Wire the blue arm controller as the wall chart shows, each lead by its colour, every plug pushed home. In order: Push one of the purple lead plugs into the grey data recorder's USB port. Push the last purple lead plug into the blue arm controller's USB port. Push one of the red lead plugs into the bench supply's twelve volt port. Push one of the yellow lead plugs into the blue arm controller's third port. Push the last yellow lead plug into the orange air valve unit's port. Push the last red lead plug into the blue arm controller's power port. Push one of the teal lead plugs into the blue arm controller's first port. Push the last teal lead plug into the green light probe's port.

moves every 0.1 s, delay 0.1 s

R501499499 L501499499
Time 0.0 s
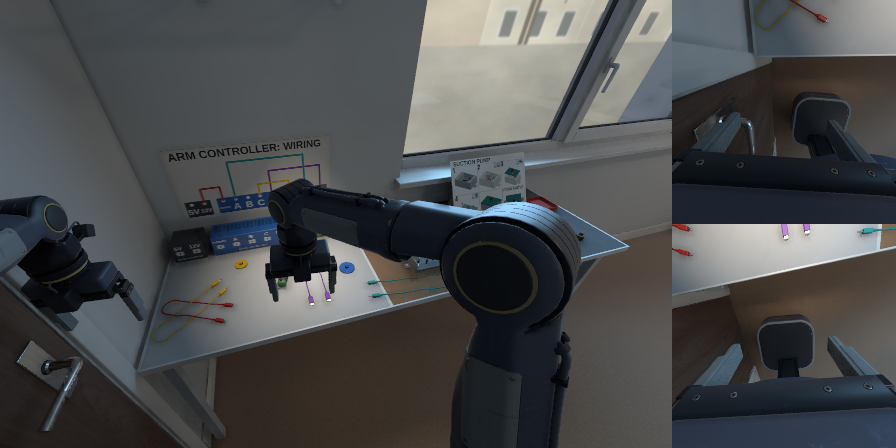C537 R487619347500600500598500518110e543543295 L395615327500600500598500518110e418542253

B503499501
B511496502
B522491504
B533486506
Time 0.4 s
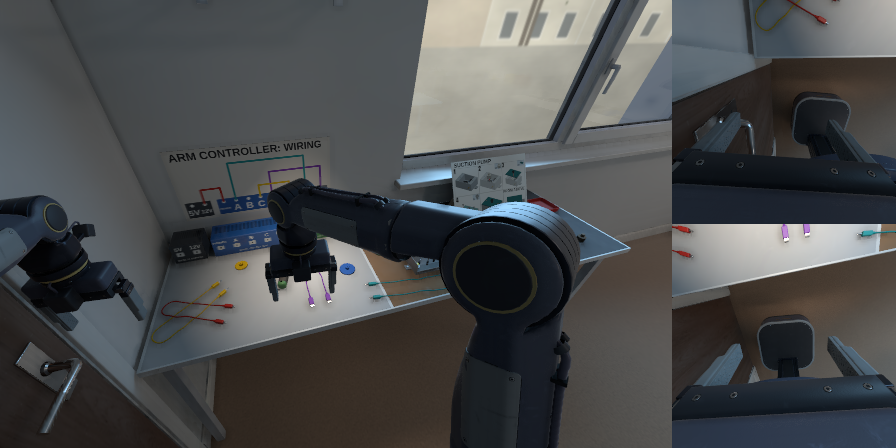C536 R487619348500600500598500518110e543543295 L395614328500600500598500518110e418542253

B542482508
B551479509
B557477510
B563475511
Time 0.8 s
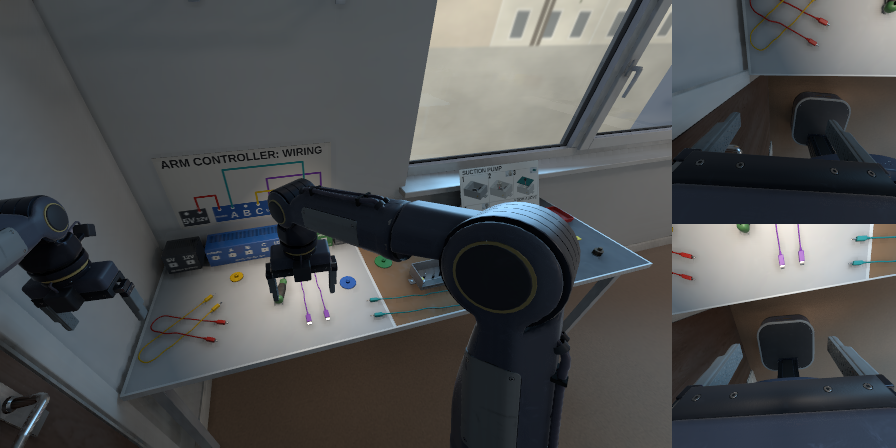C536 R487619348500600500598500518110e542543293 L395614327500600500598500518110e418542251

B564475512
B565474512
B564474512
B561475511
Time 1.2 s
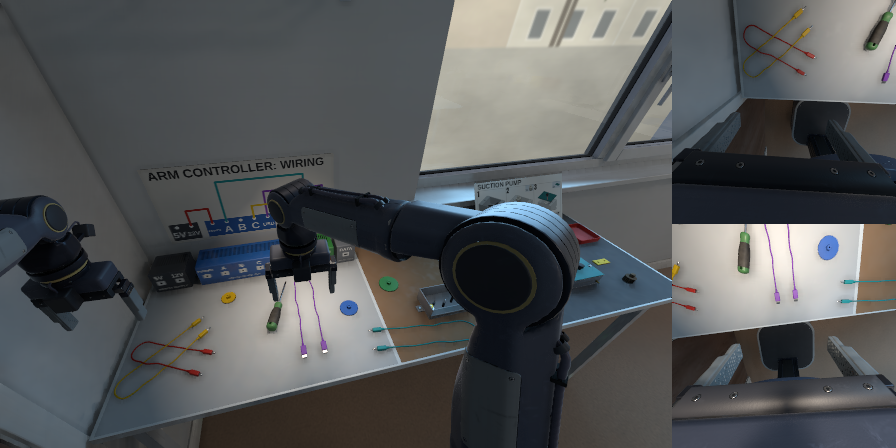C536 R487619347500600500598500518110e542543292 L395615327500600500598500518110e418542250

B554478510
B548481509
B537485507
B528489505
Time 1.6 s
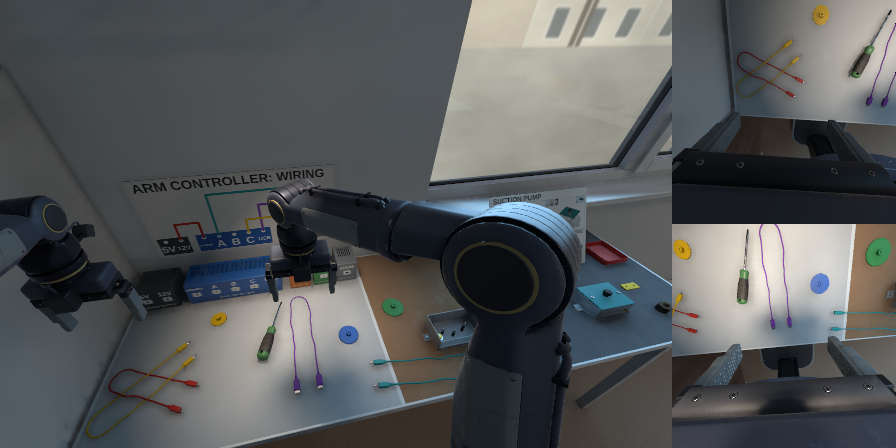C537 R487619347500600500598500518110e542543292 L395614327500600500598500518110e418542250

B516493503
hold
hold
hold
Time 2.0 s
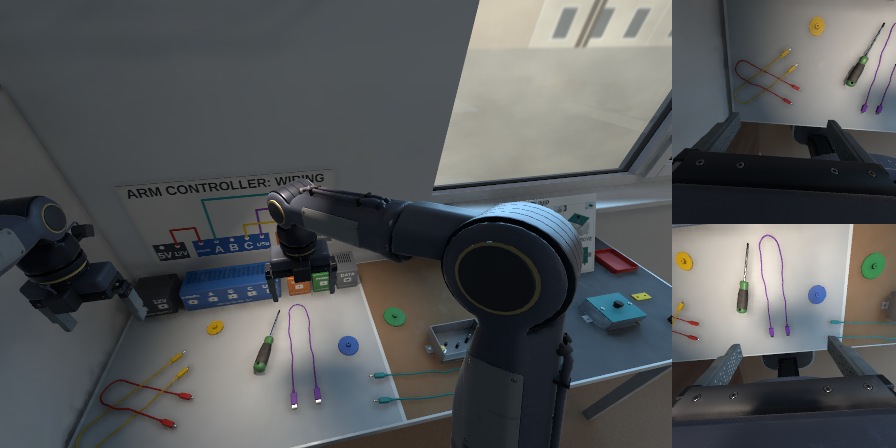C537 R487619346500600500598500518110e543543294 L395614326500600500598500518110e418542252

hold
hold
hold
hold
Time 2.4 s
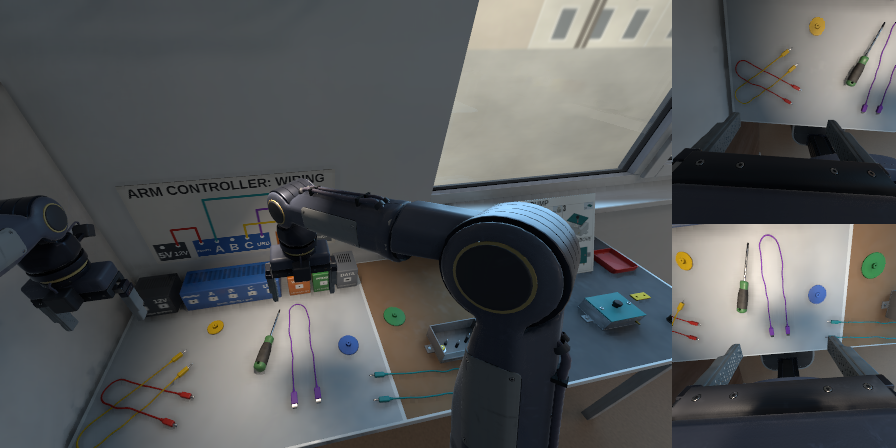C537 R487619347500600500598500518110e543543295 L395615327500600500598500518110e418542253

R499511496501489500460
R498522493502478501460
R497528492503470501460
R497526492504468502460
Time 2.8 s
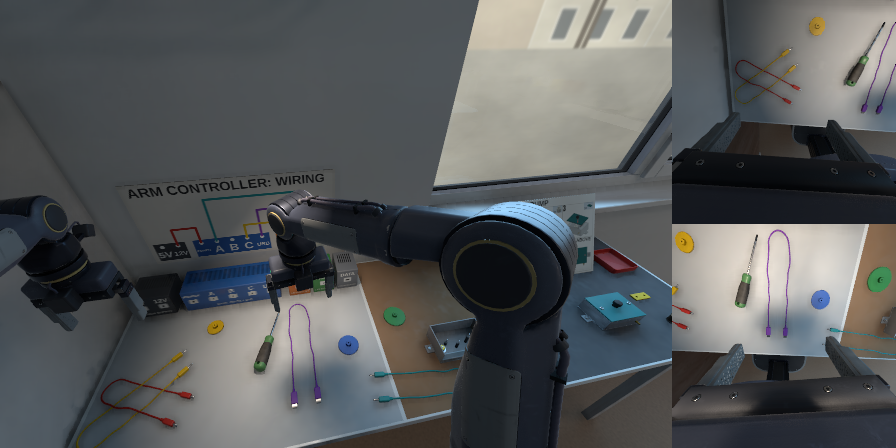C537 R486627345499600502591500542090e543543296 L395614327500600500598500518110e418542253

R496525493503468502460
R497523493503468503460
R497522493503468503464
R497521493502468503500
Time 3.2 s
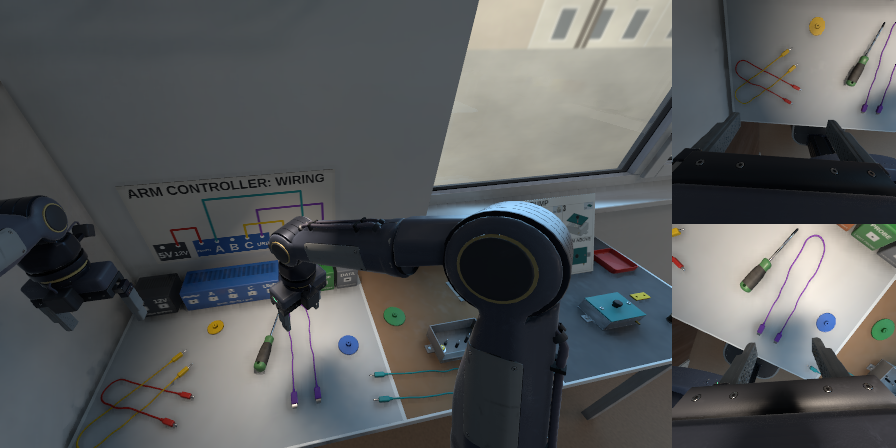C537 R484637343494600505563500578060e545544299 L395614327500600500598500518110e418542253

R497520493502468503500
R497519493502468504500
R497519492501467504500
R497520493500467504500
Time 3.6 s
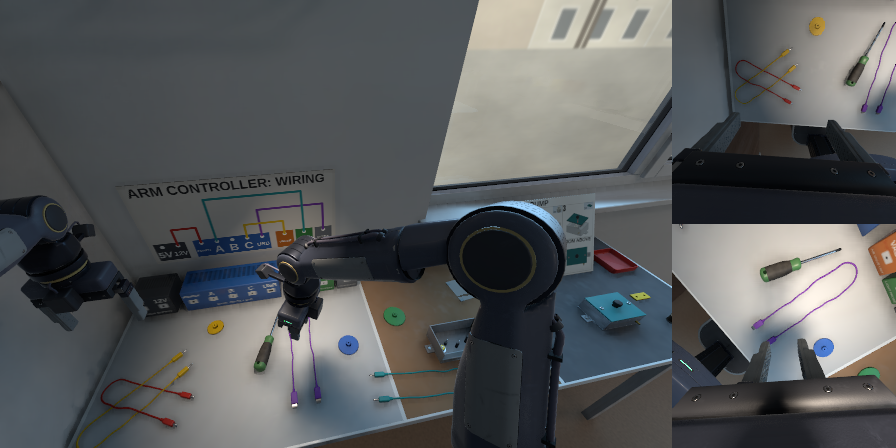C537 R482645340488599503522500598034e547547304 L395614327500600500598500518110e418542253

R497520493500468504500
R497519493500468504500
R498518491500467504500
R498518492499467504500
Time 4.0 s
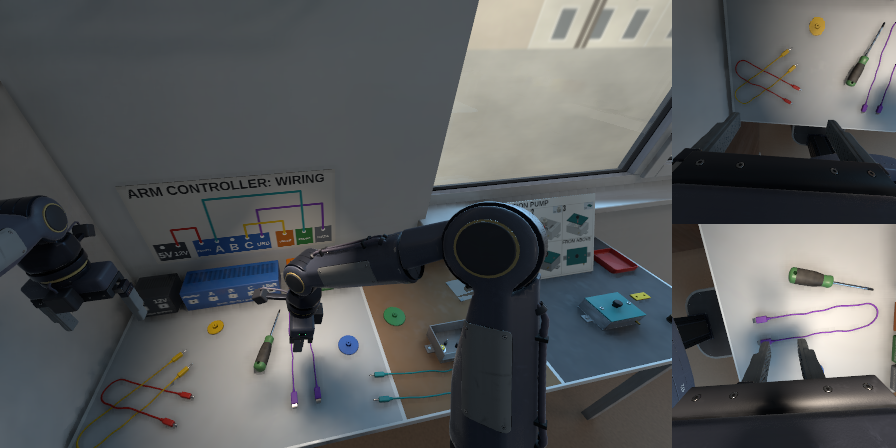C537 R481652338483599496482500598034e549550309 L395614327500600500598500518110e418542253

R498519492499468503500
R498519492498468503500
R498519491498468503500
R498519491498468503500
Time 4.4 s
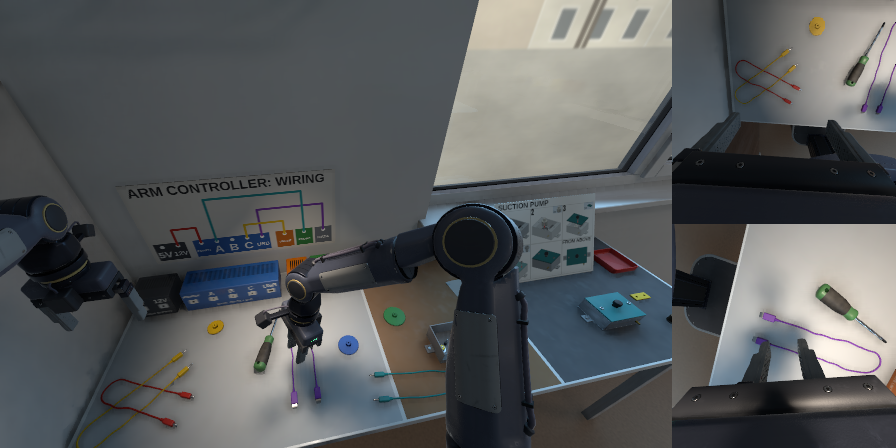C537 R480661334483597485435501576034e550559320 L395614327500600500598500518110e418542253

R498520490498468503500
R499520490497468502500
R499521490497468502500
R499522489497468502500
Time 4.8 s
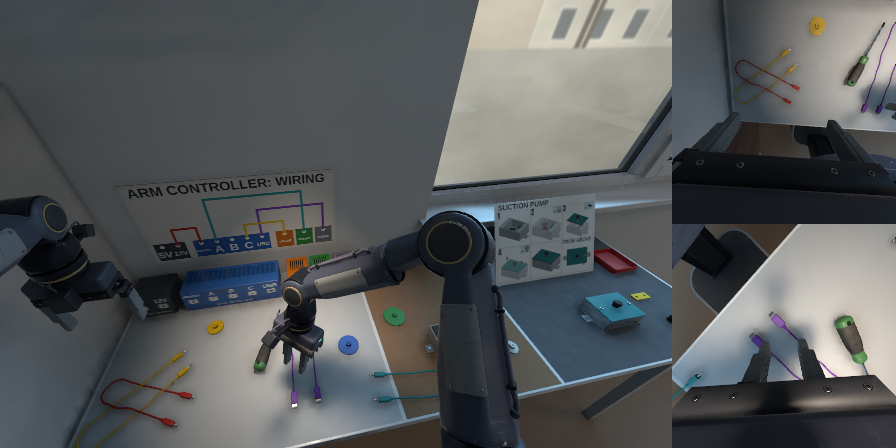C537 R479670330489596474408500540034e548569329 L395614327500600500598500518110e418542253

R498523489497468501500
R498524488496467500500
R498525488496470500500
R498524488497473500500
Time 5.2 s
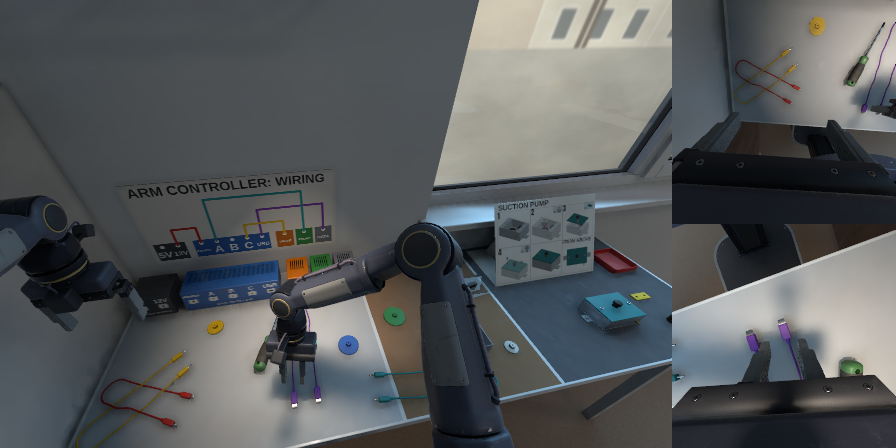C537 R478678326500595467400501500034e543578334 L395614327500600500598500518110e418542253

R499516491499483500500
hold
hold
R501499500500500501500
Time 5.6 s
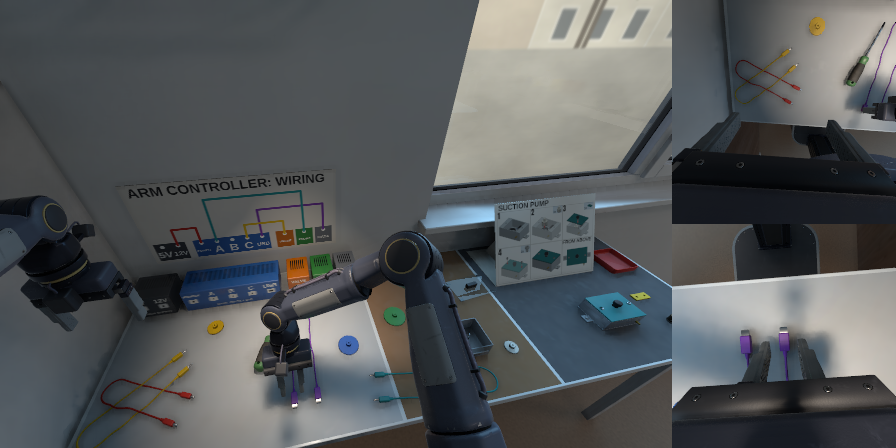C537 R478684324507594466402501480034e537584337 L395614327500600500598500518110e418542253

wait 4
R501499499
hold
R501499499
R501499499
hold
hold
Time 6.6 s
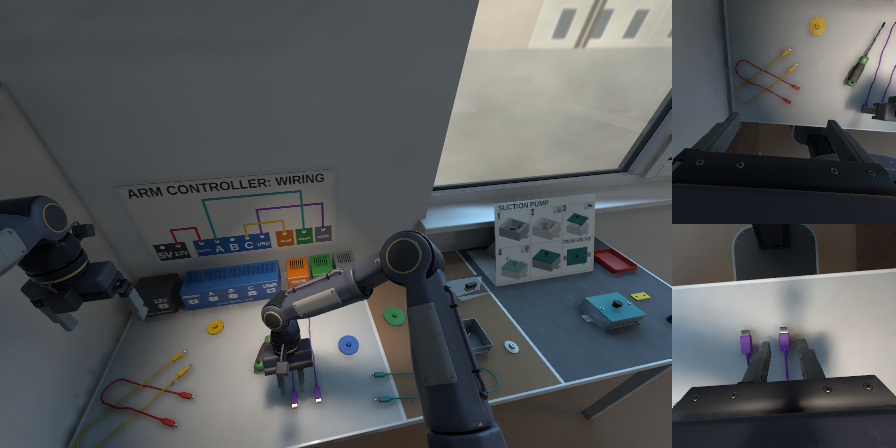C537 R478684324507594466402500480034e538584337 L395614327500600500598500518110e418542253

R501508499
R501516498500501500500
R501519498
R501517498
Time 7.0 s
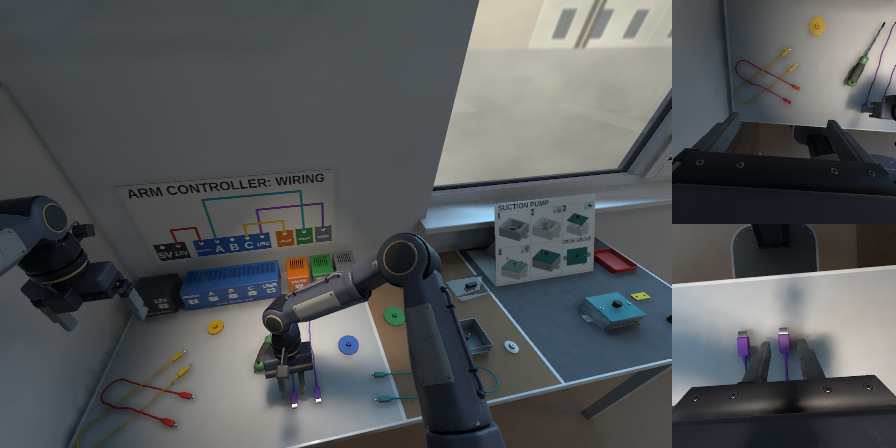C537 R478689323506594466402500481034e537587338 L395614327500600500598500518110e418542253

R501512498
R501507498501500500466
hold
R501500499500500500500
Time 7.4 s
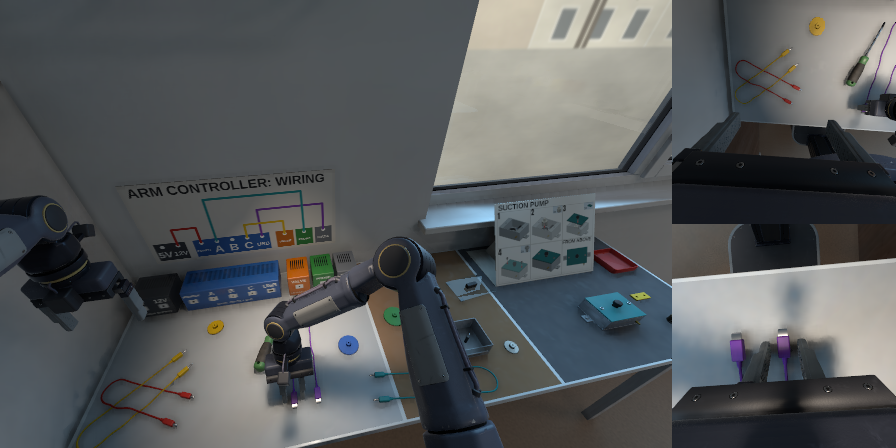C537 R478693323507594467402500481034e536589338 L395614327500600500598500518110e418542253

hold
hold
hold
R501497500
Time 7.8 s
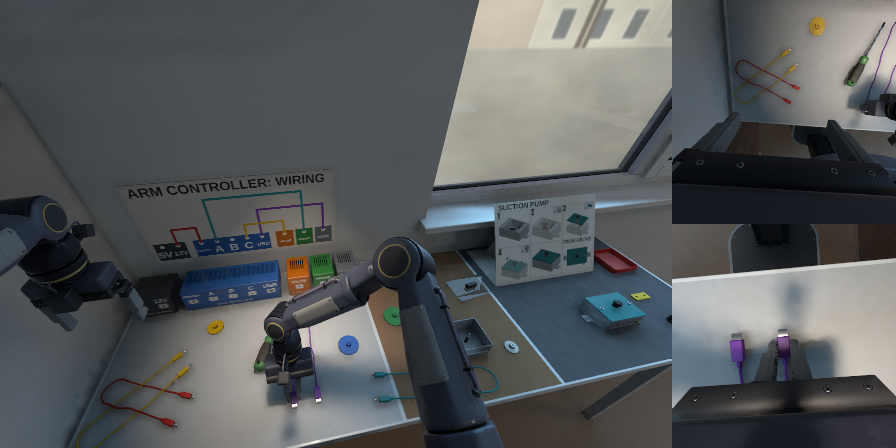C537 R478693323507594466402500481015e536589338 L395614327500600500598500518110e418542253

R503485502
R504471505500502500500
R504457507500510500500
R504449508500520500500
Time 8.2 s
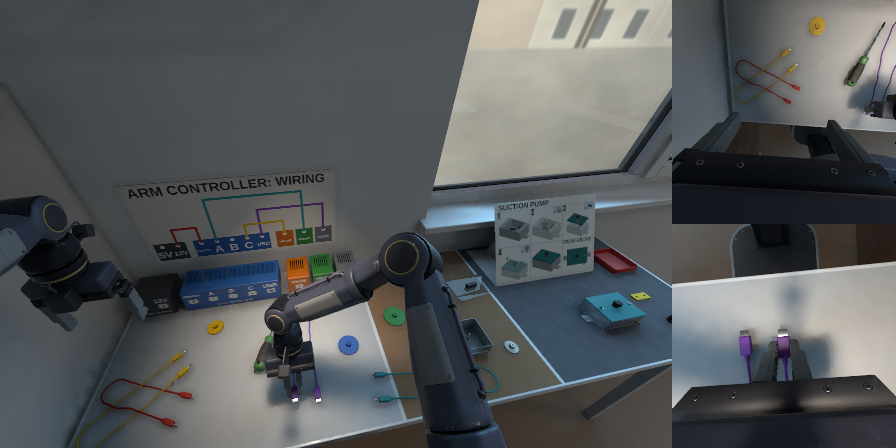C537 R478685324506594466401500483015e538586337 L395614327500600500598500518110e418542253

R504448508500528500500
R504452508499532500500
R504457511499533500500
R506461514500533500500
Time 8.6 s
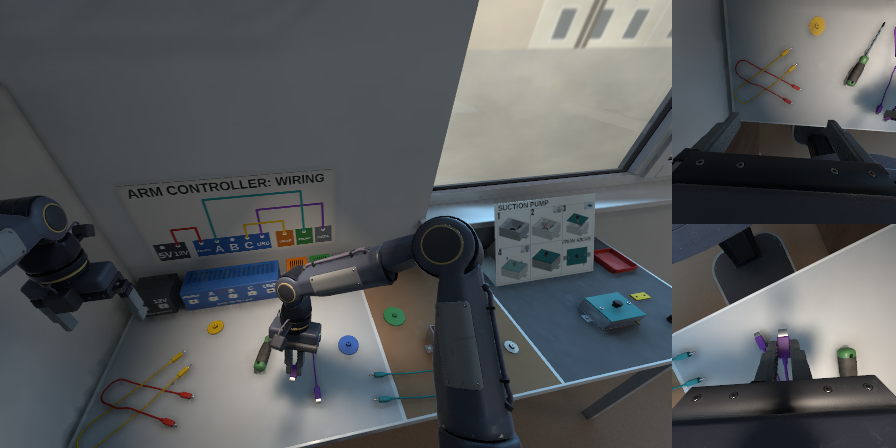C537 R480665328492594467403500524015e549572331 L395614327500600500598500518110e418542253

R508467518500533500500
R511471523500534500500
R513480527500533500500
R515486530500533501500
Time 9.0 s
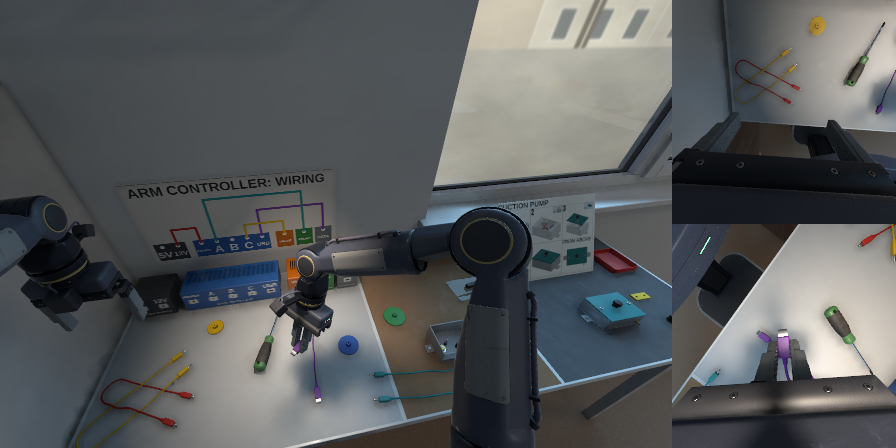C537 R483652337478594474424500565015e558562322 L395614327500600500598500518110e418542253

R516492531500533501500
R517495532500533500500
R517498531500532500500
R517499532501533500500
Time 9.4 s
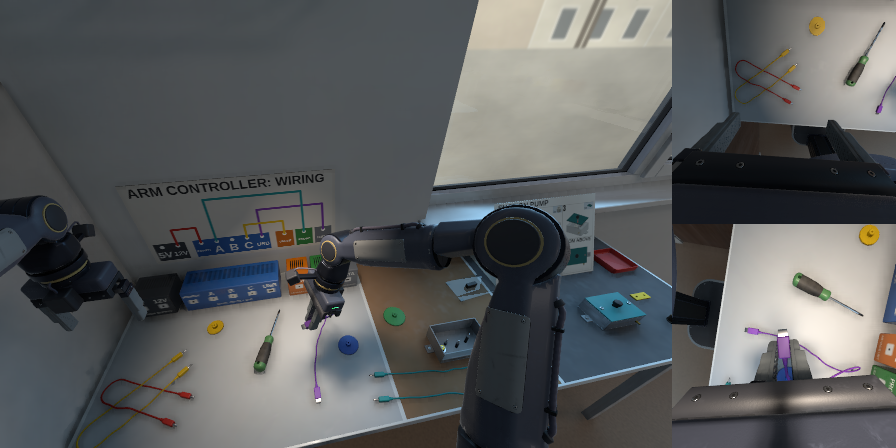C537 R489649350468594486462500592015e563558317 L395614327500600500598500518110e418542253

R518500532501534500500
R518500532501534500500
R519501532500534500500
R518503531500533500500
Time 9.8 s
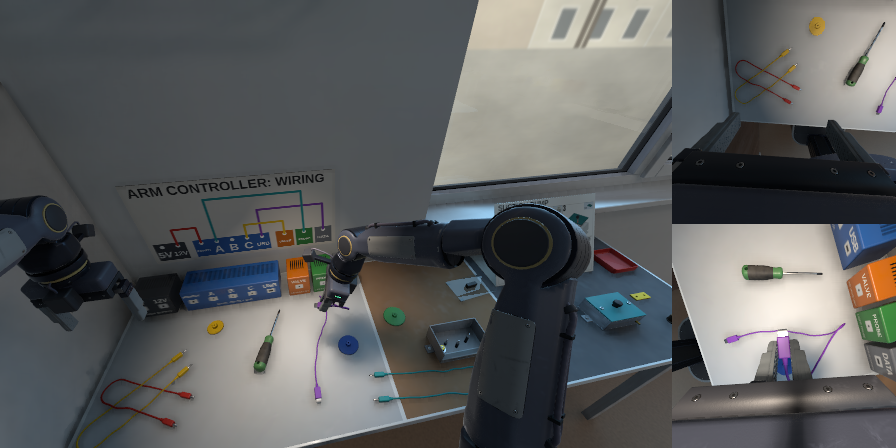C537 R497649365466594505515500599015e564554313 L395614327500600500598500518110e418542253

R519507531501533500500
R519510532501533500500
R520513532501533500500
R520516531500533500500
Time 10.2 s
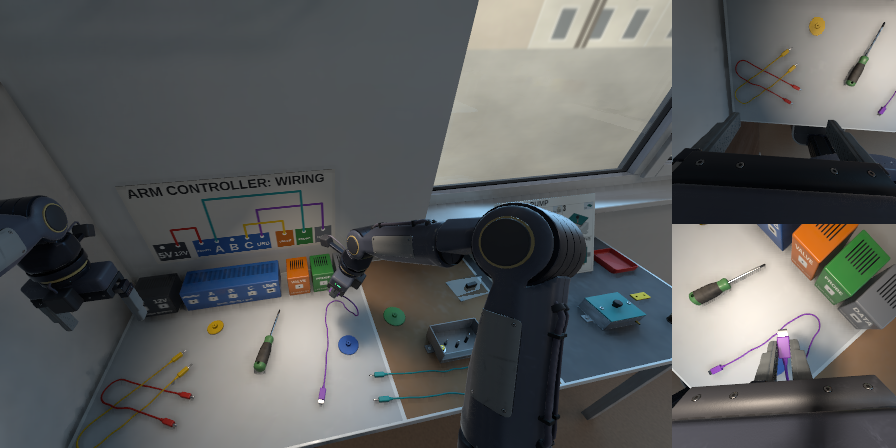C537 R504653376470594518553500585015e561554313 L395614327500600500598500518110e418542253

R520520530501534500500
R520525530501534500500
R519529531501534500500
R518534532500533500500
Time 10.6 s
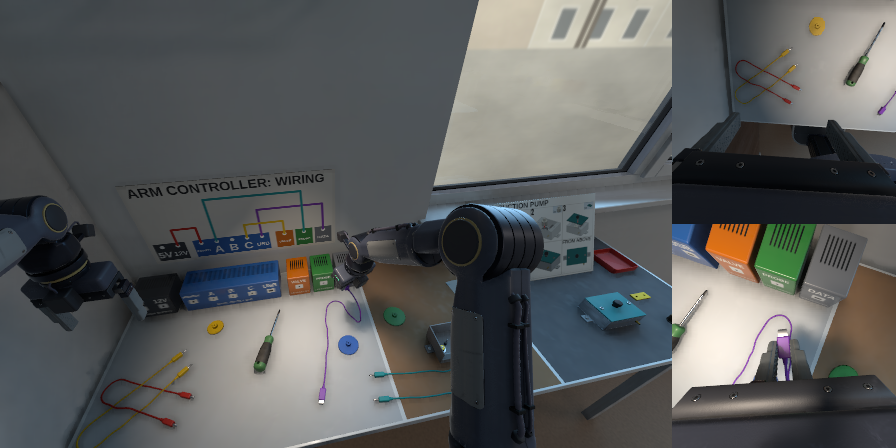C537 R513663391484594531589500546015e549558318 L395614327500600500598500518110e418542253

R514538532501527500500
R509539530501519500500
R504534525501511500500
R500526517
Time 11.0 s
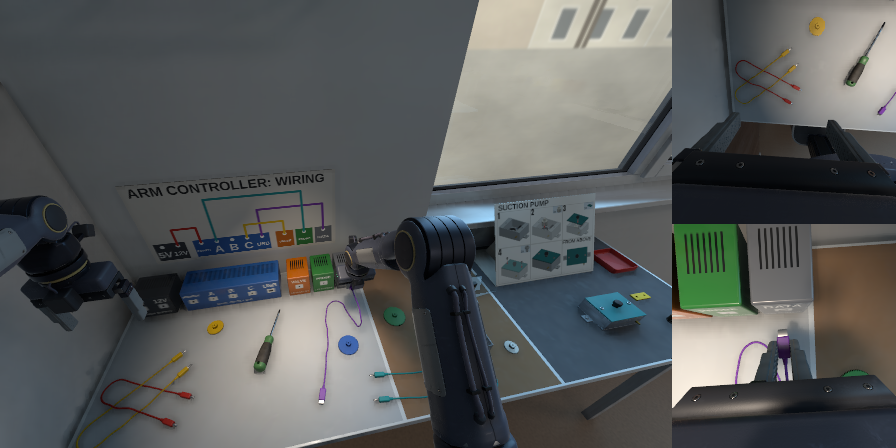C537 R517677402494594535598500519015e540567326 L395614327500600500598500518110e418542253

R500514508
hold
R500499500
hold
hold
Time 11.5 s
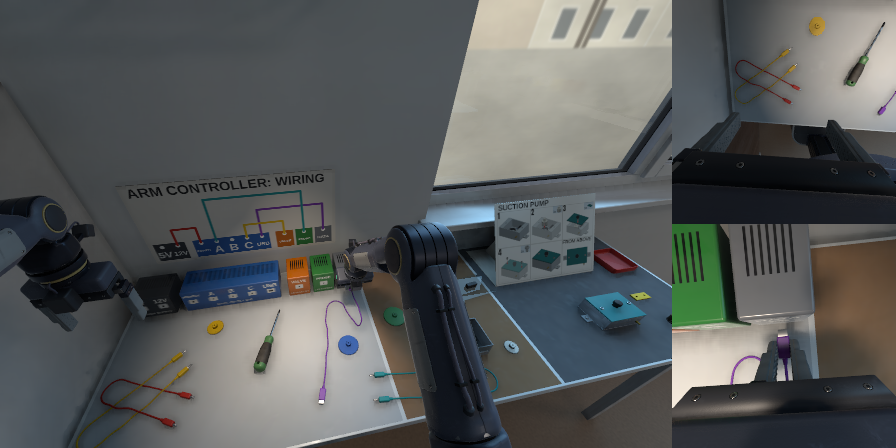C537 R516682405494593535598499518015e537573330 L395614327500600500598500518110e418542253

hold
R499500501
R498501502
R497501504
R498500504
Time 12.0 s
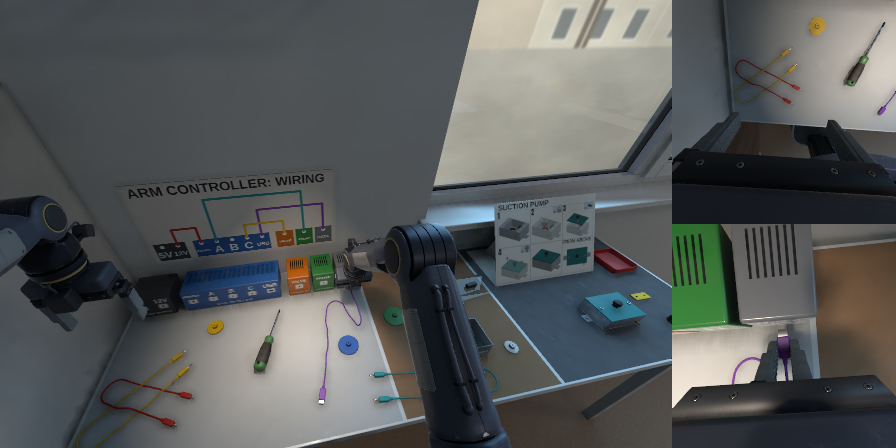C537 R516683406494593535598499518015e537574331 L395614327500600500598500518110e418542253

R499500505
R500500505
R500500505
R499500506
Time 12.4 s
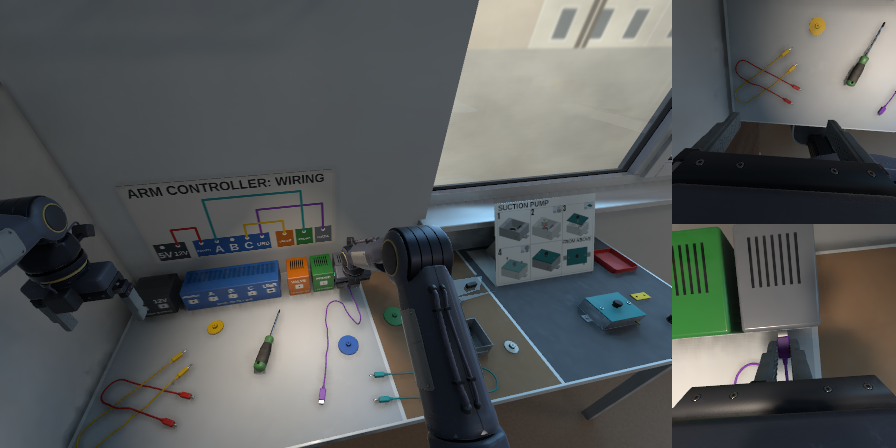C537 R515683409494593535598499518015e537576332 L395614327500600500598500518110e418542253

R499500507
R499500508
R499500510
R499500509
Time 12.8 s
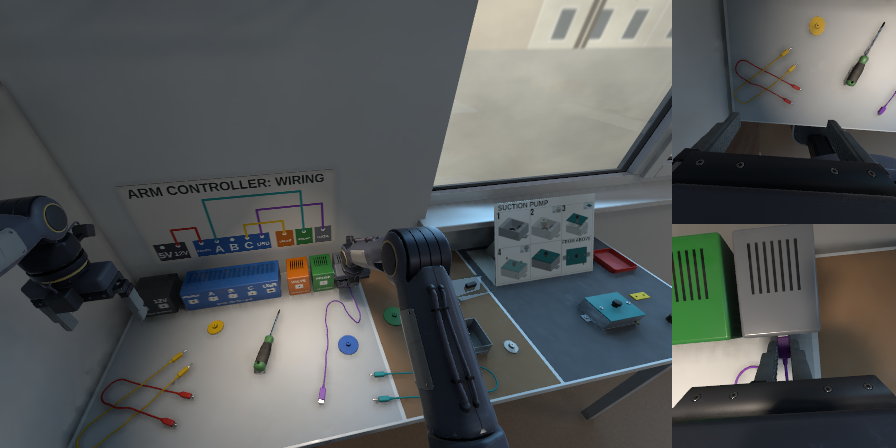C536 R515683411494594534598499518015e537578333 L395614327500600500598500518110e418542253

R498500510
R500500500501500500500
R500500500502500501500
hold
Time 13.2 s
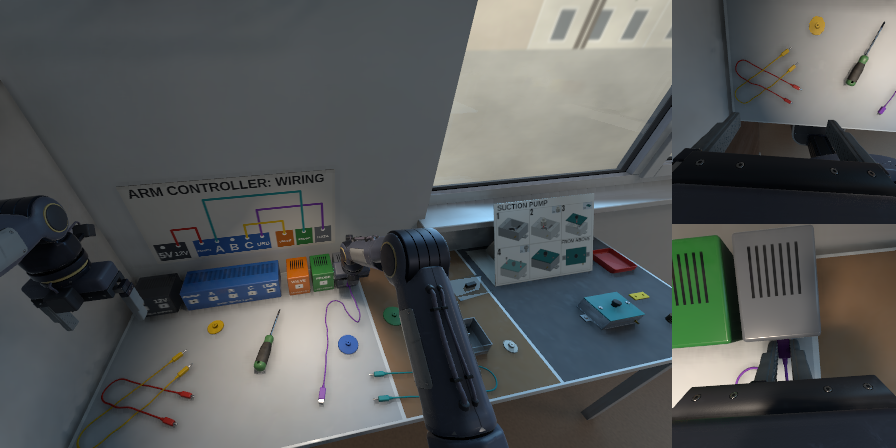C536 R515683411495594533598499518015e536578334 L395614327500600500598500518110e418542254

hold
hold
hold
R500499499500500500500
hold
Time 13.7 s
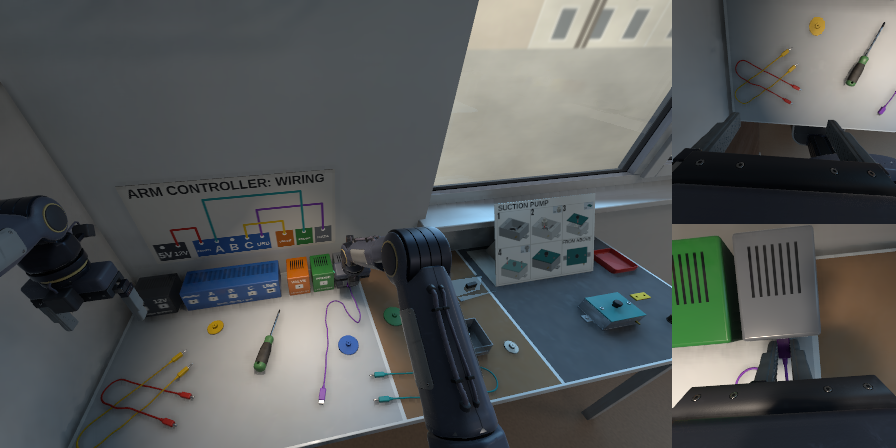C537 R515683410494594534598499518015e537577333 L395614327500600500598500518110e418542253

hold
hold
R500499499500500500519
hold
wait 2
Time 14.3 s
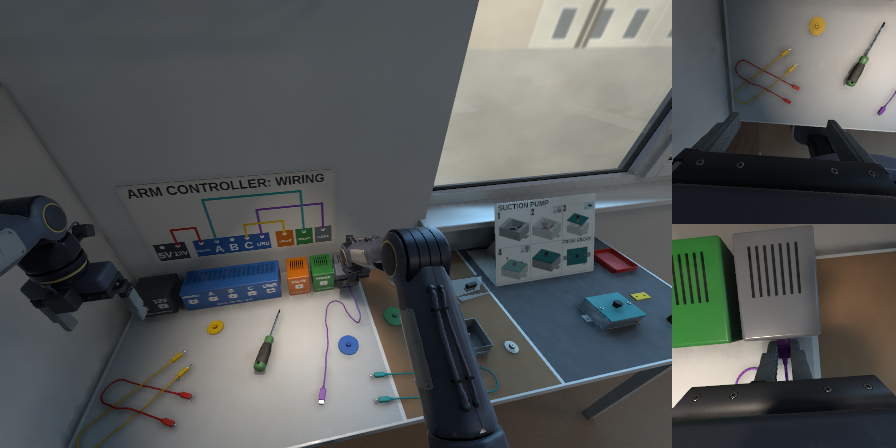C537 R515683410495594534598499518015e536577333 L395614327500600500598500518110e418542253

hold
hold
R502498499
R502489495501500501500
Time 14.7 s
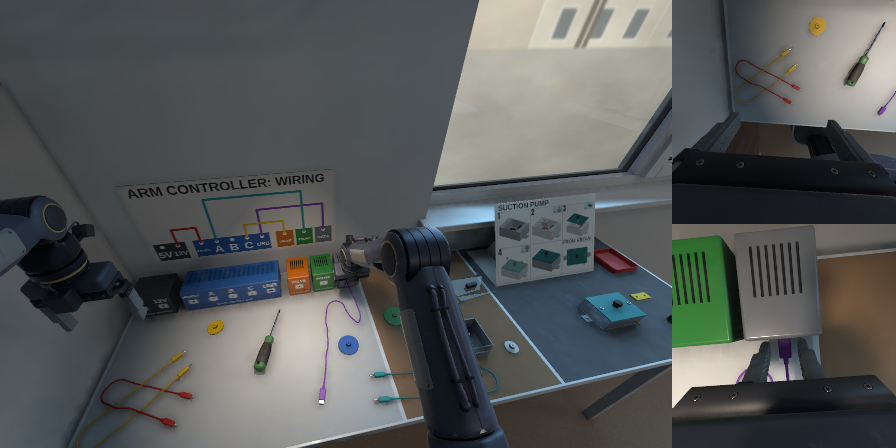C537 R515683410495594534598499518034e537577332 L395614327500600500598500518110e418542253

R501479489501499501500
R497474478501489500500
R493478468500478500500
R490485463500471500500
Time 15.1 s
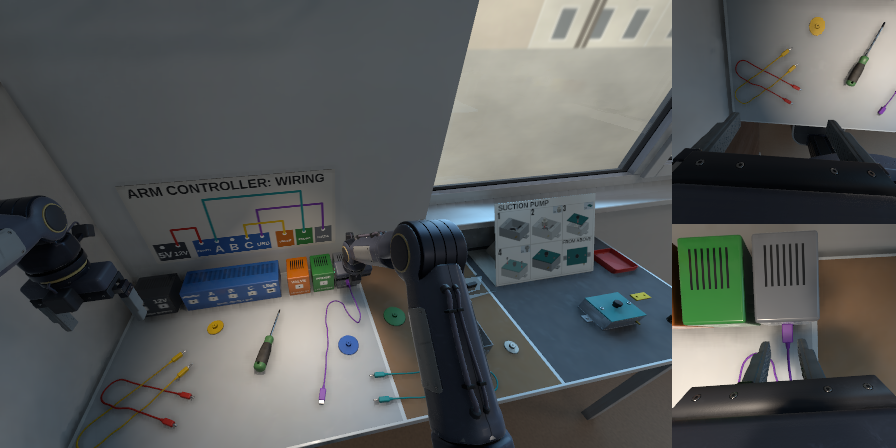C537 R513674402489593534595500532034e542568327 L395614327500600500598500518110e418542253

R489492462500468500500
R489497464500468500500
R491499466499468500500
R491499468499469500500
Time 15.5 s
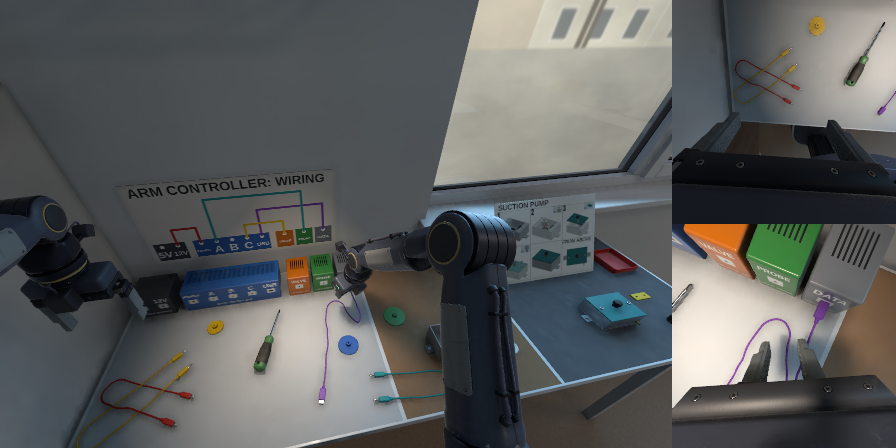C537 R509672388476594526571499570034e555564324 L395614327500600500598500518110e418542253

R491499469499469500500
R491499469500469500500
R492499468500468500500
R493499469499468500500
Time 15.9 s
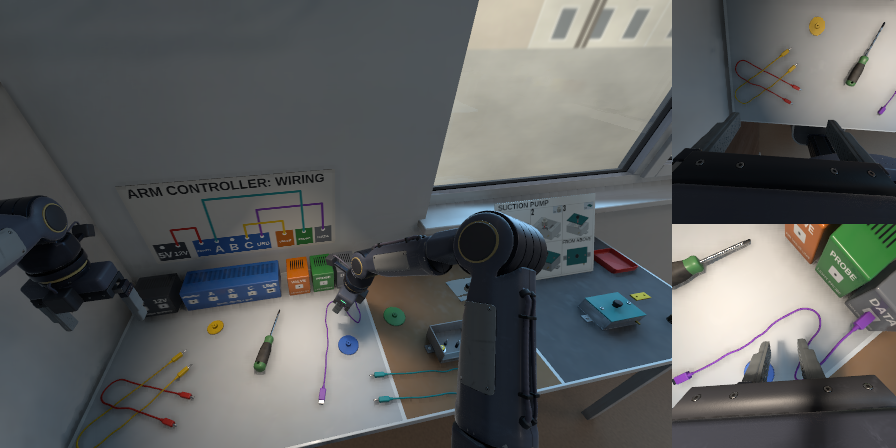C537 R505672375468594513535499594034e564565324 L395614327500600500598500518110e418542253

R493498470499468500500
R493499470499468501500
R493499470500468501500
R494500471500468500500
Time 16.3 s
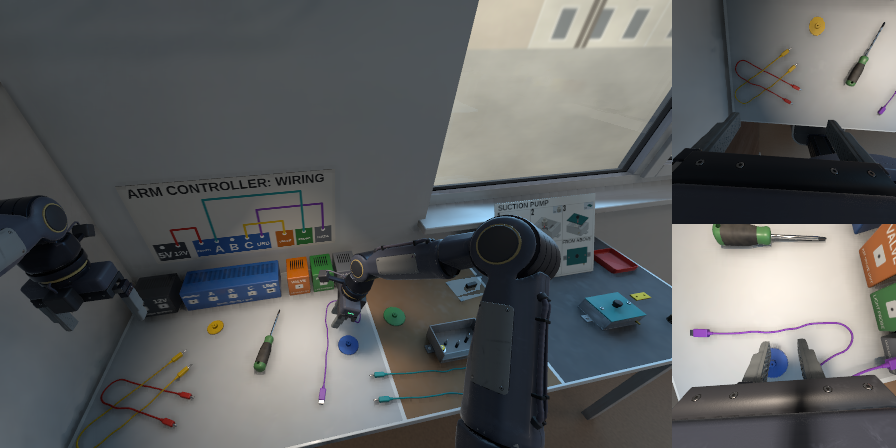C537 R502672363465594496489500599034e570569325 L395614327500600500598500518110e418542253

R494499470500469500500
R494499470500469500500
R494499470500469500500
R494500469500468500500
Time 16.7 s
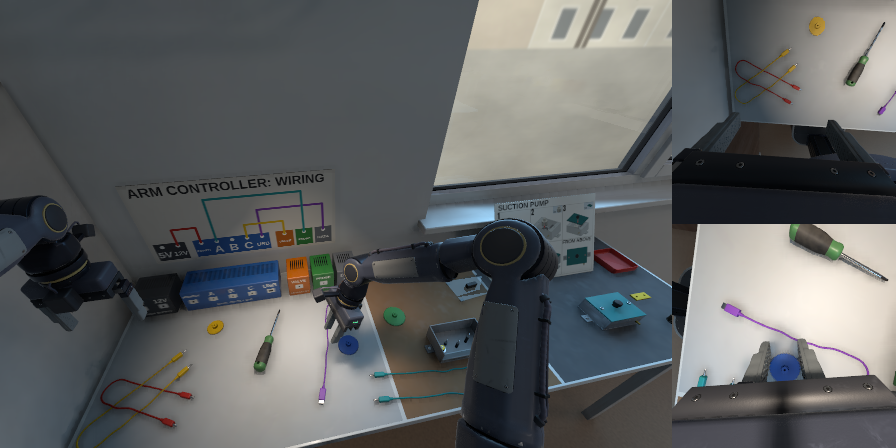C537 R500671351470594482448500585034e571571327 L395614327500600500598500518110e418542253

R495501468500468500500
R495503468500468499500
R495507468500468499500
R495513468500468500500
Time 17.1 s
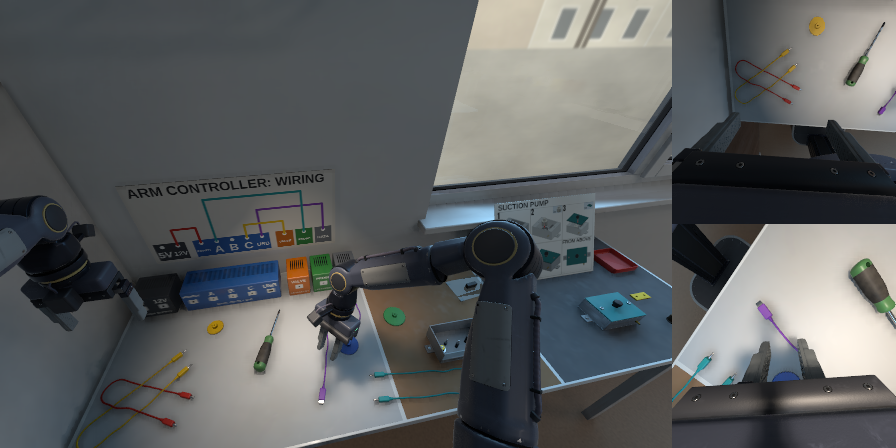C537 R498672340480594472419500558034e569573329 L395614327500600500598500518110e418542253

R495518469500469500500
R496523472500472500500
R497524477500476500500
R499517486500485500500
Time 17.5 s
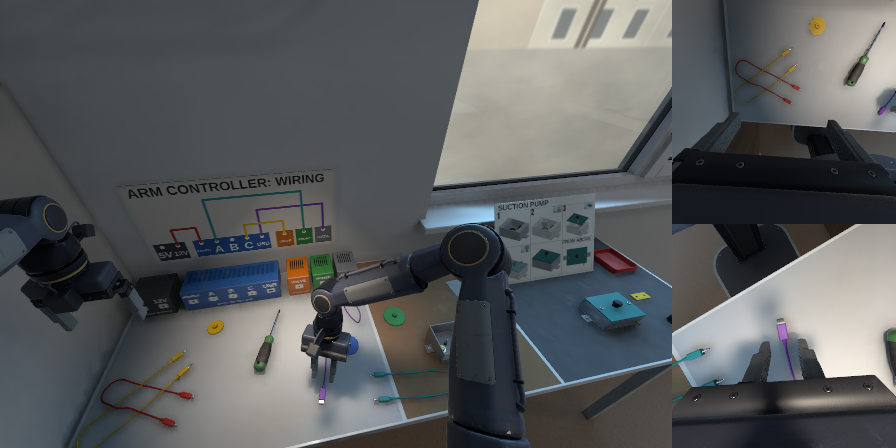C537 R496682328495594466401500516034e561580335 L395614327500600500598500518110e418542253

R500506494
hold
hold
R500510498
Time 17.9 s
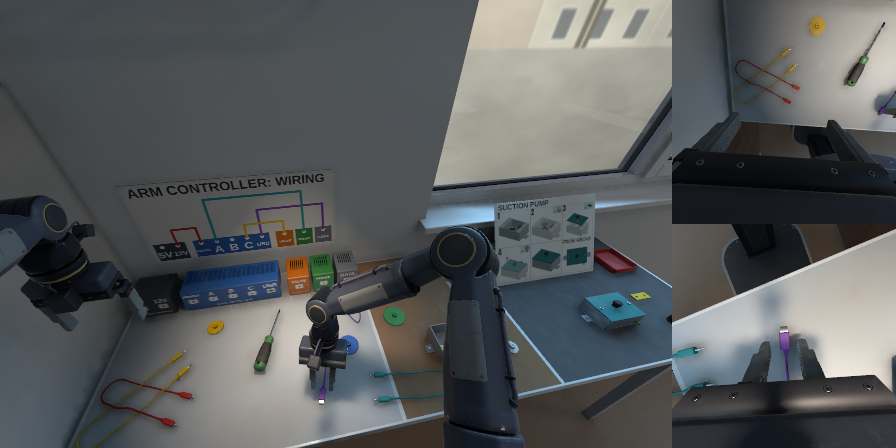C537 R496683326496594466401500511034e559581335 L395614327500600500598500518110e418542253

R500519497
R500521497
R501516498
R501510499
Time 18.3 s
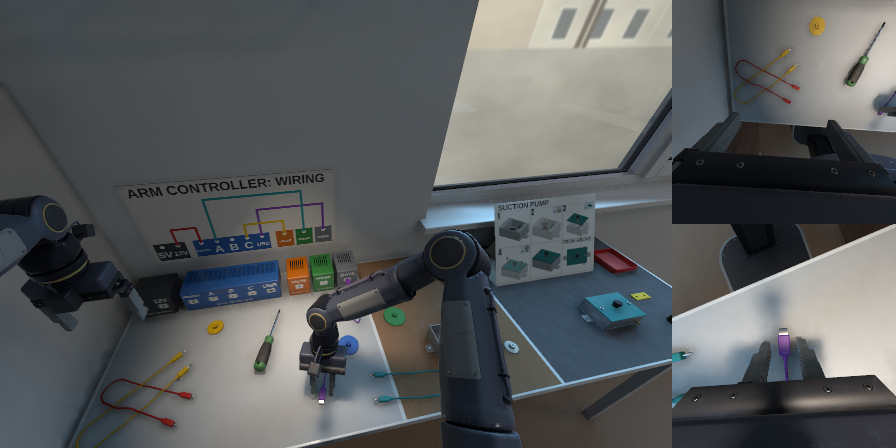C537 R495690325496594465401500511034e558585337 L395614327500600500598500518110e418542253

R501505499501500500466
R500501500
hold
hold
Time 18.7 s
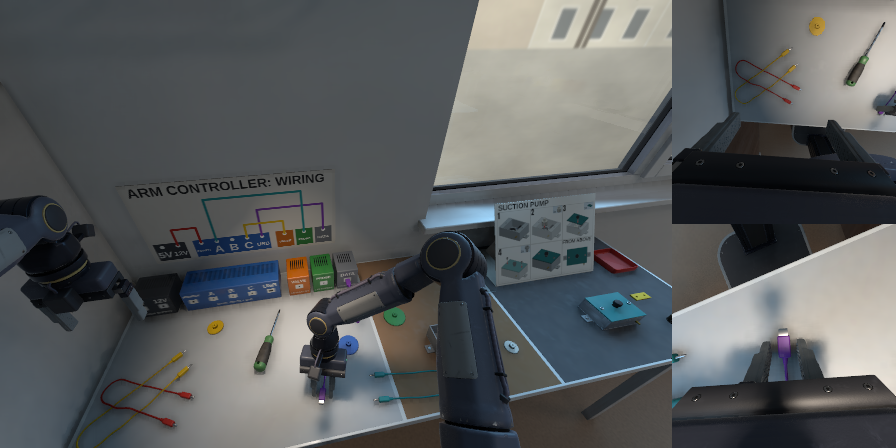C537 R496692325496594466401500511017e557586338 L395614327500600500598500518110e418542253

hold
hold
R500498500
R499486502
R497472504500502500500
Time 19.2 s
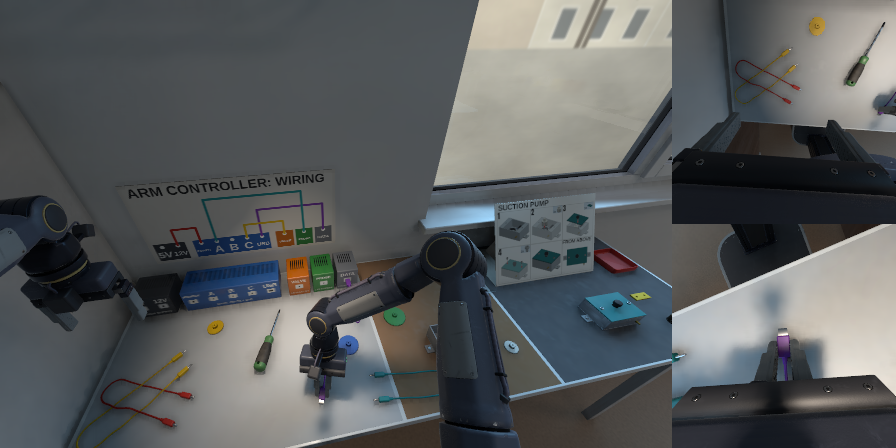C537 R495691326496594466401500511015e557585337 L395614327500600500598500518110e418542253

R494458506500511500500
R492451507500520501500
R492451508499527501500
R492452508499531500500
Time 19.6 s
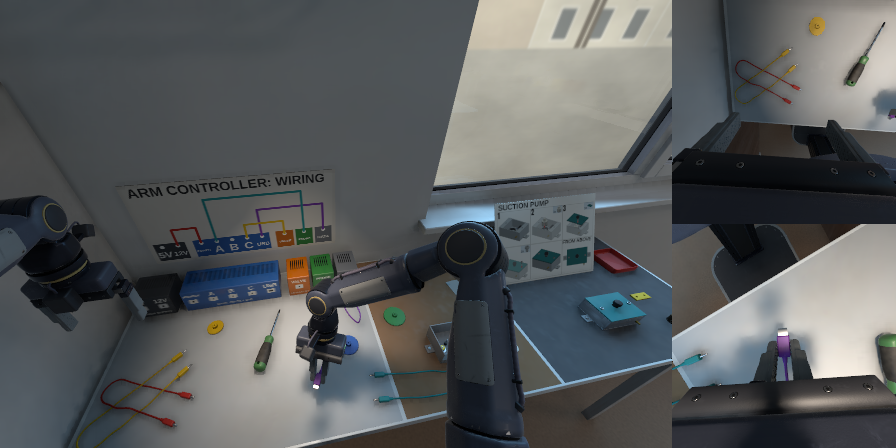C537 R493675328490594468404499529016e560577333 L395614327500600500598500518110e418542253

R491456510499533500500
R489460512500533500500
R487467516500532500500
R484471520500533501500
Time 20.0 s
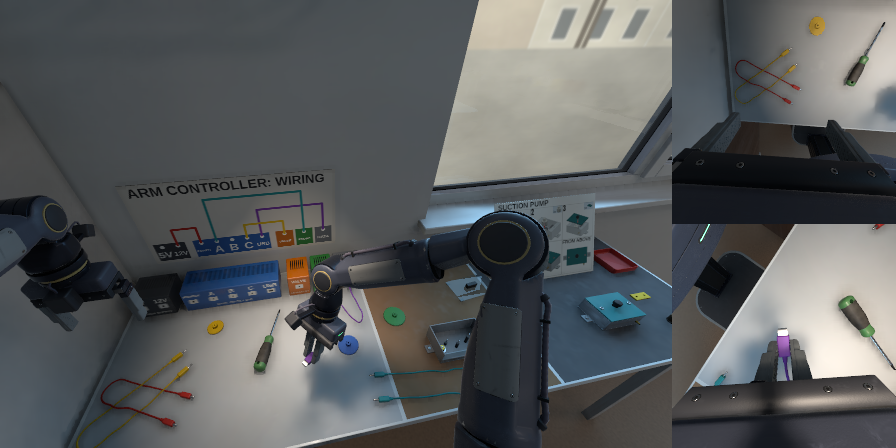C537 R488658333476594475428500569015e565565323 L395614327500600500598500518110e418542253

R481479524500532501500
R480484526500533500500
R479490528500532500500
R479494529500532501500
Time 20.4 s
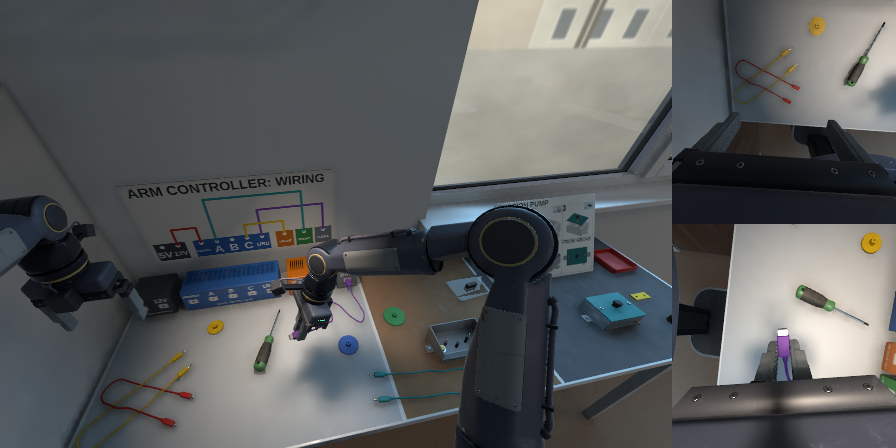C537 R480650343468594488467500594015e562559318 L395614327500600500598500518110e418542253

R479498528500532501500
R479499529501533500500
R480501529501533500500
R480503529501533500500
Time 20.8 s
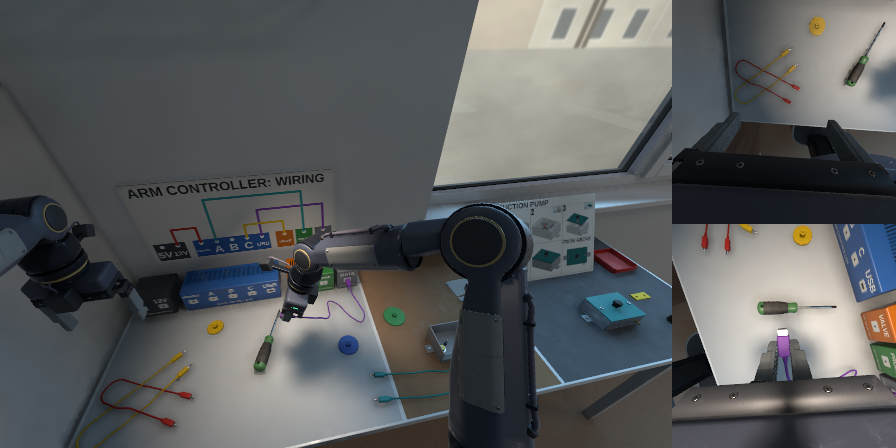C537 R471649357466594506518500598015e549556317 L395614327500600500598500518110e418542253

R481506529500532500500
R481508529501532500500
R482513528501533501500
R482516527501533501500
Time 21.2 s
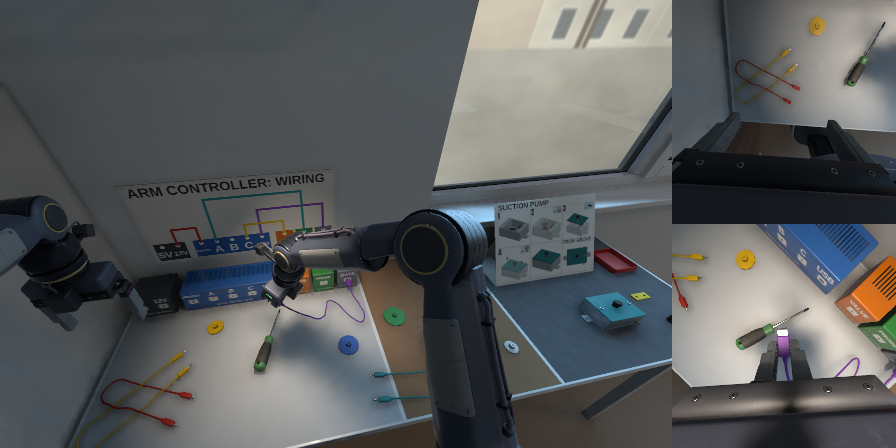C537 R464652368471594519554500584015e538557317 L395614327500600500598500518110e418542253

R484522527500533500500
R485526526500532500500
R486531526501532500500
R486534527501531500500
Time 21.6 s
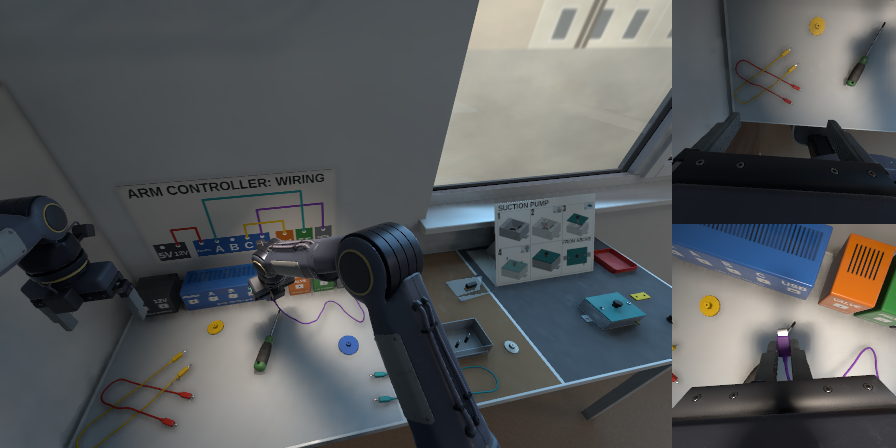C537 R456664381484594531589500545015e514567316 L395614327500600500598500518110e418542253

R488538527501526500500
R490540527501521501500
R495534523500511501500
R498526517500504500500
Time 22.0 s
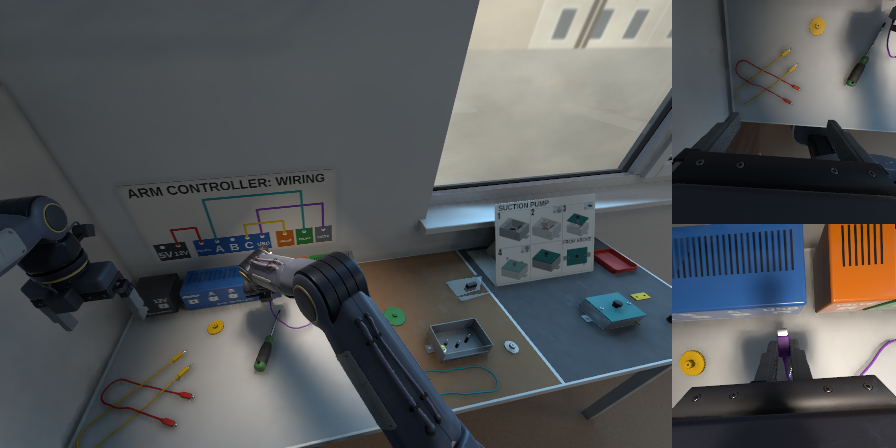C537 R451679391494594535598500518015e501585320 L395615327500600500598500518110e419542253

R500514509
hold
hold
hold
hold
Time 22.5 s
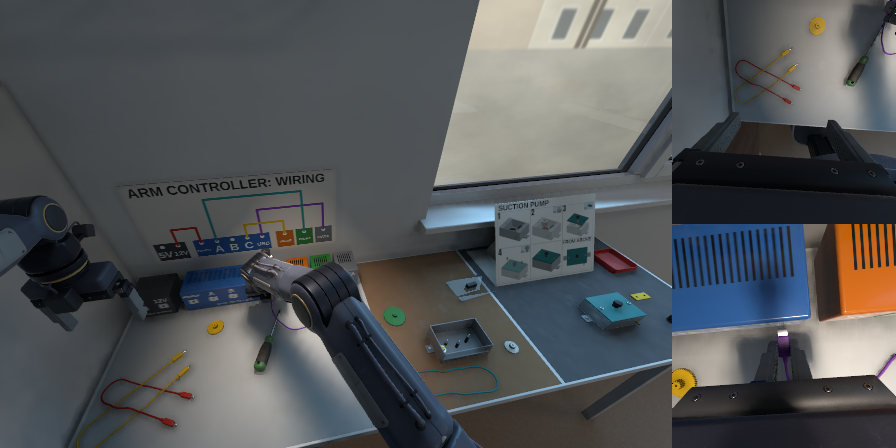C537 R451682394494593535598500517015e500590322 L395614327500600500598500518110e418542253

hold
R500500500
R500500502
R500499503
R500499503
R500499504
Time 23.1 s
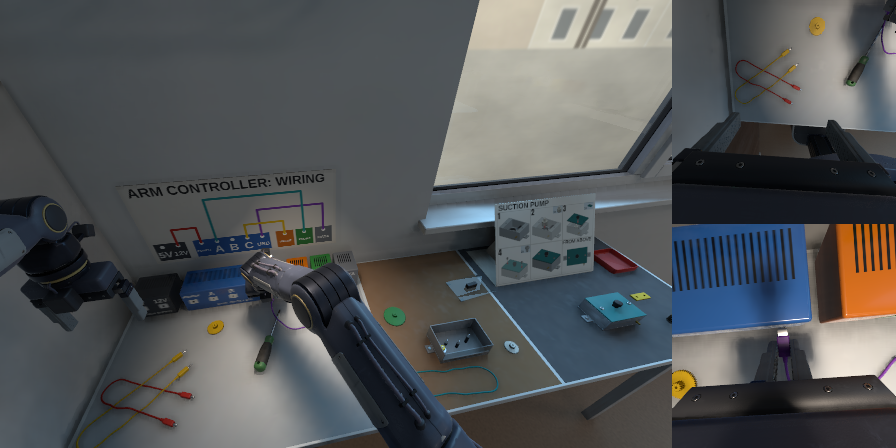C537 R450683395494594535598499517015e500591322 L395614327500600500598500518110e418542253

R500499505
R500498507
R500497508
R500497509
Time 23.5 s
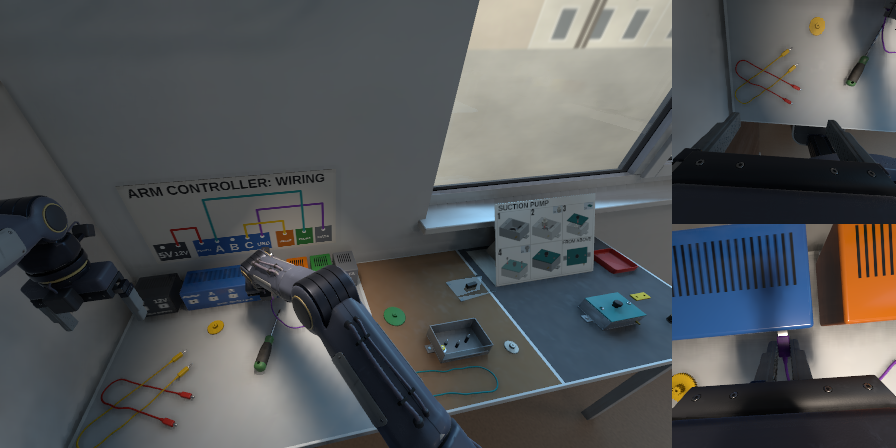C537 R450683397495594534598499517015e500594324 L395614327500600500598500518110e418542253

R500498510
R500498510
R500498508
hold
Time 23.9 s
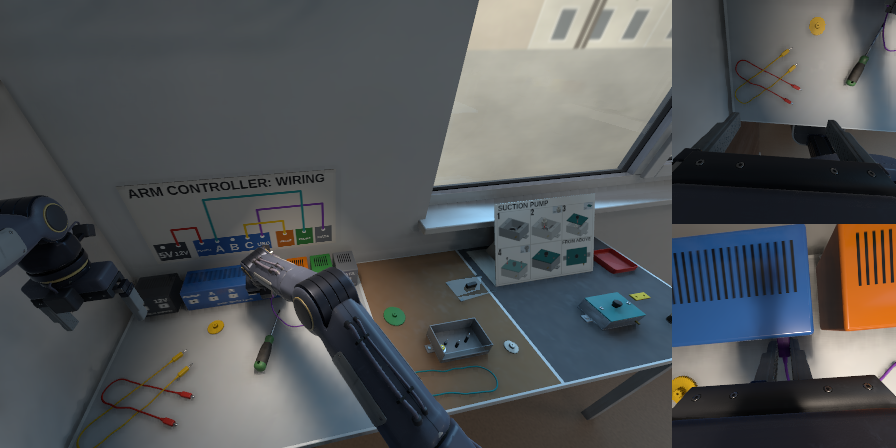C536 R450683398495594533598499517015e500595325 L395614327500600500598500518110e418542253

R501499500501500501500
R501499500502500501500
hold
hold
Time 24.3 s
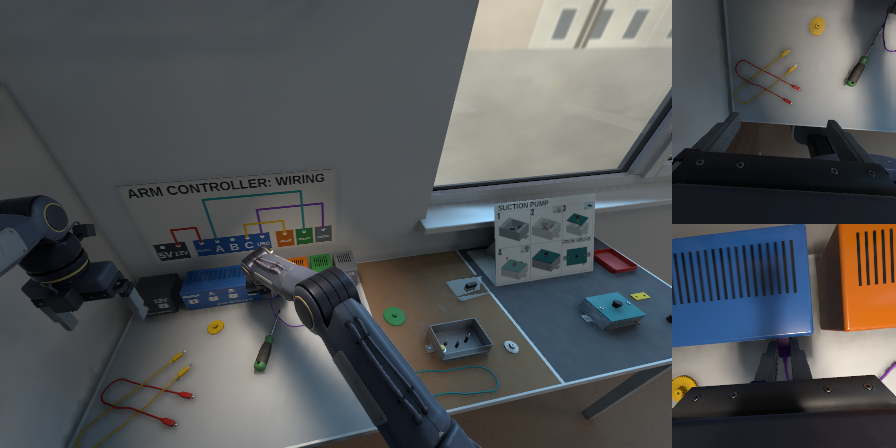C537 R450683398494594533598500517015e500595324 L395615327500600500598500518110e418542253

hold
hold
R501498501502500501519
hold
hold
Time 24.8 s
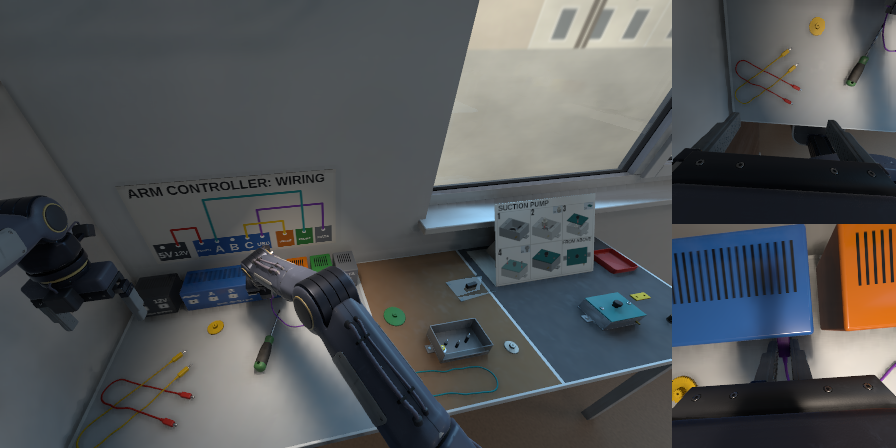C537 R450683398494594534598500518015e500594324 L395614327500600500598500518110e418542253

hold
hold
hold
hold
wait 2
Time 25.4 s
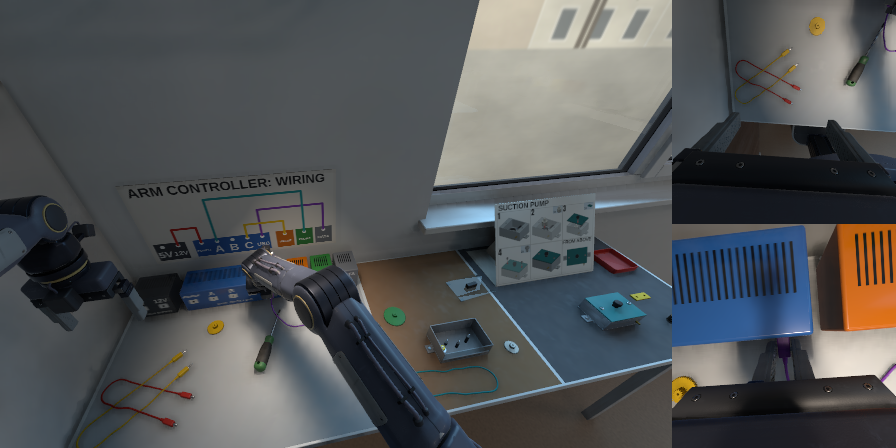C537 R450683398494594535598500518026e500594324 L395614327500600500598500518110e418542253

hold
R502494497 L502504498501503500460
R504483493 L502515496502509500460
R511472489 L503527494503517500460
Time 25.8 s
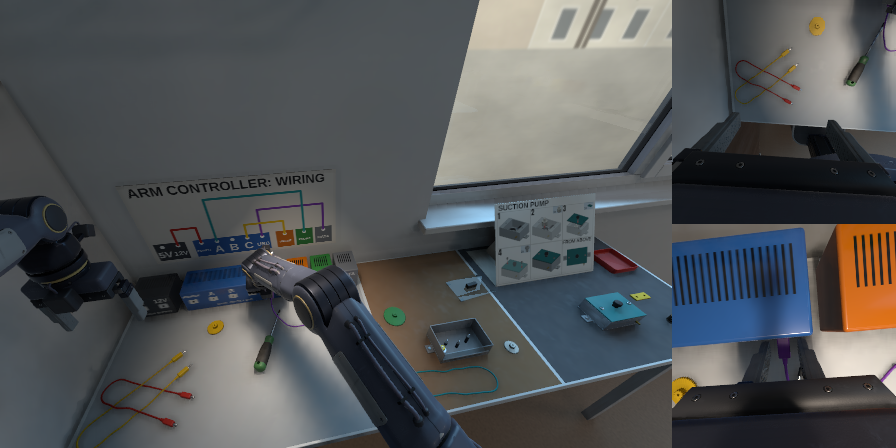C537 R450681397494593535598500517034e501591323 L396616327500600501599500515110e418542252

R523466484 L504535493504525500500
R537469481500500500540 L505538492505529500460
R546474480499500499540 L505537492506531500460
R551480481498500499540 L504534493506531499460
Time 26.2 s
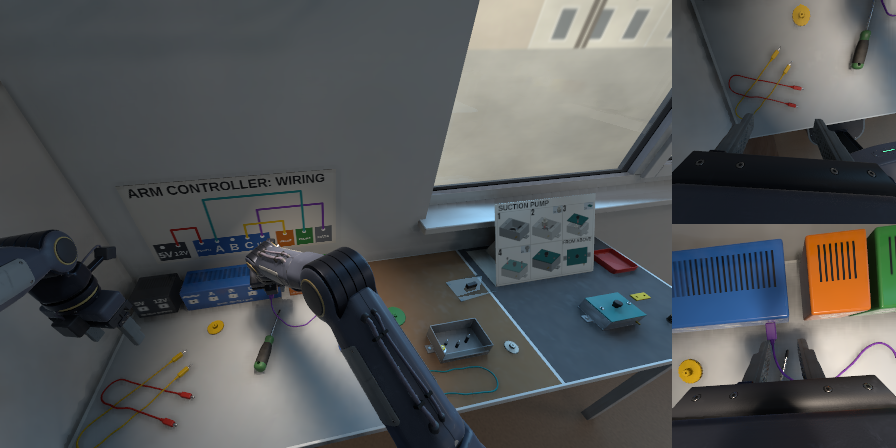C537 R460669391493593535598500518034e510572318 L397630324502600506598500480065e418543251

R552482481498500499540 L504532494505531498500
R553483482498500500540 L505531494505531498500
R553483481497500500540 L505531493505531497500
R553483481497500499540 L505529492504530497500
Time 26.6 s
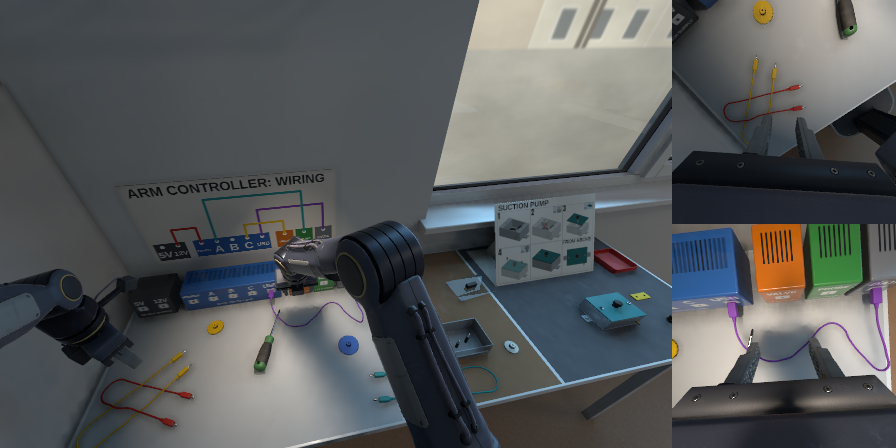C537 R481662384494594533598500518077e524558313 L398644322508599511580500440030e414544253

R553483481497500499500 L505530492504531496500
R553483481497500499500 L505530492504532496500
R553483481496500499500 L505530492503531495500
R552483481496500499500 L505530491502531495500
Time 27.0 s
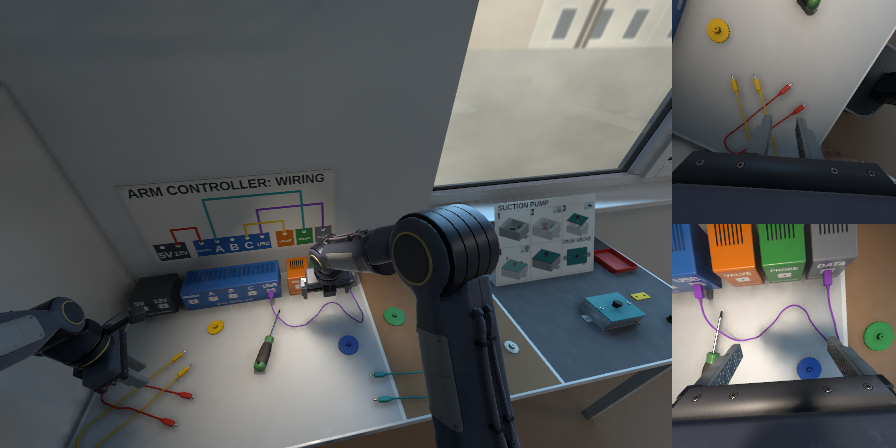C537 R502655376494595529598500518109e541549306 L400657319519598510547500412030e408549258

R552483481496500499500 L505531490502531495500
R552483481497500499500 L505533489502531495500
R553483480497501499500 L506536486501531495500
R553483480497501499500 L506537485500529495500
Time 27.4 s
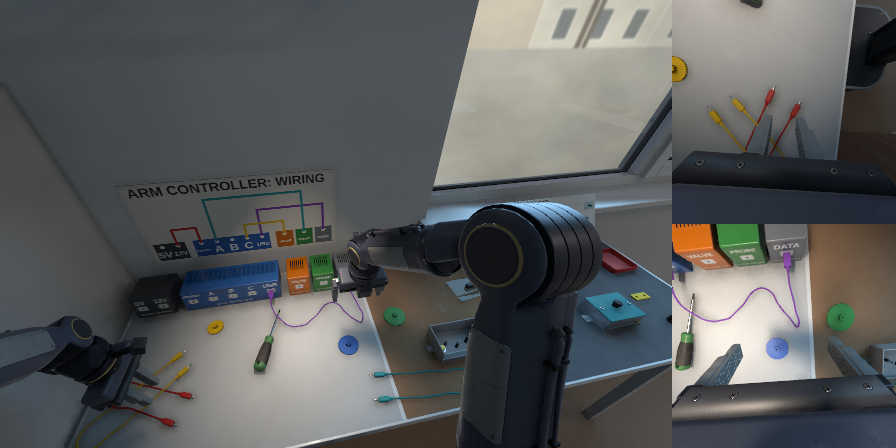C537 R521649370495597525598500518109e553545300 L401668316528596503511500401030e401555263

R553483481497500499500 L505535485500525496500
R551483482497500500500 L504526489500518498500
R553483481497500500500 L503514493500510499500
R553483480497500499500
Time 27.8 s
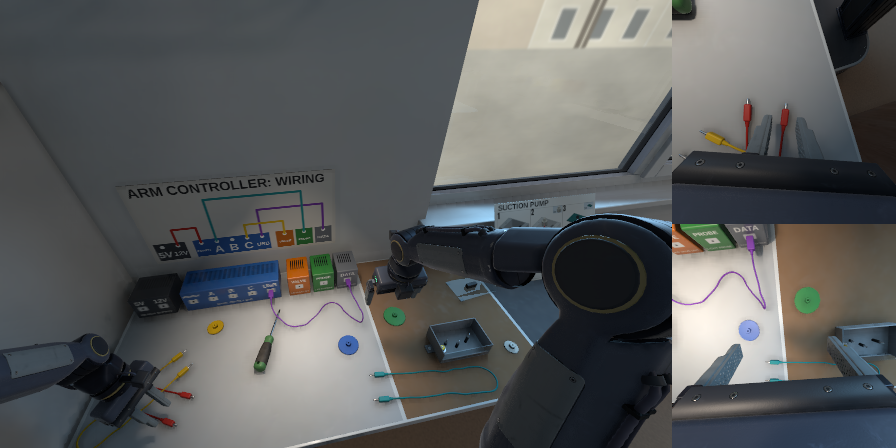C537 R542642362496598522598500518109e566541288 L403683310533594492475500403030e393564270

R552483481497500499500
R546485483 L500499500
R540487486498500499500 L500500500
R529490489
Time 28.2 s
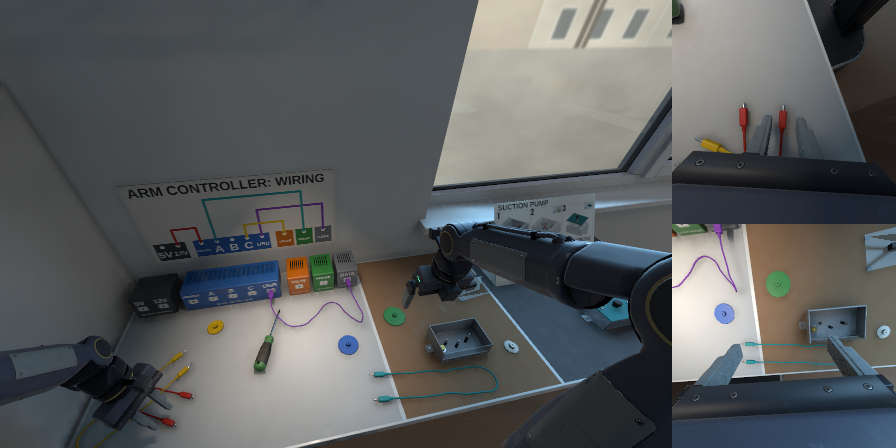C537 R564635354496598518598501518109e575540274 L403684310533594491473500404030e392565270

R516494494
hold
hold
hold
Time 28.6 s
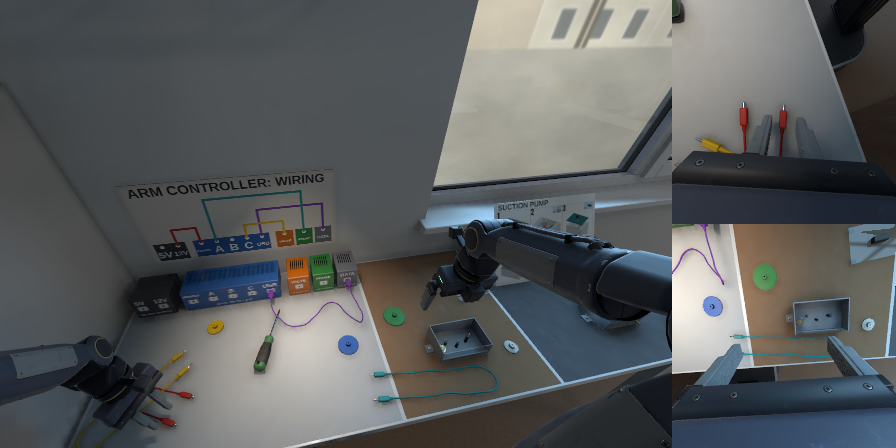C537 R570633352497598517598500518109e576540272 L403684310533594491473500404030e392565270

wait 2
L501498498
hold
L500499499
hold
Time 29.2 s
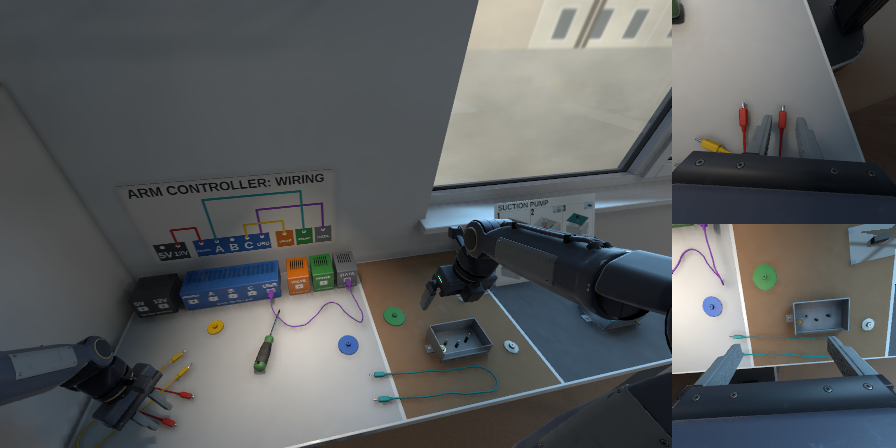C537 R570633352497598517598500518109e576540272 L403683310533594491473500404030e393565270

hold
L500508499
L500516500500499500500
L500520500
L499517500
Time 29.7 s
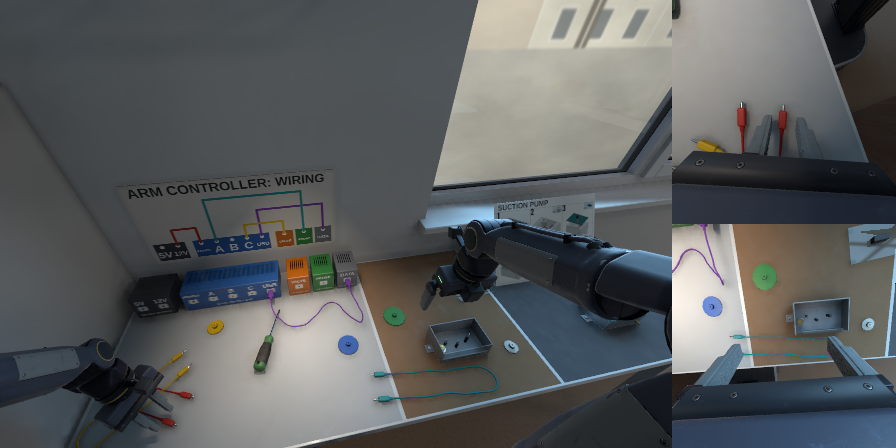C537 R570633352497598517598500518109e576540272 L403687310533594491473500404030e391567272

L500512499
L500506499500499500470
hold
hold
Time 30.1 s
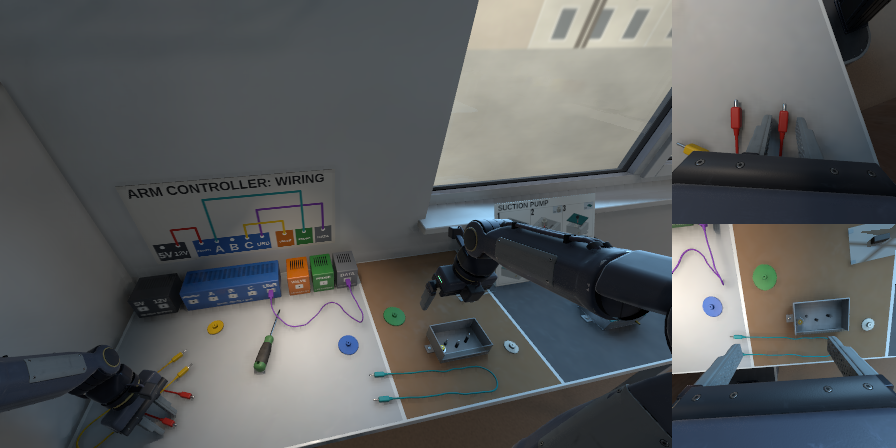C537 R570633352497598517598500518109e576540272 L403692310533594491474500403030e389571274

hold
hold
hold
L500497500
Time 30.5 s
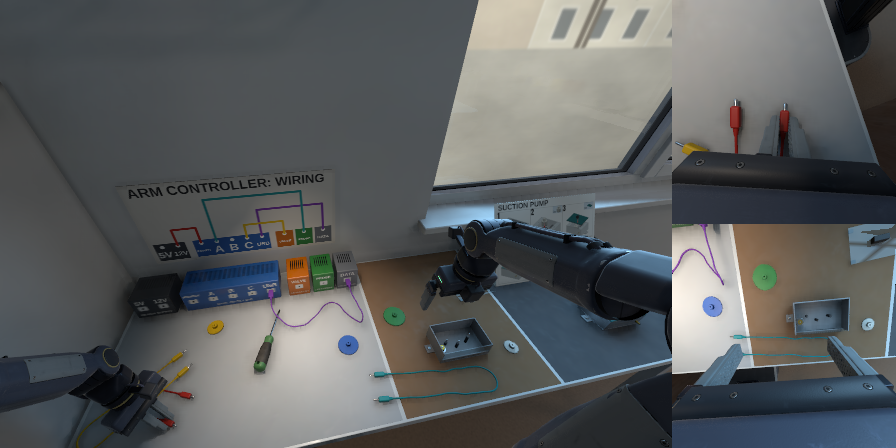C537 R570633352497598517598500518109e576540272 L403692310533594491475500403011e389571274

L499486502
L498473505500497500500
L495463512500487500500
L491461519500476500500
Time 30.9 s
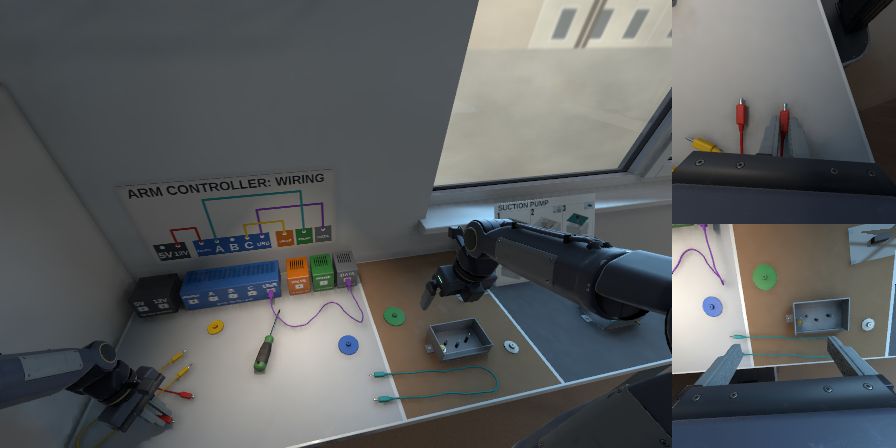C537 R570633352497598517598500518109e576540272 L402687311533594492476500403011e391568272

L486469527500470500500
L483481532500468500500
L482492535500467499500
L482497535501467500500
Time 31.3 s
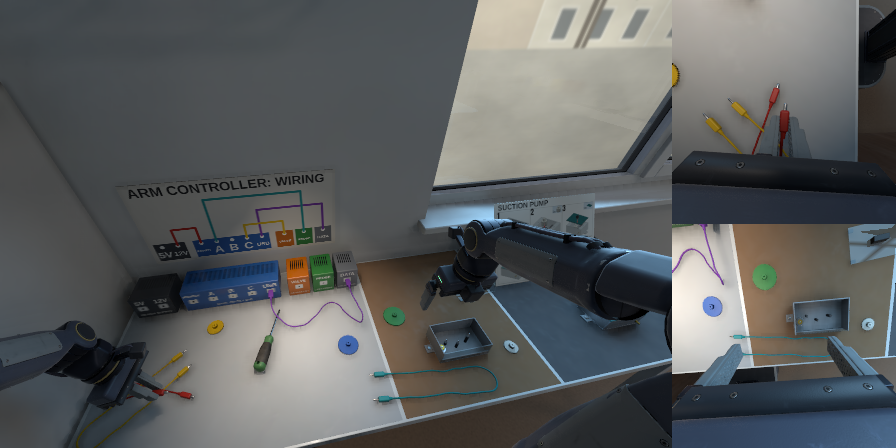C537 R570633352497598517598500518109e576540272 L396674323534594506520499402011e394563270

L482500533501468500500
L482500532500468500500
L482500532500468500500
L481500532501467500500
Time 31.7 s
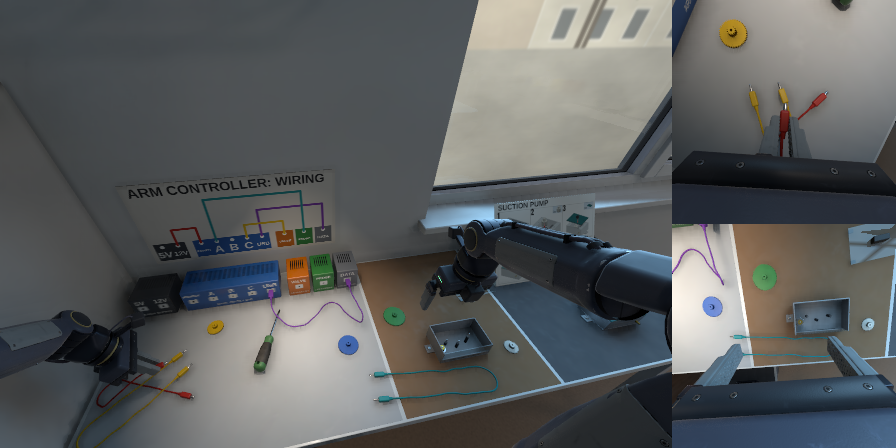C537 R570633352497598517598500518109e576540272 L390675335529594519556499417011e395564273

L481500531501468501500
L481500531500468501500
L481500532500468500500
R501500499 L480500533501467500500
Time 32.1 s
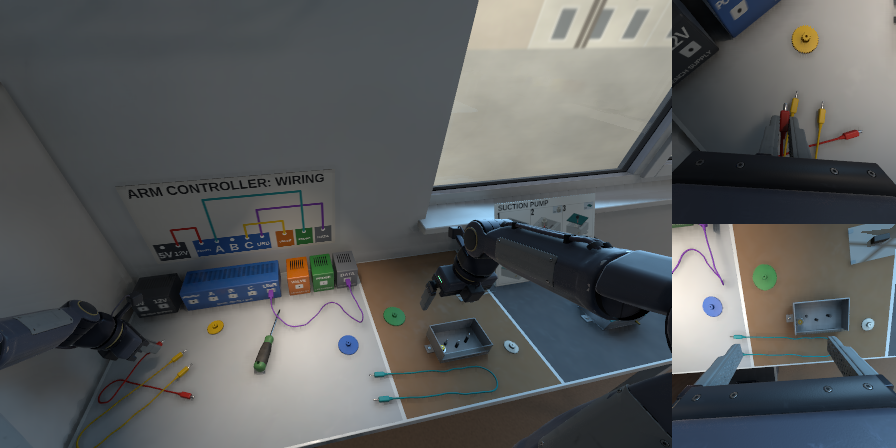C537 R570633352497598517598500518109e576540272 L381675350515594531590500456011e398567282

L479501534501467500500
L478502536500468500500
L479507538500471501500
L481512539500474501500
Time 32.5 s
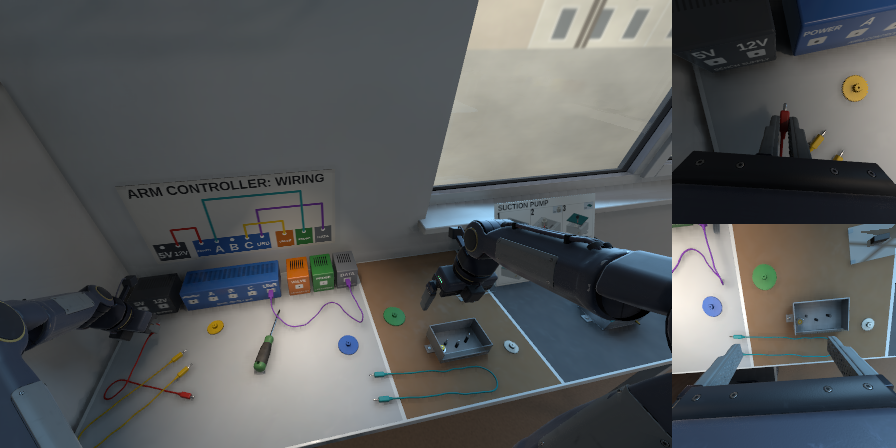C537 R570633352497598517598500518109e576540272 L373676363503594535600499494011e402570290

L487516534501484501500
L492516524
L497510511500499500500
L499503503
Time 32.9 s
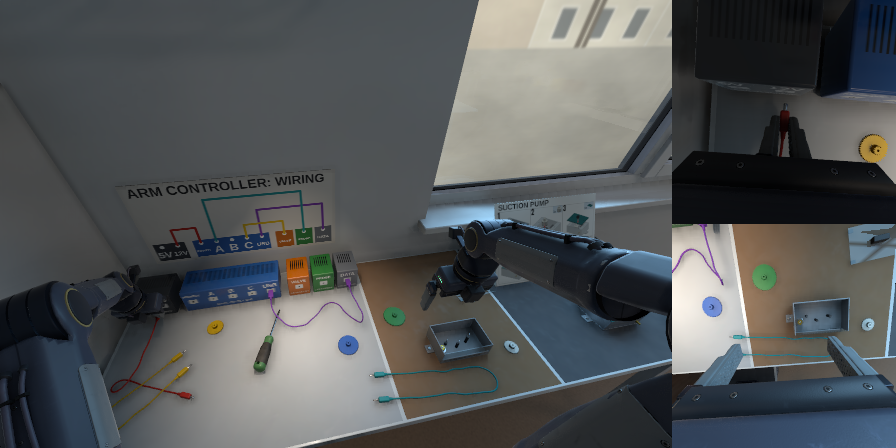C537 R570633352497598517598500518109e576540272 L367682376493594535598500518011e406581302

hold
hold
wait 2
L500499501
L499499503
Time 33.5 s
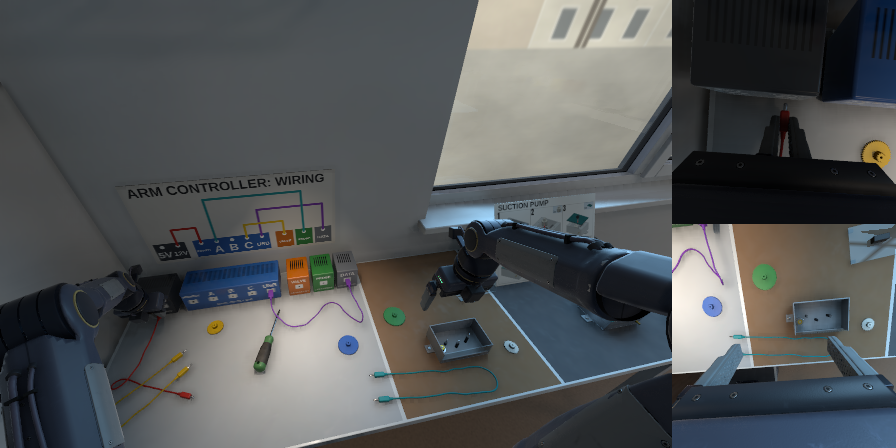C537 R570633352497598517598500518109e576540272 L367683377494594534598500519011e406582304

L499499504
L499499504
L500499504
L500499505
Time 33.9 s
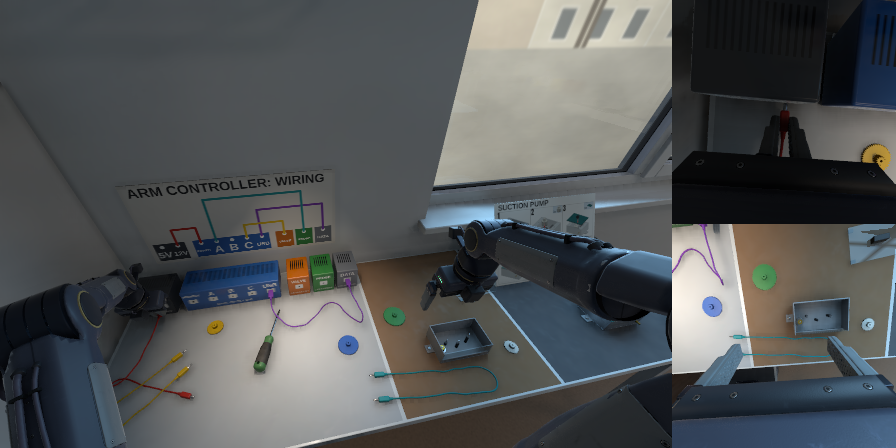C537 R570633352497598517598500518109e576540272 L366683379494594534598500519011e406584304

L499499506
L499499506
L499499507
L499499509
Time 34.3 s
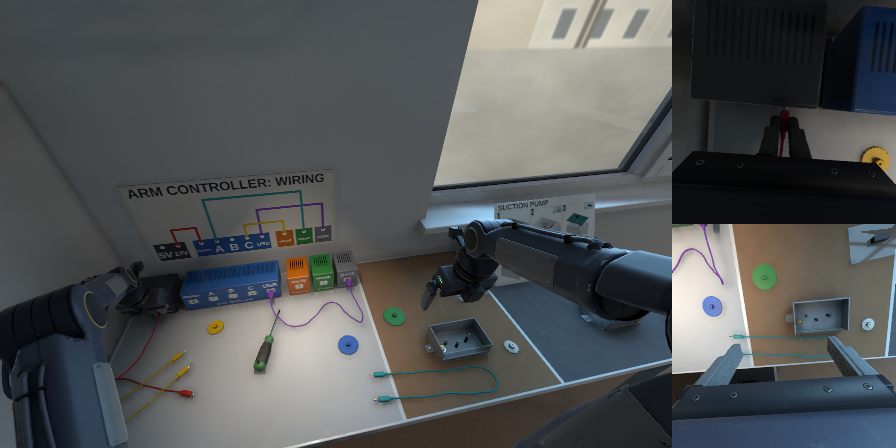C536 R570633352497598517598500518109e576540272 L366682381494594533598500518011e406586306

L498500510502500501500
L499499509
L499499509
L500500500501500500500
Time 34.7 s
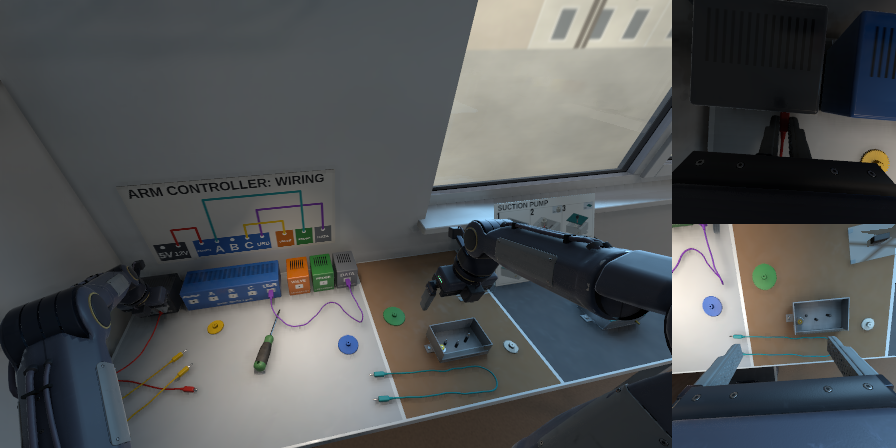C536 R570633352497598517598500518109e576540273 L366682382494594533598500518011e406587307

hold
hold
hold
hold
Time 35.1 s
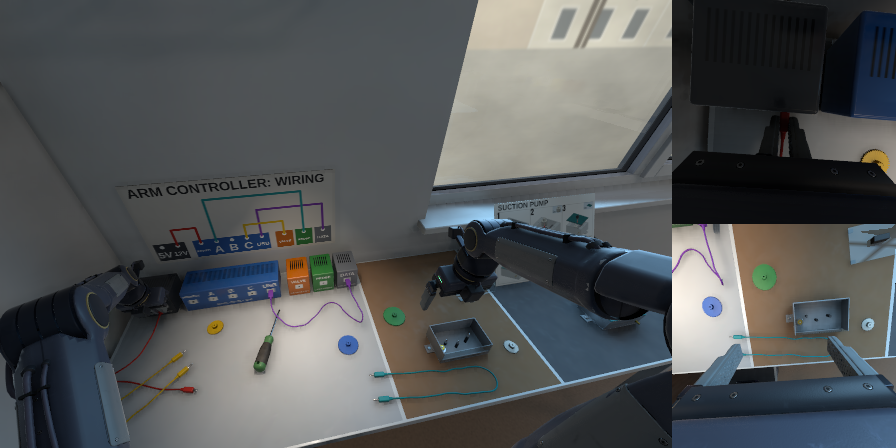C537 R570633352497598517598500518109e576540272 L366682382494594534598500519011e406586306

hold
L500499499
hold
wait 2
L500499499500500500519
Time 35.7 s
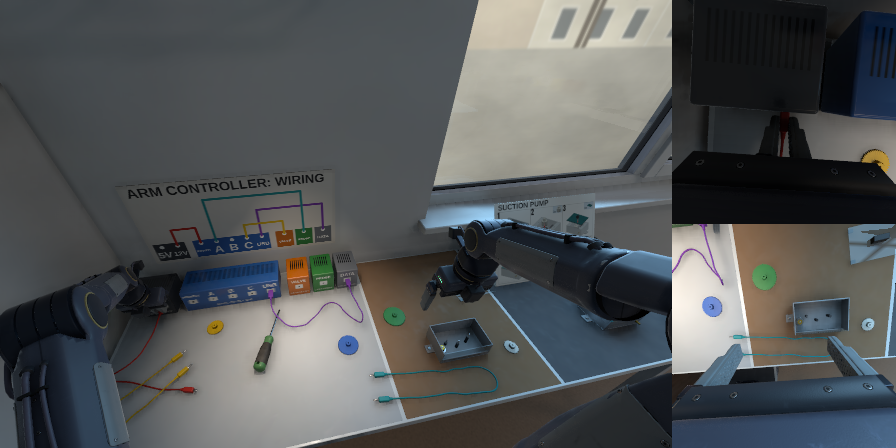C537 R570633352497598517598500518109e576540272 L366682381494594534598500518011e406586306

hold
hold
hold
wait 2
L501494497
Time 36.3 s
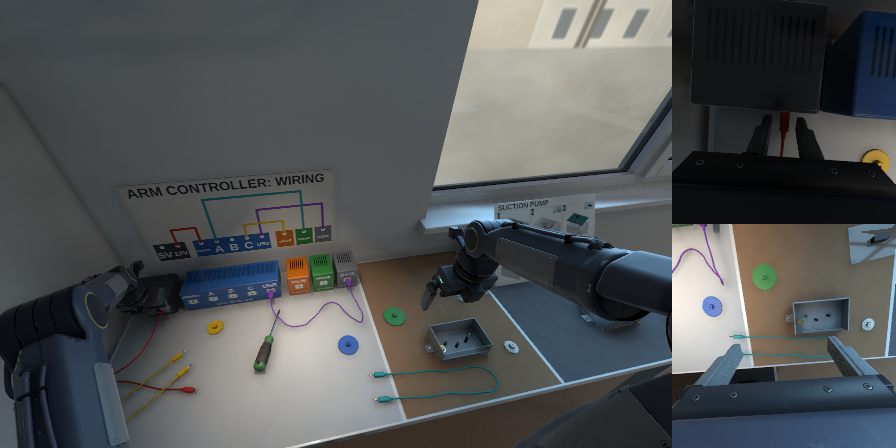C537 R570633352497598517598500518109e576540272 L366682381494594534598500518030e406586306

L504483493501500501500
L509474484501503501500
L520473471501511500500
L528479459500519500500
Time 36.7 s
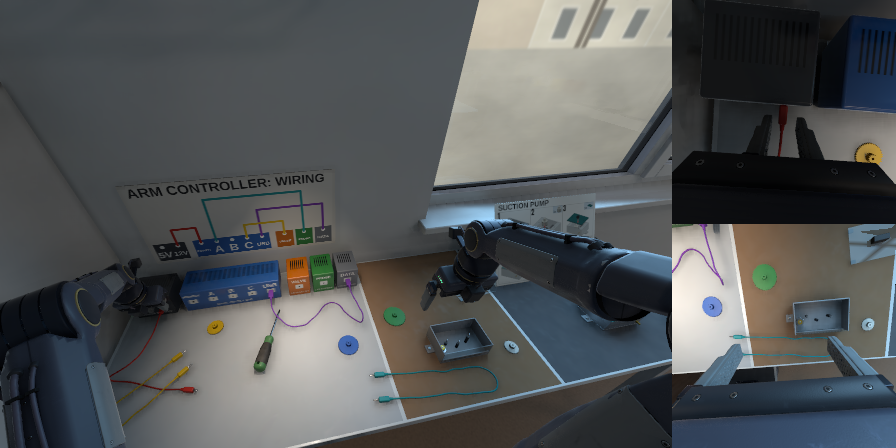C537 R570633352497598517598500518109e576540272 L368676377494594535599500515030e407575299

L535489454499525500500
L538496452499528500500
L539500452499530499500
L538506452499530500500
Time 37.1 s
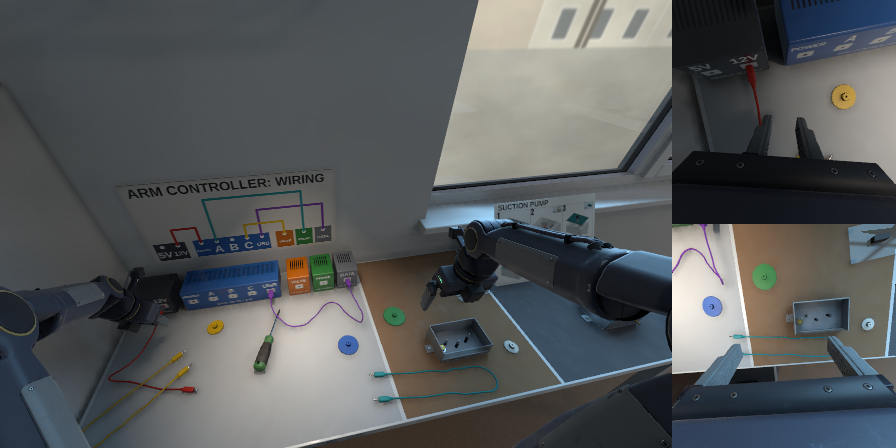C537 R570633352497598517598500518109e576540272 L382671359506594535598501481030e403563284

L536516455499528500500
L532524461500525500500
L524528469500519499500
L515525479500513499500
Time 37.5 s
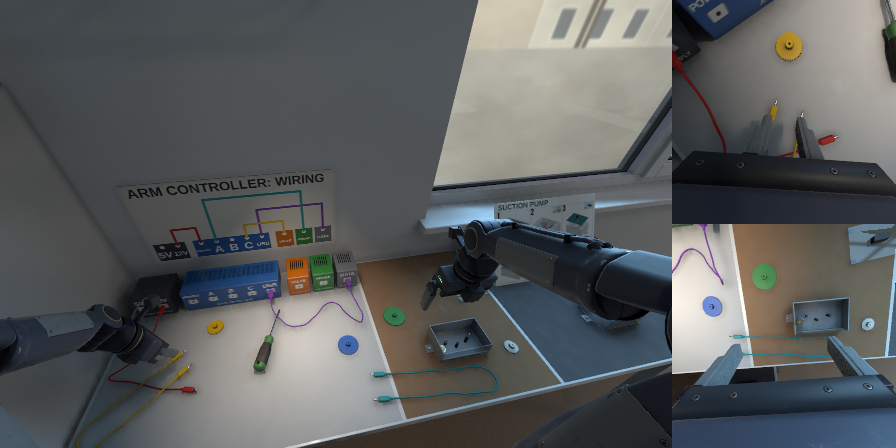C537 R570633352497598517598500518109e576540272 L396678342518594530584501446030e398563277

L507514489
hold
hold
hold
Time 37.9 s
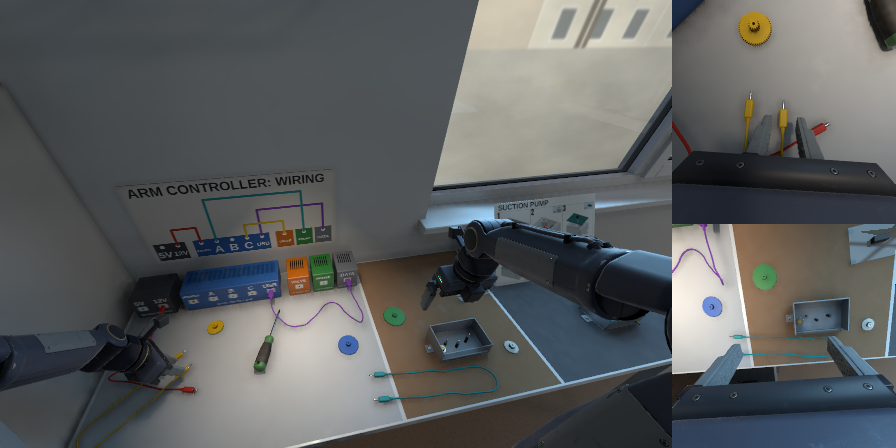C537 R570633352497598517598500518109e576540272 L399684339521594528580500439030e396565277

hold
hold
L500500500
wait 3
L500507499498499502500
L500515499496497503500
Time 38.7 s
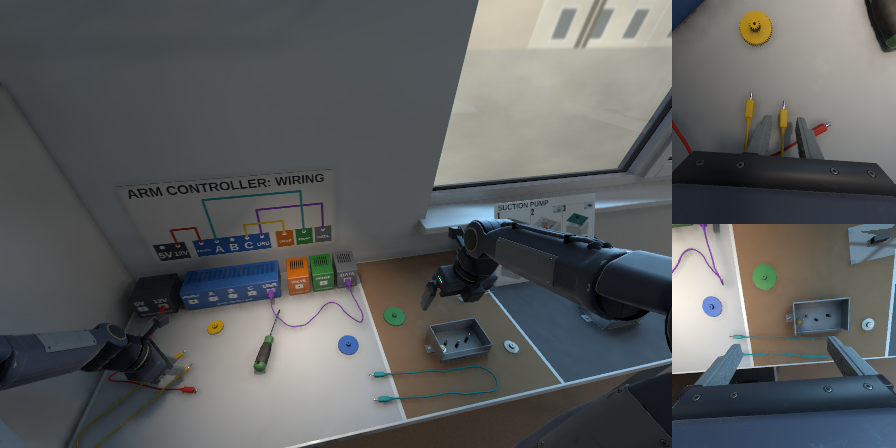C537 R570633352497598517598500518109e576540272 L398684339521594528580500440030e397565279

L501519500496497503500
L500516499497498502500
L500511499
L500506499500500500470
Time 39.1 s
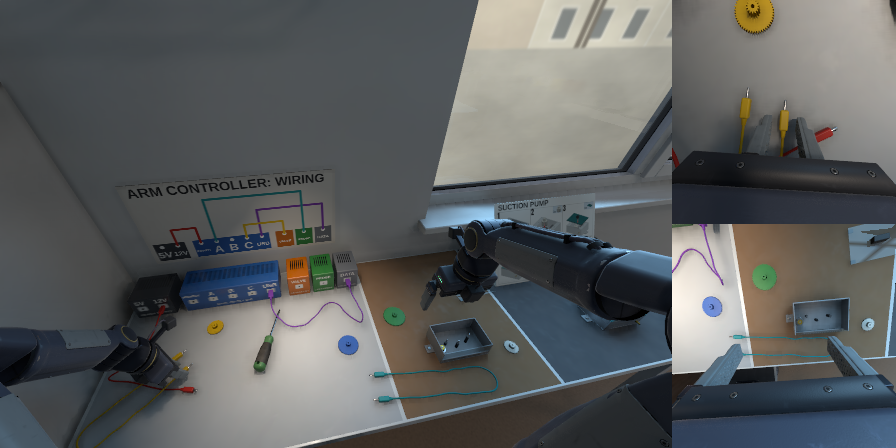C537 R570633352497598517598500518109e576540272 L398691339517596524582500442030e398568284

hold
hold
hold
hold
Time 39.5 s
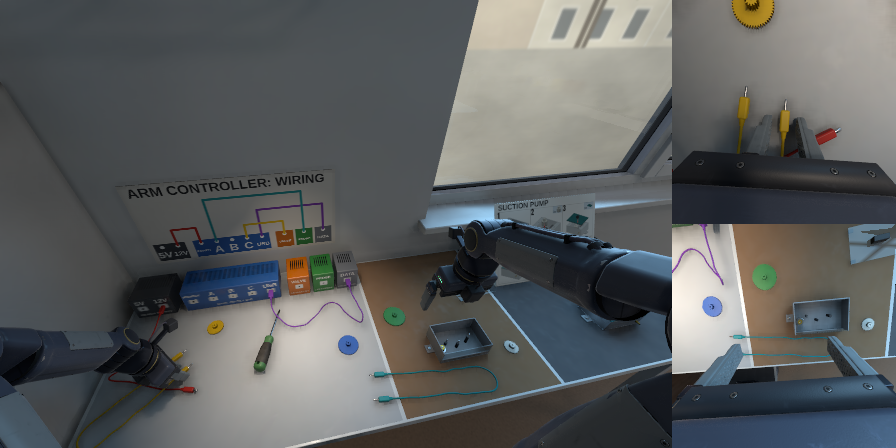C537 R570633352497598517598500518109e576540272 L398692339517596524582500442018e397569284

hold
L501498500
L502487501500499500500
L504474503500498500500
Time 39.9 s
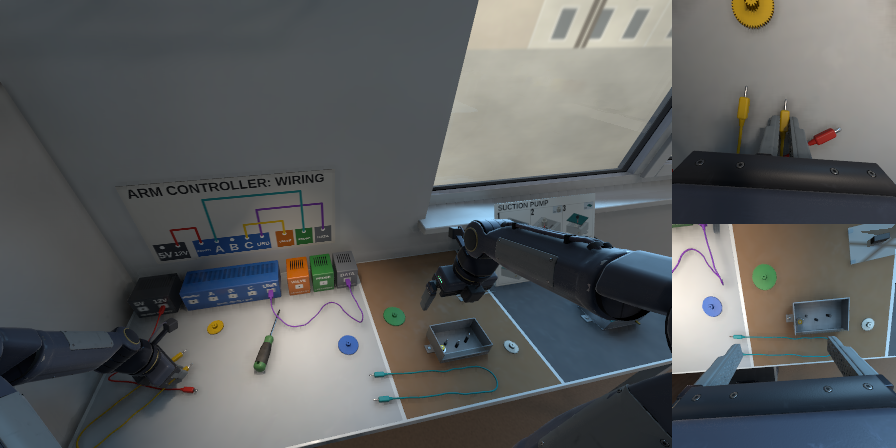C537 R570633352497598517598500518109e576540272 L399692339517596523582500442011e398568284

L509462510501493500500
L516460517501488500500
L525468527501484500500
L532481535501481499500
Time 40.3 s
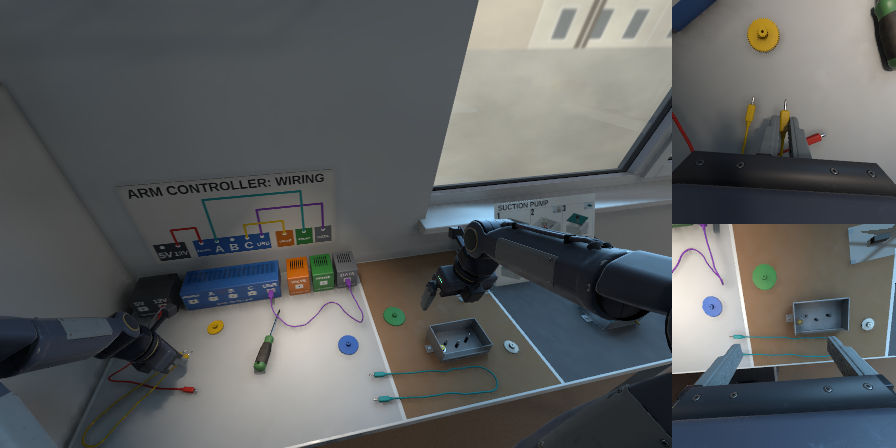C537 R570633352497598517598500518109e576540272 L403677344514595527588501453011e408559283

L535494539502479499500
L536498540502478500500
L537500540502478500500
L537500541502477500500e557506533
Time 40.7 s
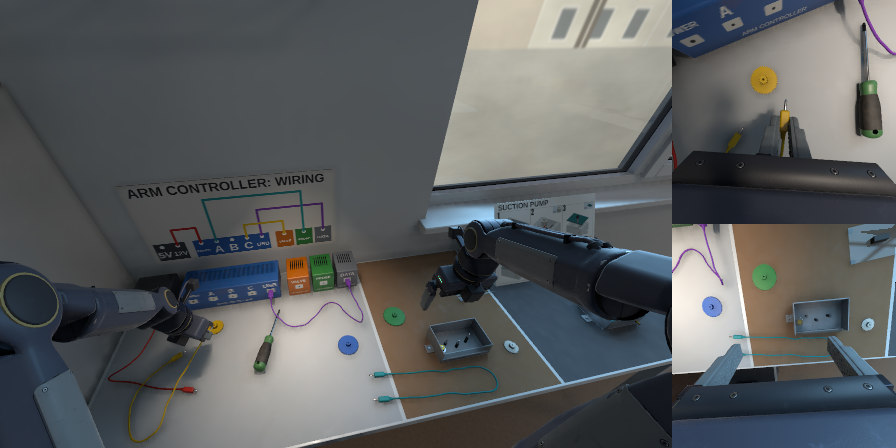C537 R570633352497598517598500518109e576540272 L417675360506595531598500480011e425558295

L535501539503479500500e558510530
L535503541503480500500
L527508540502484500500
L519513538501487500500
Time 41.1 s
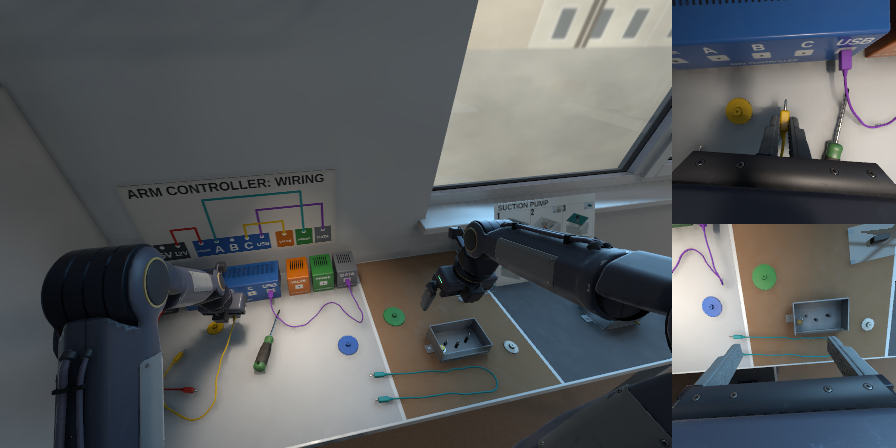C537 R570634352497598517598500518109e576540272 L431676377497594535600500509011e447565306

L509517532
L502516522501497500500
L498510511
hold
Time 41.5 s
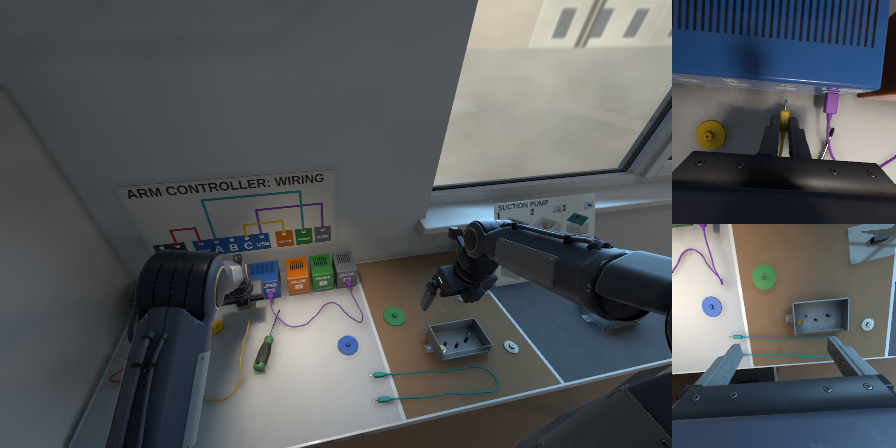C537 R570634352497598517598500518109e576540272 L435683389493594535598500519011e452574313

hold
hold
hold
hold
L499499500
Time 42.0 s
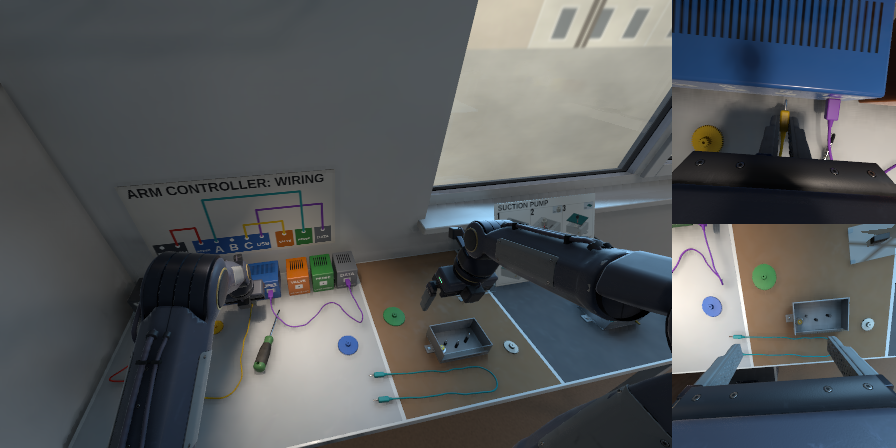C537 R570634352497598517598500518109e576540272 L435683389493593535598500519011e452574313

L499499501
L498499502
L498499503
L498499503
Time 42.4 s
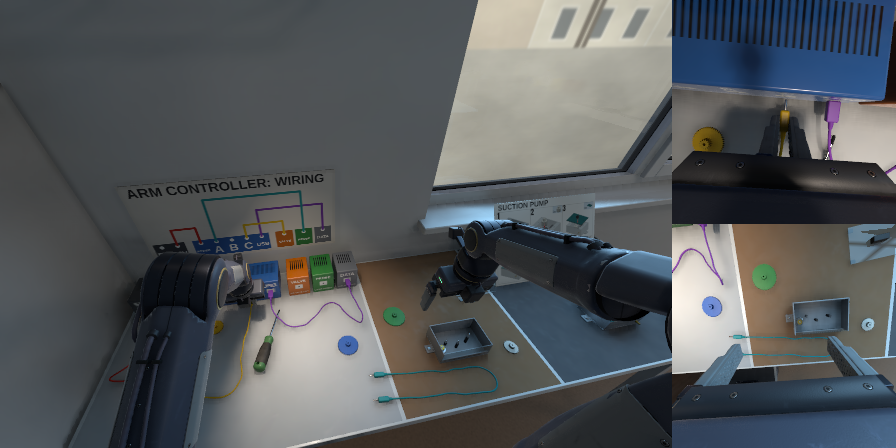C537 R570634352497598517598500518109e576540272 L434683391493593535598500518011e452575314

L499499504
L499499504
L499499505
L499499506
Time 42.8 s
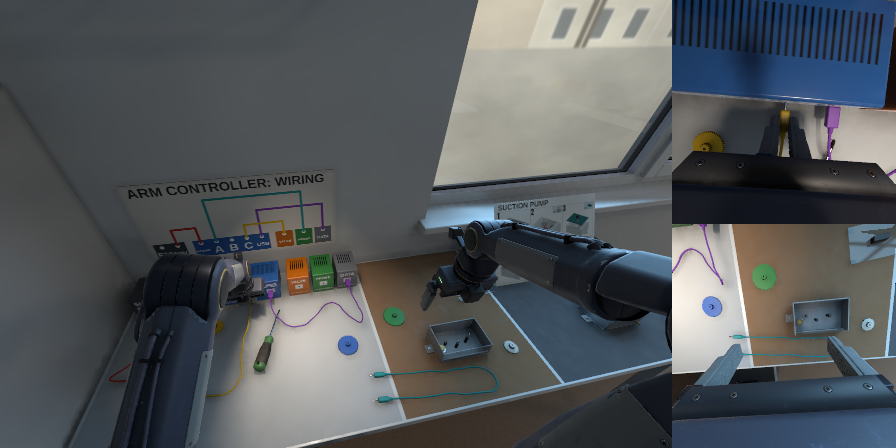C537 R570634352497598517598500518109e576540272 L434683392493594534598500519011e452576315

L498499507
L498499507
L498499508
L498500509
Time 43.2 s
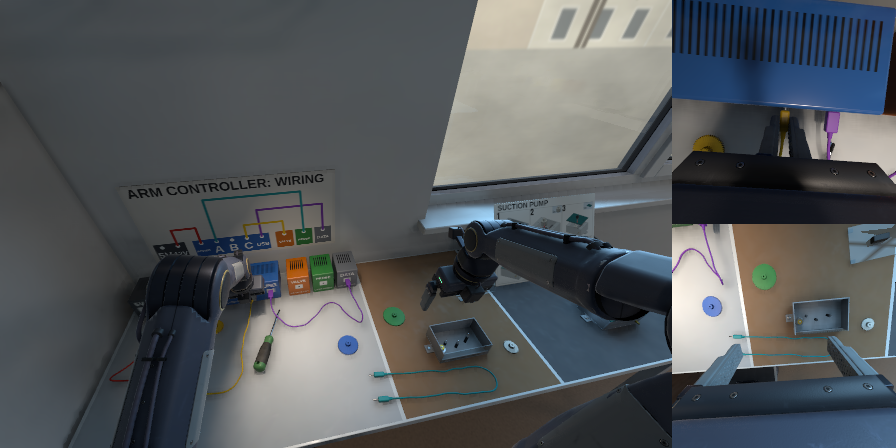C536 R570634352497598517598500518109e576540272 L434683394494594534598500518011e451577316

L498500509
L498499509
L499500500500500500500
L500499500502500500500
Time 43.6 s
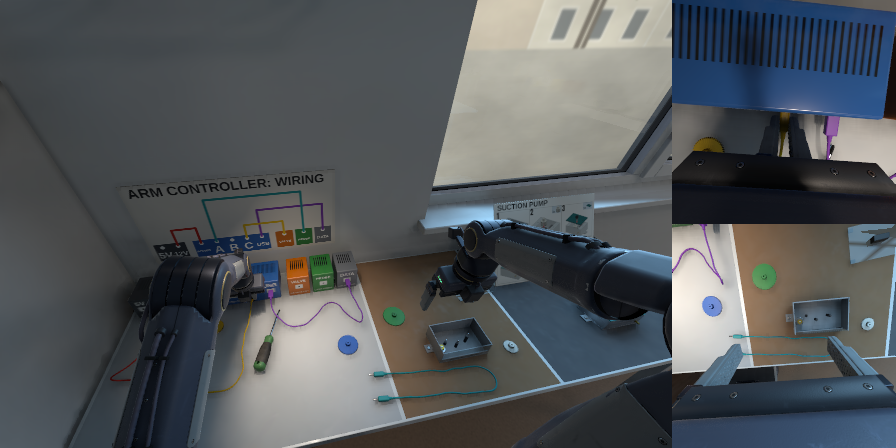C536 R570634352497598517598500518109e576540273 L434683395494594533598500518011e451578317

hold
L500499500
hold
hold
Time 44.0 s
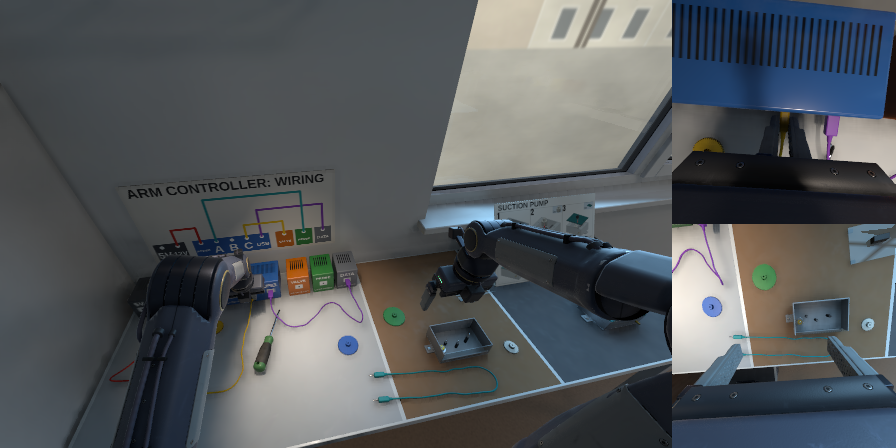C537 R570634352497598517598500518109e576540272 L434683395494594534598500518011e451578316

L500499501501500500519
hold
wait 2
L500499500501500500500
hold
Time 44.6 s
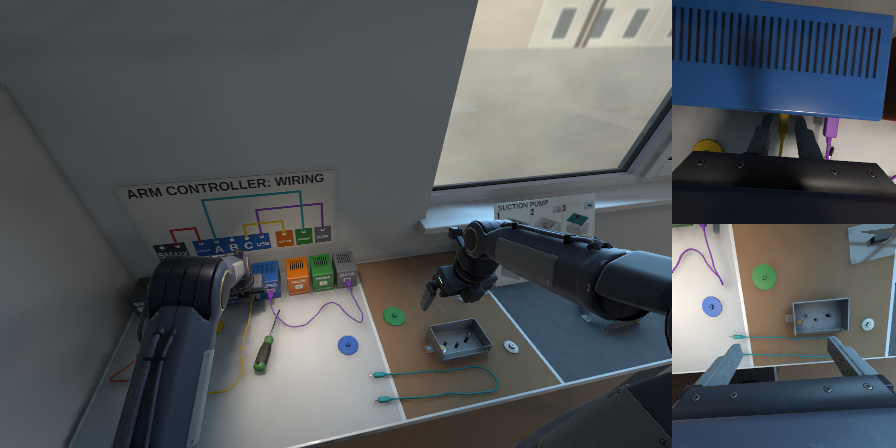C537 R570634352497598517598500518109e576540272 L434683395493594534598500518030e451578316

L500498498
L499489494
L497477488500501500500
L487471478500506500500
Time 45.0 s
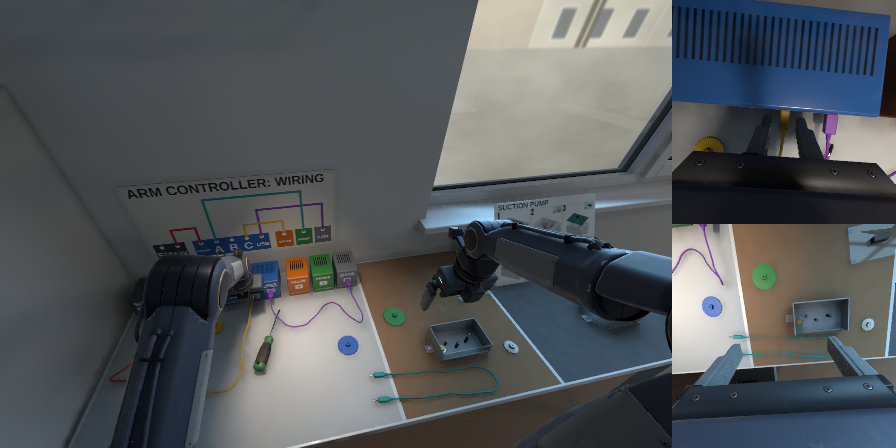C537 R570634352497598517598500518109e576540272 L433679393494594535598500518030e451574313

L475476467500512500500
L463485461500518500500
L458493459500522500500
L456497460499525500500
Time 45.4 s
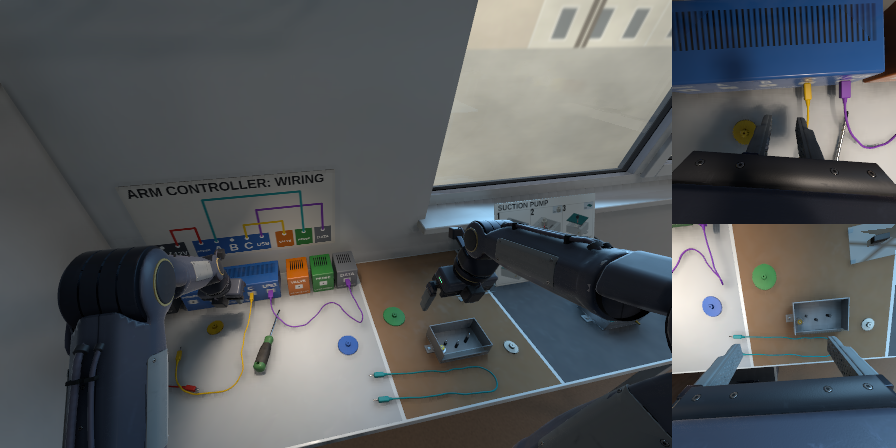C537 R570634352497598517598500518109e576540272 L421672379501593536600500495030e433563303

L457498459499526500500
L458499460499526500500
L457502459500526500500
L458510460500525500500
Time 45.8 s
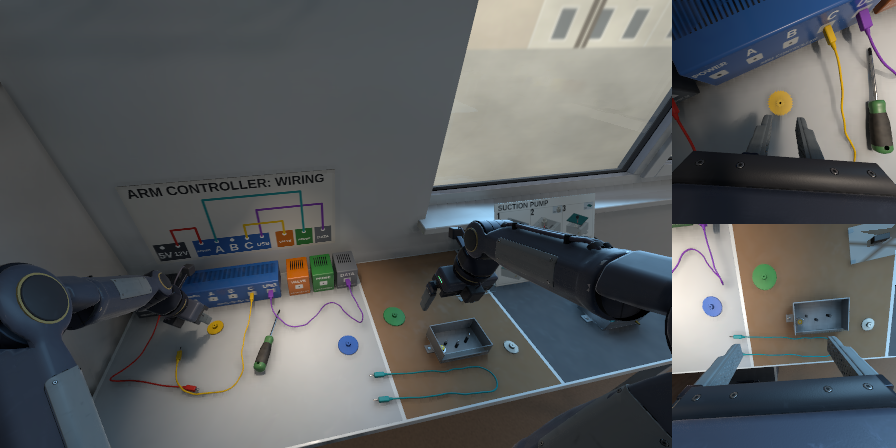C537 R570634352497598517598500518109e576540272 L406672365512594532593501464030e415562293

L462520462500522500500
L471527470499518500500
L479527478500513500500
L489519488500507500500
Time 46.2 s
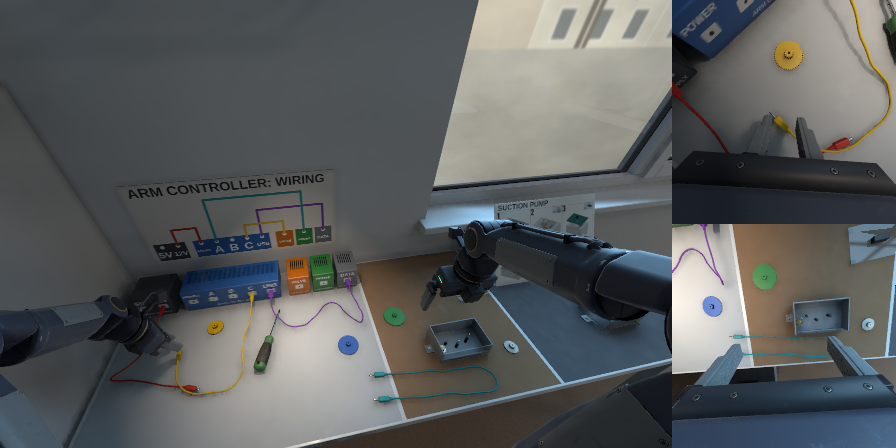C537 R570634352497598517598500518109e576540272 L391682350521594527578500438030e397569284

L496508494500503500500
hold
hold
hold
hold
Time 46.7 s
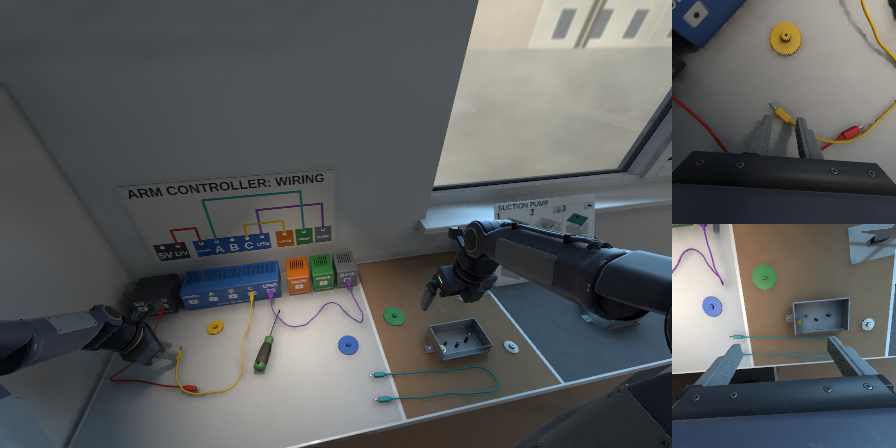C537 R570634352497598517598500518109e576540272 L390684349522594526576500435030e395571284

L501499501500487500500
L502499502500474500500e515489506
L502499502500467500500
L501498501500466501500
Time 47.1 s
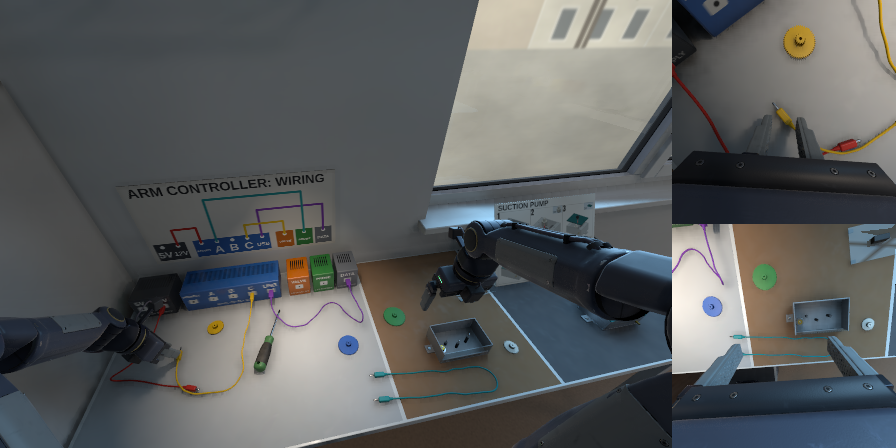C537 R570634352497598517598500518109e576540272 L390684350514594531592500460030e400568286

L500499501500467500500
L501499501500468500500
L501500500500467500500
L502499500500470501500
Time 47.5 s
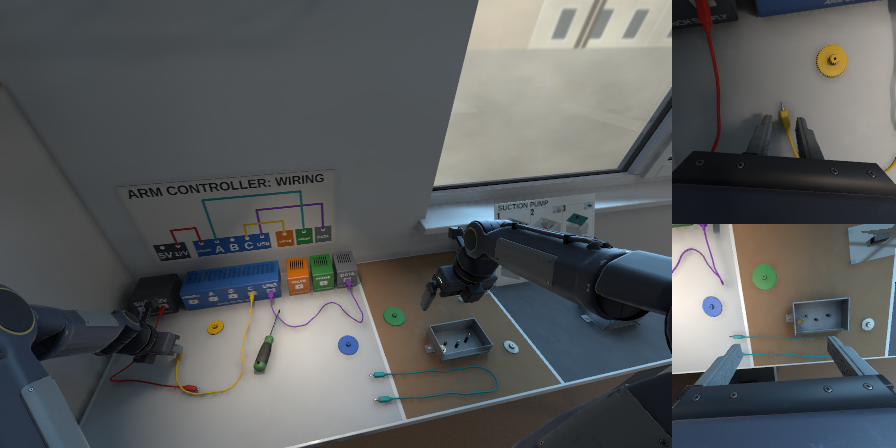C537 R570634352497598517598500518109e576540272 L390684350500594534600500499030e407564289

L501499500500480501500
hold
hold
L500499499500500500500
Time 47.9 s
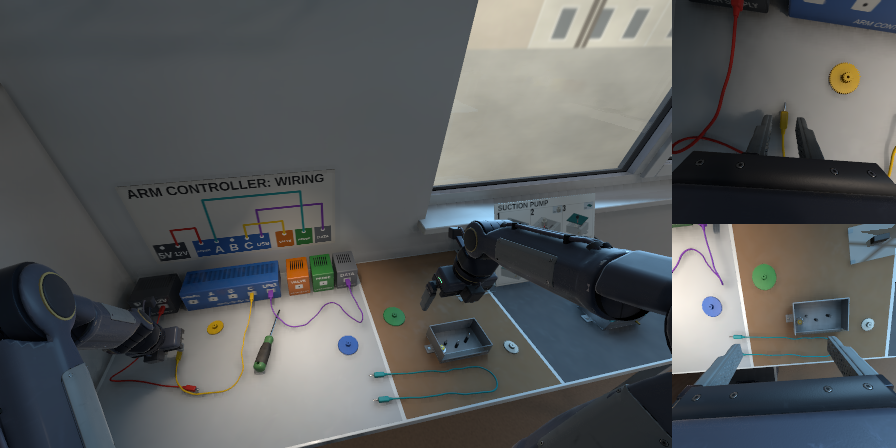C537 R570634352497598517598500518109e576540272 L390684350491594533597501523030e416562294

hold
hold
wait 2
L500500498
hold
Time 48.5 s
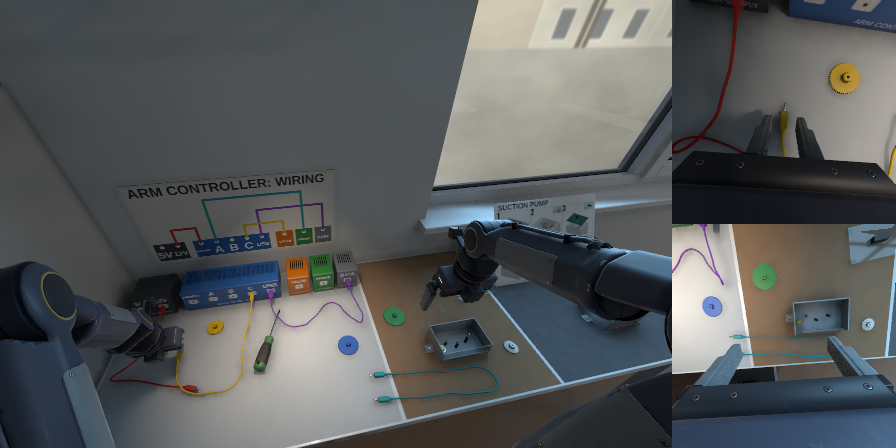C537 R570634352497598517598500518109e576540272 L390683351491594533597501523030e416562294

hold
hold
L501508499
L501516499500499499500
L501520498
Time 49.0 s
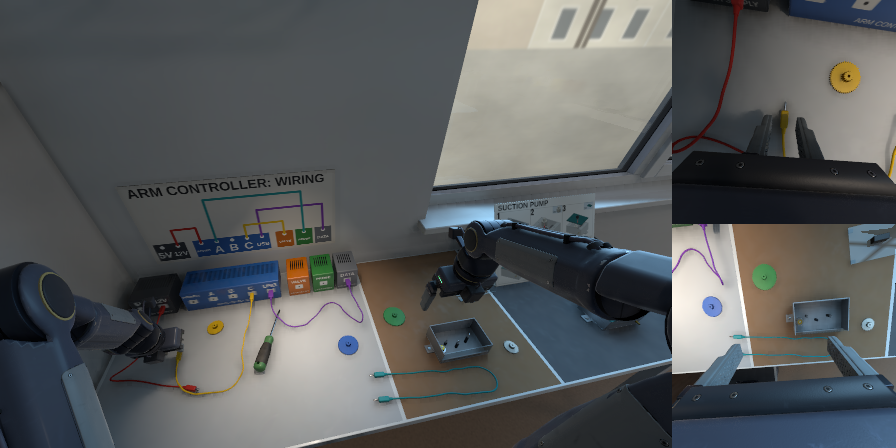C537 R570634352497598517598500518109e576540272 L390686350491594533597501523030e414564295

L500517499
L501512499
L500506499500500500470
L500502499
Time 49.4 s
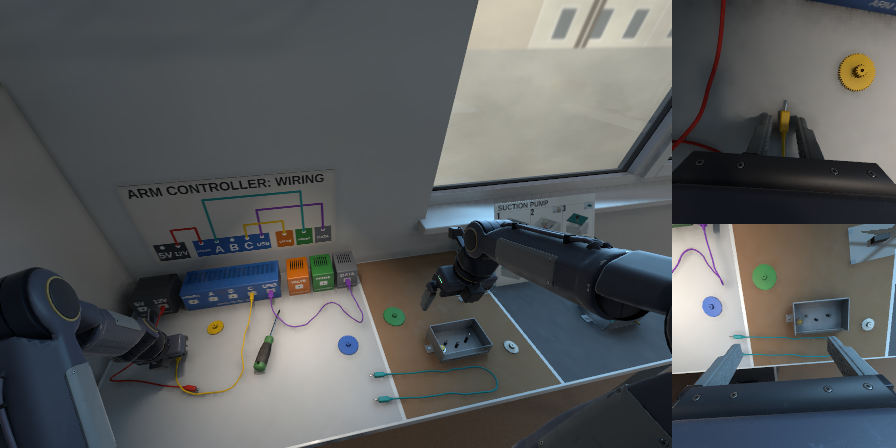C537 R570634352497598517598500518109e576540272 L391692350492594533597500524030e412568297

hold
hold
hold
hold
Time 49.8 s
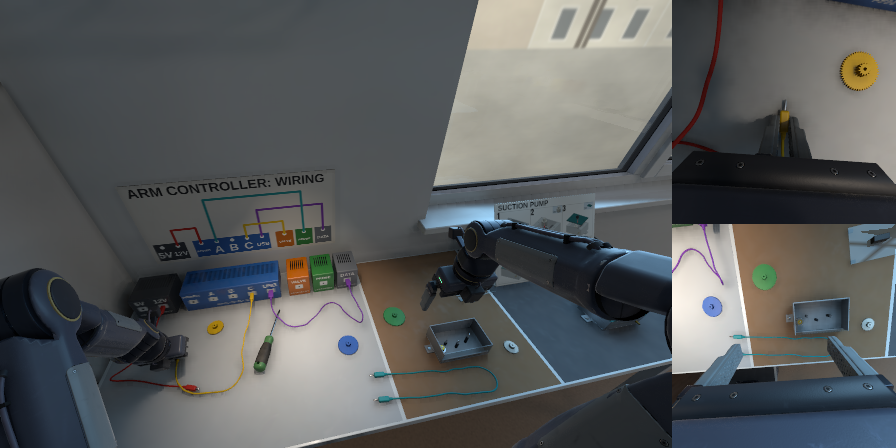C537 R570634352497598517598500518109e576540272 L391693350492594533597500524011e412568297

L501497499
L503485501
L506470502
L510454504
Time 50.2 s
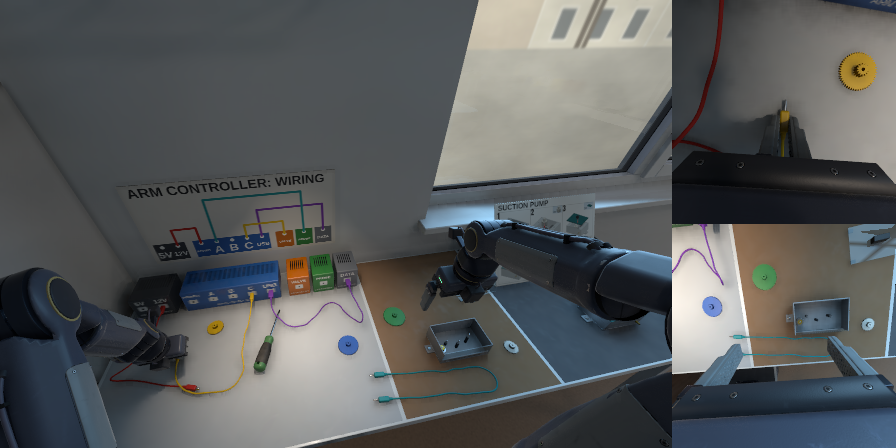C537 R570634352497598517598500518109e576540272 L391691350492594533597500524011e413567297

L512444504
L514436505e538466478
L514431506500500500500e537468473
L515429507e532472470
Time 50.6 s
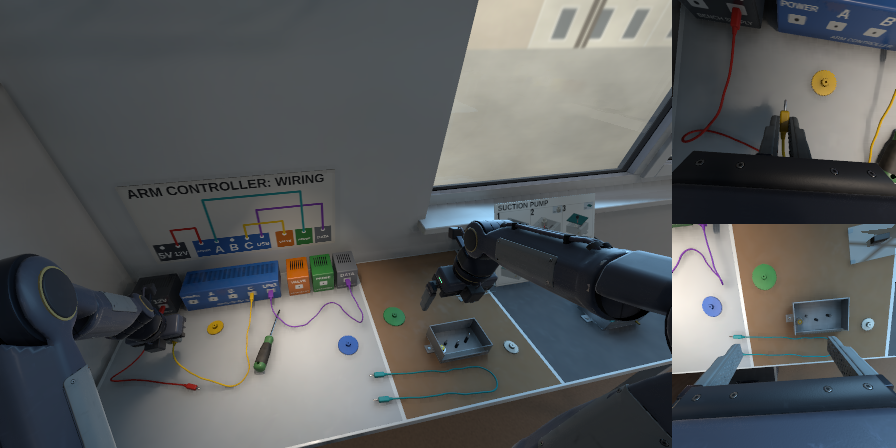C537 R570634352497598517598500518109e576540272 L396666352492594533597500524011e429550286

L515430506500501500500e525476468
L516430506
L519430507
L528434509500501501500
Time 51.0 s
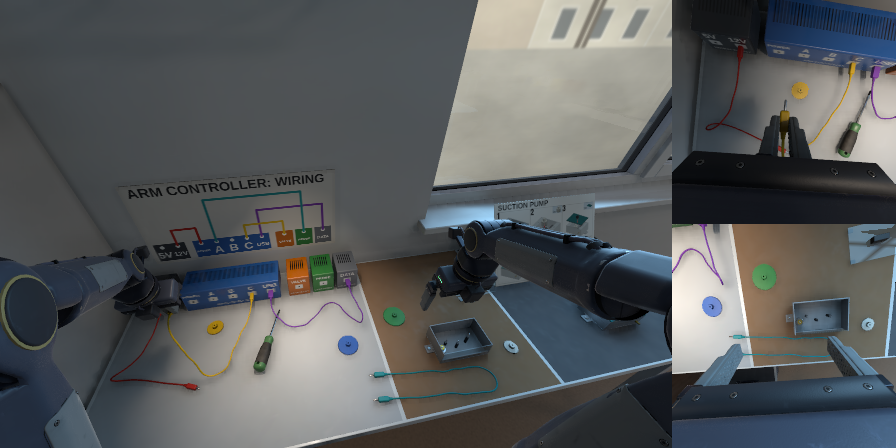C537 R570634352497598517598500518109e576540272 L402641355492594534597500523011e436543276

L539443511
L552457513500501500500
L562470513
L568486513500501500500e531499502
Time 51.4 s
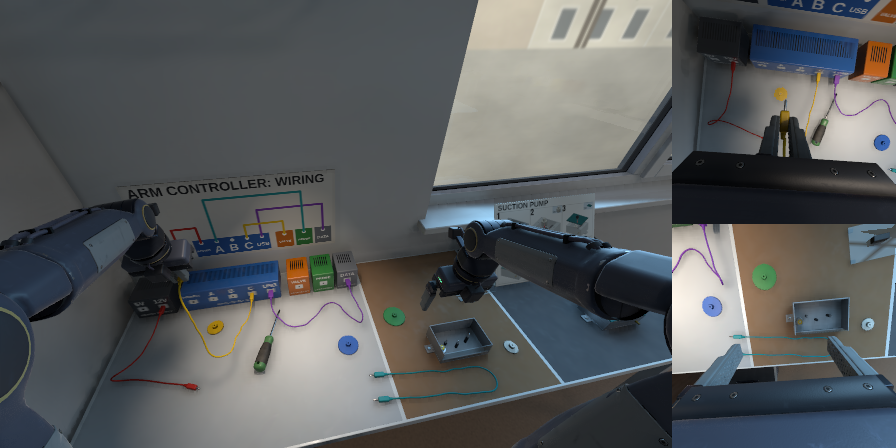C537 R570634352497598517598500518109e576540272 L417617359492594534598500522011e443539268

L571495514e536502507
L570506516501501500500e537505512
L565515517e535509517
L559529519e535514524
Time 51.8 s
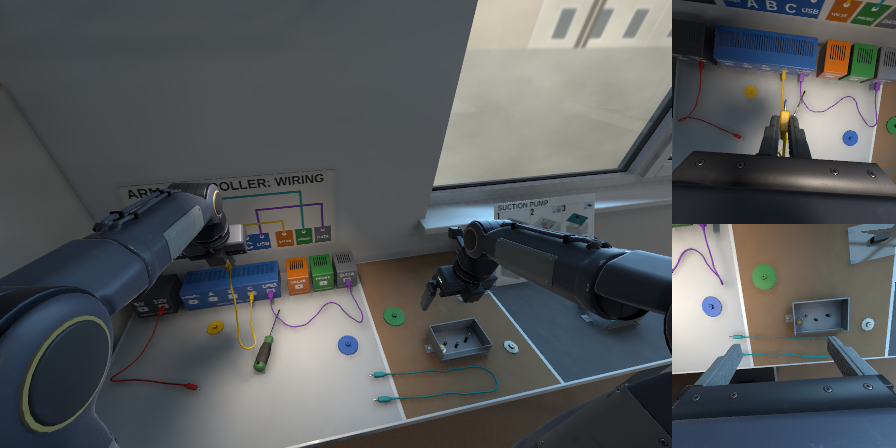C537 R570634352497598517598500518109e576540272 L445615366492594534598501521011e456540270

L548542522500501500500e532519530
L535554523e527523535
L524561524501502499500e522527538
L517566524
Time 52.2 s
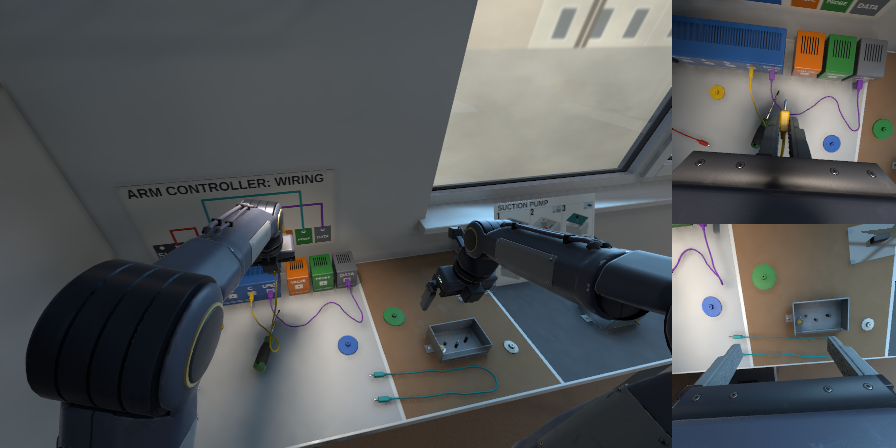C537 R570634352497598517598500518109e576540272 L465631375492594534598501520011e470547281

L513566524
L511566525
L508564525
L505559525
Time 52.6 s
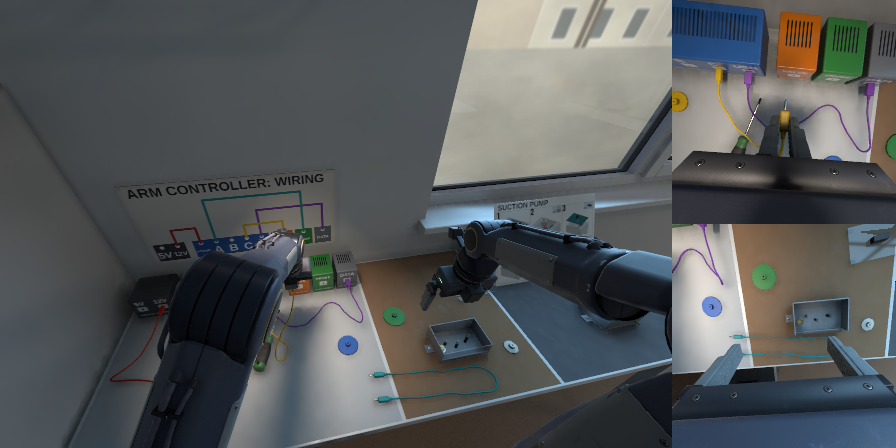C537 R570634352497598517598500518109e576540272 L473661386493594534598500519011e478566301

L502552524
L498537520
L496527515
L497513509
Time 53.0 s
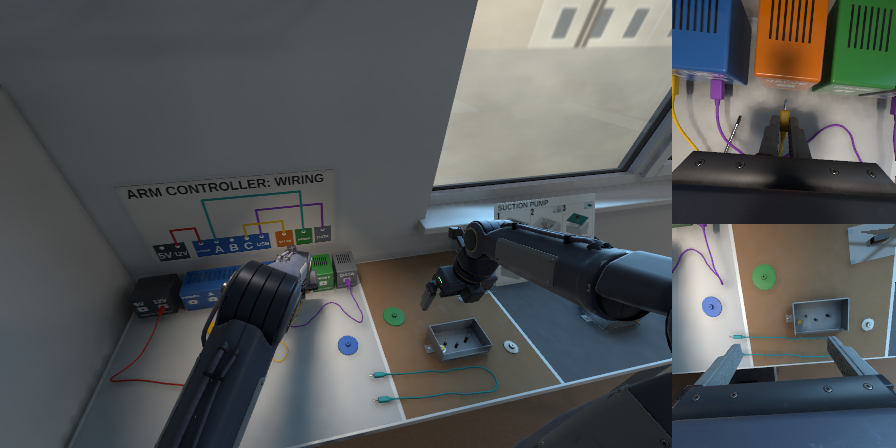C537 R570634352497598517598500518109e576540272 L474679394493594534598500519011e478578310

L498504503
hold
hold
hold
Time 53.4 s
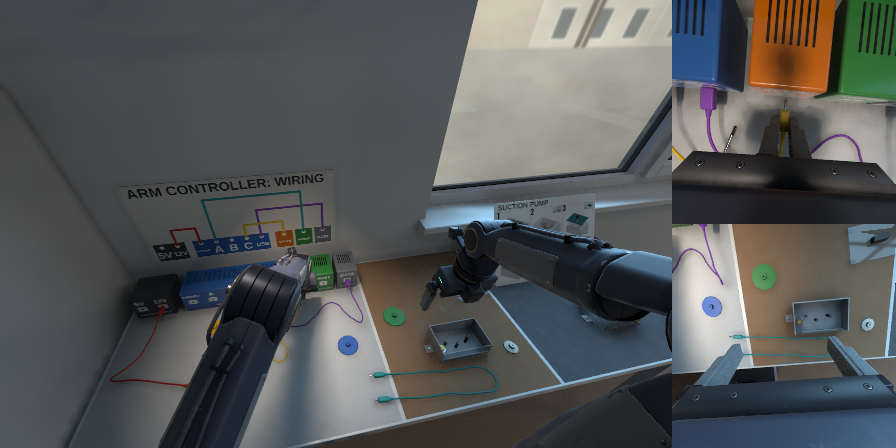C537 R570634352497598517598500518109e576540272 L473683397493593535598500519011e478582313

hold
hold
L498499499
hold
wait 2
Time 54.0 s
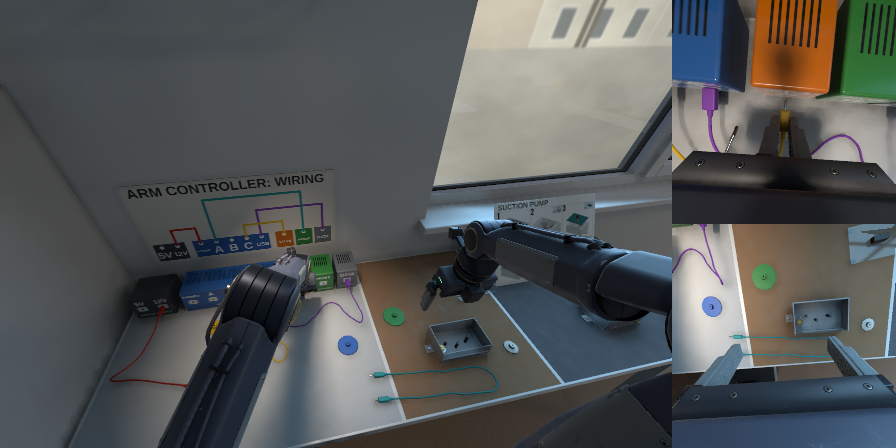C537 R570634352497598517598500518109e576540272 L473683397493593535598500519011e477581313

hold
L500499500
L501499501
L500499502
L499500503
L498500503
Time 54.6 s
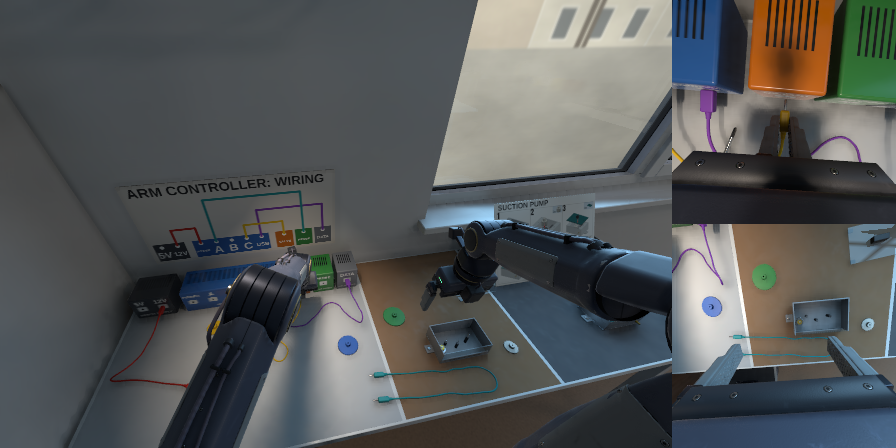C537 R570634352497598517598500518109e576540272 L473683398493593535598500519011e477582313

L499499504
L499498505
L498499506
L499498506
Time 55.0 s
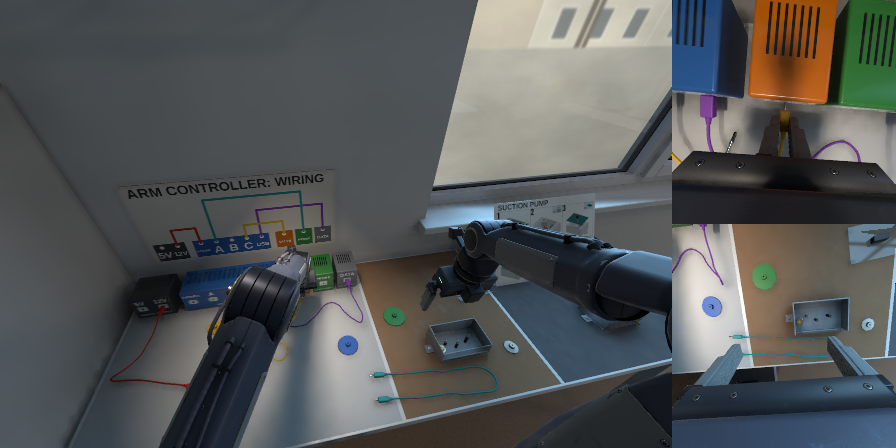C537 R570634352497598517598500518109e576540272 L473683400493594534598500519011e477584314

L498498506
L498499507
L498499508
L498499509
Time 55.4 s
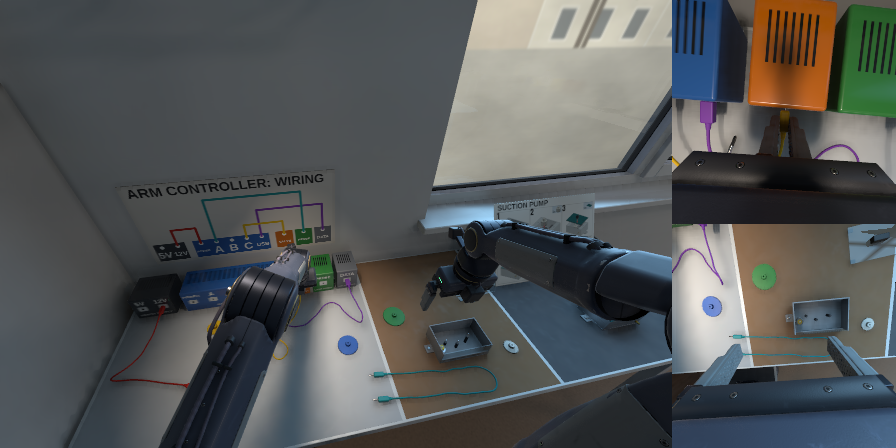C536 R570634352497598517598500518109e576540272 L473683402493594534598500519011e476585316

L498499509
hold
L499499500501500500500
hold
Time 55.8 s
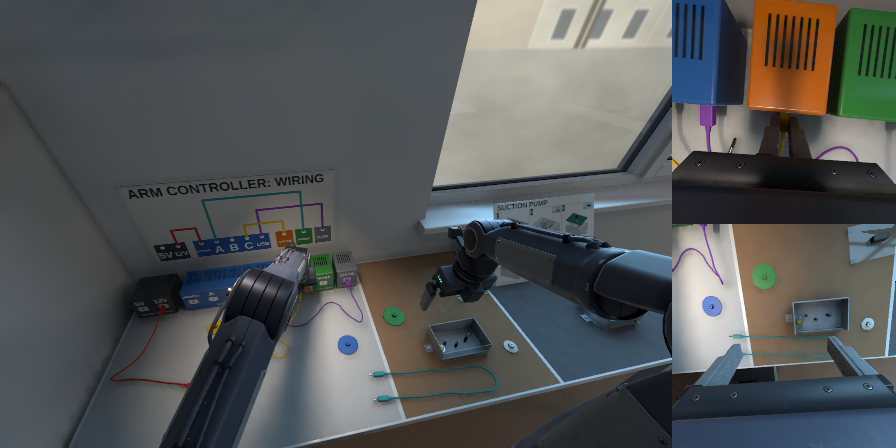C536 R570634352497598517598500518109e576540273 L472683402493594533598500519011e476586316

hold
hold
hold
hold
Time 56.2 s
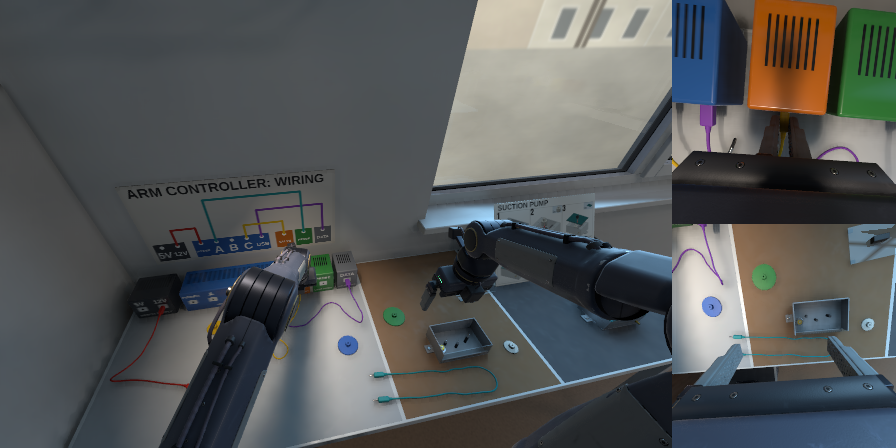C537 R570634352497598517598500518109e576540272 L472683402493594533598500519011e476586316

L499499499
hold
L499499499500500500500
hold
L499499499500500500519
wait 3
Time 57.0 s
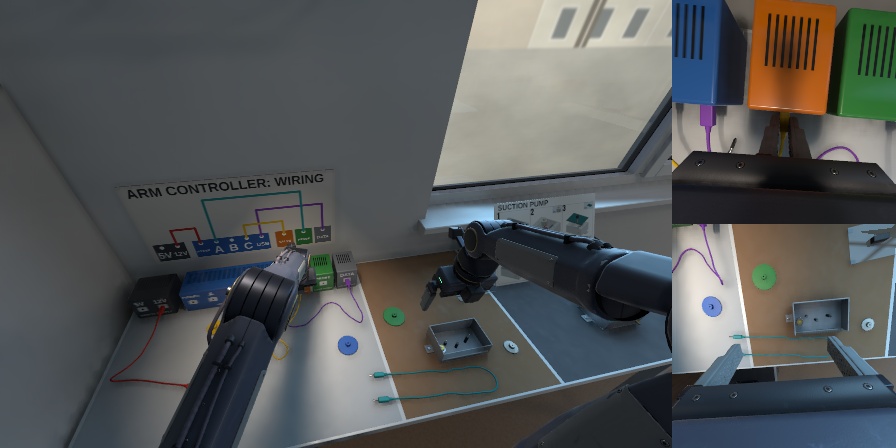C537 R570634352497598517598500518109e576540272 L472683402493594534598500519011e476586315

hold
hold
L500498498
L500488495501500500500
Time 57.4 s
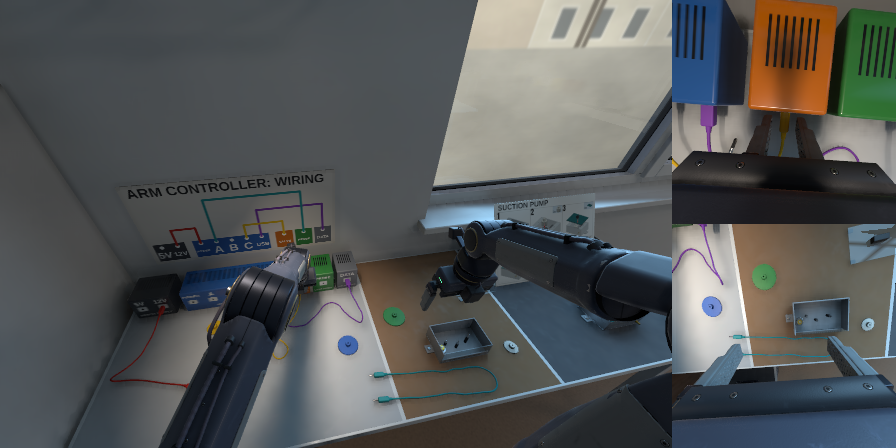C537 R570634352497598517598500518109e576540272 L472683402493594534598500519030e476586315

L498476489502501500500
L489472478501508500500
L478476467500515500500
L468486461499522500500
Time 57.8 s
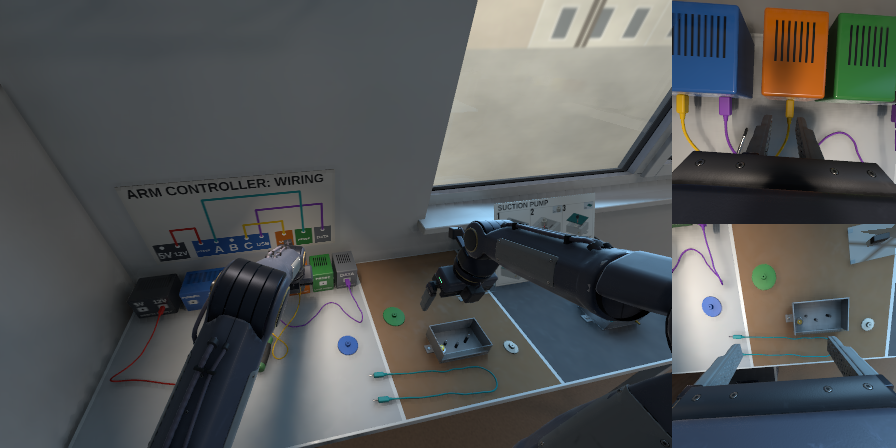C537 R570634352497598517598500518109e576540272 L468674394496593536600500509030e470572310

L464493459499526500500
L462498458499530499500
L463499458500531499500
L464498460500532500500
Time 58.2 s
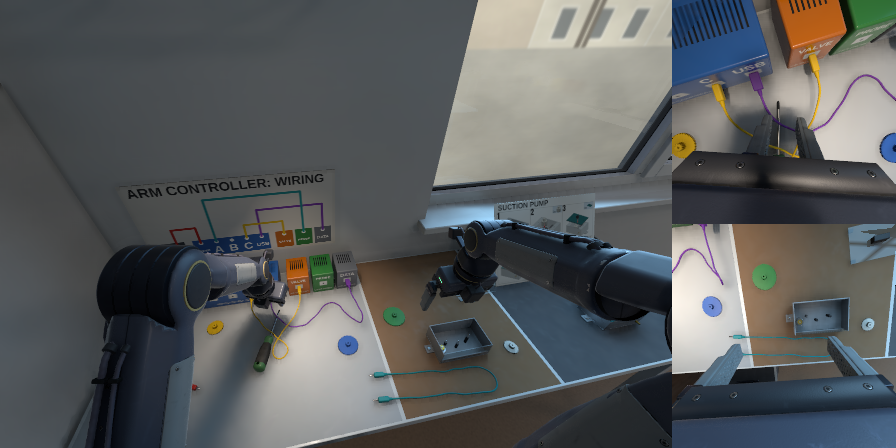C537 R570634352497598517598500518109e576540272 L456672379509594534597500474030e452563305

L466498461500532500500
L465499461500533500500
L466499462500533500500
L466499462499533500500
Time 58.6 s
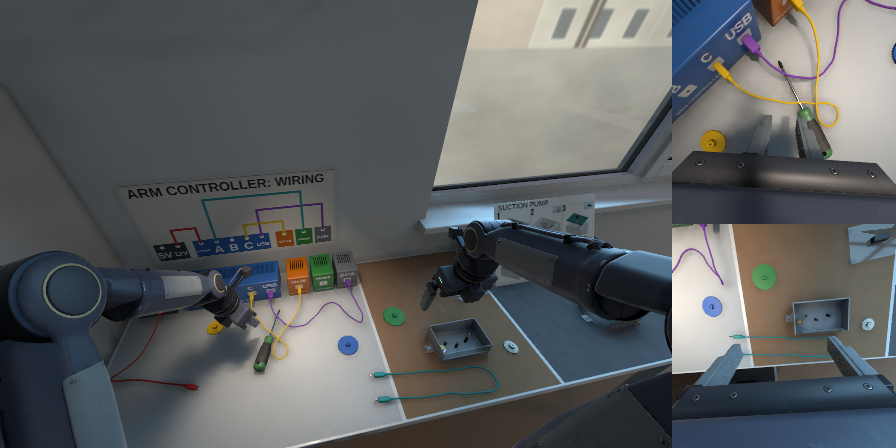C537 R570634352497598517598500518109e576540272 L440672362524594526572501431030e419560293

L466499461499532500500
L465499460500532500500
L465499460500532500500
L463501459500532500500e478504480
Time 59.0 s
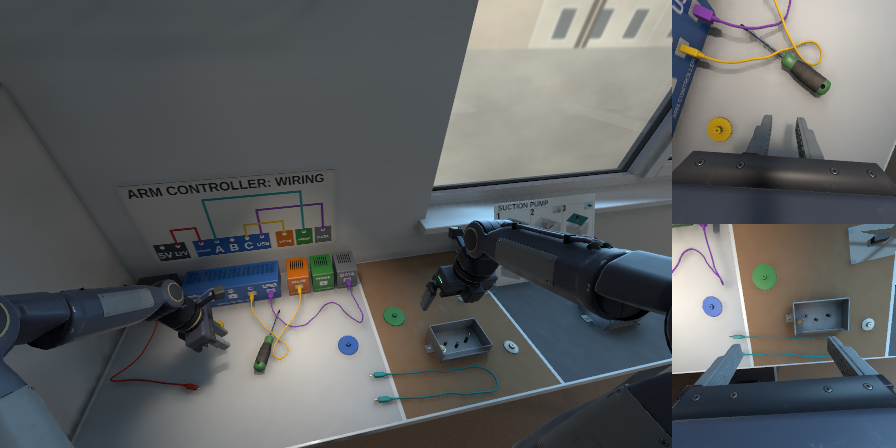C537 R570634352497598517598500518109e576540272 L426671346533594512534500406030e404561283

L461505458500532500500
L462513460500529500500
L466521463500526501500
L474527471500521501500
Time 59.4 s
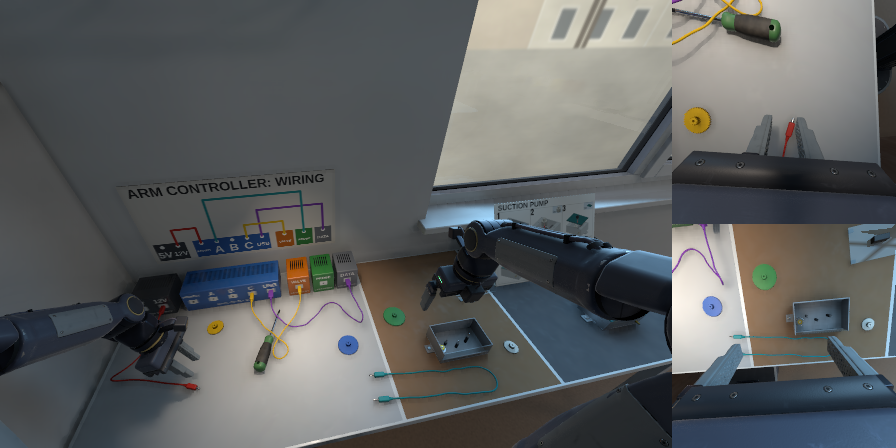C537 R570633352497598517598500518109e576540272 L411676330534594498494501400030e396565277

L482526479500516500500
L491517488500509500500
L497506495
L500500499
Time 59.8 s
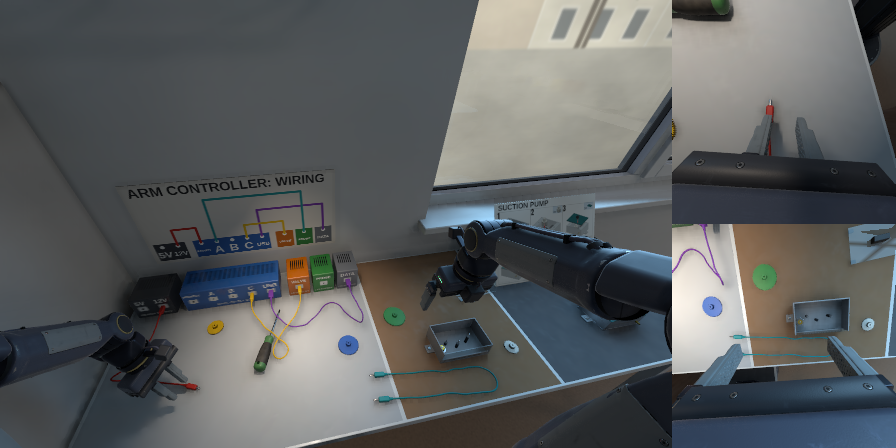C537 R570633352497598517598500518109e576540272 L406684325534594493479501402030e393569277

hold
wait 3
L502500500
hold
hold
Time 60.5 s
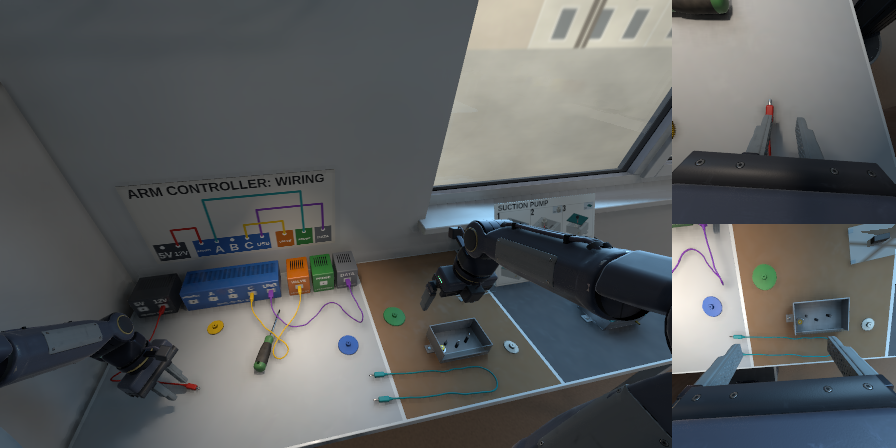C537 R570633352497598517598500518109e576540272 L406684325534594493479501402030e393569278

hold
L503503506500499500500
L505508512
L505513513499498500500
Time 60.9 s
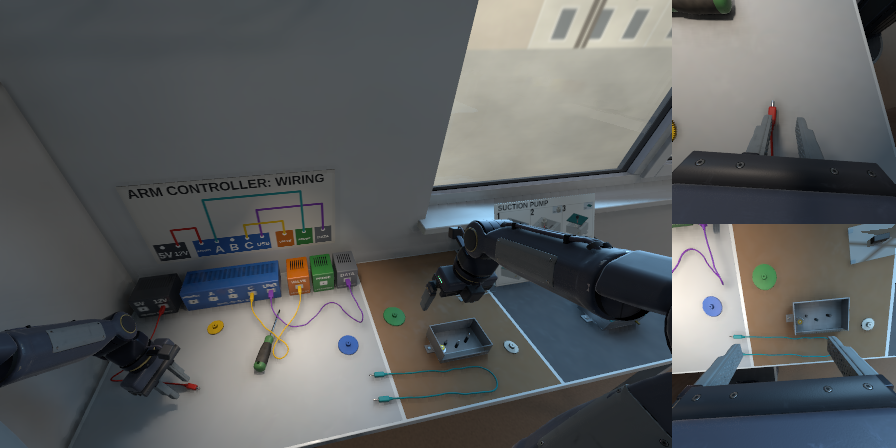C537 R570633352497598517598500518109e576540272 L407685328534594493480500402030e393571280

L503515509
L502514504
L501511501
L500507499
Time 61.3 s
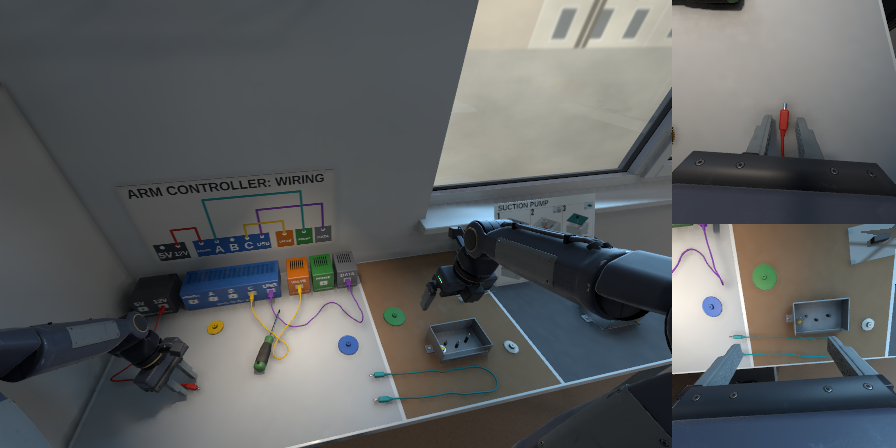C537 R570633352497598517598500518109e576540272 L408691330534594493481499402030e392576284

L500504499501500500470
L500501499
hold
hold
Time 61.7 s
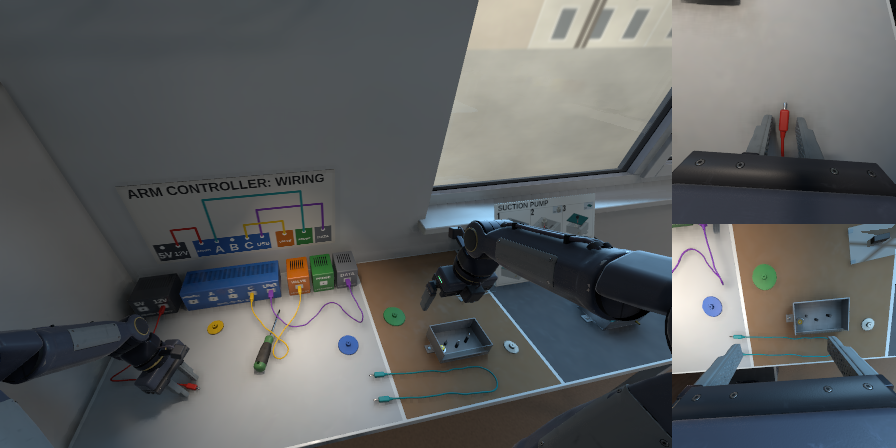C537 R570633352497598517598500518109e576540272 L408692330534594494481500402025e391576284

hold
hold
L500497500
L500486502500497500500
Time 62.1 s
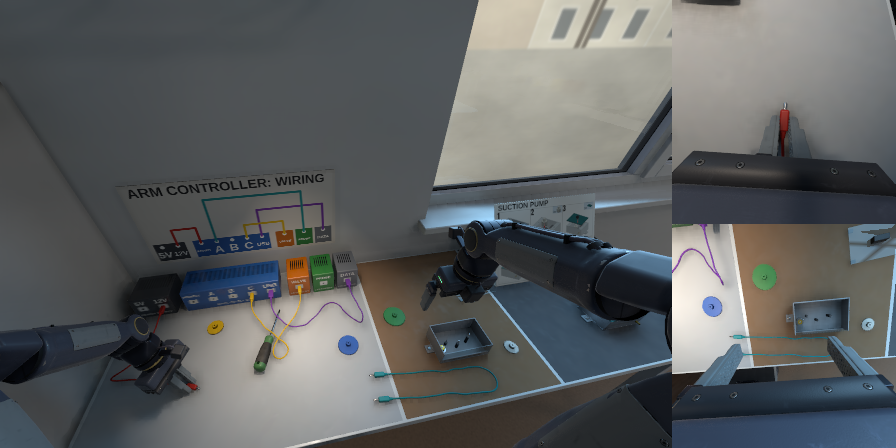C537 R570633352497598517598500518109e576540272 L408692330534594494481500402011e391576284

L499473505500492500500
L497466510500482500500
L496465515500473500500
L494472521500468500500
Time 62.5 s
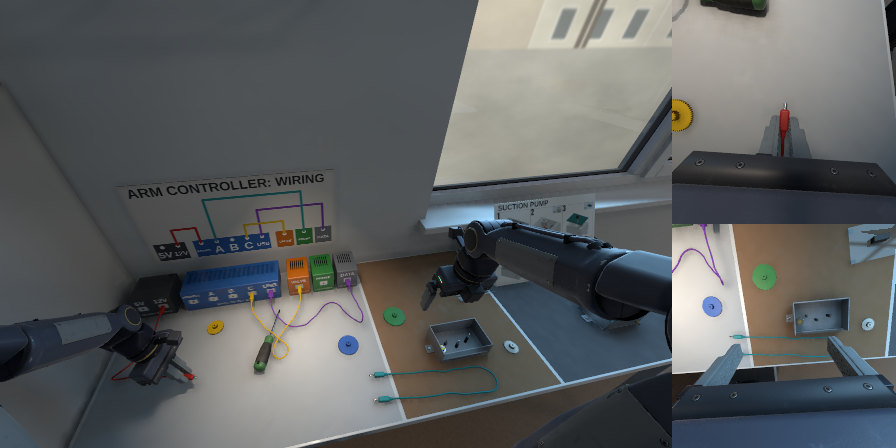C537 R570633352497598517598500518109e576540272 L407682333534594500498500400011e393571281

L492479526500467499500
L490488528500467499500
L489494529500466500500
L490498528500466500500
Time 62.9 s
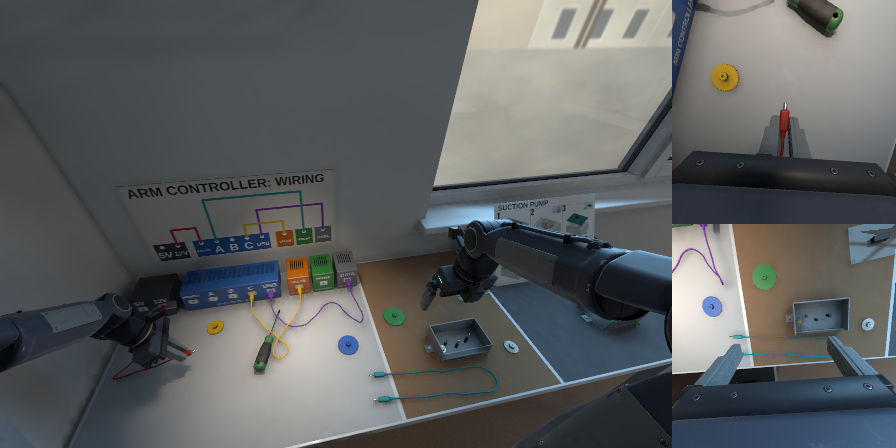C537 R570633352497598517598500518109e576540272 L404675344531594515544500410011e397566279

L490499527500467500500
L489500527501467500500
L489500527501468500500
L488500527500467500500
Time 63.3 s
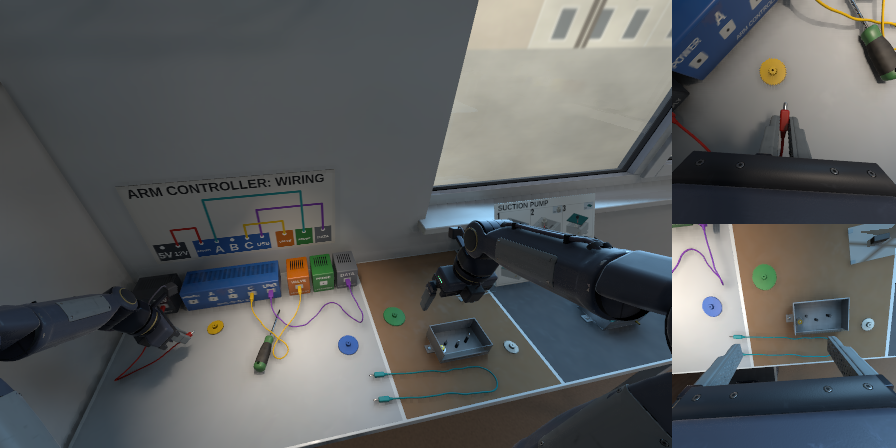C537 R570633352497598517598500518109e576540272 L398675357520594529583500445011e402565285

L488500527500467501500
L488502529500466501500
L487503530500466500500
L487508531500468500500
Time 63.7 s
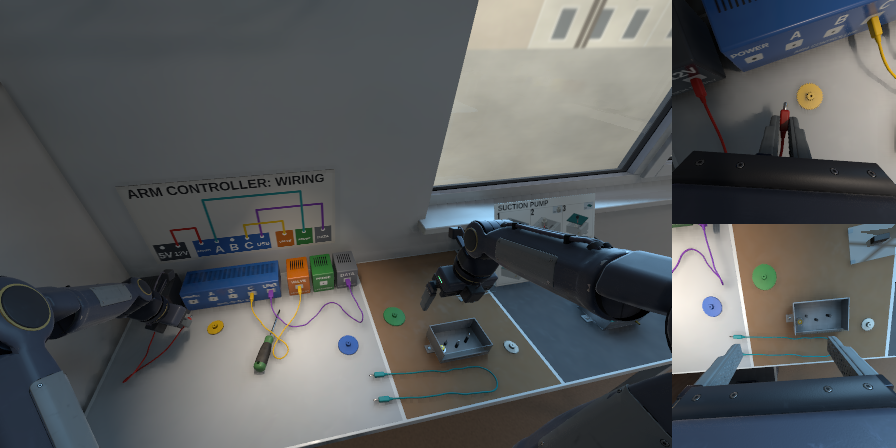C537 R570634352497598517598500518109e576540272 L393676369504594534599500488011e410567295

L487512533501469501500
L491515531501479501500
L494515524500490500500
L496510512500497500500
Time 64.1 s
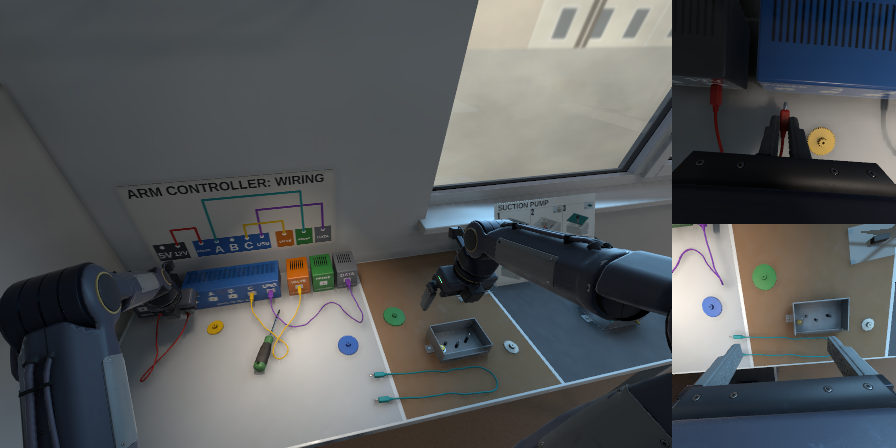C537 R570634352497598517598500518109e576540272 L389682381494594534598500518011e418575307

L498504503e503506506
hold
hold
hold
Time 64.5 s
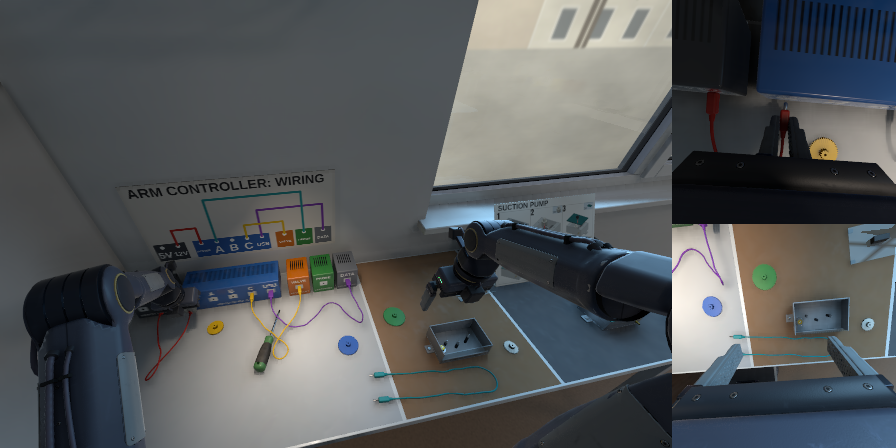C537 R570634352497598517598500518109e576540272 L389683382493594535598500519011e419577308

L500499500
L500499502
L500499503
L500499503
L500499503
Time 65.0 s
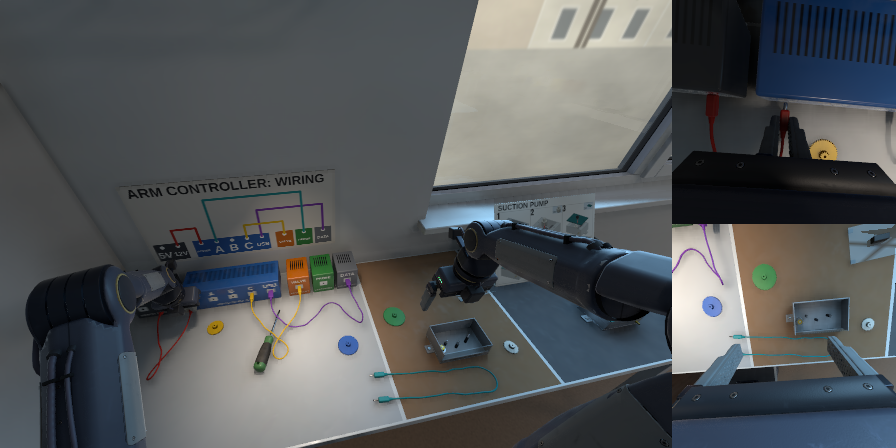C537 R570634352497598517598500518109e576540272 L389683383493594535598500519011e419578309

L500500504
L499499506
L499499507
L499500508
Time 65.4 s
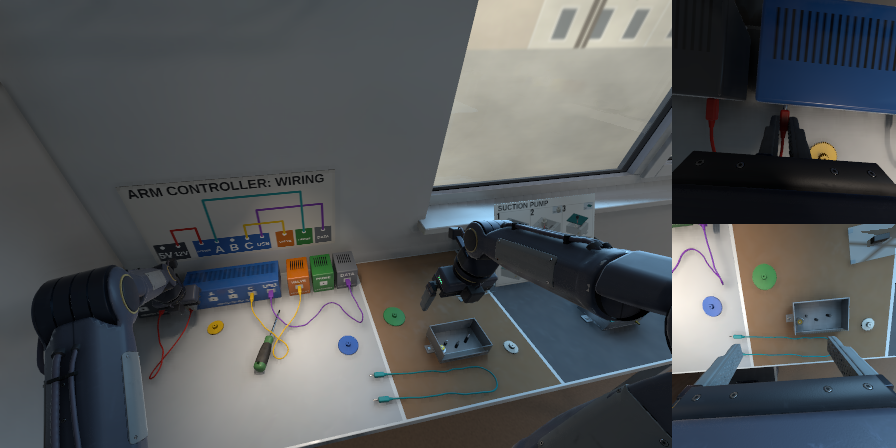C537 R570634352497598517598500518109e576540272 L388683385493594534598500519011e419579310

L498500509
L498500509
L498500509
L500500500500500500500
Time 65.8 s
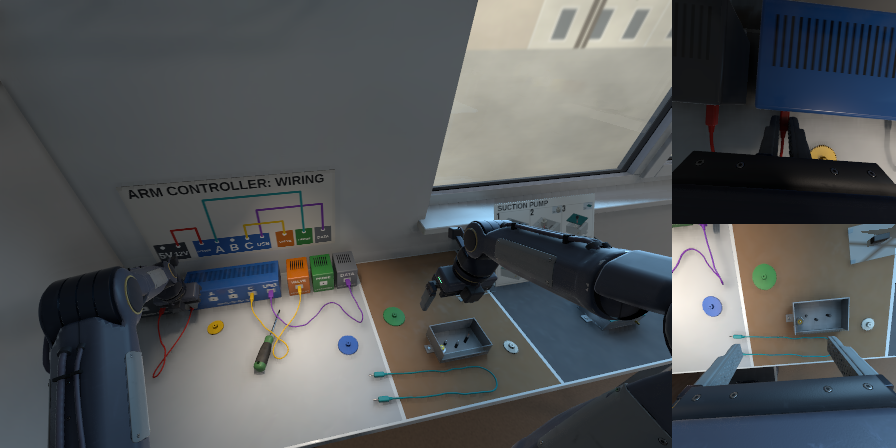C536 R570634352497598517598500518109e576540273 L388683386494594533598500519011e419581311

L500500500502500500500
hold
hold
hold
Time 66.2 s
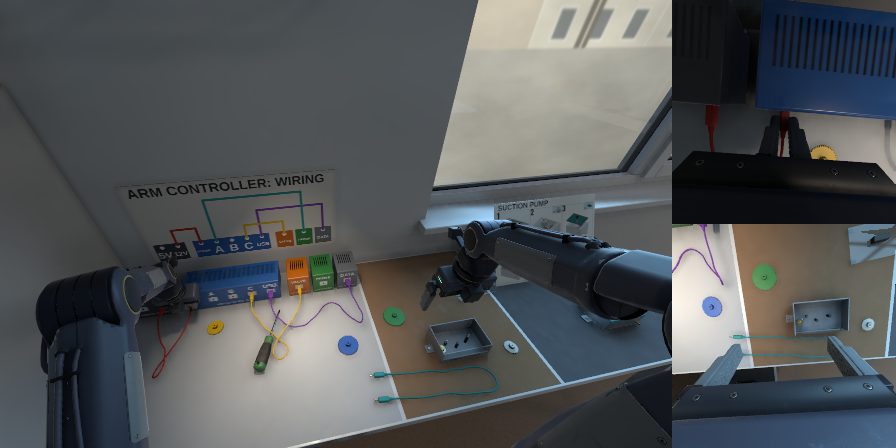C537 R570634352497598517598500518109e576540272 L388683386494594534598500519011e419580310

hold
L500499499500500500500
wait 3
L500499499500500500519
hold
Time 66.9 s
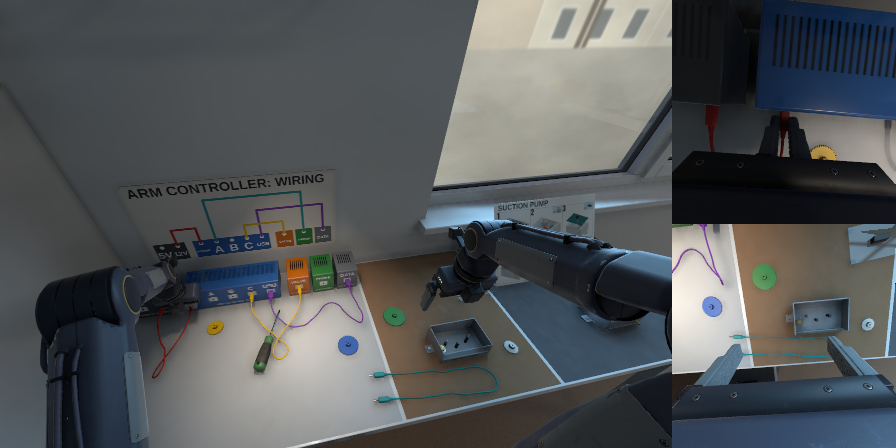C537 R570634352497598517598500518109e576540272 L388683385494594533598500519011e419580310

hold
hold
hold
hold
hold
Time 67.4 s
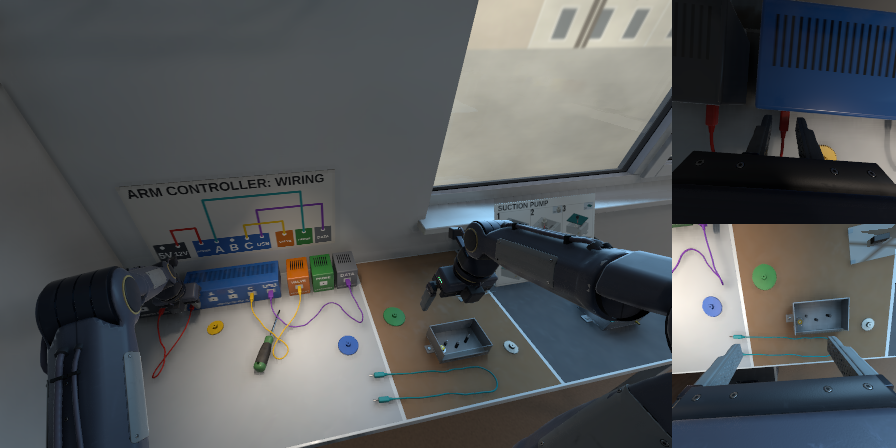C537 R570634352497598517598500518109e576540272 L388683385494594533598500519030e419580310

L501492497501500500500
L503481493502500501500
L508469487
L513463479
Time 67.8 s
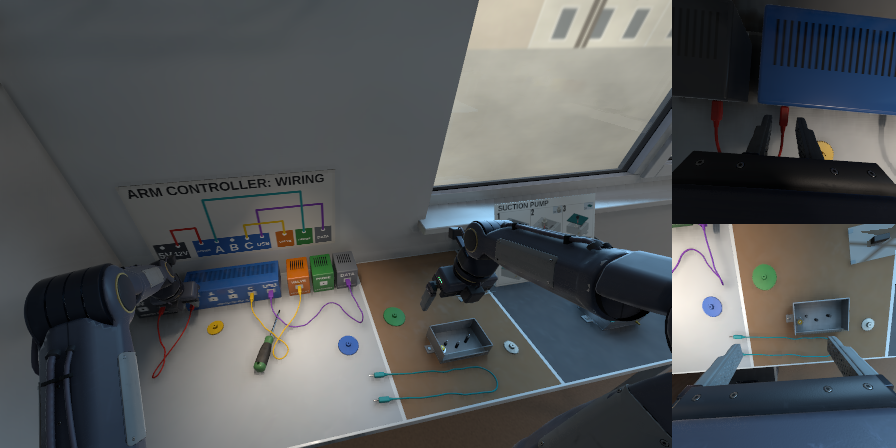C537 R570634352497598517598500518109e576540272 L389678384493593535598500519030e420576308

L519462473
L524465470
L524471472
L521476475
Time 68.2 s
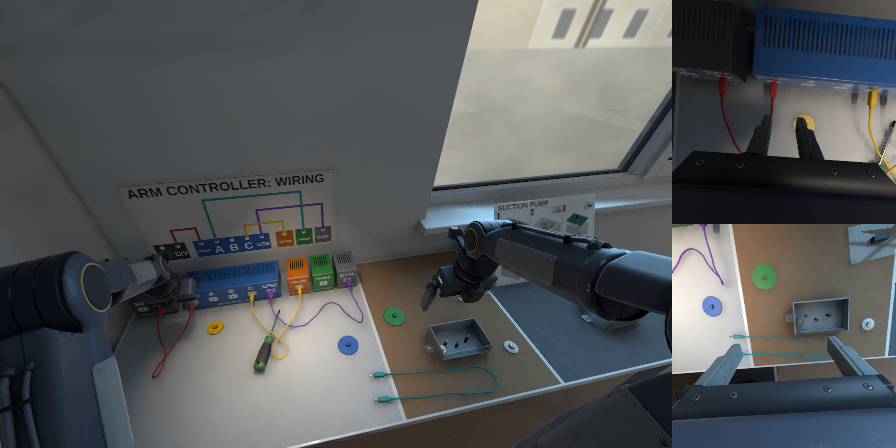C537 R570634352497598517598500518109e576540272 L398662372493593536598500519030e426558295

L515484483
L507492491
hold
hold
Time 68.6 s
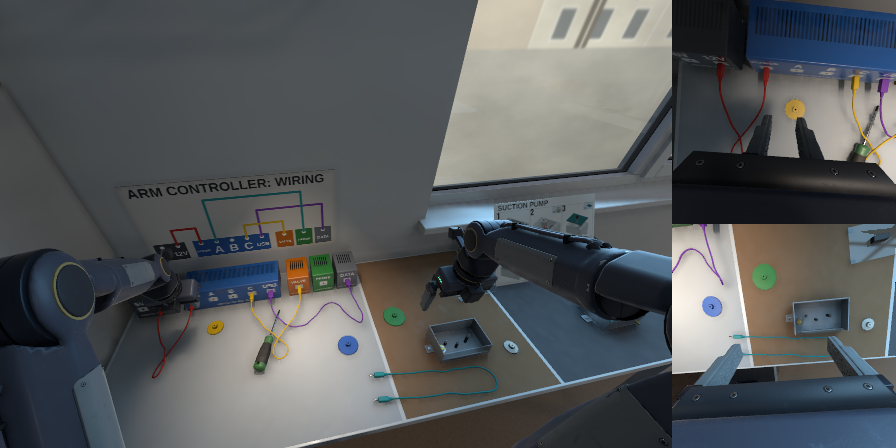C537 R570634352497598517598500518109e576540272 L402658368493593535598500519030e429554291

hold
B500496500
B500485500
B499469500
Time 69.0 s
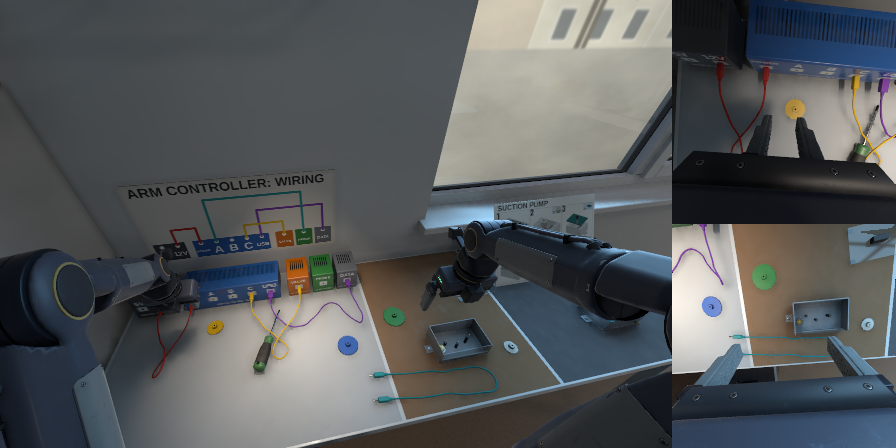C536 R570633352497598517598500518109e578540272 L402658368493593535598500519030e430554291

B499454500
B499444501
B499440501
B499438501
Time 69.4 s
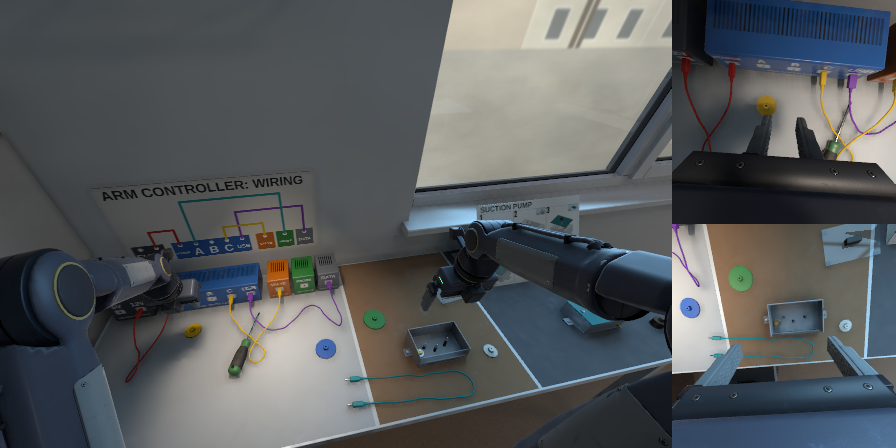C537 R570634352497598517598500518109e576540272 L402658368493593535598500519030e429554291

B499442500
B499449500
B499462500
B499478500
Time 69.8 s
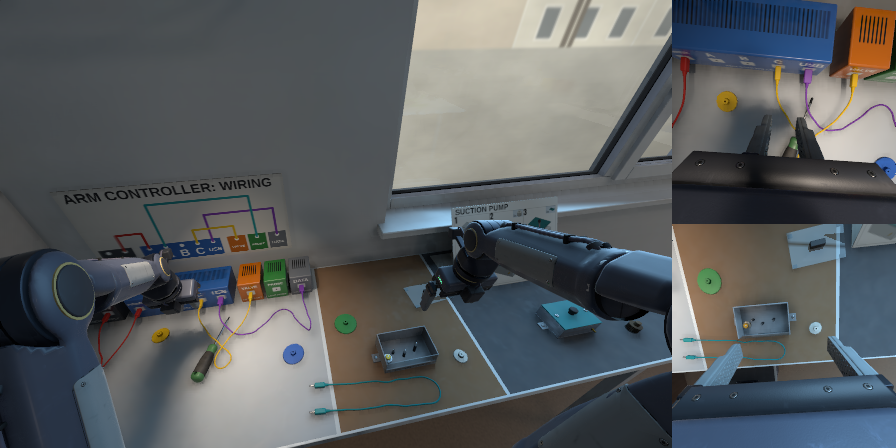C537 R569634352497598517598500518109e573540272 L401658368493593535598501519030e426554290

hold
hold
hold
L502499500
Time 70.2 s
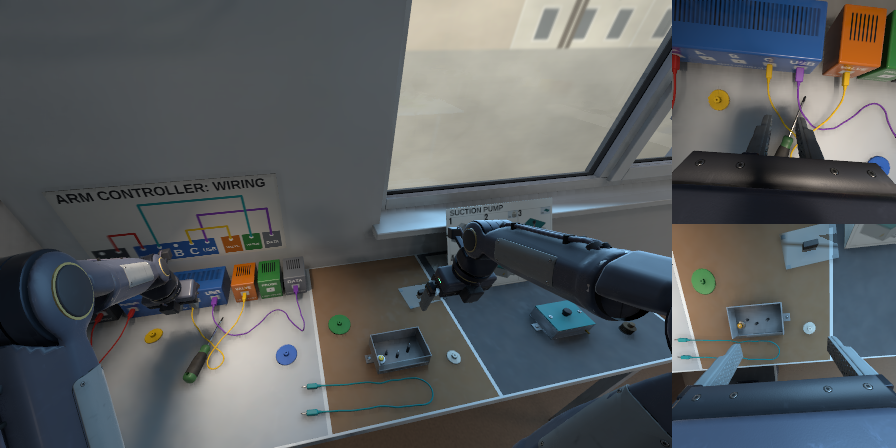C537 R570634352497598517598500518109e577540272 L402658368493593535598500519030e429554291

hold
hold
hold
L512501492500496500500
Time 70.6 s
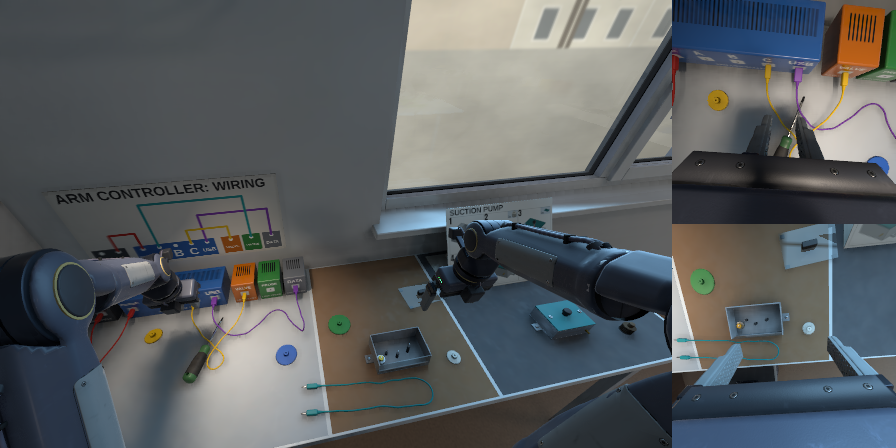C537 R570634352497598517598500518109e576540272 L402658368493593535598500519030e429554291

L525502484500492500500
L539503477500488500500
L544504473500484500500
L549506471500480500500
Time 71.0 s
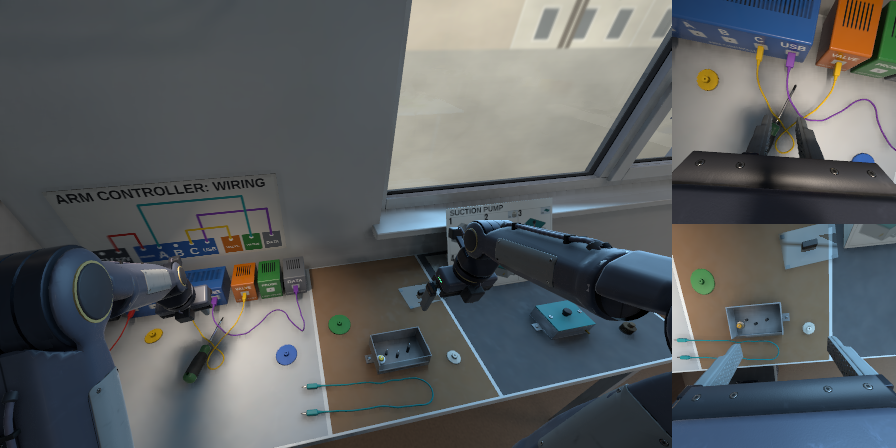C537 R570634352497598517598500518109e576540272 L413660362489593534595500531030e436551289

L550506470500478500500
L549506469499476500500
L549505469499475500500
L550505469500474500500
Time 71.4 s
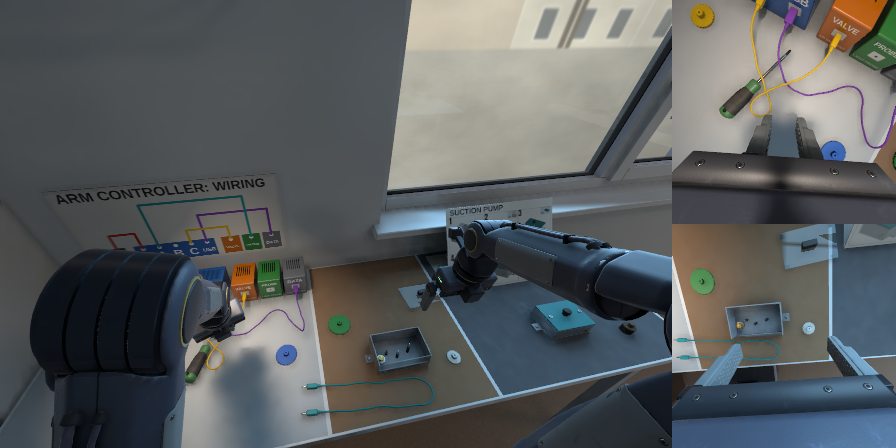C537 R570634352497598517598500518109e576540272 L436662348478594527578500563030e469549284

L549506469500474500500
L549506468500473500500
L550506468499473500500
L551506468500474499500
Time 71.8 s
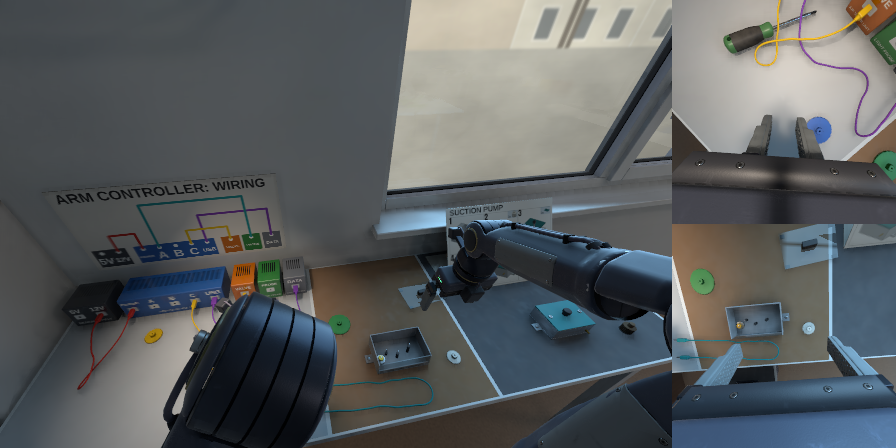C537 R570634352497598517598500518109e576540272 L453664337470593519553500585030e490553277

L550506469500475499500
L550510468500475499500e542528466
L548514470499477499500
L543525473499479499500
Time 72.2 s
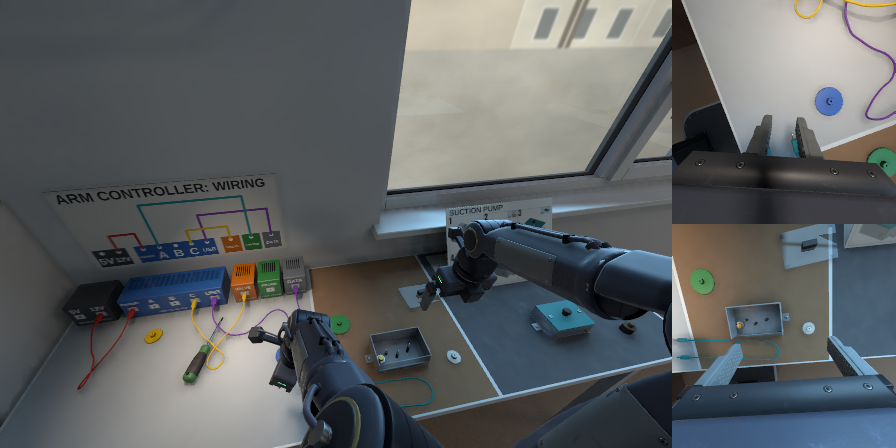C537 R569634352497598517598500518109e576540272 L476669323465594506517500599030e514567260

L537533477500481499500
L527536482500485499500
L519532487500489499500
L509519493
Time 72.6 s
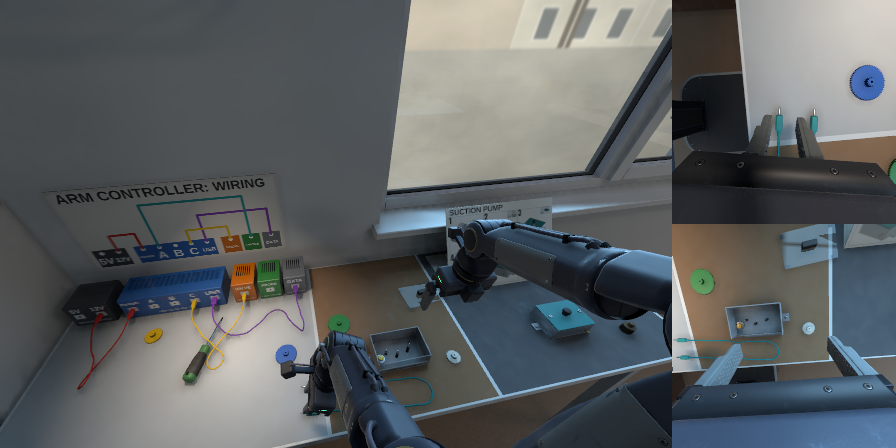C537 R569634352497598517598500518109e575540272 L488682316465594498494500600030e522578257

L503507498500498499500
hold
hold
L499499499500500500500
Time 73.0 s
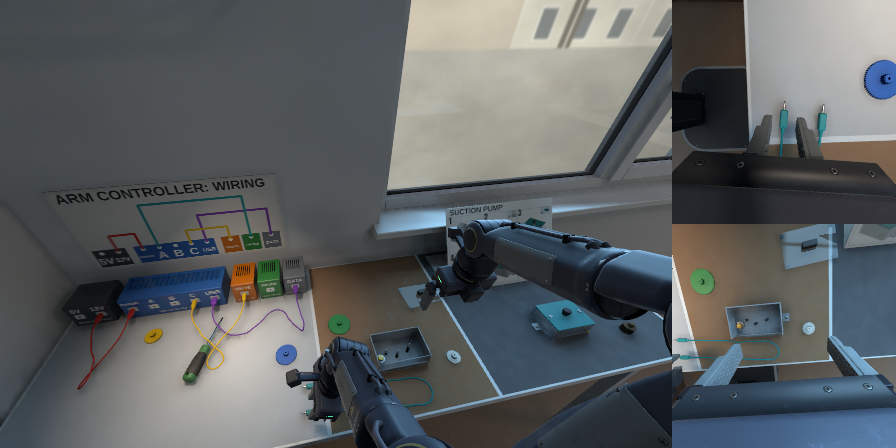C537 R569634352497598517598500518109e576540272 L489684316466594498493500600030e523579258

hold
L499504499
L499512499
L499517499
L499518500
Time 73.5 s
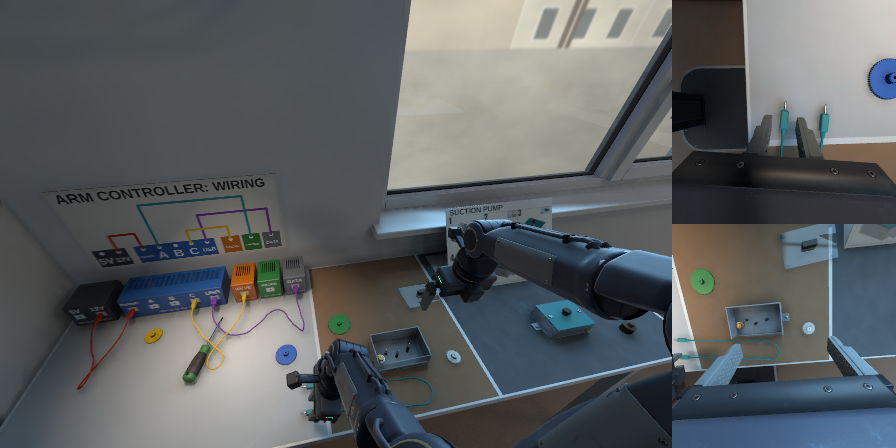C537 R569634352497598517598500518109e576540272 L489687316466594497492500600030e523580259

L500514499
L500509499
L500504499500500500470
hold
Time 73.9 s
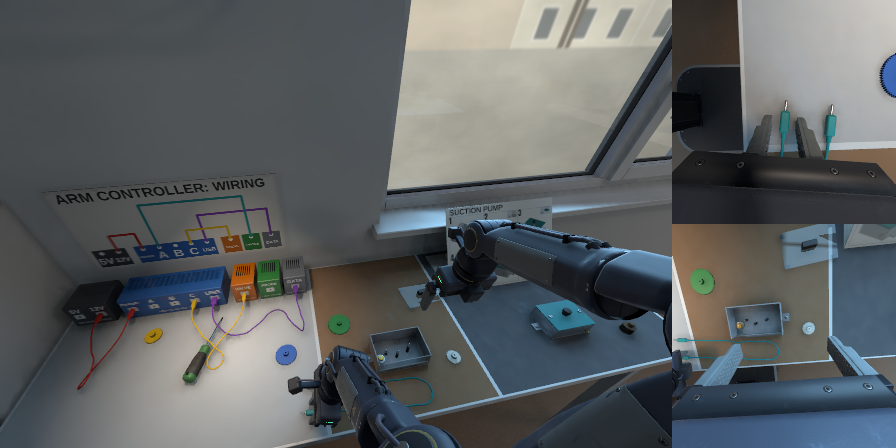C537 R569634352497598517598500518109e576540272 L489693315466594497492500600030e524584262

hold
hold
hold
hold
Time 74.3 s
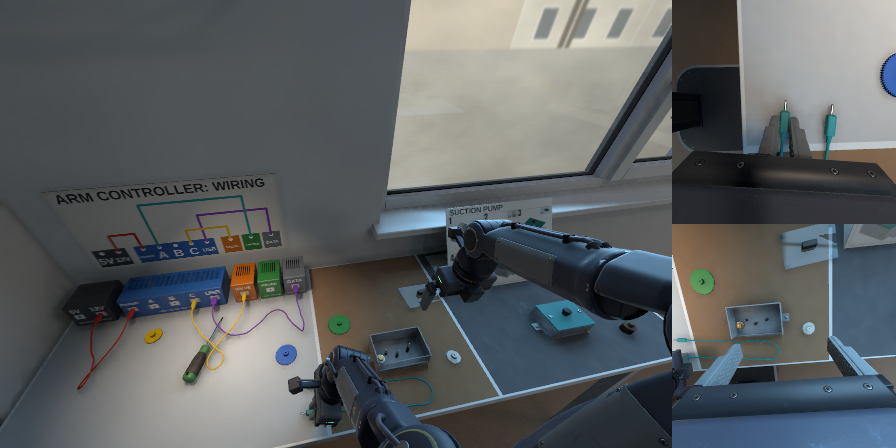C537 R569634352497598517598500518109e576540272 L489693316465594497492500600011e524584262

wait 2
L498493500
L496480501
L493465502500501500500e492480489
L490453503500503500500e489474485
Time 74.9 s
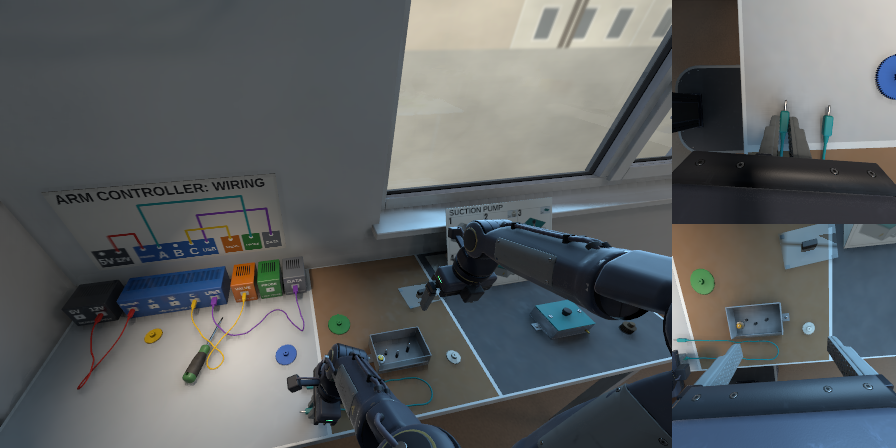C537 R569634352497598517598500518109e576540272 L489688316466594497493500600011e522580260

L487443504500506500500e484467481
L485437505500510500500e479464479
L478439508500513501500
L467445513500516501500
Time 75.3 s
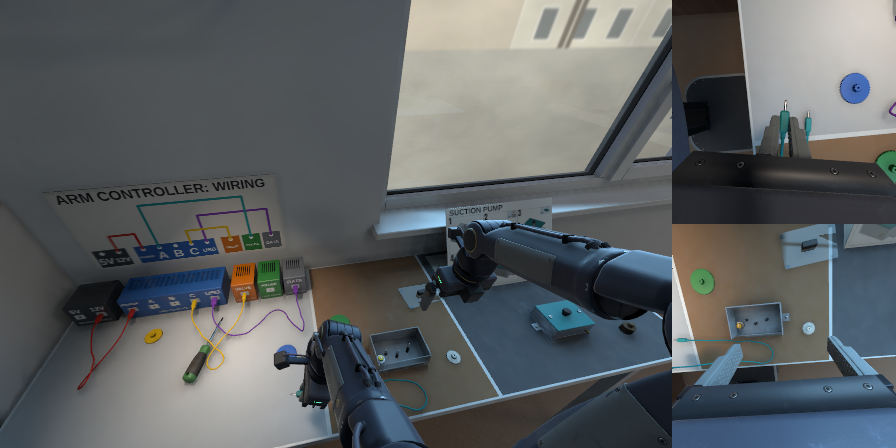C537 R569634352497598517598500518109e576540272 L484668318466594501501500600011e517569254

L455458519500517501500
L443474523500518501500
L438489525500519501500
L436496526500520500500
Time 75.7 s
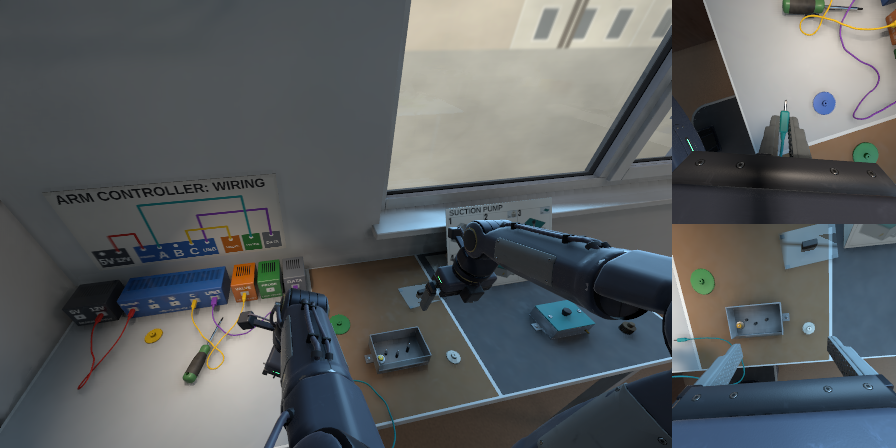C536 R569634352497598517598500518109e576540273 L468650325467594508524500597011e504555255

L436498526500521500500
L437499525501521501500
L436500526501522501500
L436500526501522501500
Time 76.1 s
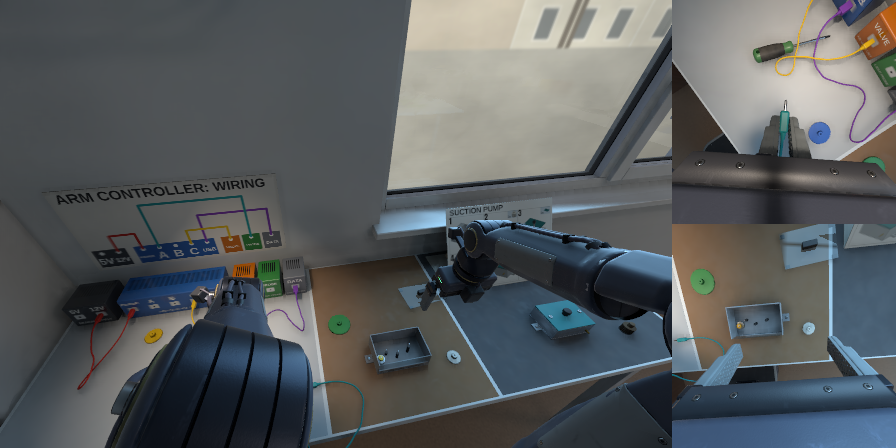C537 R570634352497598517598500518109e576540272 L439649337471594518554501584011e478545272

L436499527501521500500
L436499526501521500500
L437500526501521500500
L438504525501521500500
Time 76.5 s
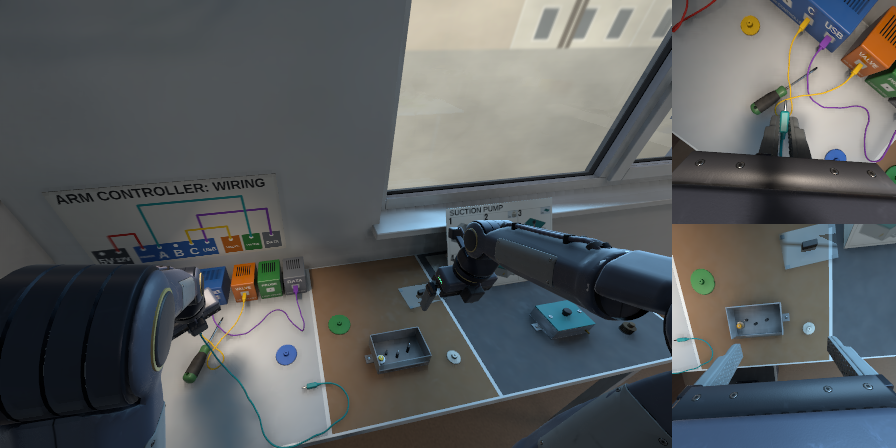C537 R570634352497598517598500518109e576540272 L413649348477594526577501564011e450544280

L439509525501520500500
L439516524501519500500
L442523524501518500500
L445528523501517500500e450536523
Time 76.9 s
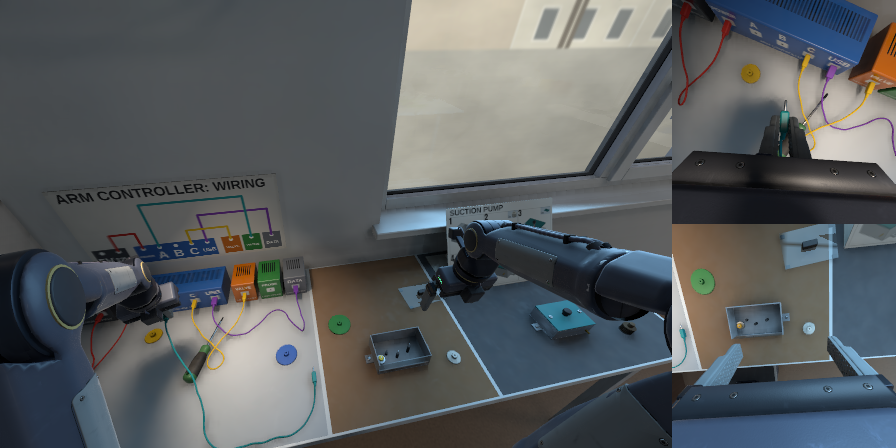C537 R570634352497598517598500518109e576540272 L388654358485594531591501541011e426553288

L448533523501515500500e454542524
L450538524501514500500e455549524
L459539525501510500500e463551524
L471539524
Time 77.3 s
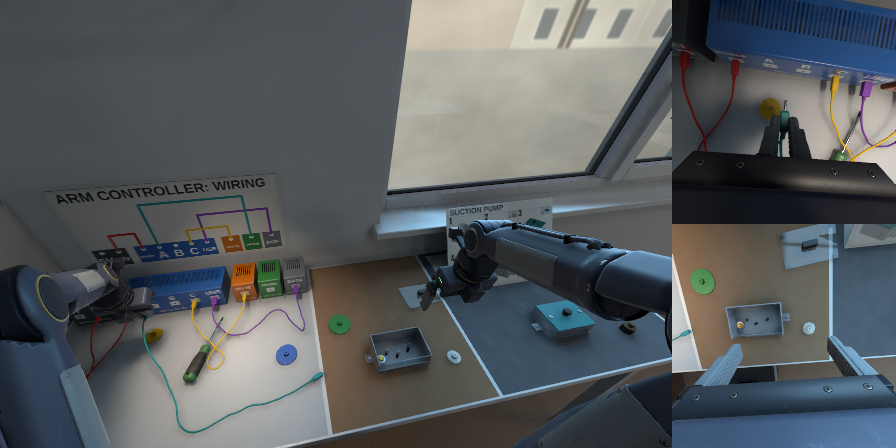C537 R570634352497598517598500518109e576540272 L369666366491594534597501523011e412566295

L484535522
L493529519
L499519513
L501509506
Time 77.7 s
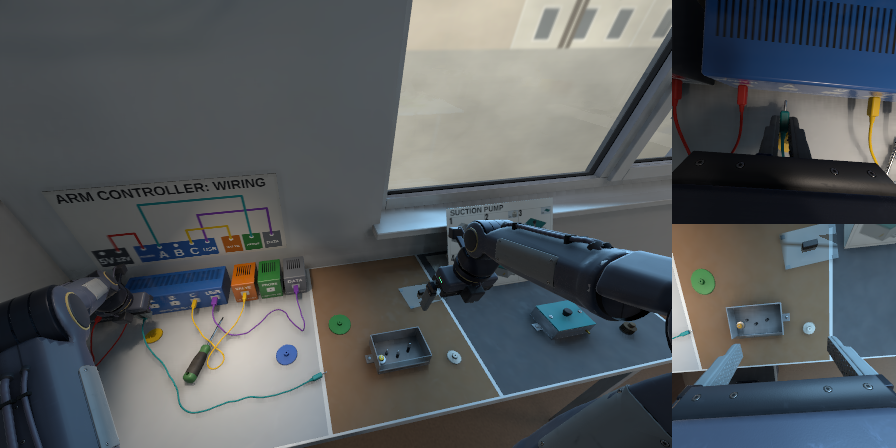C537 R570634352497598517598500518109e576540272 L359681376493594535598501519011e404584303

hold
L502499500500501499500
hold
hold
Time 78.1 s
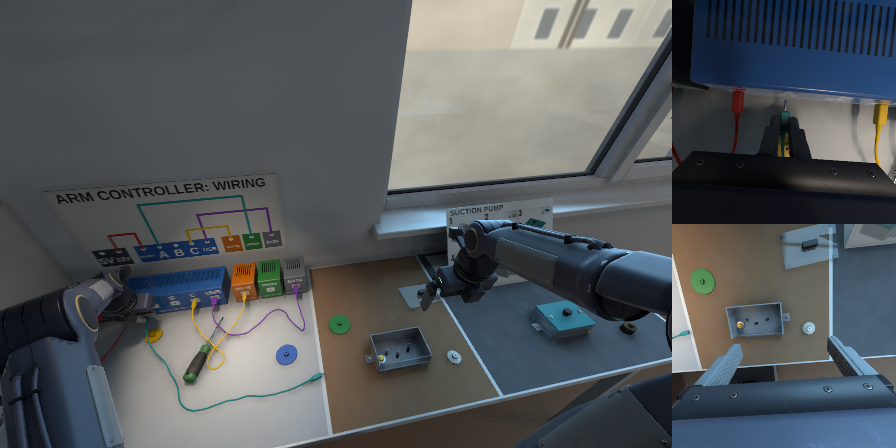C537 R570634352497598517598500518109e576540272 L359682377494594535598500518011e404585304

hold
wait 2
L500500500
L500501501
L500501503
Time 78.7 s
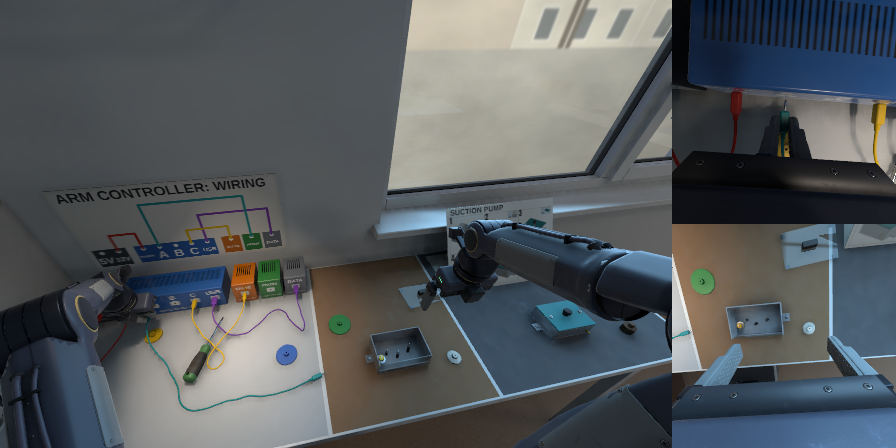C537 R570634352497598517598500518109e576540272 L359683377494594535598500518011e404586304

L500500504
L499499505
L499499505
L499499506
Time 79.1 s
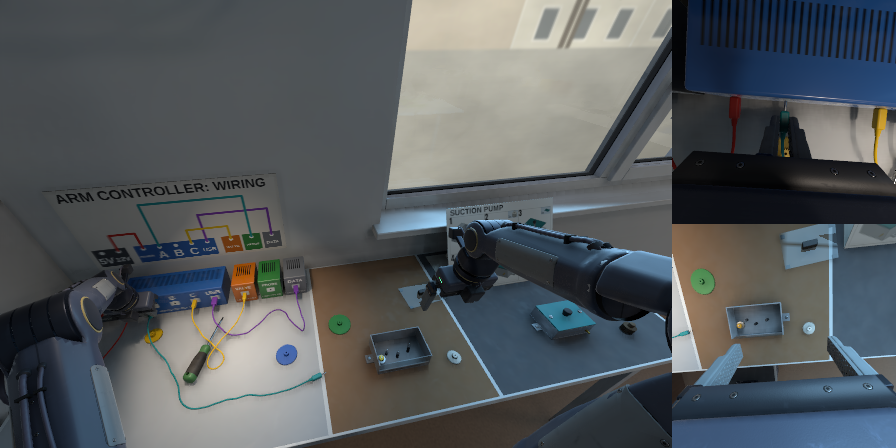C537 R570634352497598517598500518109e576540272 L359683379494594534598500518011e404588305

L499499508
L499500507
L499500506
L499500508
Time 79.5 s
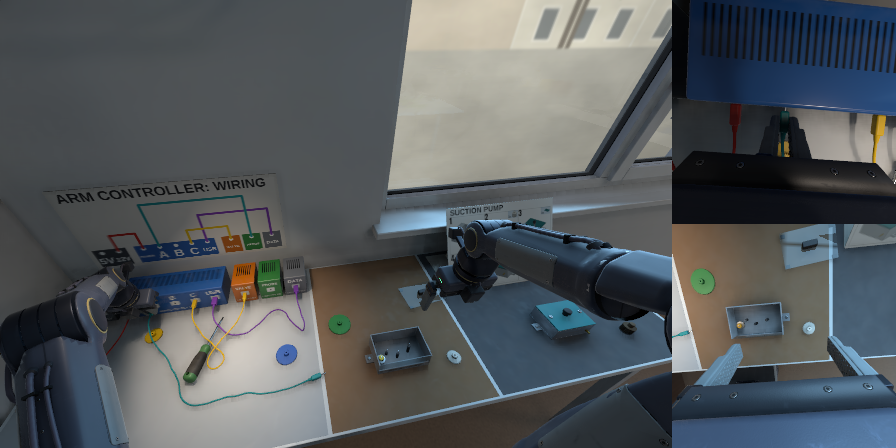C536 R570634352497598517598500518109e576540272 L359683381494594534598500518011e404590306

L499500509
L499500509
L499500509
L500500500501500500500
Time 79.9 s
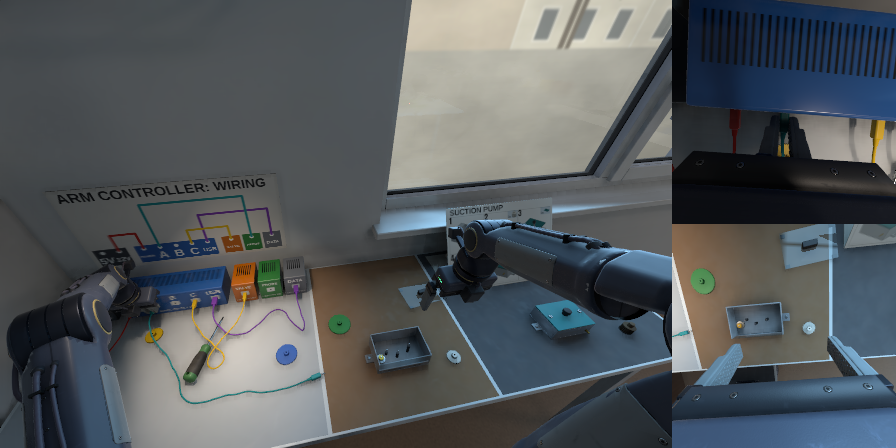C536 R570634352497598517598500518109e576540273 L358683383494594533598500518011e404592308

hold
hold
hold
hold
hold
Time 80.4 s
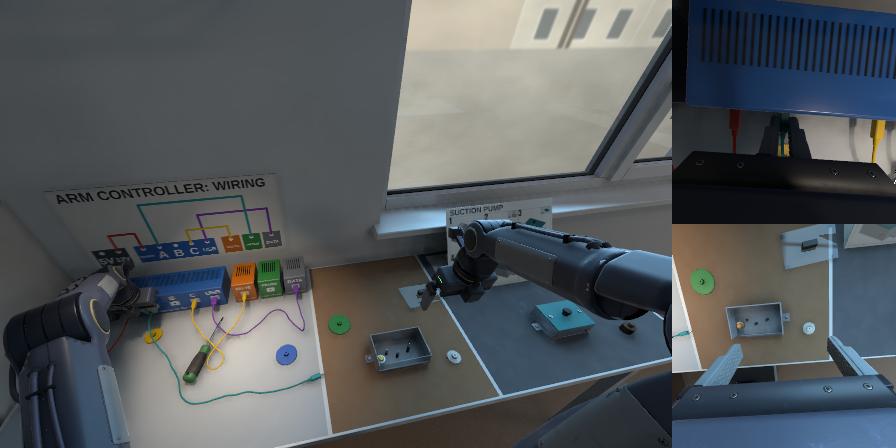C537 R570634352497598517598500518109e576540272 L358683382494594534598500518011e404591307

L500499499500500500500
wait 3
L500499499500500500519
hold
hold
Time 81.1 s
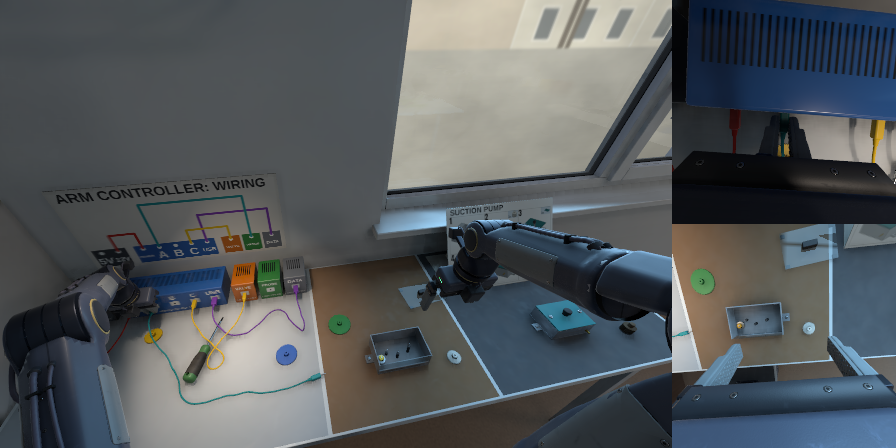C537 R570634352497598517598500518109e576540272 L358683382494594534598499518011e404591307

hold
L501498499
L503489496501500501500
L508478491
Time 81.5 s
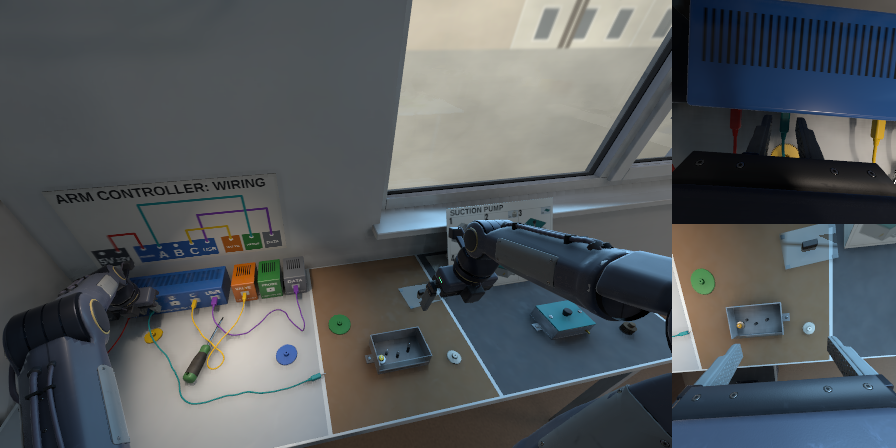C537 R570634352497598517598500518109e576540272 L358683382494594533598499518030e404591307

L522473485501503501500
L538476481501508500500
L550485480500512500500
L554493480499514500500
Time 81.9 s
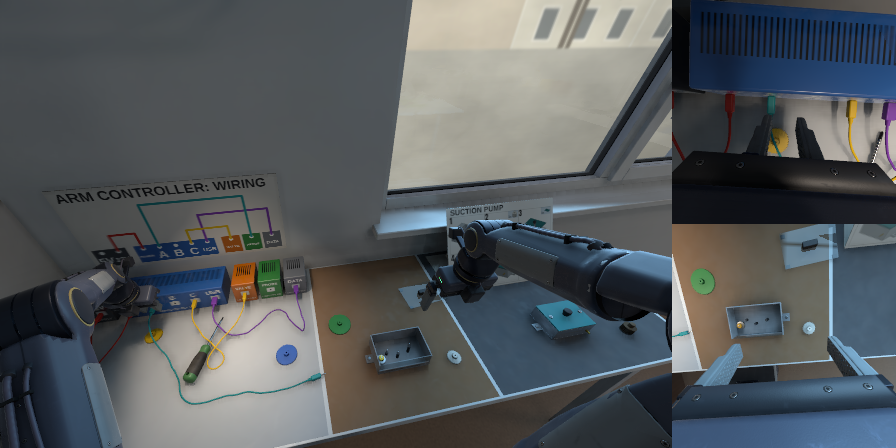C537 R570634352497598517598500518109e576540272 L369673375496593536599500511030e409573299

L558498481499515500500
L559499481500516500500
L559499481500517499500
L558499480499519499500
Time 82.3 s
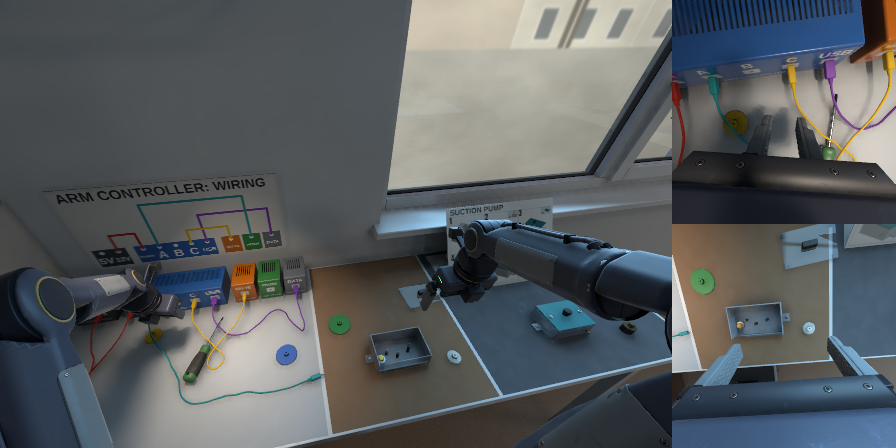C537 R570634352497598517598500518109e576540272 L389672369502594535600501493030e413565295

L559499480499520500500
L558499481500519500500
L557499481500519500500
L556499480500520500500
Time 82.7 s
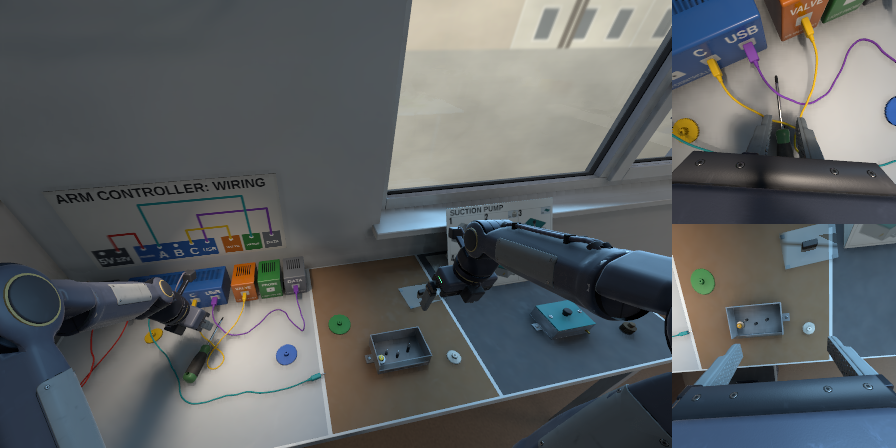C537 R570634352497598517598500518109e576540272 L413672361511594533594501466030e416559290

L558499480499520500500
L557499480499520499500
L558499480499520499500
L557499480500519500500e518494503
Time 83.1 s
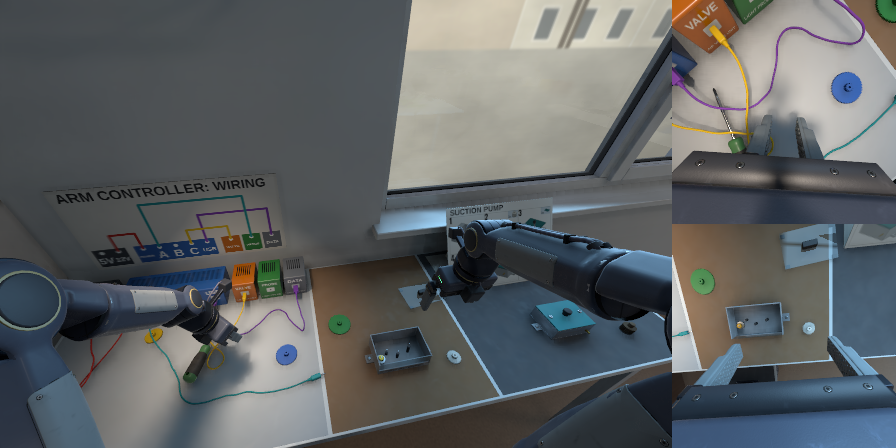C537 R570634352497598517598500518109e576540272 L439672353521594527579500439030e422555289

L557499480500519500500e522495504
L558499479500519500500e522496505
L556501480500517500500
L556502480500516500500
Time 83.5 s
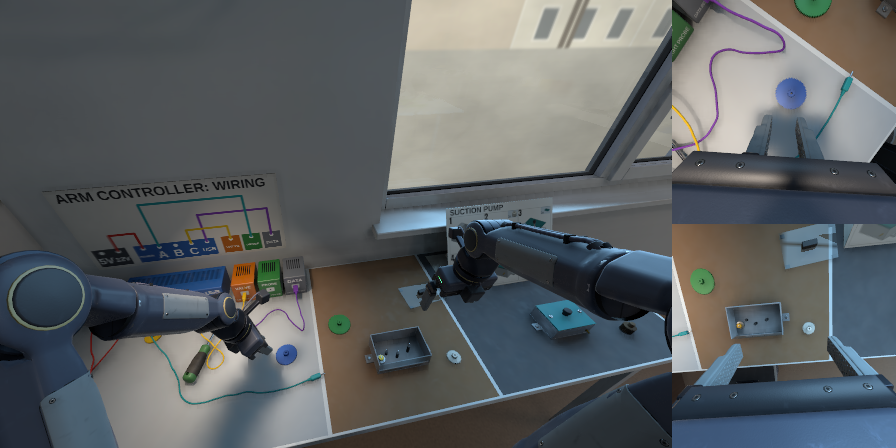C537 R570634352497598517598500518109e576540272 L460672346526594522562500422030e429553290

L554511480500515500500
L549520481499514500500
L540527485500512499500
L527527490500508499500
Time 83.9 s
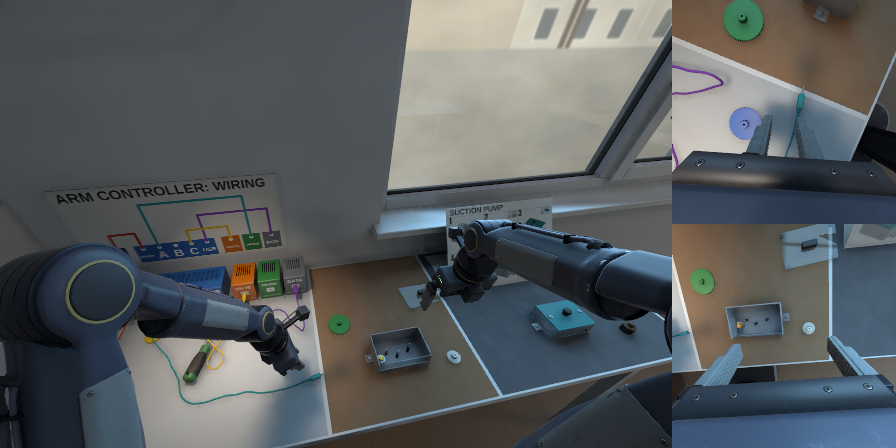C537 R570634352497598517598500518109e576540272 L482676338530594515544500410030e439555296

L514518493500505499500
L505507497500502500500
hold
hold
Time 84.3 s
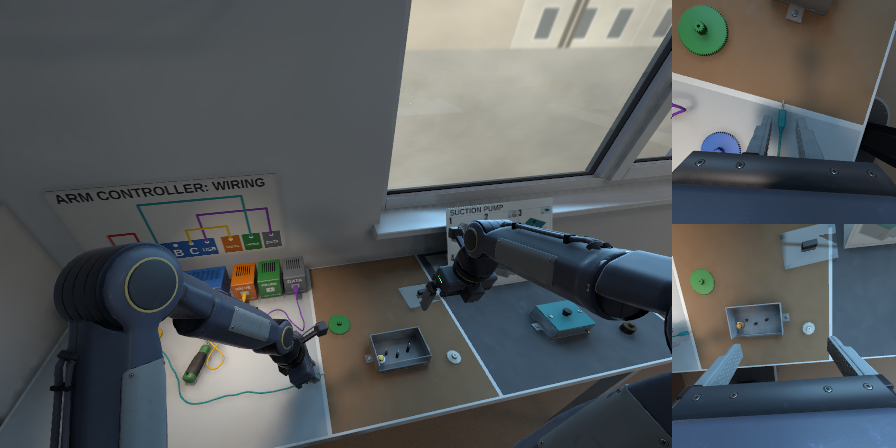C537 R570634352497598517598500518109e576540272 L490684336531594512536500407030e444560302

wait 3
L499500499
hold
hold
L499499499
hold
L499502499
L500510499
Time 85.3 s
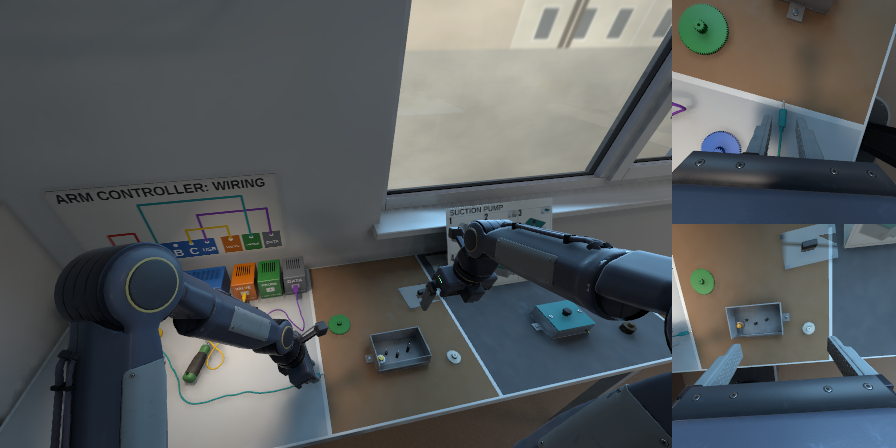C537 R570634352497598517598500518109e576540272 L489684336531594512537500407030e444560303

L500516500
L500518501
L499514500
L500509499
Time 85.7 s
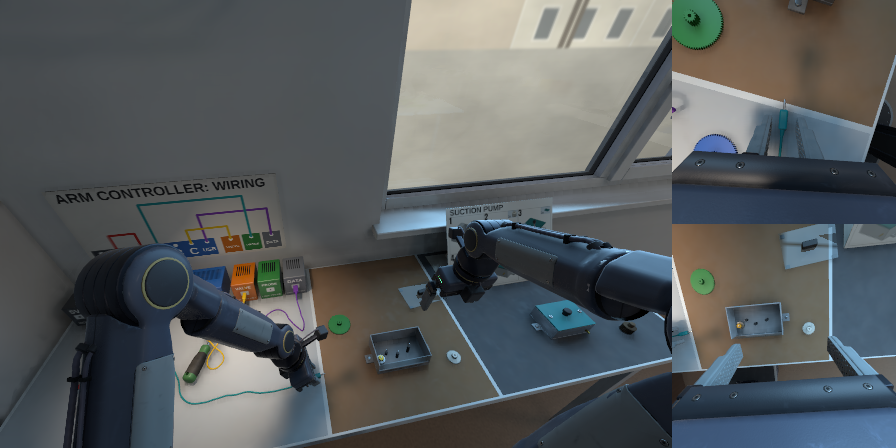C537 R570634352497598517598500518109e576540272 L489691336531594512537500407030e445565307

L500505499501500500470
hold
hold
hold
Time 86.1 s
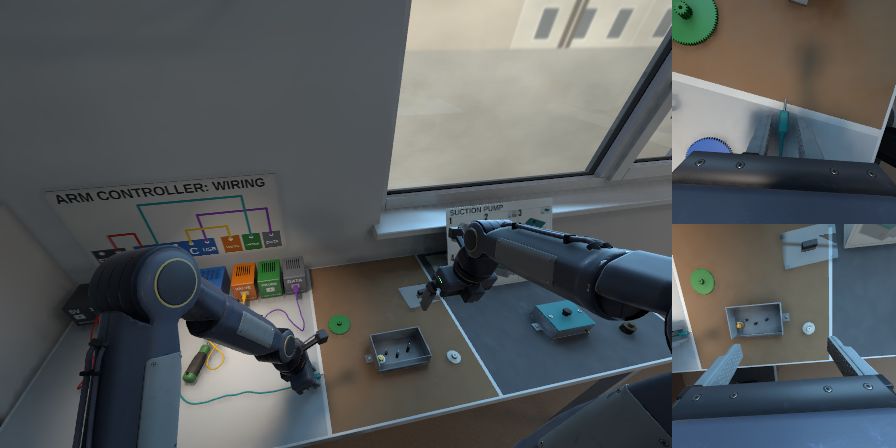C537 R570634352497598517598500518109e576540272 L490693336531594513536500407030e445567308

hold
hold
L497495500
L492485503
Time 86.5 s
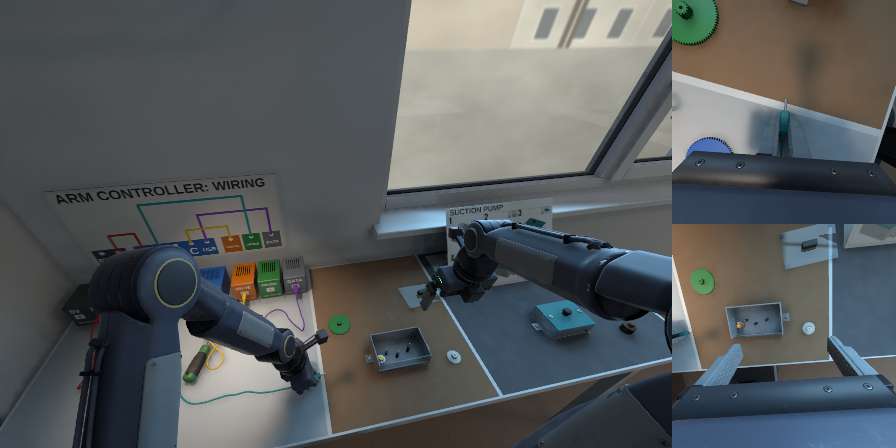C537 R570634352497598517598500518109e576540272 L489693336531594513537501407011e445566308

L486474507500496499500
L479465511500487499500
L473463516500479500500
L468469524500473500500
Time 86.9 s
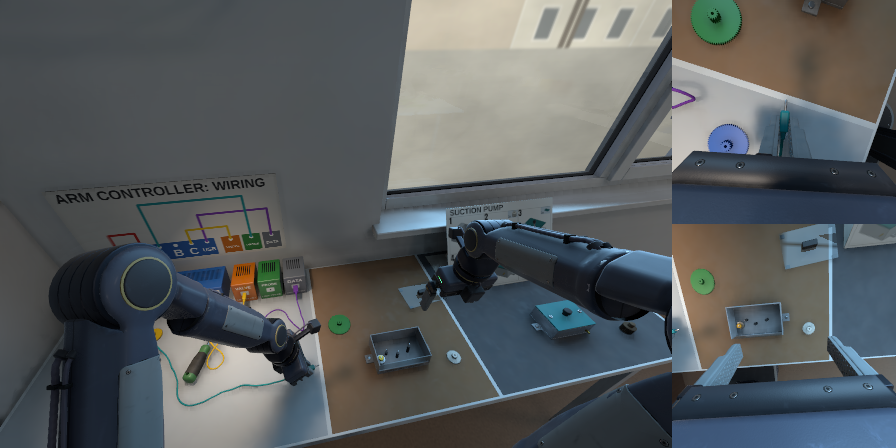C537 R570634352497598517598500518109e576540272 L484684339531594515543500410011e440560302

L466480530500471500500
L465489534500469500500
L467495535501470500500
L467498535501469500500
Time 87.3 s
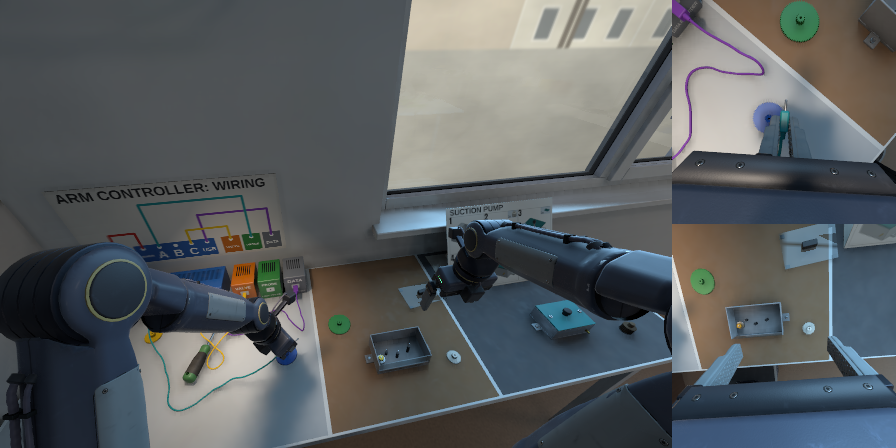C537 R570634352497598517598500518109e576540272 L469674352522594527578500438011e443554295

L468500536501469500500
L472500537501470500500
L476501541500469500500
L480502546500469500500e541522521
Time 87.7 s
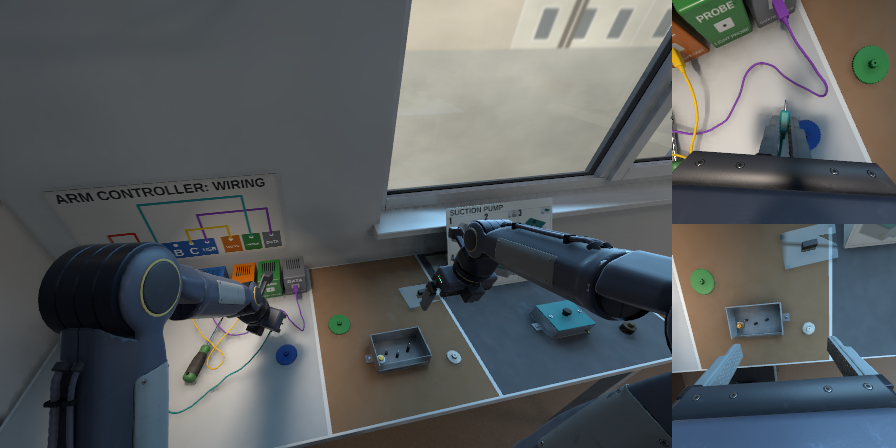C537 R570634352497598517598500518109e576540272 L457674367509594534597500477011e452558300

L483506548501471501500
L486511546501476501500
L489516539501483500500
L493517530501492500500
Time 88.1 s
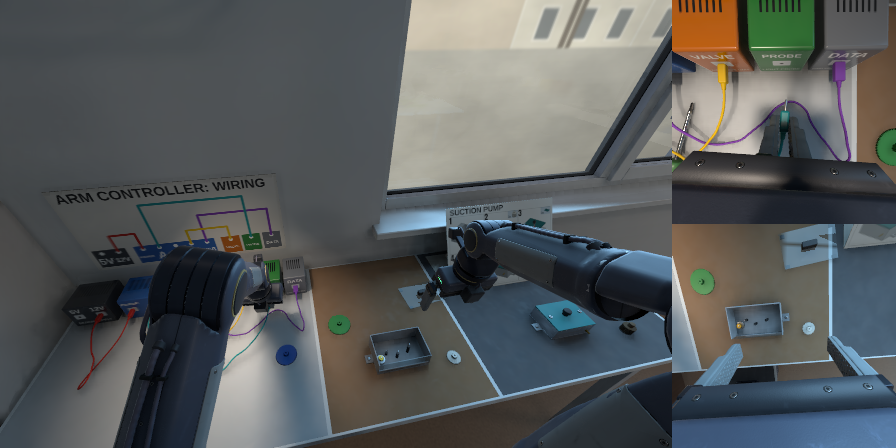C537 R570634352497598517598500518109e576540272 L451677384496594535599500511011e464568308

L495514519
L497507509
hold
hold
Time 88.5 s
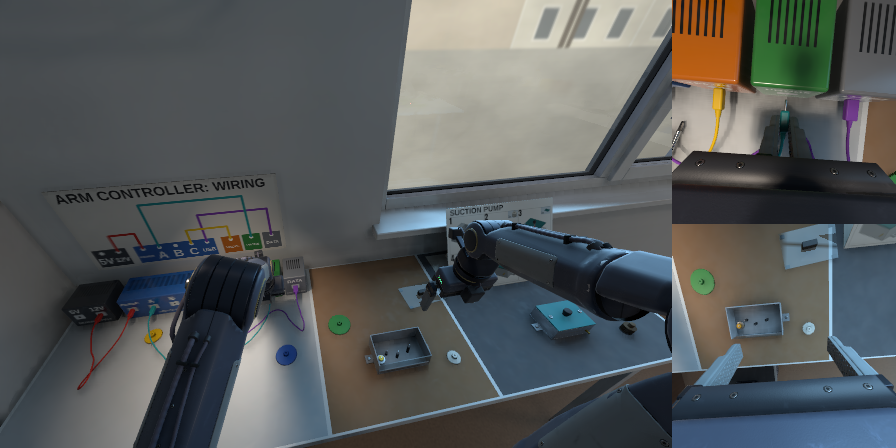C537 R570634352497598517598500518109e576540272 L449683394493593535598500518011e465577314

hold
L500500499
L500501499
L500501500
L499500503
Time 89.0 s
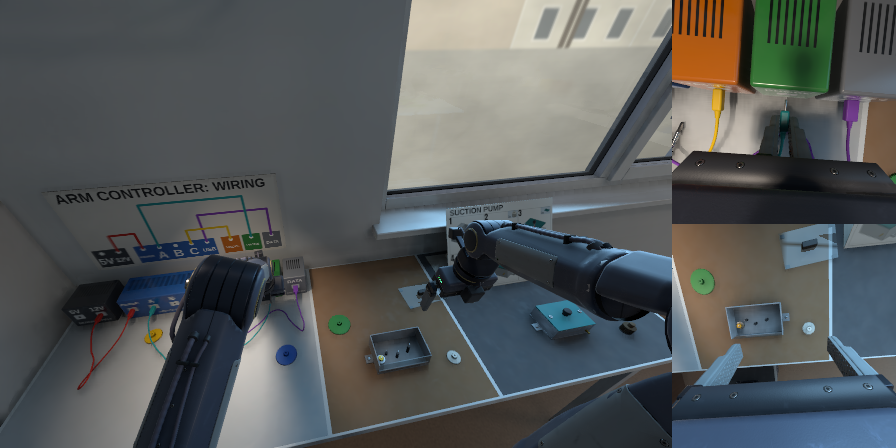C537 R570634352497598517598500518109e576540272 L449683394493593535598500518011e465577314

L499500504
L499500505
L499499505
L498499506
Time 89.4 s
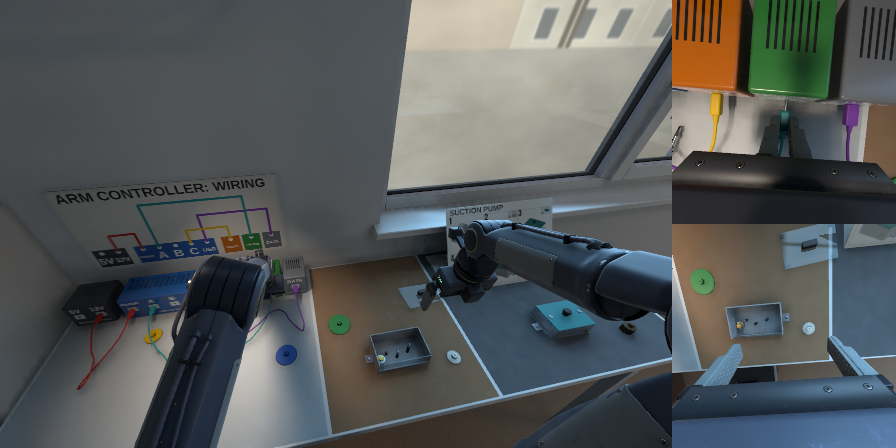C537 R570634352497598517598500518109e576540272 L449683395493593535598500518011e465579315

L498499507
L498499507
L498499506
L498499507
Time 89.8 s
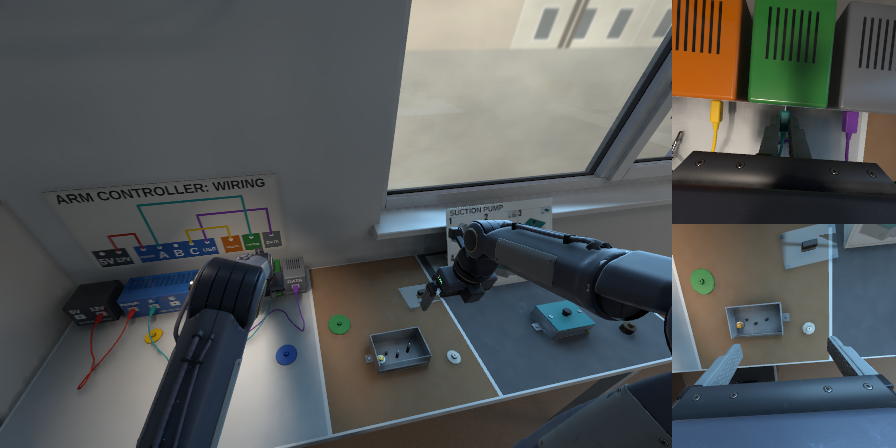C537 R570634352497598517598500518109e576540272 L449683397493594535598500518011e465580316

L498500509
L498500510
L498500508
L499500500501500500500
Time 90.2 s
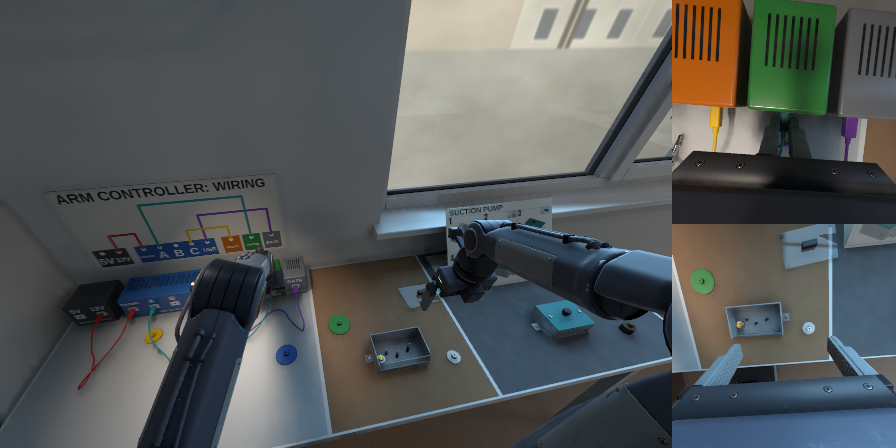C536 R570634352497598517598500518109e576540273 L448683399494594534598500518011e464582317

hold
hold
hold
hold
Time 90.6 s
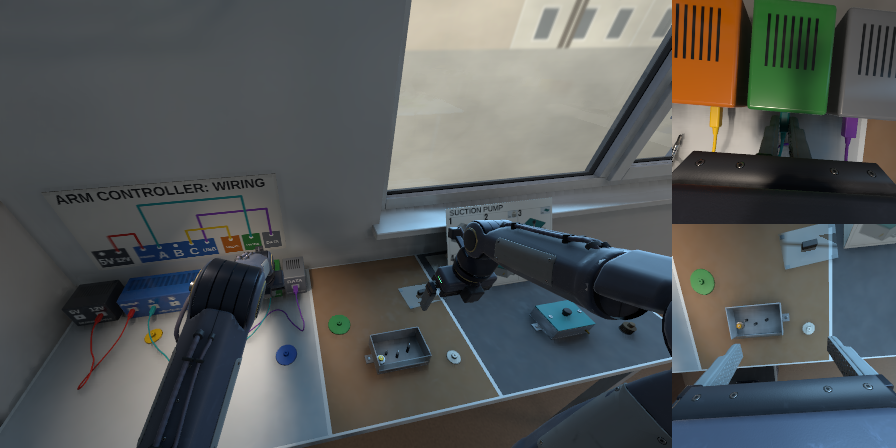C537 R570634352497598517598500518109e576540272 L448683399494594534598500518011e464581317

hold
L499499499500500500500
hold
hold
hold
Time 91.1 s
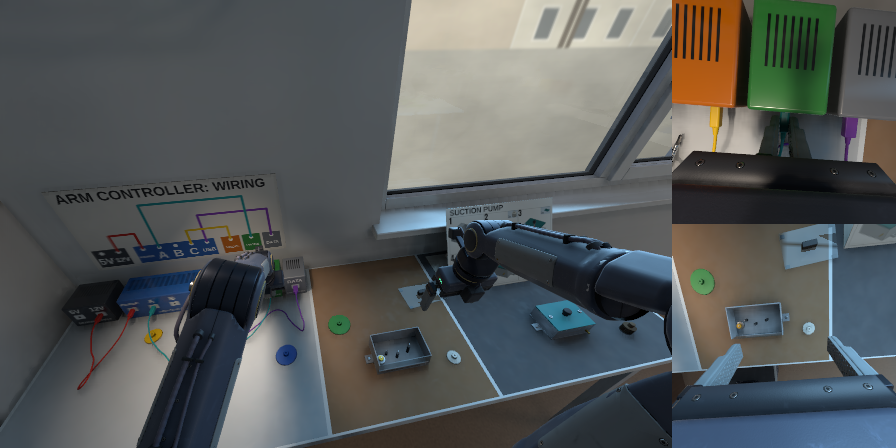C537 R570634352497598517598500518109e576540272 L448683399494594534598500518011e464581317

L499499499500500500519
hold
hold
hold
hold
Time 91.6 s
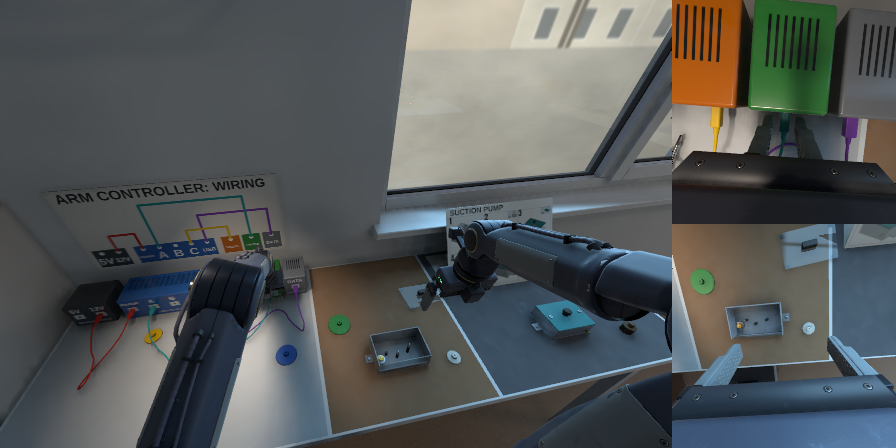C537 R570634352497598517598500518109e576540272 L448683399494594534598500518030e464581317

hold
L500498499
L501490496502500500500
L501480491
L500470483500500500500
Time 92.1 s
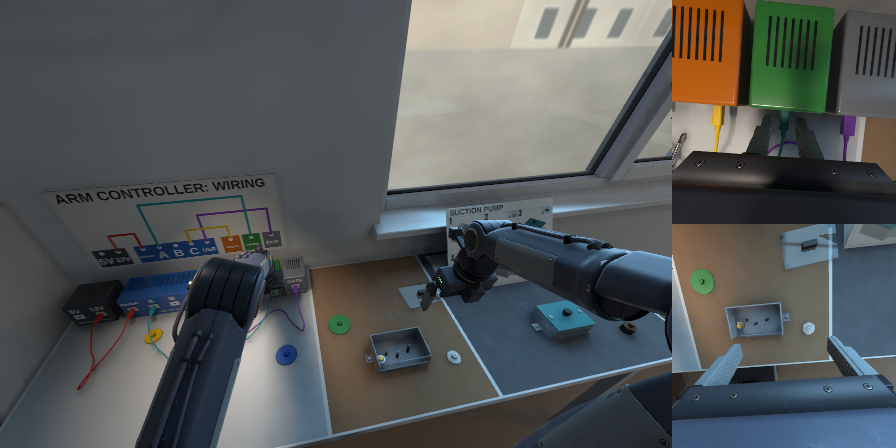C537 R570634352497598517598500518109e576540272 L449681398494593535598500518030e464580316

L499465475497500500540
L498465467495500499540
L496467462494500499540
L495469459493500499540
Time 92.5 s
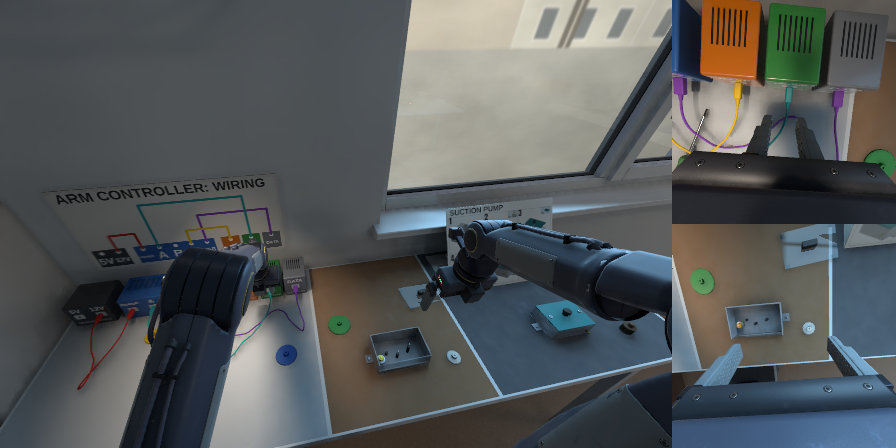C537 R570634352497598517598500518109e576540272 L448666385494595530598500518041e464564305

L495470458492500498540
L495472458493500498540
L495473459493500499540
L496476464494500500500e499480474
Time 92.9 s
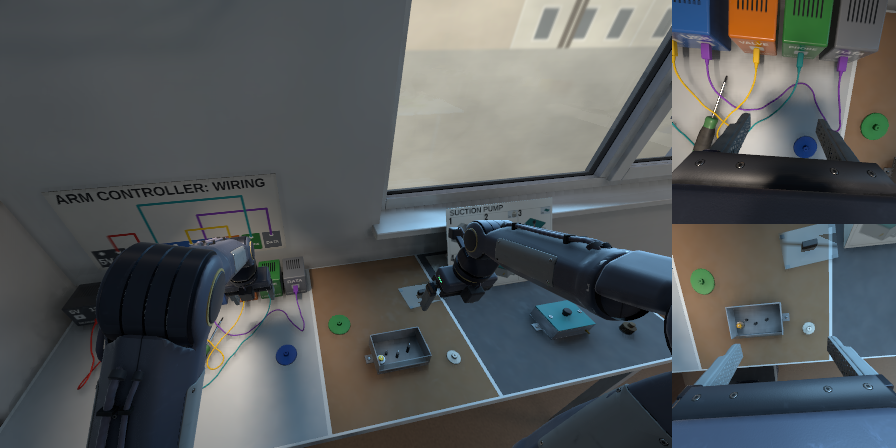C537 R570634352497598517598500518109e576540272 L447656371497597522598499518091e461555296

L496480471496499500500e500485479
L497488483e500492487
L498495492499500500500e499498496
hold
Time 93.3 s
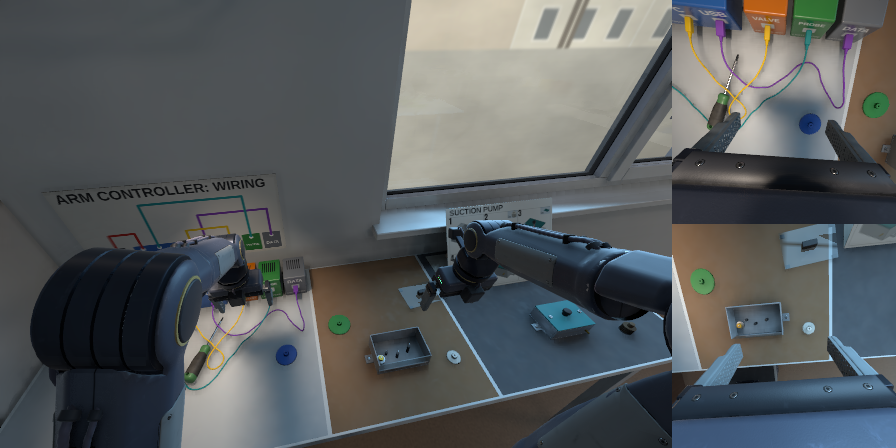C537 R570634352497598517598500518109e576540272 L445649361496598518598500519110e461548286

hold
hold
hold
hold
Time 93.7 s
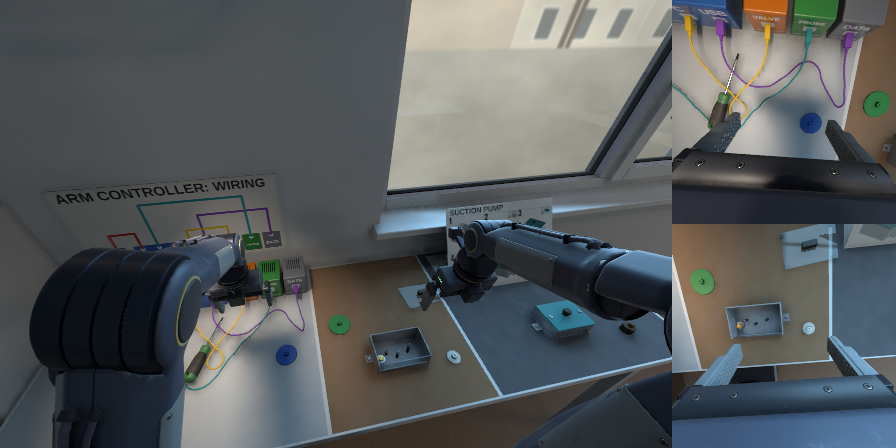C537 R570634352497598517598500518109e576540272 L445649361496598517598500518110e461548286

hold
hold
hold
hold
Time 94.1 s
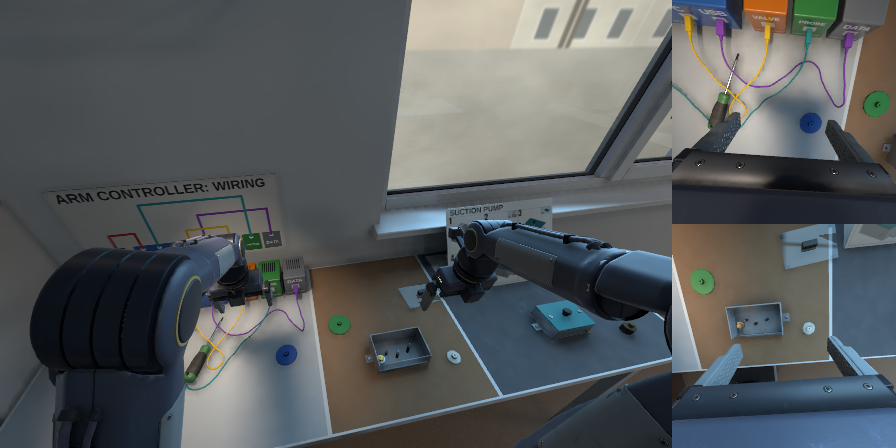C537 R570634352497598517598500518109e576540272 L445649361496598517598500518110e461548287

done
